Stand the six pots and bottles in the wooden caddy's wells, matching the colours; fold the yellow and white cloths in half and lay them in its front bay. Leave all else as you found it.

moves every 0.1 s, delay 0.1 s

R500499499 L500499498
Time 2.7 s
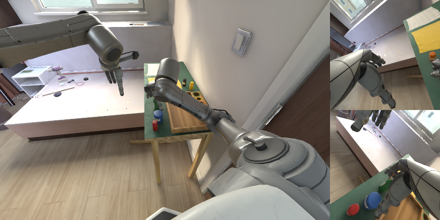C544 R482597369500600500449500586104t509490633i525612635m507613635r489613631e561604340 L442575372500600500551500414104t509510633i525388635m506387635r489387631e396519286

R500496499 L500496498
R500489499e499491500 L500489499e501493501
R499480498e499482500 L499481499e501484501
R499474498e499476501 L499474498e501478501
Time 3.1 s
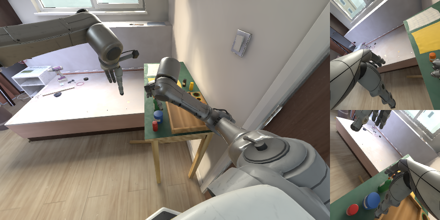C544 R483596369500600499449501586104t509490633i525612635m507613635r489613631e561604340 L443574372500600500551500414104t509510633i525388635m506387635r489387631e396519286

R500473498e498476502 L500473497e501478500
R500475499e499477502 L500475498e501480501
R500480499e500480499 L500480499e501483501
R499488499e502485497 L499488499e500487502
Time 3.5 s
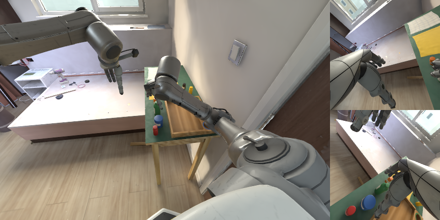C544 R482595369500600500449500586104t509490633i525612635m507613635r489613631e560604341 L442573372500600500551500414104t509510633i525388635m506387635r489387631e396519286

R499495498
hold
hold
hold
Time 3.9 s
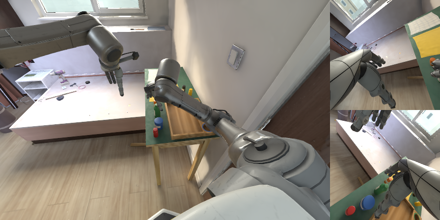C544 R482597369500600500449501586104t509490633i525612635m507613635r489613631e561604340 L442575372500600500551500414104t509510633i525388635m506387635r489387631e396519286

L500498498
B500501499
B502504496
B504508491
B507513486
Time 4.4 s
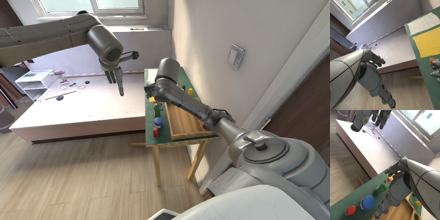C544 R482597369500600500449500586104t509490633i525612635m507613635r489613631e561604340 L442575372500600500551500414104t509510633i525388635m506387635r489387631e395519286

B509518481
B512522476
B514526471
B516530467
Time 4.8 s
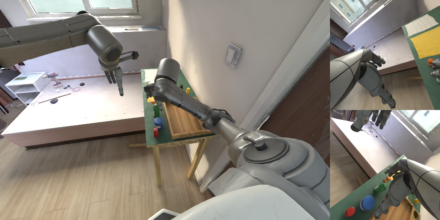C544 R482597369500600500449500586104t509490633i525612635m507613635r489613631e561604340 L442575372500600500551500414104t509510633i525388635m506387635r489387631e395519286

B518534463
B521538458
B524541454
B526545450
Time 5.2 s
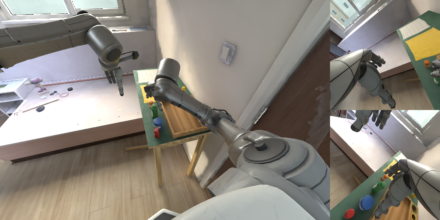C544 R482597369500600500449500586104t509490633i525612635m507613635r489613631e560604339 L442575372500600500551500414104t509510633i525388635m506387635r489387631e394519287

B527548447
B529552442
B531554440
B532556437
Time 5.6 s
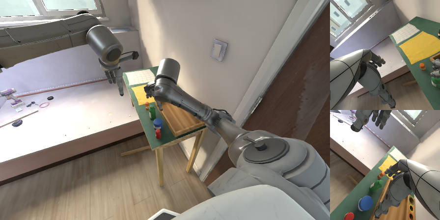C544 R482597369500600500449500586104t509490633i525612635m507613635r489613631e561604340 L442575372500600500551500414104t509510633i525388635m506387635r489387631e395519286

B534558434
B536561431
R500499499 B537563429
B537564428
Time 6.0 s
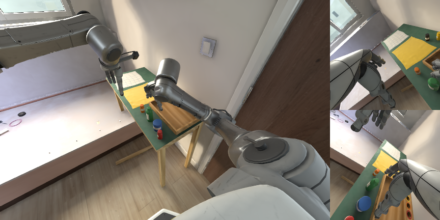C544 R482597369500600500449500586104t509490633i525612635m507613635r489613631e561604340 L442575372500600500551500414104t509510633i525388635m506387635r489387631e395519286

B538566427
B539567425
B540567424
B540568424
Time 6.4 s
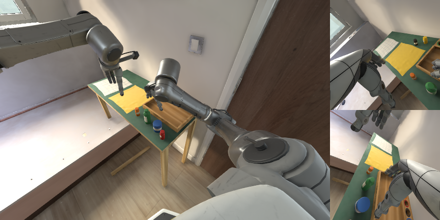C543 R482597369500600500449500586104t509490633i525612635m507613635r489613631e561604340 L442575372500600500551500414104t509510633i525388635m506387635r489387631e396519286

B540568424
B540568424
B540567424
B539566425
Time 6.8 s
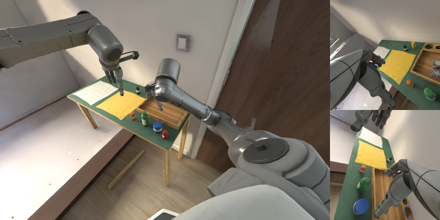C544 R482597369500600500449500586104t509490633i525612635m507613635r489613631e561604340 L442575372500600500551500414104t509510633i525388635m506387635r489387631e396519286

B539565427
B538564428
B537562430
B535561432
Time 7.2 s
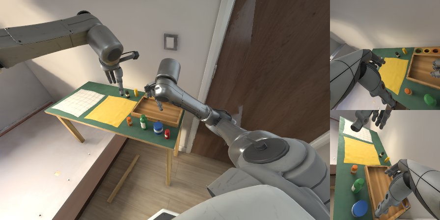C544 R482597369500600500449500586104t509490633i525612635m507613635r489613631e561604338 L442575372500600500551500414104t509510633i525388635m506387635r489387631e394519289

B534559434
B533557436
B531553440
B529551443
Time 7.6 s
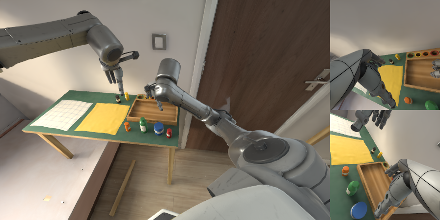C544 R483597369500600500449500586104t509490633i525612635m507613635r489613631e561604339 L443575372500600500551500414104t509510633i525388635m506387635r489387631e394519288

B527548447
B525545451
B523541454
B521538458
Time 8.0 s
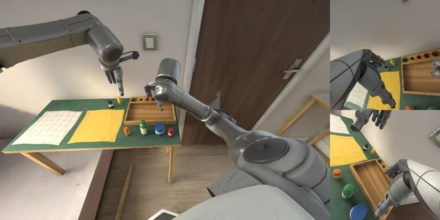C544 R483597369500600500449500586104t509490633i525612635m507613635r489613631e561604339 L443575372500600500551500414104t509510633i525388635m506387635r489387631e395519288

B518534462
B516530467
B514525472
B512521477
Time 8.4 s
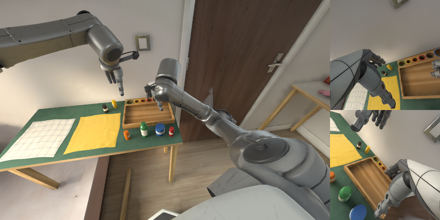C544 R483597369500600500449500586104t509490633i525612635m507613635r489613631e562604340 L443575372500600500551500414104t509510633i525388635m506387635r489387631e396519286

B509517481
B506513486
B504508491
B502504496
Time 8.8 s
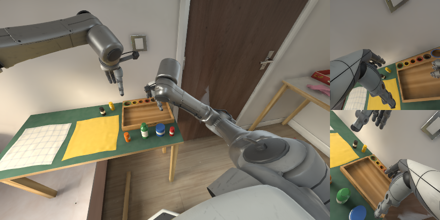C544 R483597369500600500449500586104t509490633i525612635m507613635r489613631e562604340 L443575372500600500551500414104t509510633i525388635m506387635r489387631e396519286

hold
hold
hold
hold
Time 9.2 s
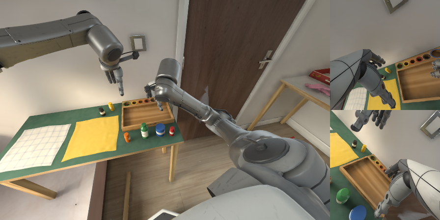C544 R482597369500600500449500586104t509490633i525612635m507613635r489613631e561604340 L443575372500600500551500414104t509510633i525388635m506387635r489387631e396519286

hold
hold
Rr500493501
Rr499465497
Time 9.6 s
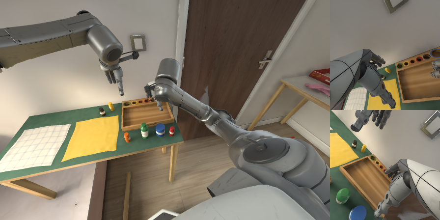C544 R482597369500600500449500586104t509490633i525612635m507613635r489613631e561604340 L442575372500600500551500414104t509510633i525388635m506387635r489387631e396519286

Ri501500500r500436470
Rr500442450
Rr503471448
hold
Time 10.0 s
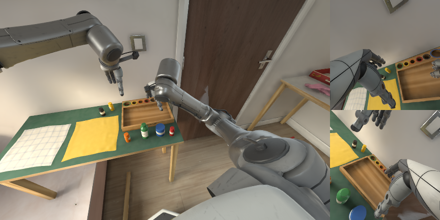C544 R482597369500600500449500586104t509490633i526612635m507613635r489544592e561604340 L442575372500600500551500414104t509510633i525388635m506387635r489387631e396519286

Rr500501489
Rr500501496
L500499498
L502500497500499497500
L506501495500498493500e497503499
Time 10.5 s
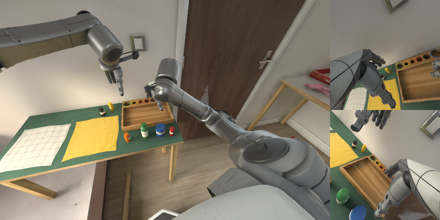C544 R482597369500600500449500586104t509490633i526612635m507613635r489544572e561604340 L442575372500600500551500414104t509510633i525388635m506387635r489387631e396519286

L511502493500497487500e493504497
L517502491500496481500e490506496
L522501489499493474500e486510494
L526498486498490468500e483511492
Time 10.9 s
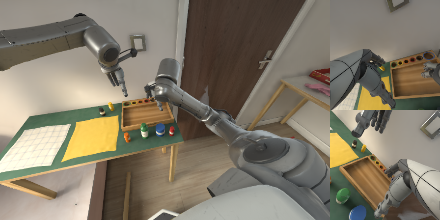C544 R482597369500600500449500586104t509490633i526612635m507613635r489544571e561604340 L448576370517599500554491416104t509510633i525388635m506387635r489387631e393520284

L528492484496487463500e480511489
L529484483494484458500e478512487
L527475484491480453500e476514485
L522465486488476448500e473517482
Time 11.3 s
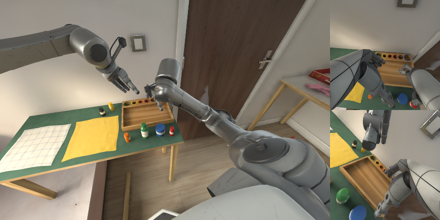C544 R482597369500600500449500586104t509490633i526612635m507613635r489544571e561604340 L462572365562578503555459428104t509510633i525388635m506387635r489387631e385523280

L513456490484473445500e471520479
L501449494479470442500e472518477
L487446500475467439500e472520475
L470447507471465437500e472522473
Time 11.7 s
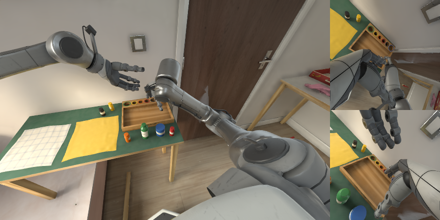C544 R482597369500600500449500586104t509490633i526612635m507613635r489544571e561604340 L469553362595518525527413460104t509510633i525388635m506387635r489387631e374528271

L452452512467464435500e472522470
L436463515464464435500e474522469
L423478516462464435500e475522467
L414495513461464434500e477520465
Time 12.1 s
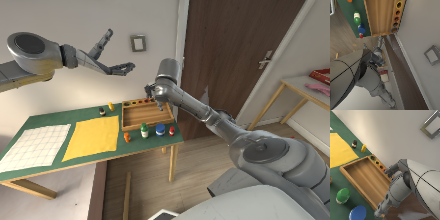C544 R482597369500600500449500586104t509490633i526612635m507613635r489544571e561604340 L451532369558467574452412499104t509510633i525388635m506387635r489387631e363534259

L408513508460463435500
L406530501461463436500
L408544491462462438500
L413556479463461441500
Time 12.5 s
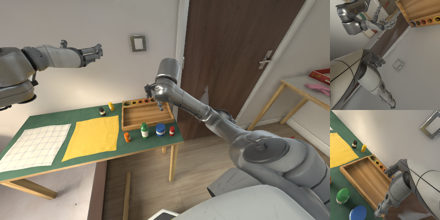C544 R483597369500600500449500586104t509490633i526612635m507613635r489544571e561604340 L411537374489498599402485489104t509510633i525388635m506387635r489387631e355539244

L421562467465460446500
L431566457467460451500e489509463
L443565449469460456500e491507465
L454561443471462461500
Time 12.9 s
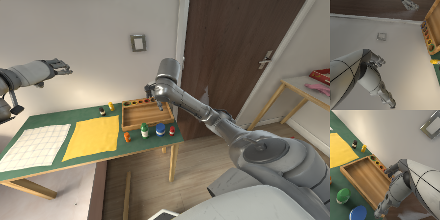C544 R483597369500600500449500586104t509490633i526612635m507613635r489544571e562604340 L377564361465565568435536433104t509510633i525388635m506387635r489387631e349542228

L464555441474464467500
L474547443476468473500
L483538447479473479500
L489529455483478484500
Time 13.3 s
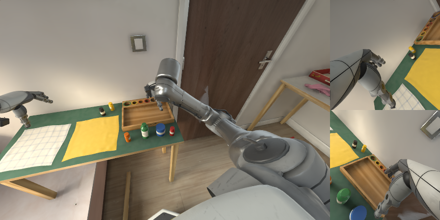C543 R483597369500600500449500586104t509490633i526612635m507613635r489544571e562604340 L362589337483596524494523403104t509510633i525388635m506387635r489387631e347542214

L493521464486482488500e499501488
L497514474490488492500
L499507485494493496500
hold
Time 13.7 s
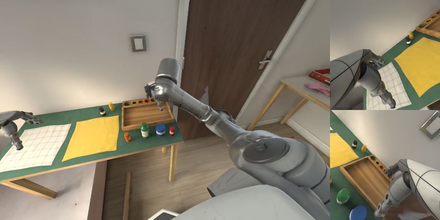C543 R482597370500600500449500586104t509490633i526612635m507613635r489544571e562604340 L359599321499600502522503403104t509510633i525388635m506387635r489387631e346542207

hold
hold
hold
hold
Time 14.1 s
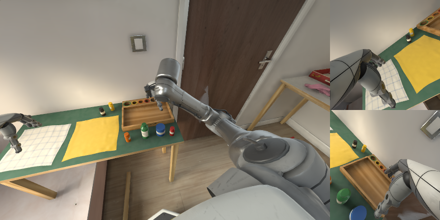C543 R482597369500600500449500586104t509490633i526612635m507613635r489544571e561604340 L359600319500600500525500403104t509510633i525388635m506387635r489387631e346542207

hold
L502498499
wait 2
L501499499
Rt500503501i500499500m500499500 L501500499t500499500i500501500m500501500r500501500
R505509494500496500500t501506501i500495501m500496500e516499497 L499511499t501496501i500504501m500504500r500504500
R510524485500491500500t501509500i500492500m500493500e535501489 L497526498t501493500i500507500m500508500r500507500
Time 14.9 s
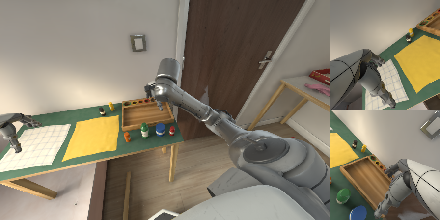C543 R482597369500600500449500586104t509490633i526612635m507613635r489544571e562604340 L359600319500600500525500403104t509510633i525388635m506387635r489387631e346541207

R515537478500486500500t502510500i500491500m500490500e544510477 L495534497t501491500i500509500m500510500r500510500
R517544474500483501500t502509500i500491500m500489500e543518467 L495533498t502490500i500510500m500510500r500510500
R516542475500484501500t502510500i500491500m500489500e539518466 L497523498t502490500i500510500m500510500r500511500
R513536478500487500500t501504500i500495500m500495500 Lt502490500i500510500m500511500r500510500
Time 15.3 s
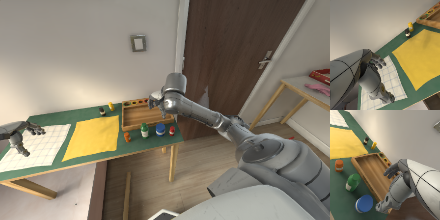C543 R487610362500600500434500576082t511503634i526601635m507601635r489544571e577608332 L357612318500600500525500403084t510499634i525399635m506398635r489398631e346548207

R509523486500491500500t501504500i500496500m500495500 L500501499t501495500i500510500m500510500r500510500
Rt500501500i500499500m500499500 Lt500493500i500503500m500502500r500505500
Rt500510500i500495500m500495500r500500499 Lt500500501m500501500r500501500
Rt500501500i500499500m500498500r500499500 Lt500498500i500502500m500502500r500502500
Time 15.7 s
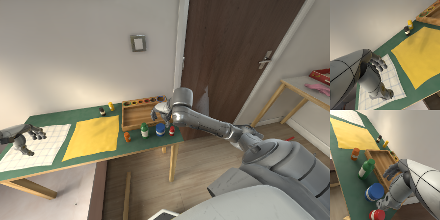C543 R491620356500600500425500566069t512509634i526594636m506594635r489544571e586611324 L356615318500600500525500403064t512490634i525411636m506410635r489410631e346549207

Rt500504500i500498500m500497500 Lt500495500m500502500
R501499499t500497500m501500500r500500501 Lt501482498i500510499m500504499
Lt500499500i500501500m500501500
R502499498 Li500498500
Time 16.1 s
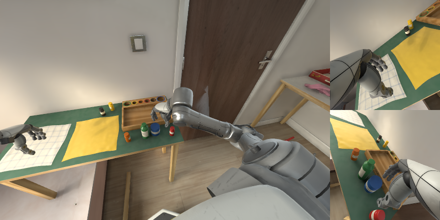C543 R491620356500600500425500566063t512513634i526592636m507591635r489543571e586611324 L357615318500600500525500403053t513482634i525414635m506412635r489412631e346549207

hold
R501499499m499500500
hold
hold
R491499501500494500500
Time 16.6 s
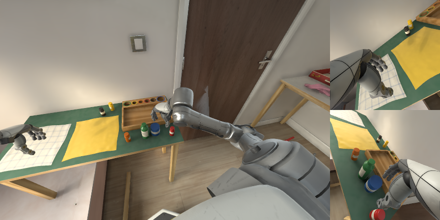C543 R491620356500600500425500566065t512511634i526592636m507592635r489543572e587611324 L357615318500600500525500403058t513486634i525412635m506412635r489412631e346549207

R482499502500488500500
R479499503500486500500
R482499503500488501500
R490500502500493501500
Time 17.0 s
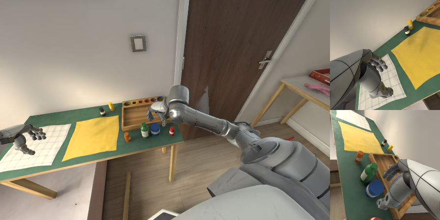C543 R485620357500600500417500556065t512511634i526591636m506592635r489543572e583609328 L357615318500600500525500403058t513486634i525412635m506412635r489412631e346549207

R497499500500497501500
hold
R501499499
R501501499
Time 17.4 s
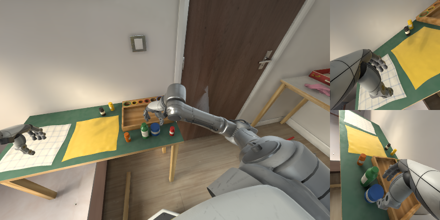C543 R482620357500600500413500550065t512511634i526591636m506592635r489543572e582608329 L357615318500600500525500403058t513486634i525412635m506412635r489412631e346549207

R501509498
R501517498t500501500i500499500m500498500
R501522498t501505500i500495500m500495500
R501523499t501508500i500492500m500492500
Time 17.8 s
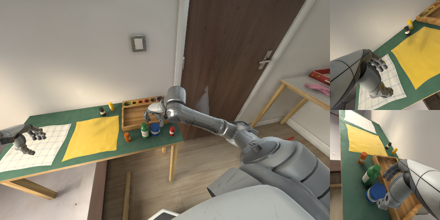C543 R482623357500600500413500550065t512511634i526591636m506592635r489543572e583610327 L357615318500600500525500403058t513486634i525412635m506412635r489412631e346549207

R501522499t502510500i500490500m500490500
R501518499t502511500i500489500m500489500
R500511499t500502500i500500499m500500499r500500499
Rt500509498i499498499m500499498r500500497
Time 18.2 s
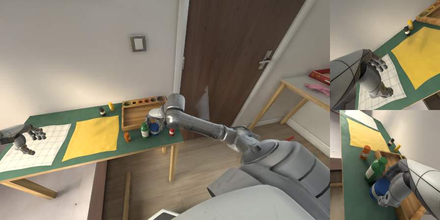C543 R482633357500600500413500550045t513519634i526581636m506581636r489543572e584614323 L357615318500600500525500403058t513486634i525412635m506412635r489412631e346549207

R500501499500500499500t501520495i499493498m500494497
Rt502526494i499489498m500490497r500500497
R501499500500500500500t501523495i499488498r500500497
Rt502526494i498484497m500486497r500500497
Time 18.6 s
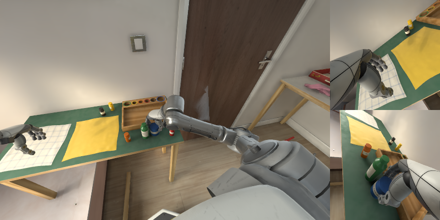C543 R482634357501600500413501550043t514522633i526582635m506581634r489543569e583614322 L356615318500600500525500403058t513486634i525412635m506412635r489412631e346549207

Rt502526493r500500497
R500499499t502526493m500486497r500501497
Rt502527493r500501497
Rt501527493r500501497
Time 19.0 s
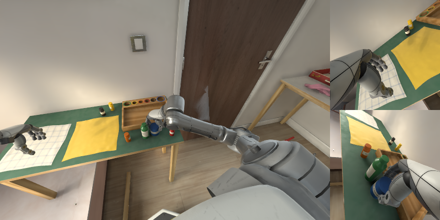C543 R482634357500600500413500550042t514522634i526581635m506580635r489544565e584614322 L357615318500600500525500403058t513486634i525412635m506412635r489412631e346549207

R501490500t501527493i499485497r500501497
R501473501t501527493
R502462510t501528493r500501499
R503460524500501500500t501528493r500501499
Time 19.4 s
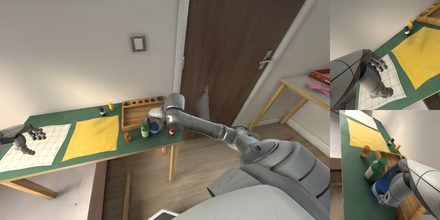C543 R482631357500600500413500550042t514521634i526580635m507580635r489545561e583612325 L357615318500600500525500403058t513486634i525412635m506412635r489412631e346549207

R504470531500506500500t501528493
R504483529500513500500t501528493
R505494532500517500500t501528493
R505498543500518500500t501528493
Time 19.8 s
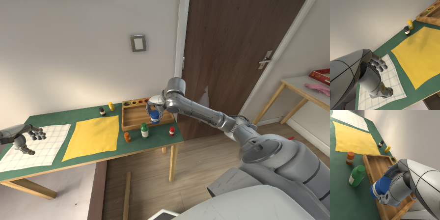C544 R483618368500600500418500557042t514521634i526580635m507579635r489546560e581605332 L357615318500600500525500403058t513486634i525412635m506412635r489412631e346549207

R506499553501519500500t501528493
R506499557501519500500t501528493
R507499557501519500500t501528493
R507498556501519500500t501528493
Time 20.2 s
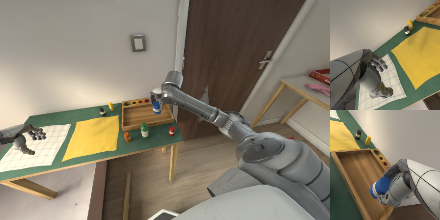C543 R485618388500600499436501577042t514521634i526580635m507579635r489546560e575604336 L357615318500600500525500403058t513486634i525412635m506412635r489412631e346549207

R507498556502519500500t501528493
R507499556502518500500t501528493
R506500552502518500500t501528493
R505500544502517500500t501528493
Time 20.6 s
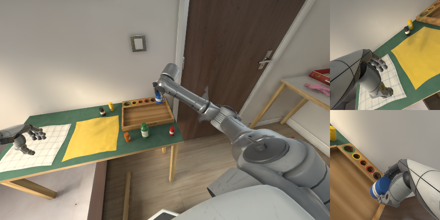C544 R487617409500600499456501590042t514521634i526580635m507579635r489546560e566600342 L357615318500600500525500403058t513486634i525412635m506412635r489412631e346549207

R504508532502513500500t501528493
R503520520t501528493
R502522510t501528493
R501512503t501528493
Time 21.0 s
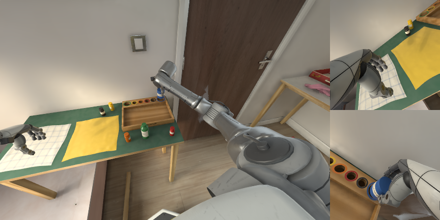C544 R489622427500600499475501597042t514521634i526580635m507579635r489546560e558598345 L357615318500600500525500403058t513486634i525412635m506412635r489412631e347549206

R501503500t501528493
Rt501528493
Rt501528493
R500500500t501528493
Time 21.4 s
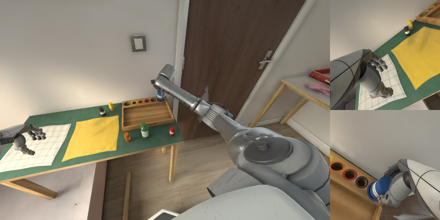C544 R489625428500600500475500597042t514521634i526580635m507579635r489546560e558599344 L357615318500600500525500403058t513486634i525412635m506412635r489412631e346549206

R500501501t501528493
R500503501t501528493
R500507500t501528493
R501510499t500514497i499493499m500493498
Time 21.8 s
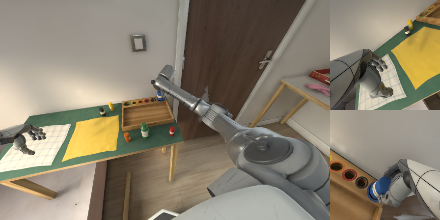C544 R489626428500600500475500597042t514521634i526580635m507579635r489546560e557599344 L357615318500600500525500403058t513486634i525412635m506412635r489412631e346549206

R501512498t500499500i500499500m500499500
R501509499i500501500m500501500
R500506499
Rt500501500i500501500m500501500
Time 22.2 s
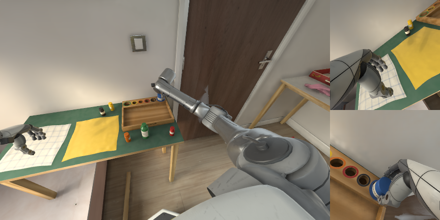C544 R489631428500600500475500597046t513518634i526581635m507580635r489546560e557601343 L357615318500600500525500403058t513486634i525412635m506412635r489412631e346549206

Rt500500499i500501500m500501500
R501500499t499496500i500505500m500505500r500500501
Rt499491500i499509500m500510500r500498505
Rt498490500i499511500m500511500r500497507
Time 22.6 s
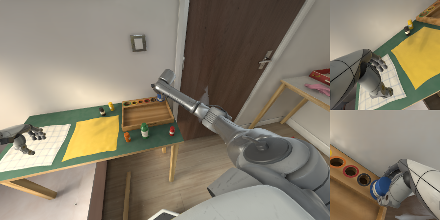C544 R489632428500600500475500597052t513516634i526585635m507584635r489546561e557601343 L357615318500600500525500403058t513486634i525412635m506412635r489412631e346549206

Ri499507500m500507500r500498507
Rt500497500i500502500r500499506
R501498499
R501495499
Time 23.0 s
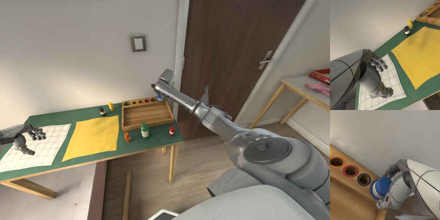C544 R489632428500600500475500597069t512508634i526593635m507593635r489543569e557602343 L357615318500600500525500403058t513486634i525412635m506412635r489412631e346549206

R501488499t500501500r500500501
R501474497
R502466492501499500500t500503500i500497500m500498500
R505473480500494499500t501506500i500494500m500494500
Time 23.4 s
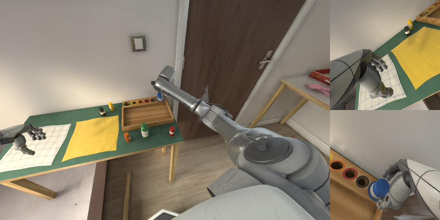C544 R489625428500600500475500597068t512509634i526593635m507593635r489543571e557600344 L357615318500600500525500403058t513486634i525412635m506412635r489412631e346549206

R509487467500488499500t501509500i500491500m500491500
R512496455500484500500t502510500i500490500m500490500
R514500447499481500500t501504500i500495500m500495500
R514501443499480500500t500503500i500496500m500495500e542506480
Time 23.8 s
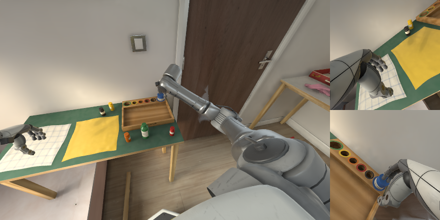C544 R492619416500600502462498592050t513517634i526584635m507584635r489543571e567601341 L357615318500600500525500403058t513486634i525412635m506412635r489412631e346549206

R514501443499480500500t500503500
R514501442498480500500t500499500i500501500m500501500
R514501442498480500500t500507499i500496499m500497499r500500499
R514501442498480500500t500501500i500499500m500499500r500500501
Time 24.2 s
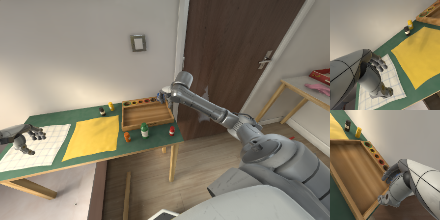C543 R498620390500600502435499576044t514520634i526581635m507581635r489543571e585603332 L357615318500600500525500403058t513486634i525412635m506412635r489412631e346549207

R514502443498480500500t500504500i500498500m500498500r500501500
R515502443498480500500t500511498i499495500m500495499r500501498
R514501444498481500500t500499500i500501500m500501500r501500500
R512501451499484500500m500502501r500499501
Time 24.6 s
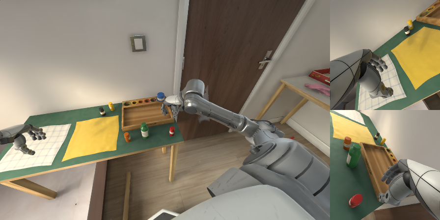C543 R504620367500600502416499555031t515529633i525576635m507576634r489544570e600602322 L356615318500600500525500403058t513486634i525412635m506412635r489412631e346549207

R509501462499487500500m500503501
R505501478498492500500
R502500492
hold
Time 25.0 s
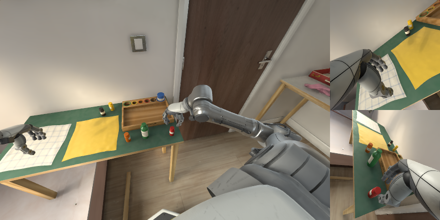C543 R507621354500600501409499541041t514522634i526580635m507579635r489543571e608599316 L356615318500600500525500403058t513486634i525412635m506412635r489412631e346549207

hold
R499509499
R498518500t500501500i500499500m500498500
R498524500t501504500i500496500m500495500
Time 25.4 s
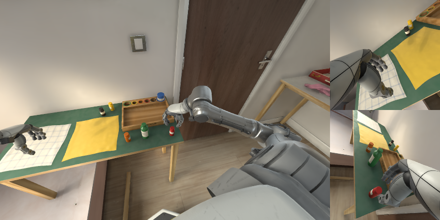C543 R507622354500600500409500541041t514522634i526580635m507579635r489543571e609599315 L356615318500600500525500403058t513486634i525412635m506412635r489412631e346549207

R499523500t501508500i500492500m500492500e494515491
R500522499500500500500t502510500i500490500m500490500e495514490
R501519499t501509501i500490500m500495500
R500511499t500497500i500496500m500495500
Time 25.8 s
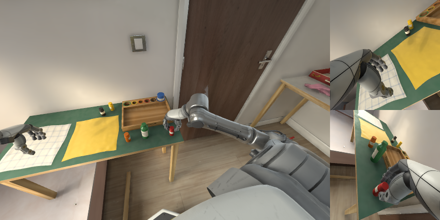C543 R506633354500600499409500541023t515531634i526571635m507570635r489543571e607605311 L356615318500600500525500403058t513486634i525412635m506412635r489412631e346549207

Rt500503499i499499500m500498499
Rt501516495i499496498m500493497r500501498
Rt503526491i498490496m499491495r500500497
Rt502523492m499490496r500500497
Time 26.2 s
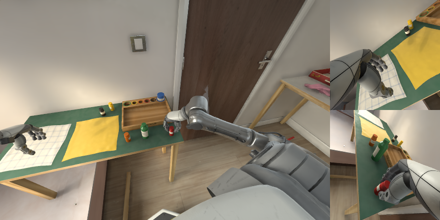C543 R506635354500600500409500541020t515531634i526569635m507567635r489544570e607606310 L356615318500600500525500403058t513486634i525412635m506412635r489412631e346549207

R501499499t501516495i499491497m500492497r500500497
Rt501515495r500500497
Rt501516495m500492497r500500497
R500497499t501516495r500501497
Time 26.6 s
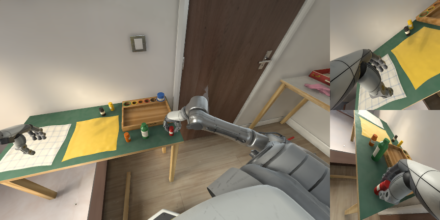C543 R506635354500600500409500541020t516532633i526569635m507568635r489543567e607606310 L356615318500600500525500403058t513486634i525412635m506412635r489412631e346549207

R500483500t501516495i498492498r500501497
R498469503t501516495r500501497
R492465513500501500500t501518495i498491498r500501497
R486471523500503500500t501518495i499490497
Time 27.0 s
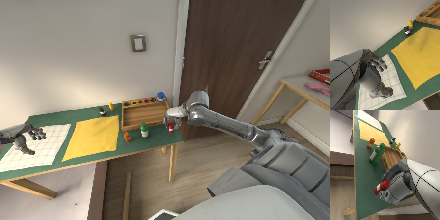C543 R505627355500600500409500541020t516532633i525569635m507568635r489545562e607603313 L356615318500600500525500403058t513486634i525412635m506412635r489412631e346549207

R484482526500509500500t501517495r500501499
R484492526500515500500t501517495r500502499
R480497531500517500500t501519494m500491496
R475499538501517500500t501522493i498489496m499490496
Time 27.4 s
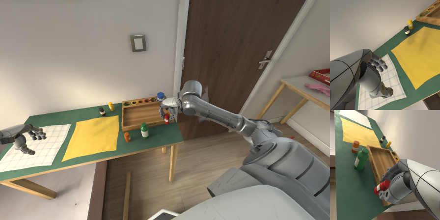C543 R500621365500600499415500552020t516532633i526568635m507568635r489546560e598602323 L357615318500600500525500403058t513486634i525412635m506412635r489412631e346549207

R472499543501517500500t502524491i498488495m499488495
R472499545501518500500t502524491i498488496
R472499545501518500500t502526491i498486496m500487495
R472499544501517500500t502525491
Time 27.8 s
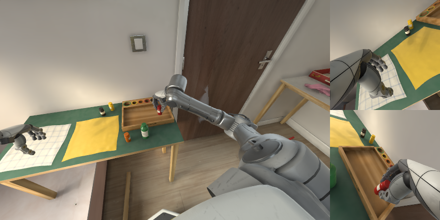C543 R487621385500600499432501574019t516533633i526569635m506567635r489547560e581604333 L357615318500600500525500403058t513486634i525412635m506412635r489412631e346549207

R472499543502517500500t502525491
R472499544502517500500t502526491
R472500544502517500500t502526491
R472499544502518500500t502526491
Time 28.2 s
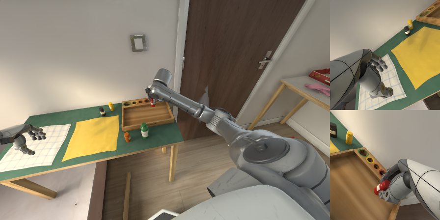C543 R475621403500600498452502588019t516532633i526568635m507567635r489547560e562603341 L357615318500600500525500403058t513486634i525412635m506412635r489412631e346549207

R474499540502518500500t502526491
R478501535502516500500t502526491
R485509525502510500500t502526491
R491516515502505501500t502526491
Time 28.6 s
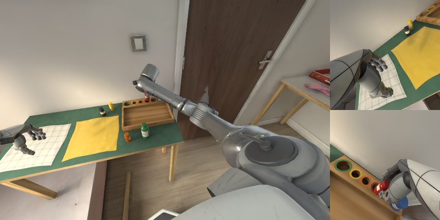C544 R466621418501600499472502596019t516532633i526568635m507567635r489547560e542598346 L357615318500600500525500403058t513486634i525412635m506412635r489412631e347549206

R497514506t502526491
Rt502526491i497486495
Rt502526491
Rt502526491
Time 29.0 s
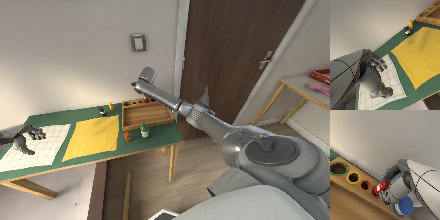C544 R463626422500600500476500597019t516532634i526568635m507567635r489547560e538598345 L357615318500600500525500403058t513486634i525412635m506412635r489412631e346549206

R501500500t502526491
R502501500t502526491
R503503501t502526491m499488495
R503506500t502526491
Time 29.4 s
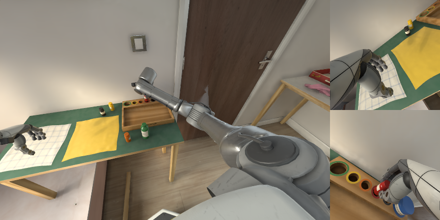C544 R464626422500600500476500597019t516532634i526568635m507567635r489547560e538599345 L357615318500600500525500403058t513486634i525412635m506412635r489412631e347549206

R502509500t501520494i498489497m500491497
R501511499t500507498i499496499m500497499
R500511499t500499500i500501500m501500500
R500508499500500500500m500501500
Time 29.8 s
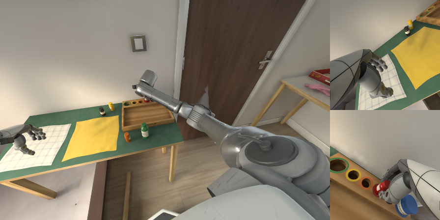C544 R464631422500600500476500597021t515531634i526569635m507567635r489547560e539600344 L357615318500600500525500403058t513486634i525412635m506412635r489412631e347549206

R501505499i500501500
Rt500500499i500501500m500501500
Rt500498500i500503500m500503500
Rt499494500i500507500m500509499r500498503
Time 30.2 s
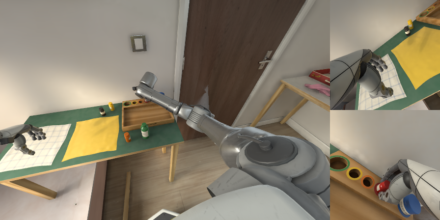C544 R464633422500600500476500597024t515530634i526570635m507569636r489547560e538601344 L357615318500600500525500403058t513486634i525412635m506412635r489412631e347549206

Rt498491500i500509500m500511499r500497507
Rt499493500i500507500m500509500r500497507
Ri500504500r500499506
R501498499r500500504
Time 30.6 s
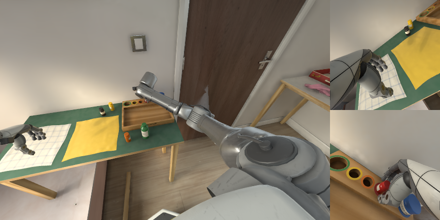C544 R464633422500600500476500597043t514521634i526580635m507580635r489544567e538601344 L357615318500600500525500403058t513486634i525412635m506412635r489412631e347549206

R501495499r500500503
R501490500
R500477500r500500501
R496467498500499500500t500501501i500499500m500498500r500500501
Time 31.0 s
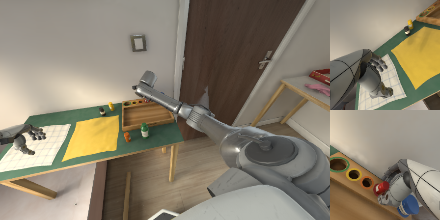C544 R464630422500600500476500597044t514520634i526581635m507581635r489544571e538601344 L357615318500600500525500403058t513486634i525412635m506412635r489412631e347549206

R482470494500496500500t500502500i500498500
R467482490500493500500t501509499i499495499m500496499r500500498
R455493487500491499500t500502500i500499500m500499500r500499500
R450498486500490500500t500499500i500501500m500501500r500500501
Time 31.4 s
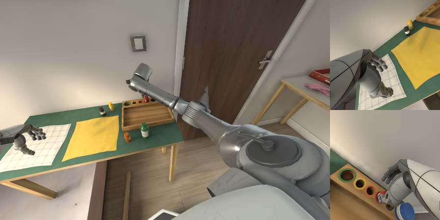C543 R454620420500600500469500595036t515525633i525577635m507578635r489544570e533596346 L357615318500600500525500403058t513486634i525412635m506412635r489412631e346549206

R448499486500490500500e463487499
R448499486500490500500e463485498
R449499485500490501500
R449499485500490501500
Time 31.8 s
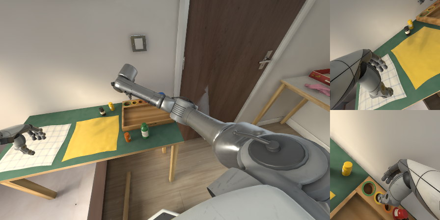C544 R432620414501600500456501590040t514523634i526579635m507580635r489544572e519591346 L357615318500600500525500403058t513486634i525412635m506412635r489412631e347549206

R449499485501490501500
R450499486501490501500
R457500488501491501500
R466499490501493501500
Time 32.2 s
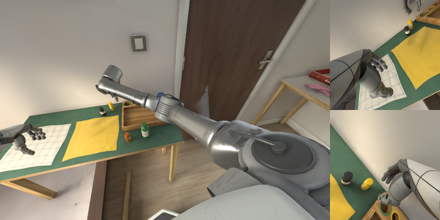C544 R411621408501600500443501582041t514523634i526579635m507580635r489544572e502585342 L357615318500600500525500403058t513486634i525412635m506412635r489412631e347549206

R482499494
R495499497500499501500
hold
hold
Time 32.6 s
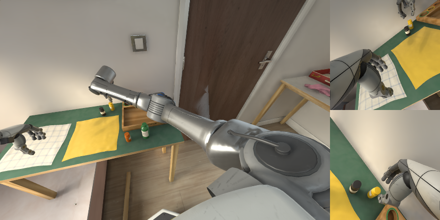C543 R404621406501600500440501580041t514523634i526579635m507580635r489544572e494580339 L357615318500600500525500403058t513486634i525412635m506412635r489412631e347549207

hold
hold
R500508499
R498517499500500501500t500501500i500499500m500499500
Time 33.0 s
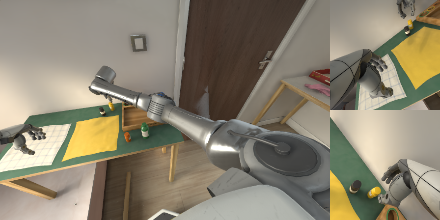C543 R404621407501600500440500580041t514523634i526579635m507580635r489544572e494581339 L357615318500600500525500403058t513486634i525412635m506412635r489412631e347549206

R499522499t501504500i500495500m500495500
R501522499t501507500i500492500m500492500
R502521499t502510500i500490500m500490500
R502518499t501509501i500495500
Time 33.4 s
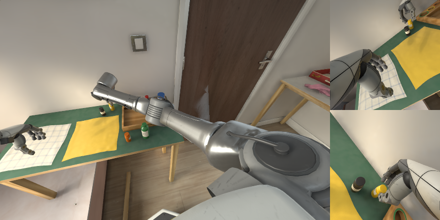C544 R403630406500600500440500580029t515528634i526573635m507573635r489544572e493583337 L357615318500600500525500403058t513486634i525412635m506412635r489412631e347549206

R502510498t500498500i500495500m500495500
Rt500503499i499498499m500498499r500500499
Rt501515495i499493498m499495497r500500497
Rt503527491i498490497m499491496
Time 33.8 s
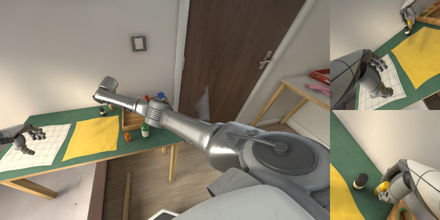C543 R403634406500600500440500580023t515529634i525568635m507568635r489544571e492585336 L357615318500600500525500403058t513486634i525412635m506412635r489412631e347549207

Rt503527490i498488496m499490496r500500497
Rt502526491i498486496m500488496r500500497
Rt502525491i498485495r500500497
Rt502525491m500488495r500500497
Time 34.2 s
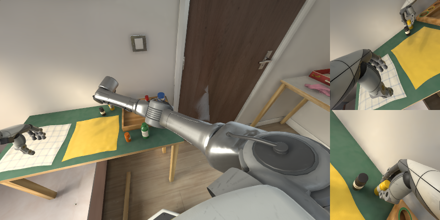C543 R403634406500600500440500580019t516533633i526569635m506568635r489544567e492585336 L357615318500600500525500403058t513486634i525412635m506412635r489412631e347549207

Rt502526491r500501497
R501499499t502526491r500501497
R502491499t502526490r500501497
R503475499t502526490r500501497
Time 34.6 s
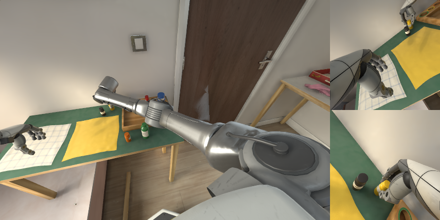C543 R403634406500600500440500580019t516532634i526568635m507568635r489545563e492585336 L357615318500600500525500403058t513486634i525412635m506412635r489412631e347549207

R511466502500501500500t502526490
R522466504500503500500t502526490r500501499e519495514
R533476507500508500500t502526491r500501499e526502514
R539487509500513500500t502525491
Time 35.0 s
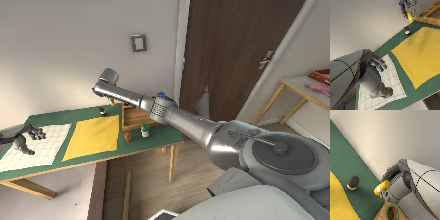C543 R409622408500600501442499582019t516533633i526568635m507568635r489546561e497584340 L357615318500600500525500403058t513486634i525412635m506412635r489412631e347549207

R544496511499516500500t502526490
R549499513499516500500t501526490
R551500513500516500500t501526490
R550500512500516499500t501526491
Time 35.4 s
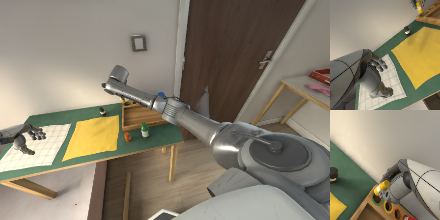C544 R426620413499600501461499592019t516533633i526568635m507568635r489546560e510589344 L357615318500600500525500403058t513486634i525412635m506412635r489412631e347549206

R541505509499513499500t501526491
R527513506499507499500t501526491
R514516503500503499500t501526490
Rt501526490
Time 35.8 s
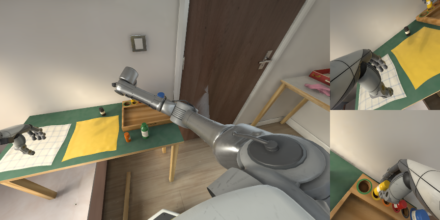C544 R440624416500600500475500597019t516532634i526568635m507568635r489546560e519594344 L357615318500600500525500403058t513486634i525412635m506412635r489412631e346549206

Rt501526490
Rt501526491
R502499499t501526491
R502500500t501526491
R502501500499500501500t501526490
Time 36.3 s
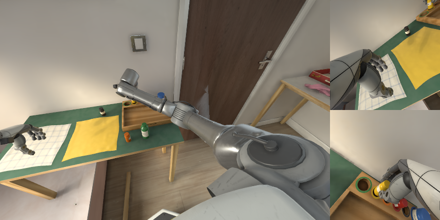C544 R441625417500600501476500597019t516532634i526568635m507568635r489546560e520595344 L357615318500600500525500403058t513486634i525412635m506412635r489412631e347549206

R502504500t501526490
R502507500t501526490
R502510499t500513496i499493498m500494498
R501511499t500499500i500499500m500499500
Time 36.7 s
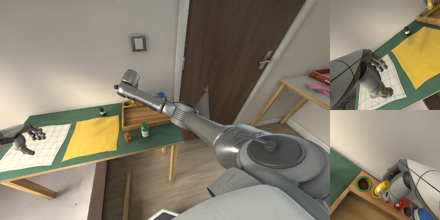C544 R441627417500600500476500597019t516533633i526568635m507568635r489546560e520596343 L357615318500600500525500403058t513486634i525412635m506412635r489412631e347549206

R501510499i500501500m500501500
R501507500
Rt500501500i500501500m500501500
R502500499t500500499i500501500m500501500
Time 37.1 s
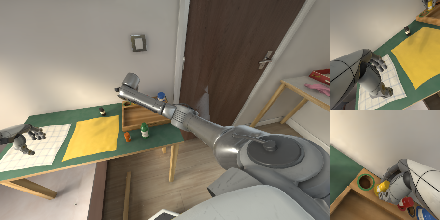C544 R441632417500600500476500597023t515530634i526570635m507569635r489546560e520598342 L357615318500600500525500403058t513486634i525412635m506412635r489412631e347549206

Rt499496500i500505500m500505500r500500501
Rt499492500i500509500m500510500r500498505
Rt498491500i500509500m500510500r500497507
Rt499494500r500497507
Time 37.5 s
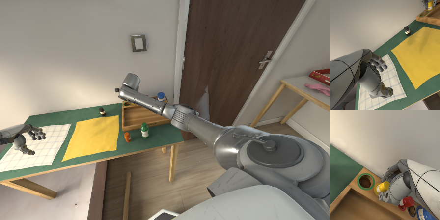C544 R441632417500600500476500597029t515528634i526573635m507572635r489546561e520598342 L357615318500600500525500403058t513486634i525412635m506412635r489412631e347549206

Rr500499506
R501497499
R501493499
R500483499r500500501e498490505
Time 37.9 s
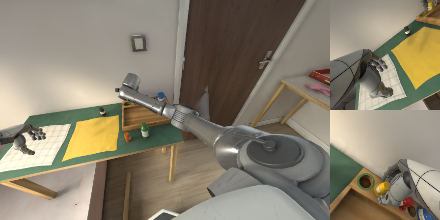C544 R441632417500600500476500597044t514520634i526580635m507581635r489543570e520598342 L357615318500600500525500403058t513486634i525412635m506412635r489412631e347549206

R499469499e497485508
R490467494501497500500t500501500i500499500e491484507
R476477487500492500500t500506500i499497500m500497500r500500499
R462490480500488500500t500501500i500499500m500499500r500500501
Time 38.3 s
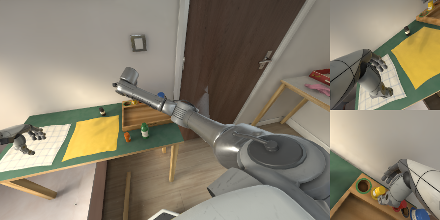C544 R440623416499600500476500597044t514520634i526580635m507581635r489543571e519594345 L357615318500600500525500403058t513486634i525412635m506412635r489412631e347549206

R454497477500486500500t500502500i500498500m500499500
R450501475500485500500t500499500i500501500r500500501
R449500474500485500500
R449500473500484501500
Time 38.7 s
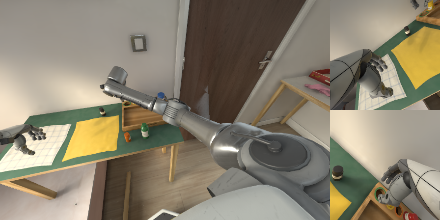C544 R421620407500600500457500590040t514523634i526578635m507579635r489543572e509590342 L357615318500600500525500403058t513486634i525412635m506412635r489412631e347549206

R450500474500484501500
R454500476500486501500
R460500479500488501500
R473500485500492501500
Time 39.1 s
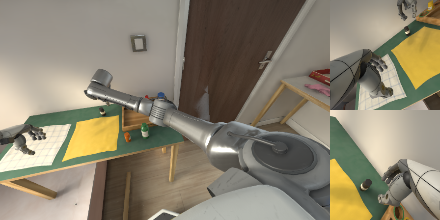C543 R400621397501600500438501578041t514523634i525579635m507579635r489543572e494585337 L357615318500600500525500403058t513486634i525412635m506412635r489412631e347549207

R489499493501496501500
hold
hold
hold
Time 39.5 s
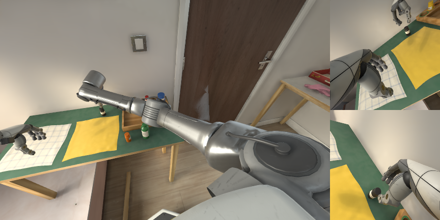C543 R393621393500600500432500573041t514523634i525579635m507579635r489543572e489582335 L357615318500600500525500403058t513486634i525412635m506412635r489412631e347549207

hold
R500509498
R500518497499500500500t500501500i500498500m500499500
R501523498t501504500i500495500m500495500
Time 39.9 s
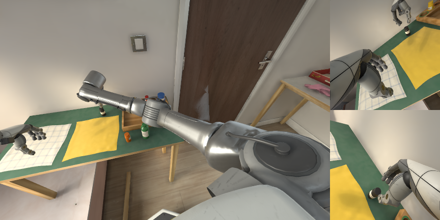C543 R393622393500600500432500573041t514523634i525579635m507579635r489543572e489583335 L357615318500600500525500403058t513486634i525412635m506412635r489412631e347549207

R502522499t501507500i500491500m500492500e496503496
R502520499t502510501i500490500m500490500
R502517500t501509501i500495500m500495500
R502510499t500498500i500495500m500495500
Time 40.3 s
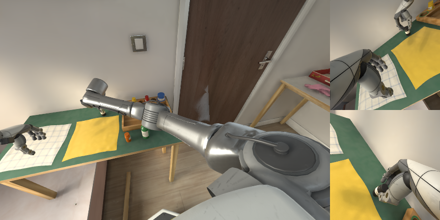C543 R392632393500600499432501573026t515529634i526571636m507571635r489543572e489585333 L357615318500600500525500403058t513486634i525412635m506412635r489412631e347549207

Rt500504498i500497499m500498499r500500499
Rt501516494i499492497m500493497r500500497
Rt503528490i498490496m500490495r500500497
Rt503528490i498488496m499489495r500500497
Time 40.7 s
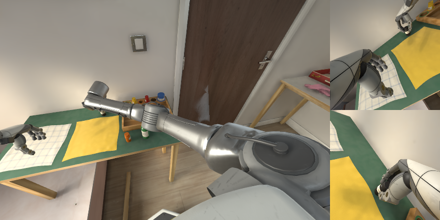C543 R392635393500600499432500573021t515530634i526567635m507568635r489543570e488586332 L357615318500600500525500403058t513486634i525412635m506412635r489412631e347549207

Rt502526491m499488495r500500497
Rt502526491i498487496r500500497
Rt502526491r500500497
Rt502526491r500501497
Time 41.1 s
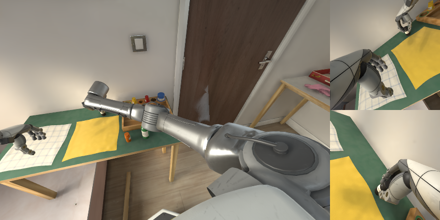C543 R392635393500600499432500573019t516532633i526567635m506568635r489543566e488586332 L357615318500600500525500403058t513486634i525412635m506412635r489412631e347549207

Rt502526491r500501497
Rt502526491r500501497
Rt502525491
Rt502525491r500501498
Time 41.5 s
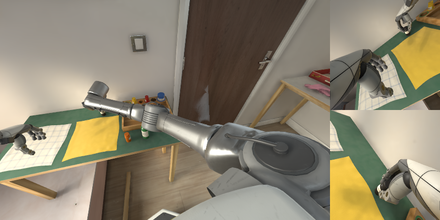C543 R392635393500600499432500573019t516533633i526567635m506569635r489544562e488586332 L357615318500600500525500403058t513486634i525412635m506412635r489412631e347549207

Rt502525491r500502499
Rt502525491
Rt502525491r500501499
R503490500t502525491
R503474500t502525491
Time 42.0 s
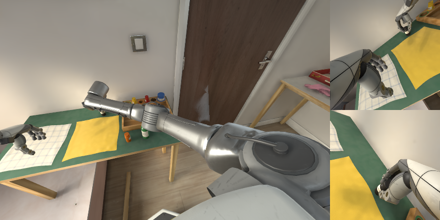C543 R392635393500600499432500573019t516532633i526567635m506569635r489546560e488586332 L357615318500600500525500403058t513486634i525412635m506412635r489412631e347549207

R508460501t501525491
R516453503t501525491
R526458507500501500500t501525491
R536468511500503500500t501525491
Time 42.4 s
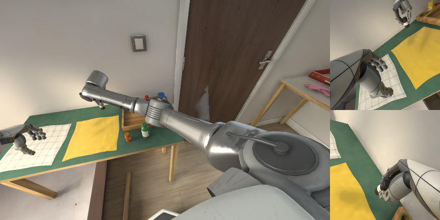C543 R397619394499600500432500574019t516532633i526567635m506569635r489546560e492584336 L357615318500600500525500403058t513486634i525412635m506412635r489412631e347549207

R543481513500507499500t501525491
R547491514499511499500t501525491e530508512
R549497515499512500500t501525491e532510511
R552499516500510500500t501525491
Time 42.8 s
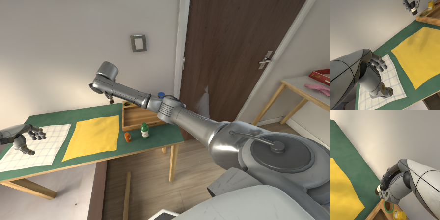C544 R413612399499600500441499581019t516533633i526567635m506569635r489546560e505586343 L357615318500600500525500403058t513486634i525412635m506412635r489412631e347549206

R553499516500509499500t501525491
R554499516499509499500t501525491
R554500516499509499500t501525491
R554500517499509499500t501525491
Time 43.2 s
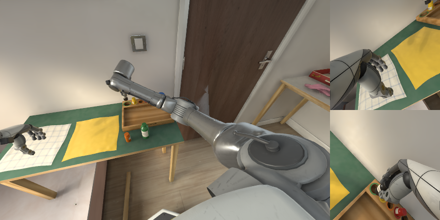C544 R435612406500600500452500588019t516533633i526567635m506569635r489546560e520592346 L357615318500600500525500403058t513486634i525412635m506412635r489412631e347549206

R553500517500509499500t501525491
R553500516500509500500t501525491e533503503
R551500515500510500500t501525491
R547500514500512499500t501525491
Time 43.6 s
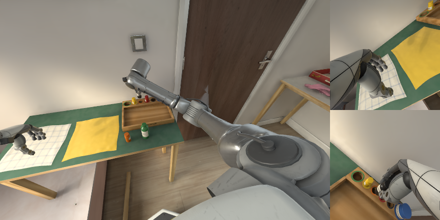C544 R456612413499600500464499593019t516533633i526567635m506569635r489546560e534595347 L357615318500600500525500403058t513486634i525412635m506412635r489412631e347549206

R543506513500510499500t500525491
R540516512500506499500t500525491
R532526509t500525491
R518531505t500525491
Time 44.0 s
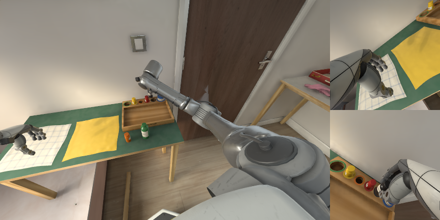C543 R471615418500600500475500597019t516532633i526567635m506569635r489546560e546598346 L357615318500600500525500403058t513486634i525412635m506412635r489412631e347549206

R508525502500500500500t500525491
R502512500t500525491
R501502499t500525491
Rt500525491
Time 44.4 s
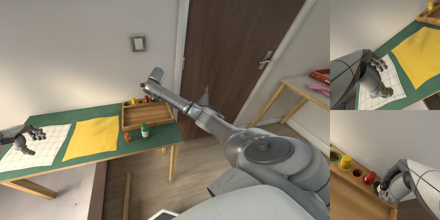C544 R476625420500600500475500597019t516532633i526567635m506569635r489546560e549602343 L357615318500600500525500403058t513486634i525412635m506412635r489412631e346549206

Rt500525491
R499499502t500525491
R497499509500500501500t500525491
R496500512t500525491
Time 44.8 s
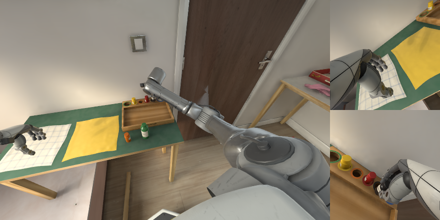C544 R475625421500600500475500597019t516532633i526567635m506568635r489546560e549602343 L357615318500600500525500403058t513486634i525412635m506412635r489412631e346549206

R497501510t500525491
R498502506t500525491
Rt500525491
R501503500t500525491
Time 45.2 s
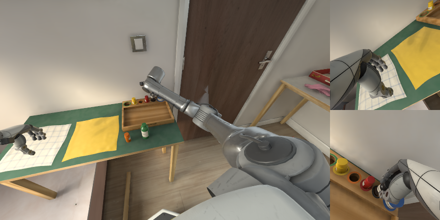C544 R474626425500600500475500597019t516532633i526567635m506569635r489546560e546600344 L357615318500600500525500403058t513486634i525412635m506412635r489412631e347549206

R501507499t499525491
R501511499t499513497i499493498m500494498
R501512499t500501500i500499500m500499500
R501509499t500499500i500501500m500501500
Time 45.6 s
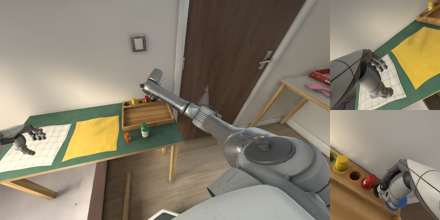C544 R474630425500600500475500597020t515532634i526567635m506569635r489546560e546601344 L357615318500600500525500403058t513486634i525412635m506412635r489412631e346549206

R501506499
Ri500501500m500501500
R501500500t500500499i500501500m500501500
Rt499496500i500506500m500505500r500500501
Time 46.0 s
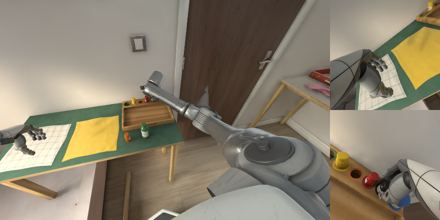C544 R474632425500600500475500597023t515530634i526569635m506570635r489546560e546603343 L357615318500600500525500403058t513486634i525412635m506412635r489412631e346549206

Rt499491500i500510500m500510500r500498505
R501499499t498491500i500510500r500497507
Rr500497507
Rt500498500r500499506
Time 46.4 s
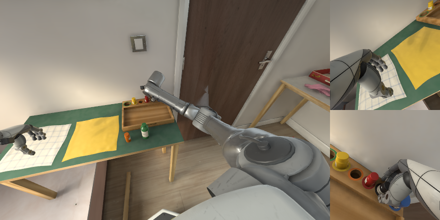C544 R474632425500600500475500597042t514522634i526579635m506580635r489544566e546603343 L357615318500600500525500403058t513486634i525412635m506412635r489412631e346549206

R501497499r500500504
R501494499m501500500
R500484499r500500501e499491507
R500470498
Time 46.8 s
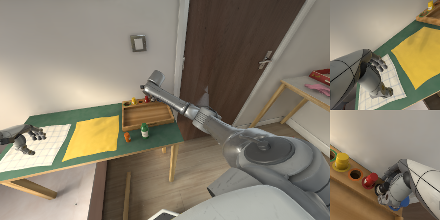C544 R474631425500600500475500597044t514520634i526581635m507581635r489543571e546602343 L357615318500600500525500403058t513486634i525412635m506412635r489412631e346549206

R497467487500499500500i500499500
R491477470500497500500t500505500i499497500m500497500
R486489456499496499500t500500501i500499500m500499500
R483496450499495499500t500503500i500498500m500498500
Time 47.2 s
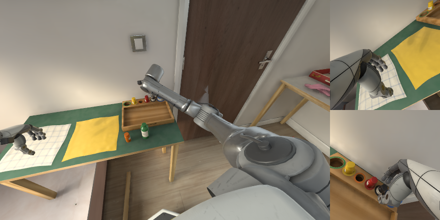C544 R471620417499600501473499596040t514523634i525579635m507579635r489543571e547600345 L357615318500600500525500403058t513486634i525412635m506412635r489412631e346549206

R482499448499494500500t500499500i500501500m500501500
R482502447499494500500
R482502447499494500500i500501500
R482501447499494500500e492512490
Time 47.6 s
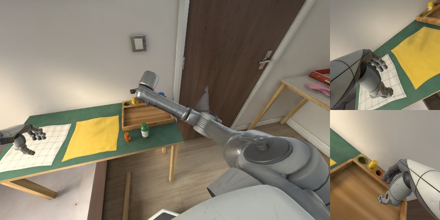C543 R464620396500600501466499594041t514522634i525579635m507580635r489543571e547607340 L357615318500600500525500403058t513486634i525412635m506412635r489412631e346549207

R481501447499494499500e490511491
R482501447499495499500e487512490
R482502447499495500500e485513489
R482501447499494500500e484512488
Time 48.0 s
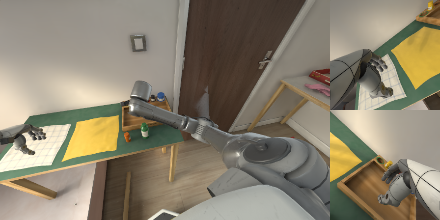C543 R457620374500600501458499591041t514522634i526580635m507580635r489543571e544612336 L357615318500600500525500403058t513486634i525412635m506412635r489412631e347549207

R482501446499494500500e482511488
R481501446499494500500
R483501451499495500500
R486500459499496500500
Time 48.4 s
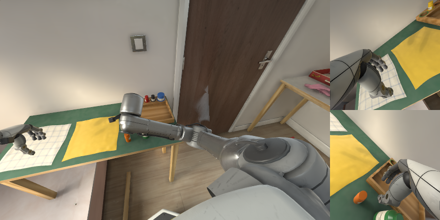C543 R449621353499600501451499587041t514522634i526580635m507580635r489543571e537617330 L357615318500600500525500403058t513486634i525412635m506412635r489412631e346549207

R491500472499497499500
R497500486
R500500496499499500500
hold
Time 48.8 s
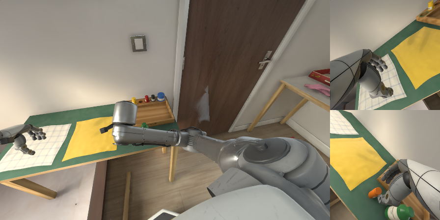C543 R446621343500600501448500586041t514522634i526580635m507580635r489543571e532619327 L357615318500600500525500403058t513486634i525412635m506412635r489412631e347549207

hold
R501508501
R500518502t500501500i500498500m500498500
R501523502t501505500i500495500m500495500
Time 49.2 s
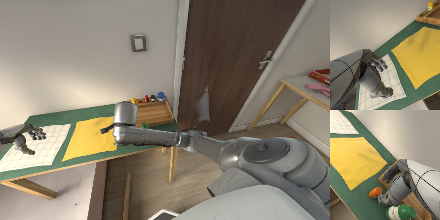C543 R446623343500600500448500585041t514522634i526579635m507580635r489543571e533620327 L357615318500600500525500403058t513486634i525412635m506412635r489412631e347549207

R501523501t501508500i500491500m500492500
R501522500t502510500i500490500m500490500e511505495
R501518500t501509500i500495500m500495500e509503497
R502510500t500498500i500495500m500495500
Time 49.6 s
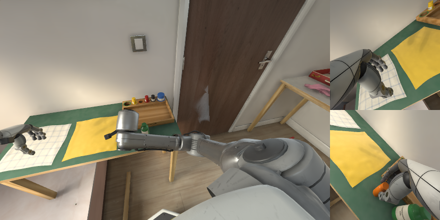C543 R445632344500600500448501585025t515529634i526571636m507572635r489543571e537623324 L357615318500600500525500403058t513486634i525412635m506412635r489412631e347549207

R502504499t500503499i499497499m500497499
Rt501515495i499492497m499493497r500501498
Rt503527491i498490496m499490495r500500497
Rt503528490i498489496m499489495r500500497
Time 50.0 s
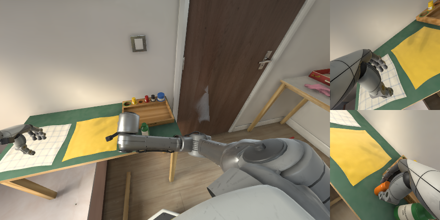C543 R445635344500600500448500585021t515531634i526567635m507568635r489544570e538623323 L357615318500600500525500403058t513486634i525412635m506412635r489412631e347549207

R501499500t503527490i498488496m500488495r500500497
Rt502526491r500500497
Rt502526491r500500497
Rt502526491m499488495r500501497
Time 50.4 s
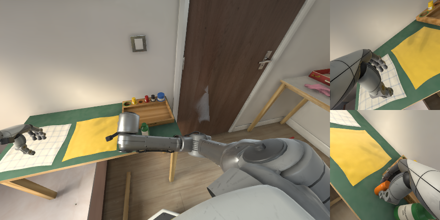C543 R445635344500600500448500585019t516532633i525567635m507568635r489544566e538623323 L357615318500600500525500403058t513486634i525412635m506412635r489412631e347549207

Rt502526491r500501497
Rt502526491r500501497
R500500500t502526491
Rt502526491r500501498
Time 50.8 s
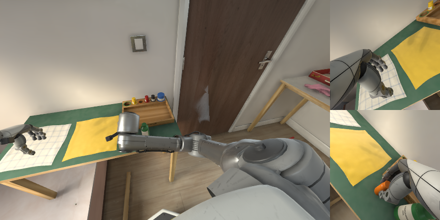C543 R445635344500600500448500585019t516532633i526567635m506568635r489545562e538623323 L357615318500600500525500403058t513486634i525412635m506412635r489412631e347549207

Rt502526491
Rt502526491r500502499
Rt502526491
R501491500t502526491
R502476501t501526491
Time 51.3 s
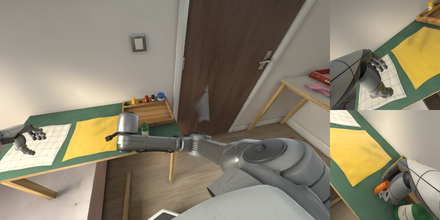C543 R445635344500600500448500585019t516532633i526567635m506568635r489547560e538623323 L357615318500600500525500403058t513486634i525412635m506412635r489412631e346549207

R502467510t501526491
R503467524500501500500t501526491
R505475537500504500500t501526491
R506487546500506500500t501526491
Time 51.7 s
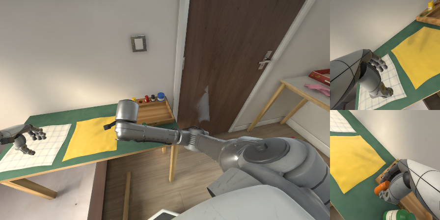C543 R445624349500600500448500586019t516532633i526567635m506568635r489547560e534619328 L357615318500600500525500403058t513486634i525412635m506412635r489412631e347549207

R506496550501507501500t501526491e505485516
R507498552501507501500t501526491
R507499551501506500500t501526491
R507499552501506500500t501526491
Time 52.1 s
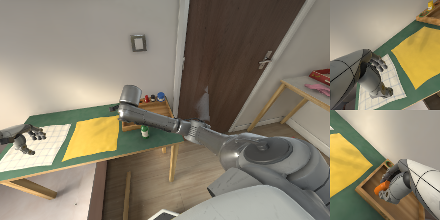C543 R447621371500600499457501590019t516532633i526567635m506568635r489547560e535613334 L357615318500600500525500403058t513486634i525412635m506412635r489412631e347549207

R507499552501506501500t501526491
R507498552501506501500t501526491
R507499552501506501500t501526491
R506499551501506501500t500526491
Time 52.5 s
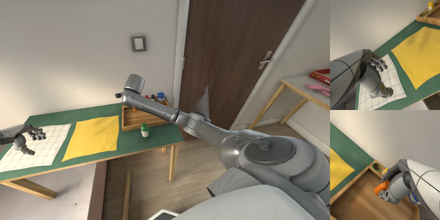C543 R450621393500600499465501594019t516532633i526567635m506568635r489547560e535606339 L357615318500600500525500403058t513486634i525412635m506412635r489412631e347549207

R506499551502507501500t500526491
R506499550502507500500t500526491e489478513
R506505541502506500500t500526491
R505513527t500526491
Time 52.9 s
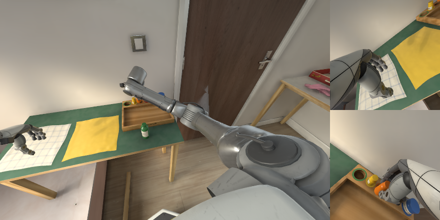C544 R451621414500600499474501597019t516532634i526567635m506568635r489547560e531598345 L357615318500600500525500403058t513486634i525412635m506412635r489412631e347549206

R503516513t500526491
R502509504t500526491
Rt500526490
Rt500526490
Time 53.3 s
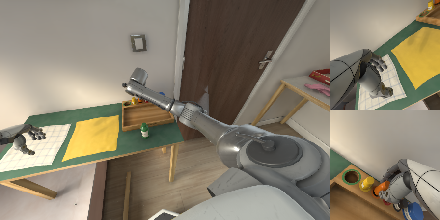C544 R452626419500600500476500597019t516532634i526567635m506568635r489547560e530597345 L357615318500600500525500403058t513486634i525412635m506412635r489412631e347549206

Rt500526491
R501500500t500526491
R502502500t500526491
R502504499t500526490
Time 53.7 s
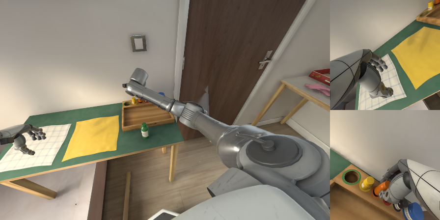C544 R452626419500600501476499597019t516532634i526567635m506568635r489547560e530597345 L357615318500600500525500403058t513486634i525412635m506412635r489412631e347549206

R502507499t499526490
R501510499499500500500t499513496i499494498m500494498
R501512499t500500501i500499500m500499500
R501510499t500499500i500501500m500501500
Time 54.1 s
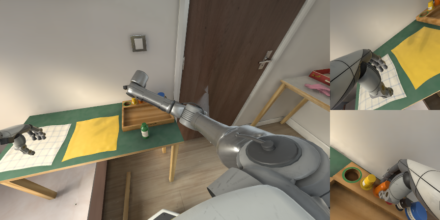C544 R452630419500600500476500597020t515532634i526568635m506569635r489547560e530598344 L357615318500600500525500403058t513486634i525412635m506412635r489412631e347549206

R501506500
R501503500t500501499i500501500m500501500
Rt500500499i500501500m500501500
Rt499496500i500506500m500505500
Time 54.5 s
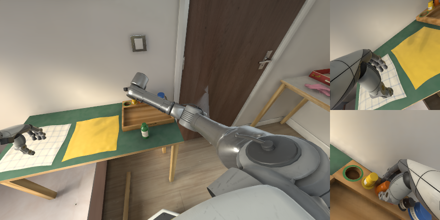C544 R452632420500600500475500597024t515530634i526569635m506570635r489547560e530599344 L357615318500600500525500403058t513486634i525412635m506412635r489412631e347549206

Rt499492500i500510500m500509500r500498505
Rt499491500i500510500m500509500
Rt499495500r500499506
Rr500499506
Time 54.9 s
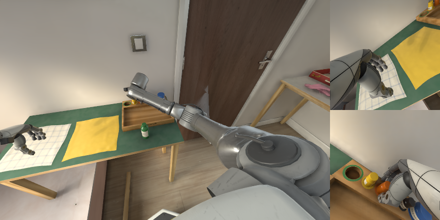C544 R452633419500600500475500597042t514522634i526579635m507579635r489545565e530599344 L357615318500600500525500403058t513486634i525412635m506412635r489412631e347549206

R502496499r500499505
R502493499r500499504
R501483498501500500500
R501469497
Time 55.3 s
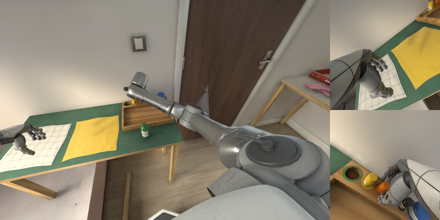C544 R452631419500600500476500597044t514521634i526581635m507581635r489544571e530599344 L357615318500600500525500403058t513486634i525412635m506412635r489412631e347549206

R503465490500497501500t499496500i500504500m500504500
R506473479500492500500i500505500m500505500
R510484466500487500500e524506499
R512489456499483500500t500498500e531510496
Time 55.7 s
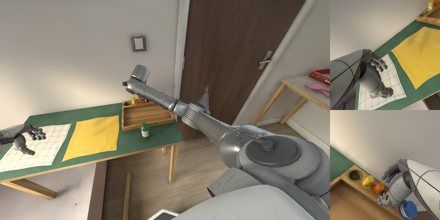C544 R454619413500600501469499595051t513518634i526585635m507585635r489544571e533598345 L357615318500600500525500403058t513486634i525412635m506412635r489412631e347549206

R514491449499481500500e533512494
R514491446499480500500
R514491446498480500500
R514491446498480499500
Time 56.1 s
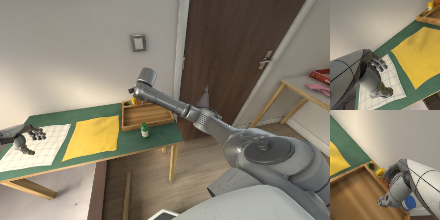C544 R458616396499600502448498585053t513516634i526586635m507585635r489544571e547603343 L357615318500600500525500403058t513486634i525412635m506412635r489412631e346549206

R514492446498480499500
R514492446499479500500
R514492446499479500500
R514491446498480500500
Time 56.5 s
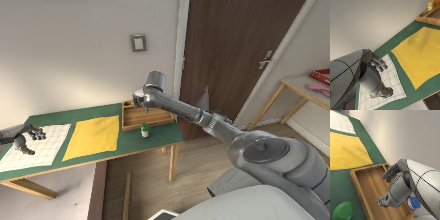C543 R464612371499600502423498564053t513516634i526586635m507586635r489544571e558606339 L357615318500600500525500403058t513486634i525412635m506412635r489412631e346549207

R513492450498482499500
R510493457498484499500
R507496470498488499500
R504498486
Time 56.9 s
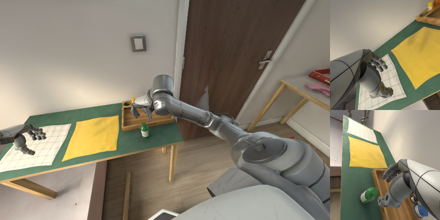C543 R469609352499600501410499544053t513516634i526586635m507586635r489544571e565607337 L357615318500600500525500403058t513486634i525412635m506412635r489412631e346549207

R502499496
hold
hold
R499510500
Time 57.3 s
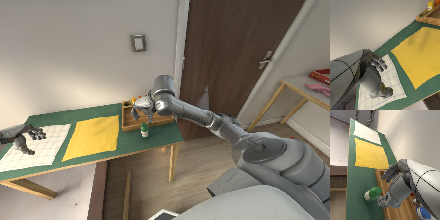C543 R470609350500600500409500541053t513516634i526586635m507586635r489544571e566606337 L357615318500600500525500403058t513486634i525412635m506412635r489412631e346549207

R498522500t500502500i500498500m500498500
R499529500t501505500i500495500m500495500
R501529500t501509500i500492500m500492500
R502527499t502510500i500490500m500490500
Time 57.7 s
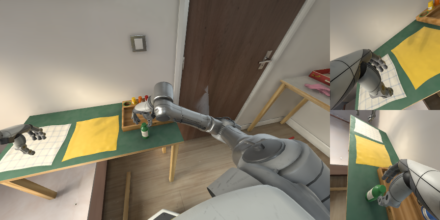C543 R469616350500600499409500541049t513518634i526583635m507583635r489544571e568610334 L357615318500600500525500403058t513486634i525412635m506412635r489412631e346549207

R501523499t501506500m500497500
R501514499t500505499i499498500m500497499r500500499
Rt500507499r500500497
Rt501509498i499497499m500495499
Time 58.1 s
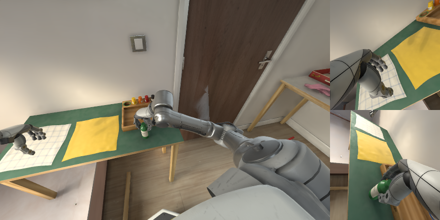C543 R469625350500600500409500541035t514525634i525576635m506576635r489544571e570614330 L357615318500600500525500403058t513486634i525412635m506412635r489412631e346549207

Rt500510498i500495499r500500497
Rt500511498m500494499r500501497
Rt500512498i500495499
Rt501513497i499494499m500494498r500501498
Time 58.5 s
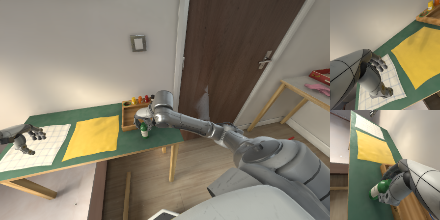C543 R469625350500600500409500541033t514525634i526575635m507575635r489545567e570614329 L357615318500600500525500403058t513486634i525412635m506412635r489412631e346549207

Rt501515497m500493498
R501498500t501516497i499493499r500500498
R500485500t501517496
R498469503t501518496i499492498m500491497
R492460513t501518496i499491498r500500499
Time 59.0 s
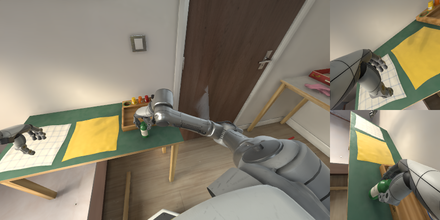C543 R469624350500600499409500541033t515526634i526575636m507576635r489545564e570613330 L357615318500600500525500403058t513486634i525412635m506412635r489412631e346549207

R486462523500501500500t501521494i499489497m500488496
R486475524500507500500t501522494r500501499
R487488521500514500500t501523493i498488497m499487496r500501499
R484496525500518500500t502524493
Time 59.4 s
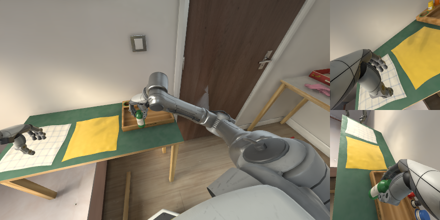C544 R464610359500600499412500547032t515526634i526575635m507575635r489546563e562605339 L357615318500600500525500403058t513486634i525412635m506412635r489412631e347549207

R478497533501518501500t502525493i498488497r500500499
R475499540501518500500t502526492i498487497m500486495r500500499
R473500544501519500500t502528491r500500499
R472499545501519500500t502528491i498486496r500501499
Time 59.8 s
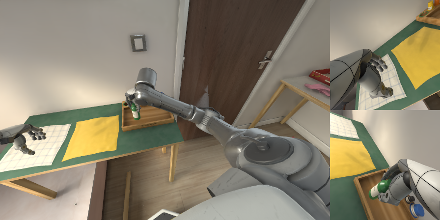C543 R454609374500600499427501568032t515526634i526575635m506575635r489546562e550603343 L357615318500600500525500403058t513486634i525412635m506412635r489412631e346549207

R471499545502519501500t502528491r500501499
R472499545502519501500t502528491
R472499545502519501500t502528491r500500499
R472498545502519500500t502528491
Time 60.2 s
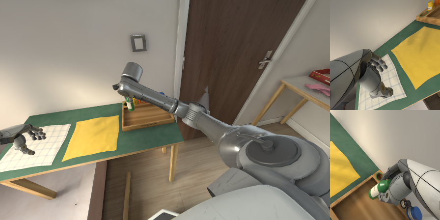C544 R442609393500600498448501585032t515527634i526574635m507575635r489547561e533598345 L357615318500600500525500403058t513486634i525412635m506412635r489412631e347549206

R473499543502518500500t502528491
R477500537502517500500t502528491
R483504529502514501500t502528491
R489514519502509501500t502528491
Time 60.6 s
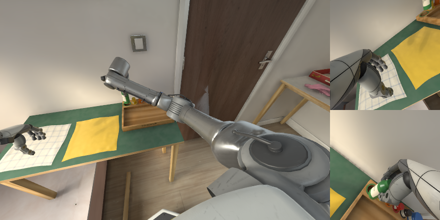C544 R431610409501600498470502595032t515527634i526574635m507575635r489547560e515588346 L357615318500600500525500403058t513486634i525412635m506412635r489412631e347549206

R495522510t502528491
R499518504t502528491
Rt502528491
Rt502528491
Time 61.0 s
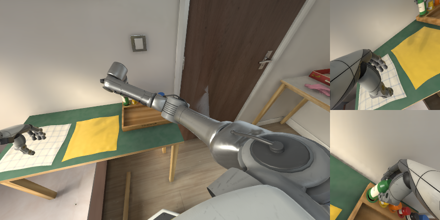C544 R428616414500600499476501597032t515527634i526574635m507575635r489547560e509587344 L357615318500600500525500403058t513486634i525412635m506412635r489412631e347549206

Rt501528491
Rt501528491
R503498499t501528491
R504498499501500500500t501528491
R503499499t501528491
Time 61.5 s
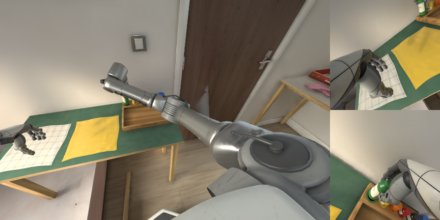C544 R428617414500600500475500597032t515527634i526574635m507575635r489547560e509587344 L357615318500600500525500403058t513486634i525412635m506412635r489412631e347549206

R502501499t501528491
R501505499t501528491
R501509499t501522494i499490498m500489497
R502511499t500507498i500497499m500496499
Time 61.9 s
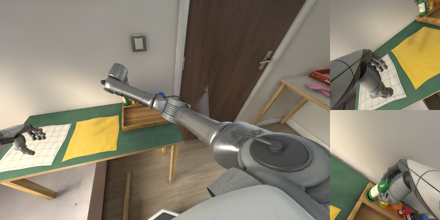C544 R429618414500600501475499597032t515527634i526574635m507575635r489547560e510588344 L357615318500600500525500403058t513486634i525412635m506412635r489412631e347549206

R502511499t500499500i500501500m500501500
R502508499
R501504499i499501500
Rt500500499m500501500
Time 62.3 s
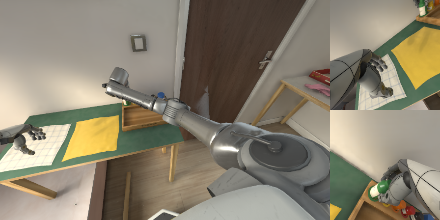C544 R429623413500600501475499597036t514524634i526576635m507577636r489547560e510590343 L357615318500600500525500403058t513486634i525412635m506412635r489412631e347549206

Rt500498500i500503500m500503500
Rt499494500i500506500m500507500r500499503
Rt499491500i500509500m500509500r500499505
Ri500507500r500499506
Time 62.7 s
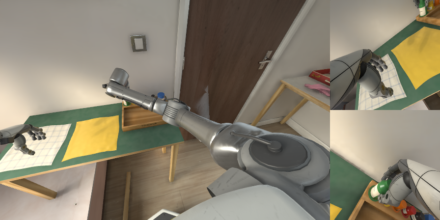C543 R429623414500600501475499597042t514522634i526579635m507580636r489546561e510591343 L357615318500600500525500403058t513486634i525412635m506412635r489412631e347549206

Rr500499506
Ri500502500r500499505
Rr500498504
hold
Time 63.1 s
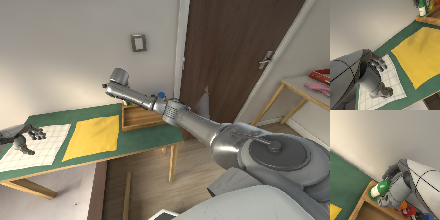C544 R429623413500600501475499597055t513515634i526586635m507587636r489545569e510591343 L357615318500600500525500403058t513486634i525412635m506412635r489412631e347549206

R502499499
Rr500500501
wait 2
R502495499499500500500e499494503
R502490499 L502499501t500499500i500501500m500501500r500501500
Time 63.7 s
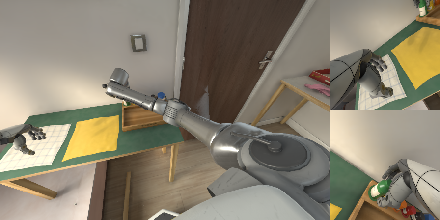C544 R429623413500600501475499597056t513514634i526587635m507587636r489543571e510591343 L357615318500600500525500403058t513486634i525412635m506412635r489412631e347549206

R502481500 L504502505t500495500i500502500
R501474500 L508507511501501500500t500499500i500501500m500501500
R501467500 L511512517
R500465496 L513514520
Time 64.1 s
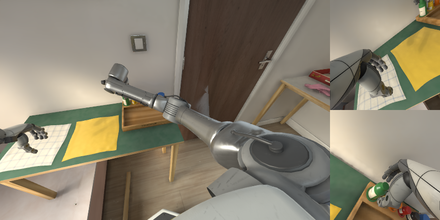C543 R429618413500600500475500597056t513514634i526587635m507587636r489543571e510587345 L358616320500600500525500403055t513484634i525414635m506413635r489413631e347551209

R499475482 L513515522501500501500
R496490465500500500500 L514515522502501501500
R493499451501501500500 L514515523
R492500444501501500500e498519488 L514515523502500501500
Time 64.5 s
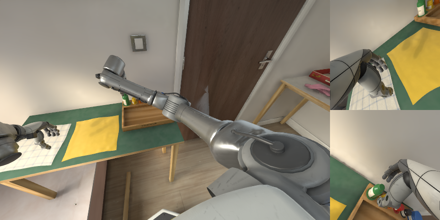C544 R428606406500600500476499597056t513514634i526587635m507587636r489543571e510587345 L363623329500600501523501403056t513485634i525414635m506413635r489413631e348558218

R492501441501501500500e496519487 L514515523502500501500
R491502441e492518485 L514515522502501501500
R491507441501500500500e490520482 L513516520
R492513443501501500500e490521480 L511516517
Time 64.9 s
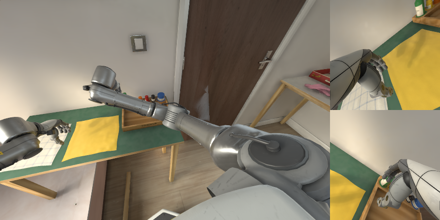C544 R425607386499600503477497597056t513514634i526587635m507587636r489543571e509595340 L367629338499600503523503403056t513485634i525414635m506413635r489413631e351566227

R493524449e496518484 L508516511501500500500
R493535455e501516488 L505513505
R496546466e505519487 L502508501
R498551477e507522485
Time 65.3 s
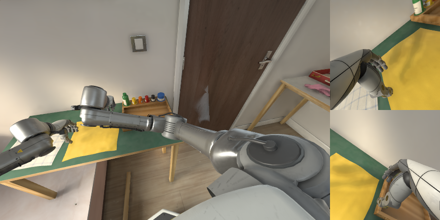C544 R421614365498600505478495597056t513514634i526587635m507587636r489543571e508604333 L371636344499600504522504403056t513485634i525414635m506413635r489413631e354572233

R499547488e508519486
R500539494500500500500e507514490
R501522498
R502508499
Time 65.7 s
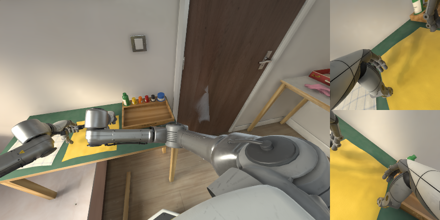C543 R420635356499600505478495597056t513514634i526587635m507587636r489543571e511611328 L371638345499600504522504403056t513485634i525414635m506413635r489413631e354572233

hold
hold
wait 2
R502503500500499500500 L502503499501499501500
R502507500500498500500 L504507498
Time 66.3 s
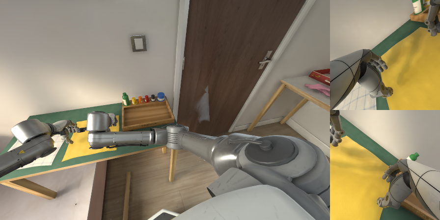C543 R420638356499600505478495597056t513514634i526587635m507587636r489543571e512612327 L371638345499600504522504403056t513485634i525414635m506413635r489413631e354572233

R502509500 L504509498
R502508500 L502508499
R502506500 L501506499
R501504500 L501504499
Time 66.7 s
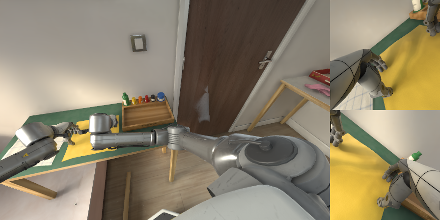C543 R420641356499600504476495597056t513514634i526587635m507587636r489543571e513613327 L372641344499600505523505403056t513485634i525414635m506413635r489413631e355575232

hold
Rt500500501
hold
hold
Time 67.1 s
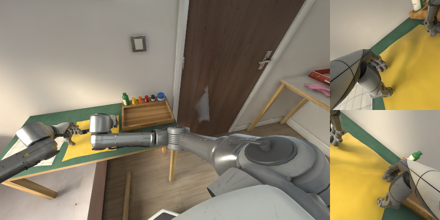C543 R420641357499600504476496597056t513515633i526587635m507587636r489543571e513613327 L371641345498600505523505403055t513485634i525414635m506413635r489413631e355575233

R499503508 L499503508
R497502517 L496501517
R496502524 L495501524e508499521
R496501526t501508500 L495501525t501494500e509500523
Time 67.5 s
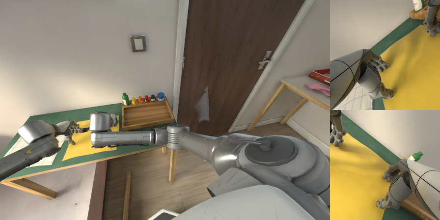C543 R419641360499600504476496597063t512508634i526587635m507587636r489543571e512612328 L370641348499600504523505403061t512490634i525414635m506413635r489413631e356575237

R497501524502500501500t502511500 L495501523t501491500e509501520
R497501520t502512500 L496500518t502490500e508502516
R499499513t502513500 L498499511t502488500e505501510
R500497504t502513500 L500497503t502490500
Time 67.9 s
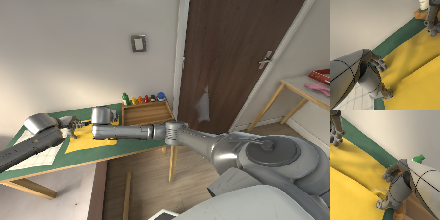C543 R417641368499600504476496597062t512509634i526587635m507587636r489543571e510609330 L368641357499600504523504403060t512489634i525414635m506413635r489413631e359574244

R503497494t502510499 L502497494
R504498488t501504499 L504497488
R504498489t499496500 L504498489t500503500
Rt499493501 Lt499505500
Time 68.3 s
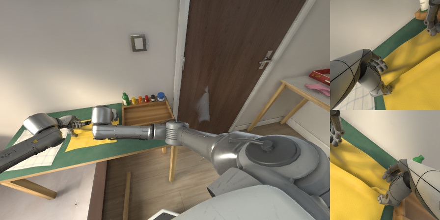C544 R417641367499600505476495597048t514522634i526587635m507587636r489543571e511609329 L369641355498600505523505403050t514479634i525414635m506413635r489413631e359574241

Lt499505500
Rt500502500i500498500m500498500 Lt500499500i500502500m500502500r500502500
Rt501505500i500495500m500494500 Lt501495500i500505500m500505500r500505500
R501499499t501505500i500495500 Lm500505500r500505500
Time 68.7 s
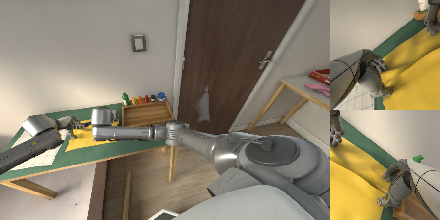C544 R418641366499600505476495597054t513516634i526587635m507586636r489543571e512610329 L369641354499600505523505403054t513484634i525414635m506413635r489413631e358574241

Rt501504500i500495500m500494500 L501498499t501496500i500505500m500505500r500505500
Rt501504500i500495500m500494500 Lt501497500i500505500m500505500r500505500
Rt501504500i500495500m500494500 Lt501497500i500505500m500505500r500505500
Rt501504500i500495500m500494500 Lt501497500i500505500m500505500r500505500
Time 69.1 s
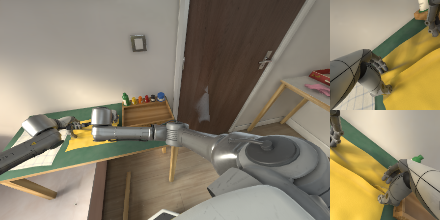C543 R418641366499600505476495597040t514522634i526580635m507578636r489543571e511610329 L369641354499600505523505403042t514478634i525421635m506420635r489420631e358574241

Rt501504500i500495500m500494500 Lt501497500i500505500m500505500r500505500
Rt501504500i500495500m500494500 Lt501497500i500505500m500505500r500505500
Rt501505500i500495500m500494500 Lt501497500i500505500m500505500r500505500
Rt501505500i500495500m500494500 Lt501496500i500505500m500505500r500505500
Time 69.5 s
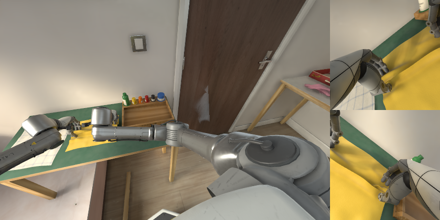C544 R418641366499600505476495597028t515527634i526573635m507571636r489543571e511610329 L369641354499600505523505403032t514474634i525427635m506427635r489426631e358574241

Rt501505500i500495500m500494500 Li500505500m500505500r500505500
Rt501505500i500495500m500494500 Lt501496500i500505500m500505500r500505500
Rt501505500i500495500m500494500 Lt501496500i500505500m500505500r500505500
Rt501505500i500495500m500494499 Lt501496500i500505500m500505500r500505500
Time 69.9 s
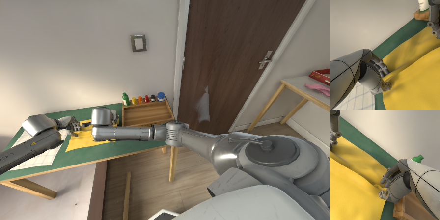C544 R418641366499600505476495597016t516533634i526567636m507563636r489543571e511610329 L369641354499600505523505403021t515470634i525433636m506433635r489433631e358574241

Rt501505500i500494500m500494499 Lt501496500i500505500m500505500r500505500
Rt501505500i500494500m500494500 Lt501496500i500506500m500505500r500505500
Rt501505500i500494500m500495500 Lt501496501i500506500m500505500r500505500
Rt501506500i500494500m500495500 Lt501496501i500506500m500505500r500505500
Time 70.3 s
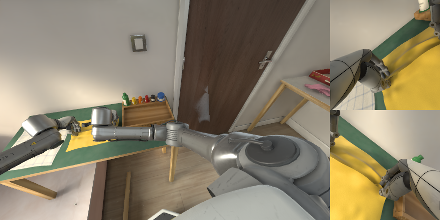C544 R418641366499600505476495597005t516538635i526561636m507557635r489543571e511610329 L369641354499600505523505403011t516466634i525439636m506438636r489438631e358574241

Rt501506499i500494499 Lt501495500i500506499m500505500r500505500
Rt501508499i500493498 Lt501493500i500506499m500506500r500506500
Rt501511497i498494498m499494497r500500499 Lt501493500m500505500r500505500
Rt502519493i497492497m499490494r500500497 Lt501493499
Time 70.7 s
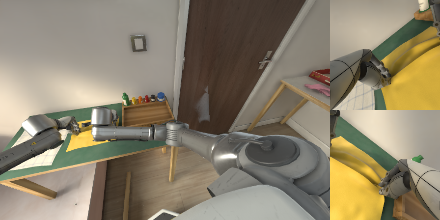C543 R418640366499600505476495597000t517539636i527555636m507555637r489543571e511610329 L369641354499600505523505403000t517461635i525446636m506445636r489446632e358574241

Rt503526490i496488495m498486492 Lt501492499m500503499
Rt503525490r500500497 Lt502488496i498505498m500505497
Rt503525491r500500497 Lt502480493i497509496m500507496
Rt503525491i496490496m496486493r500500497 Lt503475490i496513495m499509495
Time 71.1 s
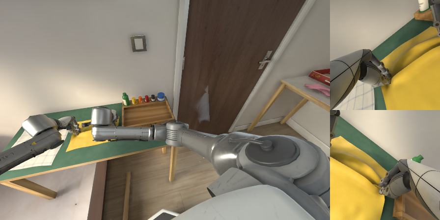C543 R418640366499600505476495597000t517540635i527553635m510555637r489543568e511610329 L369641354499600505523505403000t517459636i526446636m507446637r489449632e358574241

Rt503525491r500500497 Lt503475491
Rt503525490r500501497 Lt503476491
R501496500t503525490r500501497 L501496499t503476491
R501492500t503526490r500501497 L501492500t503476491
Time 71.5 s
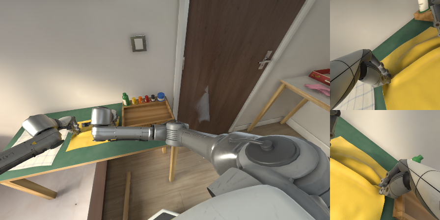C543 R417640366499600505476495597000t517539635i526553635m509555637r489544564e511610329 L369640354498600505523505403000t517458635i525446636m506447636r489449632e358574241

R501486500t503526490 L501486500t503476490
R501481499t503526490r500501498 L501482499t503476490
R501477499t503526490e496490507 L501477498t503477490
R501477499t503526490r500502499e496489508 L501476499t503477491
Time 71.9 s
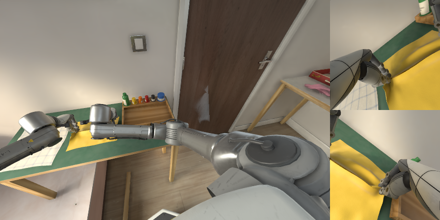C544 R418636366498600505476495597000t517539635i526553635m509555637r489545561e511608330 L369636354499600505523506403000t517457635i525446636m506448636r489449632e357571241

R502484500t503526490 L501485499t503477491
Rt503526490 Lt503477491
Rt503526490 Lt503478491
Rt503526490 Lt502479491
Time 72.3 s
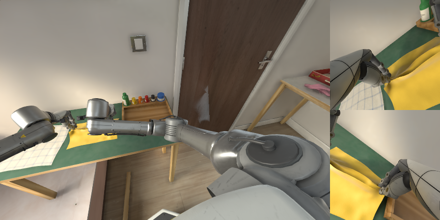C543 R417629366498600505476495597000t517539635i526553635m509555637r489547560e510606333 L369629354499600505523505403000t518455635i525445636m506454633r489449632e356567241

Rt503526490 Lt502480492
Rt503526490 Lt502480492
Rt503526490 Lt502480492
R501499500t503526490 Lt502480492m500502499
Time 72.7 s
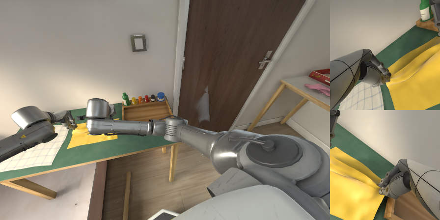C543 R418629366499600505476495597000t517539635i526553635m509555637r489547560e510606332 L369629354499600505523505403000t518454634i526443637m506453633r489449632e356568240

Rt503526490 Lt502480492
Rt503526490 Lt502481492
Rt503526490 Lt502481492
R501498500t503526490 L502498499t502481492
R503485502t503526490 L503485502500499500500t502481492
R505468506t503526490 L505468506t502481492
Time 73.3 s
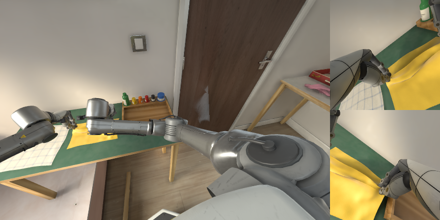C544 R418629366499600505476495597000t517539635i526553635m509555637r489547560e510605332 L369629354499600505523505403000t518453634i526443637m506453633r489449632e356567240

R507454510t503526490 L507453509t502481492e500473512
R510448513t503526490 L510448511t502481492e502471516
R518451517t503526490 L519450517500499500500t502481492e507475523
R528459523t503526490 L530459522t502481492e512481529
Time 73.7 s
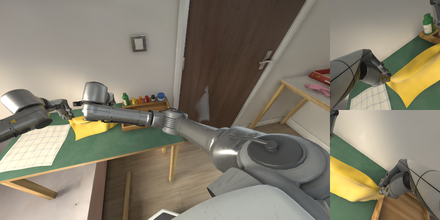C543 R421611371498600505476495597000t517539635i526553635m509555637r489547560e509599337 L372611359499600505524506403000t518453634i526443637m506453633r489449632e356559244

R539473528t503526490 L540473527t502481492e518488536
R546486530501500500500t503526490 L546486530501500501500t502481492
R549496531t503526490 L549495531t502481492
R549499530501500500500t503526490e544501510 L550499530t502481492
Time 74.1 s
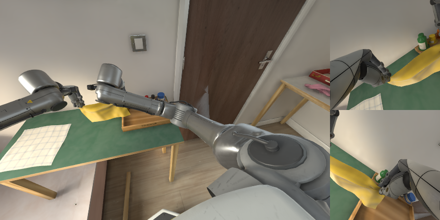C544 R436601382498600506476494597000t517539635i526553635m509555637r489547560e518594344 L388601370498600506525506403000t518453634i526443637m506453633r489449632e362553256

R549500530501500500500t503526490 L549500530502500500500t502481492
R549500530t503526490 L549500529t502481492
R549500530501500500500t503526490 L549500529502500501500t502481492e537502536
R549500529t503526490 L549500529t502481492
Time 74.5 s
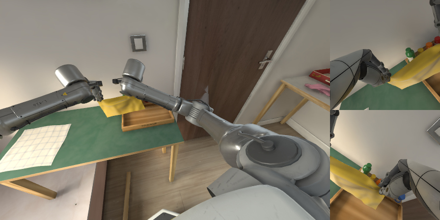C544 R456601395498600507476493597000t517539635i526553635m509555637r489547560e536595347 L408601383498600507525507403000t518453634i526443637m506453633r489449632e374555272

R549500529501500500500t503526490 L549499529502500501500t502481492
R549500529501500500500t503526490e540495500 L548500529t502481492
R546503528502500500500t503526490 L545503527502500500500t502481492
R542507524t503526490 L542508524503500500500t502481492
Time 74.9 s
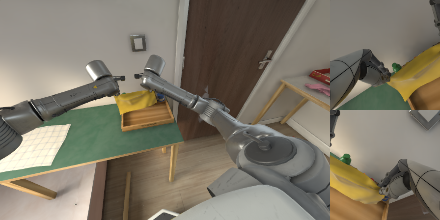C544 R476602408498600508476492597000t517539635i526553635m509555637r489547560e554594347 L428602396497600508525508403000t518453634i526443637m506453633r489449632e391555286

R529520512502500500500t503526490 L529520512t502481492e530513513
R516532499503500501500t503526490 L515533499503500501500t502481492e513521502
R507537485505501501500t503526490 L506538485505500501500t502481492e495529492
R505533475506501501500t503526490 L505535474507500501500t502481492e485532486
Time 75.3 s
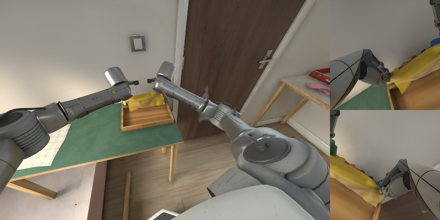C544 R487612412497599511476488596000t517539635i526553635m509555637r489547560e565598343 L438612400496599511525512404000t518453634i526443637m506453633r489449632e402560291

R506531469507500501500t503526490 L506531468507500501500t502481492e481531482
R508529468507500502500t503526490 L508529467507500501500t502481492
R508529468506500502500t503526490 L508529468506500501500t502481492
R507529468506500501500t503526490 L507530469506500501500t502481492
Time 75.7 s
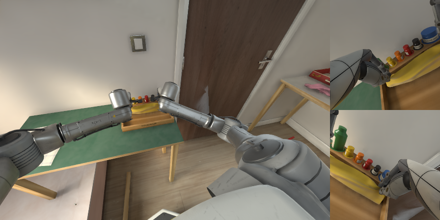C544 R490623403495598520476480595000t517539635i526553635m509555637r489547560e574609332 L441623390495598520525521405000t518453634i526443637m506453633r489449632e396573284

R506528470505500501500t503526490 L505528471505500502500t502481492
R505525473505500501500t503526490 L505525473504500501500t502481492e494523485
R504516483t503526490 L504516482503500501500t502481492e497513491
Rt503526490 Lt502481492
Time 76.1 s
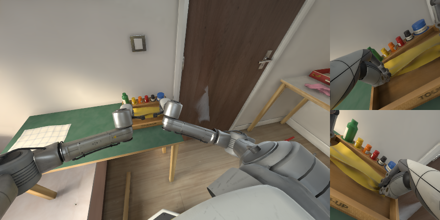C544 R493636390493596528477471593000t517539635i526553635m509555637r489547560e580618320 L444636378493596528524529408000t518453634i526443637m506453633r489449632e392584277

R500500498t503526490 L500501498t502481492
R499500499t503526490 Lt502481492
Rt503525490 Lt502481492
Rt503525490 Lt502481492
Rt503525490 Lt502481492
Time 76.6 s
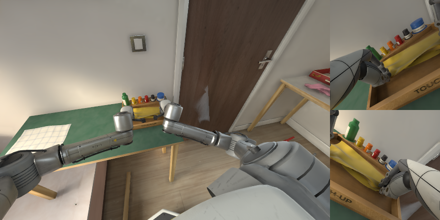C544 R493637390493596528477471593000t517540635i526553635m509555637r489547560e581619318 L444637377492595529524530408000t518453634i526443637m506453633r489449632e392586276

Rt503526490 L498499499t502481492
Rt503526490 Lt502481492
Rt503525490 Lt502481492
Rt503525490 Lt502481492
Rt503525490 Lt502481492
Rt503524491i497492497m496488493 Lt502483492i496515494m500501499r500499500
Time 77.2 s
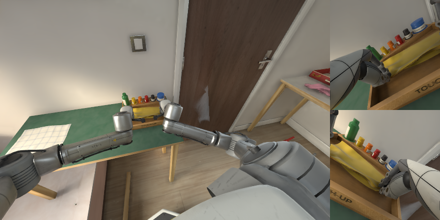C544 R493637390493596528477471593000t517539635i526553635m509555637r489547560e581619318 L444637377492595529524530408000t518453634i526443637m506453633r489449632e391586276

Rt502515495i498499499m497495495r500498504 Lt500492496i498505498m500494501r500494500
Rt500501498i500510501m499507498r500499507 Lt499506500i499496499m501487502r500490500
Rt499495499i500512501m500513499r500498509 Lt498512501i499491499m501483503r500486500
Rt499492500i500513500m500512500 Lt498515501i499491498m500486502
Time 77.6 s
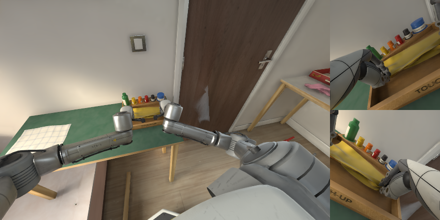C544 R493637390493596528477471593000t517542634i526558636m507558635r489545566e581619318 L444637377492595529524530408000t518455633i525440636m506445634r489441631e391586276

Ri500508499m500507500r500498504 Lt498509501i499494500m500492501
Rt500498500i500503499m500501500r500499502 Lt500503500i500498500
hold
R500499497 L500499497i500501500m500499500
R501499493 L501499493
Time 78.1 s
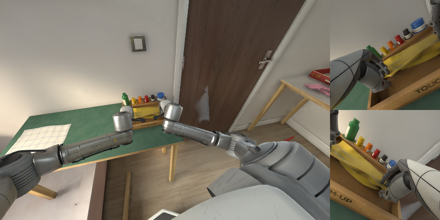C544 R493637390493596528477471593016t516534634i526567635m507567635r489543571e581619318 L444637377492595529524530408017t516466634i525432636m507434635r489433631e391586276

R502498490 L502498489
R503497489 L502496488
R503495488 L502494488
R502492488e505498500 L503492489
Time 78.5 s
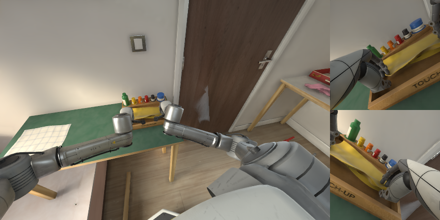C544 R493637387493596528477471593016t516535634i526567635m507567635r489543571e582619316 L444636374492595529524530408017t516466634i525433636m506433635r489433631e390586275

R502486488 L503487489t500503500i500497500m500497500r500497500
R502478488 L502479488t499506500i500494500m500494500r500493500
R502472490 L502473489t499509500i500491500m500491500r500490500e492486502
R501470494 L501470493t498510500i500490500m500490500r500489500e493482504
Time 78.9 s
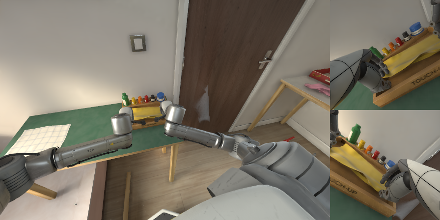C544 R495631382493596528477471593016t516535634i526567635m507567635r489543571e584618316 L446631370492595529524530408022t515469634i525430636m506430635r489430631e387585274

R498474497t499497500i500503500m500503500 L494475496499500500500t498511500i500489500m500489500r500489500
R492484499499500500500t499493500i500506500m500507500 L479487494498501499500t498511500i500489500m500489500r500489500
R485494498497500499500t498490500i500509500m500510500 L465499490497501499500t498511500i500489500m500489500r500490500
R480498498497500499500t498489500i500510500m500511500 L452505487496501499500t498511500i500489500m500489500r500490500e469491475
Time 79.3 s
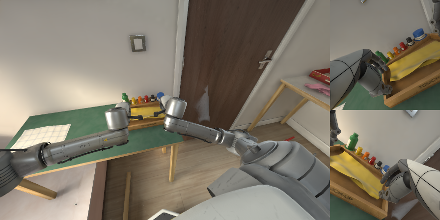C544 R494622381493596528477471593022t515532634i526570635m507570635r489543571e581616321 L443622367493596528524529407049t513482634i525417636m507416635r489416632e382579273

R477498498496499499500t498489500i500511500m500511500 L448505486496501499500t498511500i500489500m500489500r500489500e467487472
R476498498496499499500t498489500i500511500m500511500 L447505485496501499500t498511500i500489500m500489500r500489500
R475498498496500499500 L448505485496501499500r500492500
R474499498496500499500e470497513 L447506485495501499500
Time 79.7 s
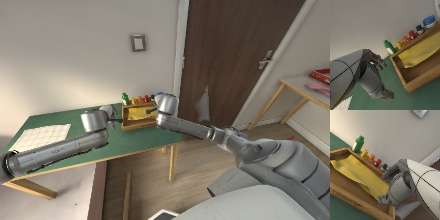C544 R485621380494597522476477594050t513518634i526584635m507584635r489543571e572616326 L423624362494597523522524405078t511496634i525402636m507402636r489402632e370575261

R474498498495500499500e471496513 L447506485495501499500
R474498498495500499500 L447505486496501499500
R474498498496500499500 L447505486496501499500e481483474
R474498499496500499500 L448505485496501499500e483481475
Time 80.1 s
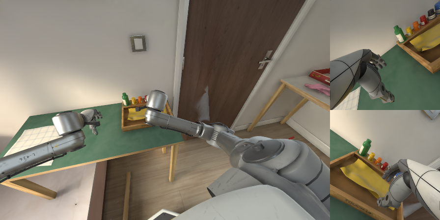C544 R474621380496599516476484596057t513514634i526587635m507588635r489543571e560616330 L401627356496599517521517404085t510500634i525399636m507399635r489398632e360570248

R474498498496500499500 L448505485496501499500
R475498498496500499500 L448505486496501499500
R475499498496500499500 L448505486495501499500
R475499499495500499500 L448505486495501499500
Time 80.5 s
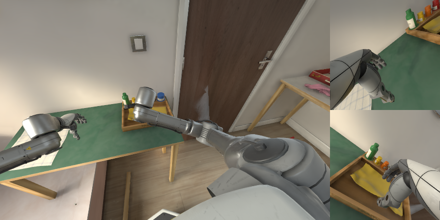C544 R464621379498600510476490596057t513514634i526587635m507588635r489543571e548614333 L379630350498599511520511403085t510500634i525399636m507399635r489398632e354563238

R477498499496500499500 L448505486496501499500e494483491
R479498499496499499500 L448505486496501499500e496482494
R482498499497499500500 L453506487496501500500e498486499
R486499499498500500500 L467512490e500496502
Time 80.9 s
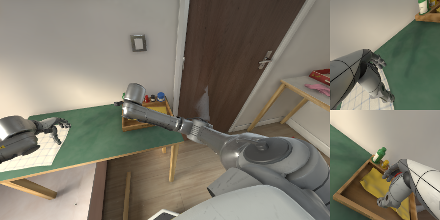C544 R454621378500600503475497597057t513514634i526587635m507588635r489543571e537612335 L358633344500600504518504402085t510500634i525399636m507399635r489398632e351556232

R490500499498500500500 L481514494499500500500e501504504
L493508498
L499501499
hold
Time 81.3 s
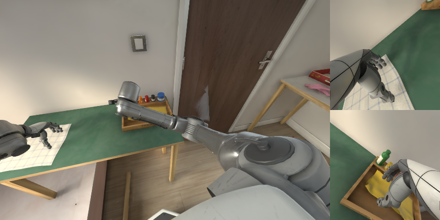C544 R449621378500600500475500597057t513514634i526587635m507588635r489543571e533611335 L347638341501600502517502402085t510500634i525399636m507399635r489398632e351555232

hold
hold
hold
R501500500 L503500500
L504500501
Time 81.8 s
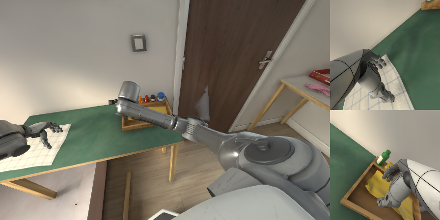C544 R449621378500600500475500597057t513514634i526587635m507588635r489543571e533611335 L347638341500600502517502402085t510500634i525399636m507399635r489398632e351555232

hold
hold
L501499499
L503502496
L505506494
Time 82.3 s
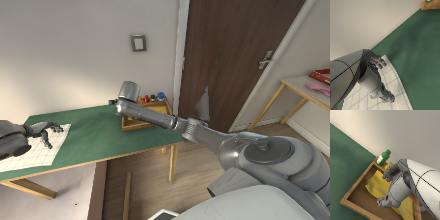C544 R449621378500600500475500597057t513514634i526587635m507588635r489543571e533611335 L348638341500600502517502402085t510500634i525399636m507399635r489398632e351556232

L504508495
L502508497
L501506499
L502504500
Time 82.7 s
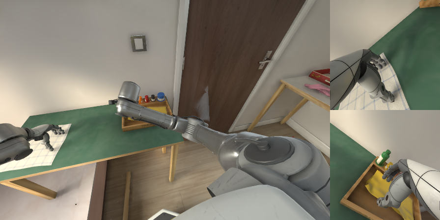C543 R449621378500600500475500597057t513514634i526587635m507588635r489543571e533611335 L349641340500600502517502402085t510500634i525399636m507399635r489398632e351558231

Lt500497500i500501500m500501500r500502500
L502503499499500500500t500491501i500504501m500503500r500505500
R500500500 Lt500485501i500507501m500504500r500505500
Lt500487501r500504500
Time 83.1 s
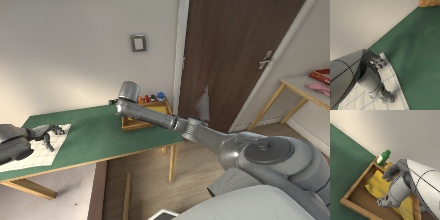C543 R449621378500600500475500597057t513514634i526587635m507588635r489543571e532611336 L349642340500600502517501402085t510500634i525399636m506399635r489399632e351558232

L503503499t500490500i500505500
L513503502t500492500
L525503505t500495500i500502500r500501500
L537503508500500500500t500497500i500502500m500502500r500503500
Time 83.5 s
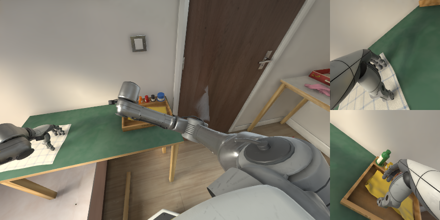C543 R449621378500600500475500597057t513514634i526587635m507588635r489543571e532611336 L349641340500600501518501402078t511495635i525402636m506401635r489404632e351558232

L542503509t500499500m500502500r500504500
L545503509t499500499i501500499
L546503509e508512516
L545503510m500501500r500502500e509511518
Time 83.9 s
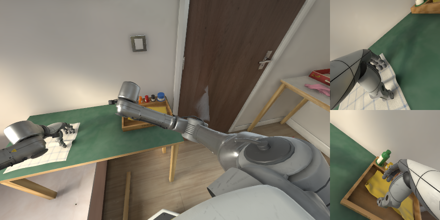C543 R449621378500600500475500597057t513514634i526587635m507588635r489543571e532611336 L362641344499600501518501402074t511494634i523405636m506404635r489407632e353563235

L545502510t500498500i501501500m501502500r500503500e510512518
L546502510e512513521
L545502509r500502500e512511520
L543502509i501501500m500501500e513511521
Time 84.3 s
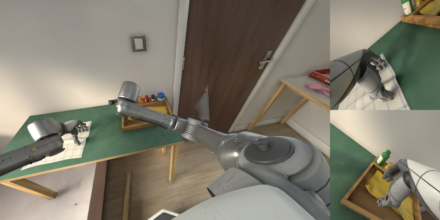C543 R449621378500600500475500597057t513514634i526587635m507588635r489543571e532611336 L381642348499600501518501402073t511495634i524405635m506406635r489410632e356567242

L539502508r500501500e513511520
L533502507e512510517
L526501505m500501500r500501500e509507513
L516496502e505501508
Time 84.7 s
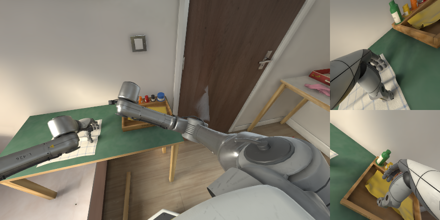C543 R449621378500600500475500597057t513514634i526587635m507588635r489543571e532611336 L396642352499600501518501402072t511495634i524406635m506407635r489411632e361570249

L508489500t500496500i501501500m500502500e501495504
L502483499t500490500i500505500m500503500r500501500e498490501
L500483499t501483499i500510500m500506500e498490501
L501489499t500499500i500501500m500501500r500500499e499494501
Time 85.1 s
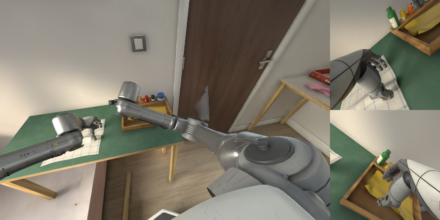C544 R449621378500600500475500597057t513514634i526587635m507588635r489543571e532611335 L400638352500600501518501402066t512490634i525408635m506409635r489412632e361569250

Lt500502500i500501500m500502500r500499500e501498503
L500499499
hold
Lt500501500i500499500m500499500r500499500
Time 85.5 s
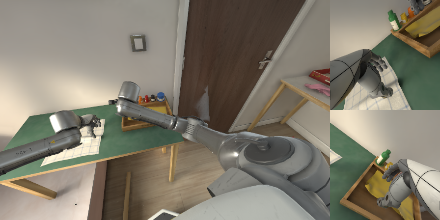C544 R449621378500600500475500597057t513514634i526587635m507588635r489543571e532611335 L400635352500600501518501402059t513486634i525412635m506411635r489412631e361567251

R491502493t499497500i500504500m500503500 L492499496t499503500i500497500m500497500r500497500
R477505485501501500500 L478499492
R463508477 L464498488501499500500
R455510473501501500500 L456498486502499500500
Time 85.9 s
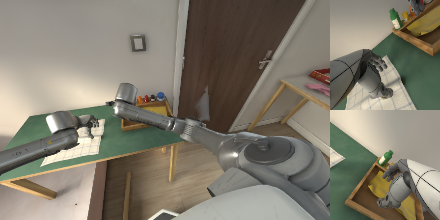C544 R444622376500600500475500597062t512512634i526590635m507590635r489543571e528611334 L395635351500600501517501402063t512488634i525410635m506410635r489409632e358566248

R453511471502501501500e462499488 L453497486502499500500e487490476
R454511471502501501500e464495490 L453498485
R455511472502501501500e467485498 L454497485501499500500
R454511472e467479502 L454497485
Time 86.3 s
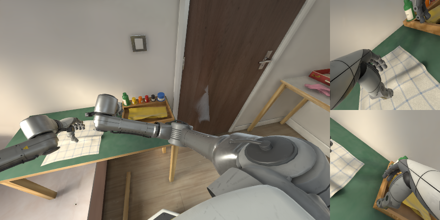C543 R426627365500600502477498597064t512511634i526591635m507591635r489543571e514611329 L377635346500600503519503402064t512489634i525409635m506409635r489408632e354562237

R454511472501501501500e463482495 L453497486501499501500
R455511472501501501500e460489484 L454498486501499501500
R463514477501501501500 L463503488
R475517483 L476510492501499500500
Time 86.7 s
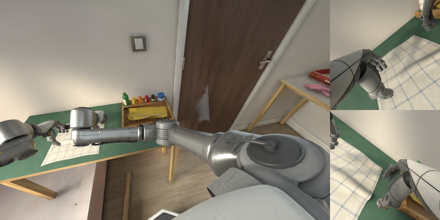C544 R406632353500600504479496598064t512511634i526591635m507591635r489543571e499604326 L357634340499600504520504402064t512489634i525409635m506409635r489408632e350557228

R488514491 L489510496
R497507497 L497504499
R501501500500500501500
hold
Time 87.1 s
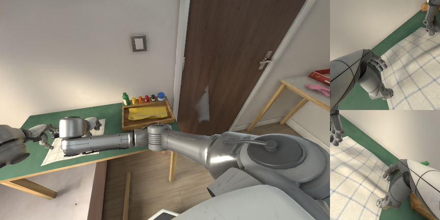C543 R399638349500600505479495598064t512511634i526591635m507591635r489543571e493604322 L350638338500600505520505402064t512489634i525409635m506409635r489408632e350559227

hold
hold
R502501500 L502501500
R502504500 L503504500500500501500
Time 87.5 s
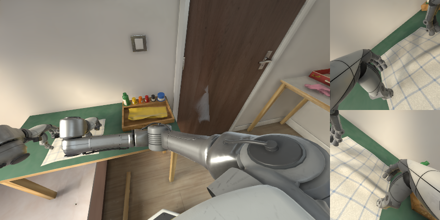C543 R399638349499600505479495598064t512511634i526591635m507591635r489543571e493604322 L350638338499600505521505402064t512489634i525409635m506409635r489408632e350559227

R502507500 L503506500
R502508500 L502507500
R502506500 L501506500
R501503499 L501503500
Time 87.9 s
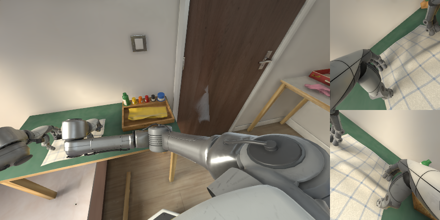C543 R399641349499600505479495598064t512511634i526591635m507591635r489543571e493606321 L350641338499600505521505402064t512489634i525409635m506409635r489408632e351561227

R501502499
L501501499
R501502500
hold
R501502501 L501501502
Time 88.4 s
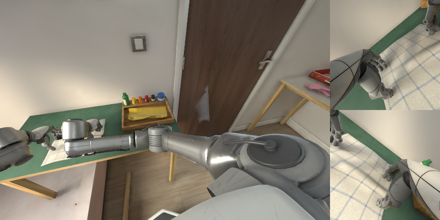C543 R399641349499600504479496598063t512511634i526591635m507591635r489543571e493606321 L350641338499600505520505402063t512489634i525409635m506409635r489408632e350561228

R499501509t500499499 L500501510
R497501519 L498501518
R496501526t500501500 L496500525
R496500527 L495500527t501494501
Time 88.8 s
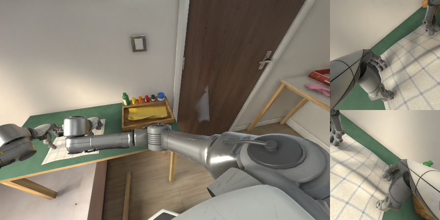C543 R398641353499600504479496598067t512507633i526591635m507591635r489543571e492604322 L349641342499600504521504402069t511494634i525409635m506409635r489408632e351562232

R497500525t501505500e496488507 L496500525t501492501
R498500521t501508500e496489506 L497500521t501492501
R500498512 L498498513t502489500
R501496504t501508501 L500497504t502490500
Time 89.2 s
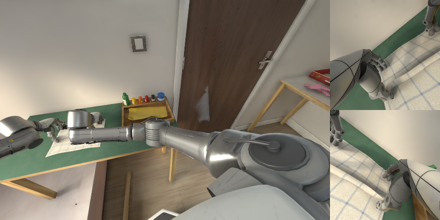C543 R396641363499600504479496598067t512508633i526591635m507591635r489543571e490600324 L347641352499600504521504402068t511493634i525409635m506409635r489408632e355562241

R502496493t501505501 L502497493t501492500
R504497486t500501500 L504497486
R504498488t500498500 L504498488t500501500
Rt500497500 Lt499505500
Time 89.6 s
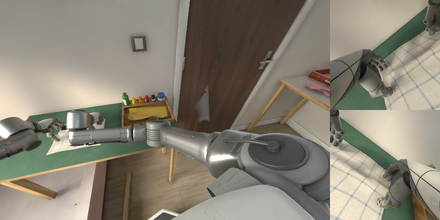C544 R397640360499600505479495598061t513514634i526591635m507591635r489543571e491600324 L348641349499600505521505402058t513484634i525409635m506409635r489408632e354562238

hold
Rt500502500i500498500m500498500 Lt500498500i500502501m500501501r500501500
Rt501505500i500495500m500495500 Li500505501m500505501r500505500
R501498499i500495500 Lt501496500i500505500
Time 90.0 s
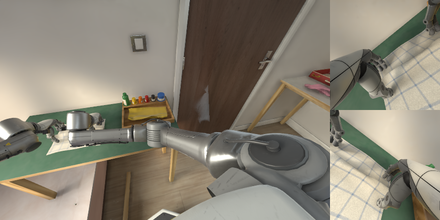C544 R397641360499600505479495598063t512512634i526591635m507590635r489543571e492601324 L348641349499600505521505402062t512488634i525410635m506409635r489409632e354562237

Rt501504500i500495500m500495500 L501498499t501496500i500504500m500505500r500505500
Rt501504500i500495500m500495500 Lt501496500i500505500m500506500r500505500
Ri500495500m500495500 Lt501496500i500505500r500505500
Rt501504500i500495500m500495500 Lt501496500i500506500m500506500r500505500
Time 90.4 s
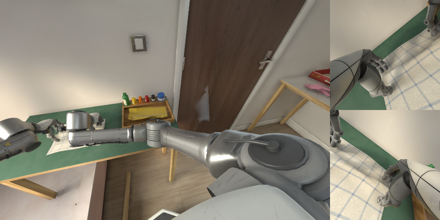C543 R397641360499600505479495598049t513518634i526583635m507583635r489543571e492601324 L348641349499600505521505402048t513481634i525417636m506417636r489416632e354562238

Rt501504500i500495500m500495500 Lt501496500i500507500m500506500r500506500
Rt501504500i500496500m500495500 Lt501496500i500506500m500506500r500506500
Rt501504500i500496500m500495500 Lt501496500i500507500m500506500r500506500
Rt501504500i500496500m500495500 Lt501496500i500507500m500506500r500506500
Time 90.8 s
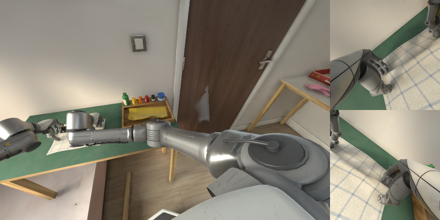C543 R397640360499600505479495598038t514523634i526577635m507577635r489543571e492601324 L348641349499600505521505402036t514477634i525425636m506425636r489423632e354562238

Rt501504500i500496500m500495500 Lt501496500i500507500m500506500r500506500
Rt501504500i500496500m500495500 Lt501496500i500507500m500506500r500506500
Rt501504500i500496500m500495500 Lt501496500i500507499m500506499r500506500
Rt501504500i500496500m500495500 Lt501495500i500507499m500506499r500506500
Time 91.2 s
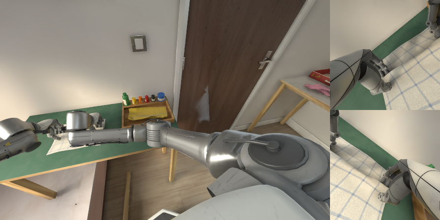C543 R397641360499600505479495598027t515528634i526572635m507570635r489543571e492601324 L348641349499600505521505402023t515472634i525434636m506432636r489431632e354562238

Rt501504500i500496500m500495500 Lt501495500i500506500m500505500r500506500
Rt501504500i500496500m500495500 Lt501495500i500504500m500504500r500506500
Rt501504500i500496500m500495500 Lt501495500i500505500m500504500r500506500
Rt501504500i500495500m500495500 Lt501495500i500506500m500505500r500506499
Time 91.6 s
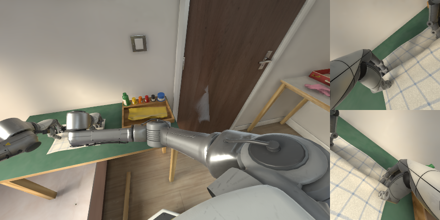C543 R397641360499600505479495598018t515532634i526568635m507565635r489543571e492601324 L348641349499600505521505402012t516467634i525441636m506438635r489438632e354562238

Rt501504500i500495500m500495500 Lt501495500i500505500m500505500r500506499
Rt501504500i500495500m500495500 Lt501495500i500506499m500505500r500506500
Rt501504500i500495500m500495500 Lt501495500m500505500
Rt501504500i500495500m500495500 Lt501494500m500505500r500503500
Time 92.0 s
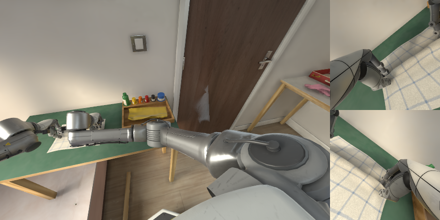C543 R397641360499600505479495598006t516537634i526561635m507558636r489543571e492601324 L348641349499600505521505402000t517462635i525447635m506445635r489446632e354562238

Ri499495500m500494500 Lt501493500
Rt501505500i499494499 Lt501494498m500502499
Ri499493499 Lt502486495i497508497m500505497
Rt501506500i500494499 Lt503478492i496512495m500508496
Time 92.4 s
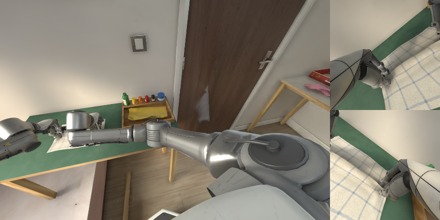C543 R397640360499600505479495598000t517539635i526556636m507554637r489543571e491601324 L348641349499600505521505402000t517460635i526446636m506446636r489448631e354562238

Rt501507498i499497499m499494497 Lt503476491i496513494m500509496
Rt502515495i498494497m499491495r500500498 Lt503476491
Rt503522492i497490496m498487493r500500497 Lt503476491
Rt503523491i497489496m498487493r500500497 Lt503476491
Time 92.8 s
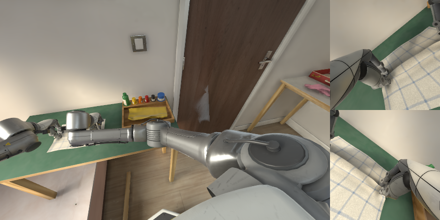C543 R397640360499600505479495598000t517540635i526554635m507554637r489543570e491601324 L348641349499600505521505402000t517460635i525446635m508446637r489448631e354562238

Rt503523491r500500497 Lt503476491
Rt502522492r500500497 L501498499t503476491
R501495499t502522492r500500497 L501495499t503476491
R501491499t502522492r500501497 L502491499t503476491
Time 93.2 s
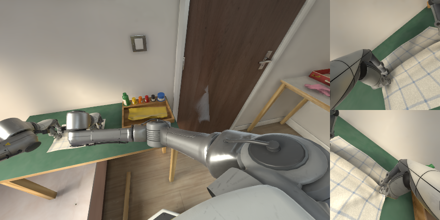C543 R397640360499600505479495598000t517541635i526553635m503549635r489543566e492601324 L348640349499600505521505402000t517460635i525446635m508446637r489448631e354562237

R502485499t502522491r500501497 L502485499t503476491e499489503
R502481500t502522491r500501497 L502481500t503476491
R501477500t502522491r500501497 L501477500t503476491
R501476500t502522492 L501476500t503476491
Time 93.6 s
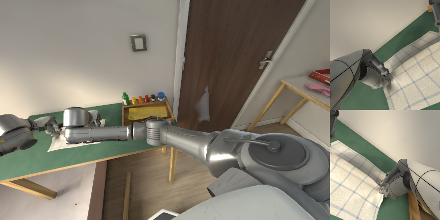C543 R397634360499600505479495598000t517542635i526553635m503549635r489545562e491599325 L348634349499600505521505402000t517460635i525446636m508446637r489448631e353557237

R501484499t502522492r500501499 L501483499t503476491
Rt502522492r500502499 Lt503476491
Rt502522491 Lt503476491
Rt502522491 Lt503476491
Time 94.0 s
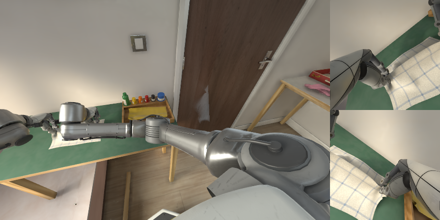C543 R397629360499600505479495598000t517542635i526553636m503549635r489547560e490597326 L348629349499600505521505402000t517460635i525446636m508446637r489448631e352554236

Rt502522491 Lt503476491
R502498499t502521491 Lt503476491
R504496500t502521491 L504496500t503476491
R512486505t502522492e508495510 L513486504500499500500t503476491
R522473510500499500500t502522492 L523473509t503476491
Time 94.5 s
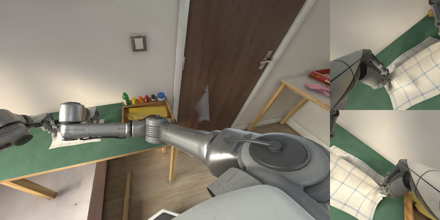C543 R397629360499600505479495598000t517542635i526553635m503549635r489547560e491597326 L348629349499600505521505402000t517460635i525446636m508446637r489448631e352553236

R532463515t502522492e523487526 L532463513500499500500t503476491
R536459517500498500500t502522491e528482531 L537458515500498500500t503476491
R538458518t502522491e528482529 L539458516t503476491
R539460519500498500500t502522491e527487523 L540461517499499500500t503476491
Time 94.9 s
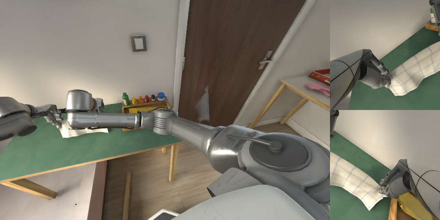C544 R408616365498600505478494597000t517542635i526553635m503549635r489547560e500593336 L359616354499600505523505403000t517460635i525446636m508446637r489448631e353548240

R542467522t502522491e530490520 L542468520499499500500t503476491
R546475525t502522491 L546475524500499500500t503476491
R549484529t502522491 L549484527501499500500t503476491e520496536
R550492530500500500500t502522492 L550491529t503476491e523500538
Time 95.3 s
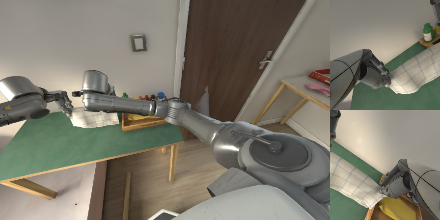C543 R425602375498600506476494597000t517542635i526553635m503549635r489547560e514590345 L376603363499600505524505403000t517460635i525446635m508446637r489448631e358542250

R550497531501500500500t502522492 L550497530501500501500t503476491e526505539
R549499530t502522491 L550499530t503476491e529508540
R549498530501500500500t502522491 L549499530502500501500t503476491e531506538
R549498530501500500500t502522491 L549498530t503476491
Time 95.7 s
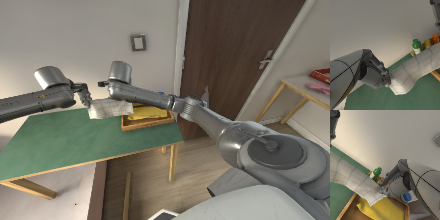C544 R444600387498600506476493597000t517542635i526553635m503549635r489547560e532590349 L396600375498600505525506403000t517460635i525446635m508446637r489448631e368542265

R550500530501500500500t502522491 L549499530t503476491
R548498531502500500500t502522491e542494501 L548498530502500500500t503476491
R549499530t502522491 L548499530t503476491
R548499529t502522491 L548500529502500500500t503476491e546504530
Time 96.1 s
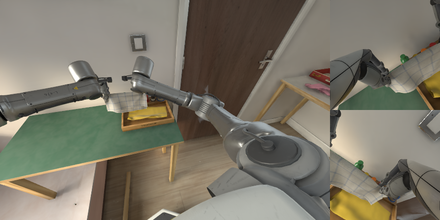C544 R465600401497600508476492597000t517542635i526553635m503549635r489547560e550589350 L416600388498600507525507403000t517460635i525446635m508446637r489448631e382544280

R545502527501500500500t502522491e532502493 L545503527502500501500t503476491
R540508523502500500500t502522491e527506490 L540508522503500501500t503476491
R527522511503500501500t502522491 L527521510t503476491
R515534497t502522491 L514535497503500500500t503476491
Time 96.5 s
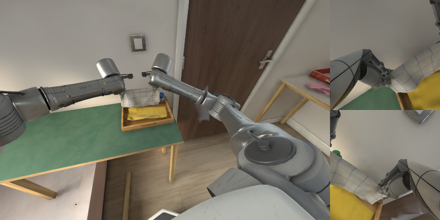C544 R483602412497600509475490596000t517542635i526553635m503549635r489547560e564589347 L435602400497600509525509404000t517460635i525446635m508446637r489448631e400546291

R507536483505500501500t502522491 L505538483505500501500t503476491
R505532473507500501500t502522491 L505534473507500501500t503476491
R506530468507500501500t502522491 L506530468508500501500t503476491
R508529467506500501500t502522491 L508529467507501501500t503476491
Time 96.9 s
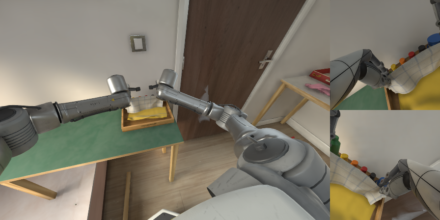C544 R488616408496599516476484596000t517542635i526553635m503549635r489547560e573599339 L440616396496599515525515404000t517459635i525446636m508446637r489448631e398557289

R508530468506500502500t502522491 L507530468506501502500t503476491e486527486
R507530469506500502500t502522491e516522474 L507530469505500501500t503476491e490527487
R506528471505500501500t502522491e514519475 L506528470505500501500t503476491e492527487
R505523475505500501500t502522491e511516477 L505523474505500501500t503476491e494524488
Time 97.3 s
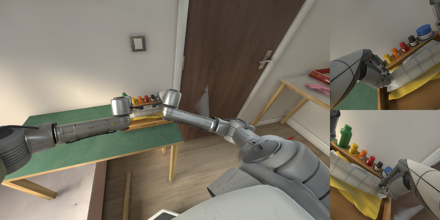C544 R491627397493597524476476594000t517542635i526553635m503549635r489547560e581609328 L443627385494597524524524406000t517459635i525446635m508446637r489448631e392568283

R503514484t502522491 L503515484t503476491
R501505493t502522491 Lt503476491
Rt502522491 Lt503476491
Rt502522491 L499499499t503476491
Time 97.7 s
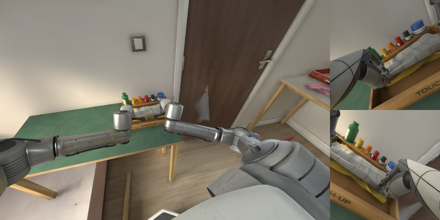C544 R493635390492595529476470592000t517542635i526553635m503549635r489547560e584614322 L444635378493595529524530407000t517459635i525446635m508446637r489448631e390575280

Rt502522491 Lt503476491
Rt502522491 Lt503476491
Rt502522491 L499499498t503476491
R499497499t502522491 L498499497t503476491
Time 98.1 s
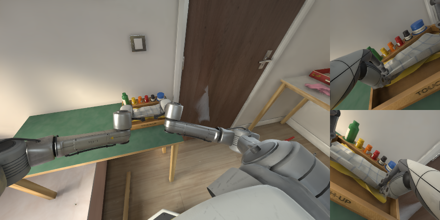C544 R493635390492596529476470593000t517542635i526553635m503549635r489547560e584614322 L444635377493596528524529407000t517459635i525446635m508446637r489448631e390575280

Rt502522491 Lt503476491
R499498498t502522491 Lt503476491
Rt502522491 L499498499t503476491
Rt502522491 Lt503476491
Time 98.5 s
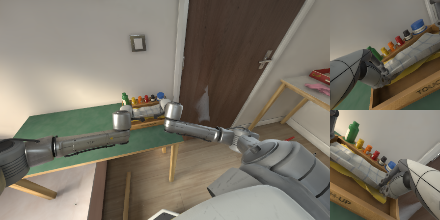C544 R493635390492596529476470593000t517542635i526553635m503549635r489547560e584614322 L444635377493596528524529407000t517459635i525446635m508446637r489448631e389575280

Rt502522491 Lt503476491
Rt502522491 Lt503476491
R500499498t502522491 L500499497t503476491
R501499493t502522491 L501499493t503476491
R502500489t502522491 L502500489t503476491
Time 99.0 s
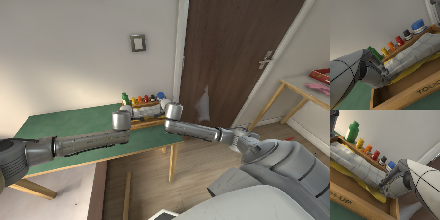C544 R493635389492596529476470593000t517542635i526553635m503549635r489547560e584614322 L444635377493596528524529407000t517459635i525446635m508446637r489448631e389575280

R502500487t502522491 L503500487t503476491
R502501488t502522491 L503499488t503476491
R501500492t502522491 L502499492t503476491
Rt502522491 Lt503476491
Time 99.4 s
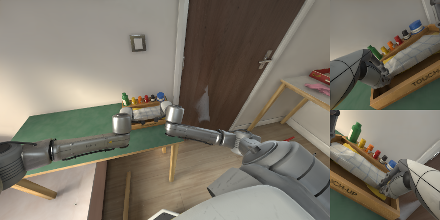C544 R494635385492595529476470593000t517542635i526553635m503549635r489547560e585615320 L445635372493596529524530407000t517459635i525446635m508446637r489448631e388576278

Rt502522491 Lt503476491
R500499499t502522491 Lt503476491
Rt502522491 Lt503476491
Rt502522491 Lt503476491
Rt502522491 L500499499t503476491
Rt502522491 Lt503476491
Rt502522491 Lt503476491
Rt502522491 L500499499t503476491
Rt502522491 Lt503476491
Rt502522491 Lt503476491
Rt502518493i497493497m503495496r500499501 Lt502480493i498511496m498506496r499499500
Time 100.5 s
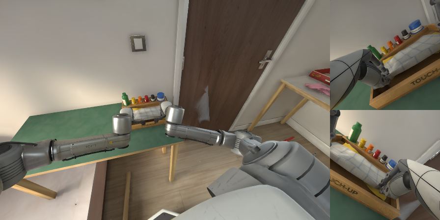C544 R494635384492596529476470593000t517542635i526553635m503549635r489547560e586615319 L445635372493596528524529407000t517459635i525446635m508446637r489448631e388576278

Rt500507497i499504501m503503499r500498505 Lt501491496i499501499m499498498r499493500
Rt499496499i499509500m502514500r500496508 Lt499503499i499493499m499489500r500490500
Rt499492500i500511499m501515500r500499506 Lt499506499i499491499m499489500r500486501
Rt498490501i500511499m501514501r500499506 Lt499508500i500491498m499489500r500491500
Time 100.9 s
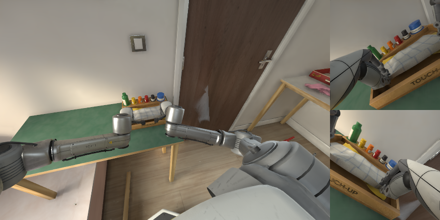C544 R494635384492596529476470593000t517543634i526558636m506555634r489544565e586615319 L445635372493596528524529407000t517459634i525445636m507442635r488442631e388576278

Rt499494501i500506500m501506501r500500504 Lt499505500i501490500m499496499r500495500
Rt500498500 Lt500501500i500494501
Rm500499500
R500498497 L500498497
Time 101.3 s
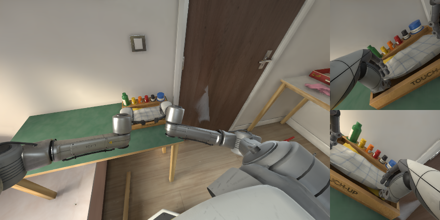C544 R494635384492596529476470593017t516534634i525567635m507568635r489544571e586615319 L445635372493596528524529407017t516466634i525433635m506433635r489433631e388576278

R501497495 L501497496i500501500
R501494494 L501494494
R501491493 L501491492e497494500
R501488492 L501488491e496492500
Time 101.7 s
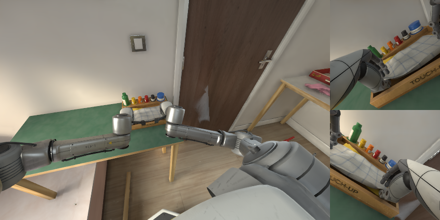C544 R494635383492596529476470593017t516534634i525567635m507567635r489544571e586615319 L446635371493596528524529407017t516466634i524433635m506433635r489433631e387576278

R502486491 L501486491e496492500
R502481490 L502482491e496490501
R502477491 L502477491e495487501
R502473493 L500473492e494483501
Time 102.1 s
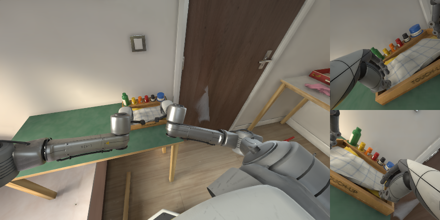C544 R495629380492595529477470593017t516534634i525567635m507567635r489544571e587614320 L446629368493596529524530407016t516466634i524433635m506433635r489433631e385572278

R503469496t500499500m500501500 L497469495t500501500i500499500m501499500r500498500
R509467498498501499500t499496500i500504500m500504500 L492467494498500500500t499505500i500495500m501496500r500495500
R517466500496501498500t499493500i500508500m500508500e508479515 L485466492496500499500t499508500i500492500m500492500r500492500
R524468500493500497500t498490500i500510500m500510500e514474514 L477469489493500498500t498510500i500490500m500490500r500490500
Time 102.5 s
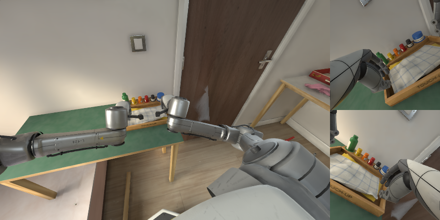C544 R496619378492596529476470593018t516534634i525567635m507568635r489544571e587610324 L446619366493596528523529407017t516466634i524433635m507432635r489432631e382565277

R530473500489500497500t498491500i500509500m500509500e518472511 L471472486489500497500t499509500i500491500m500491500r500491500
R530477500489500497500 L471478486489500497500
R526481500491500497500 L476481488491500498500
R517487500494500498500 L484488491494500499500
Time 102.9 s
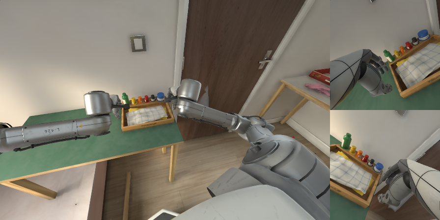C544 R509606379496599515476484596041t514522634i525579635m507579635r489544571e594600328 L435606360496599516524516404041t514478634i525421635m507421635r489420631e373553272

R508494500
R502498499 L498498498499500500500
hold
hold
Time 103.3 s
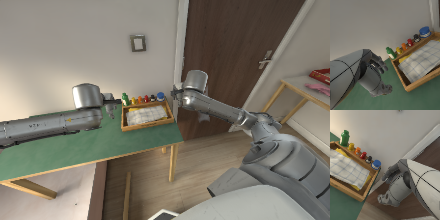C544 R513603379497599510476490596042t514521634i525580635m507580635r489544571e597596328 L431603358498599510524511404043t514479634i525420635m507420635r489419631e370549269

hold
hold
R499500499
hold
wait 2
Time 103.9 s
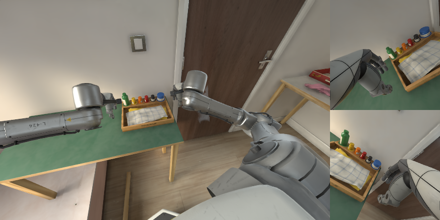C544 R513604379498599510476490596042t514521634i525580635m507580635r489544571e597596328 L431603358497599510524510404043t514479634i525420635m507420635r489419631e370549269

hold
hold
hold
hold
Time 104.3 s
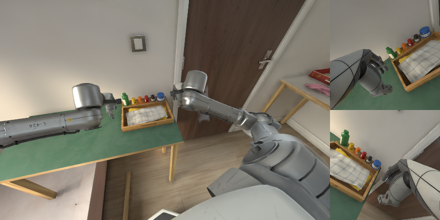C544 R513603379498599510476490596042t514521634i525580635m507580635r489544571e597596328 L431603358497599510524510404043t514479634i525420635m507420635r489419631e370549269

hold
hold
hold
hold
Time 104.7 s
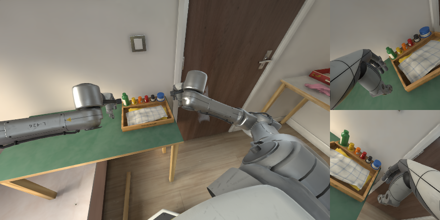C544 R513603379498599510476490596042t514521634i525580635m507580635r489544571e597596328 L431603358497599510524510404043t514479634i525420635m507420635r489419631e370549269

done
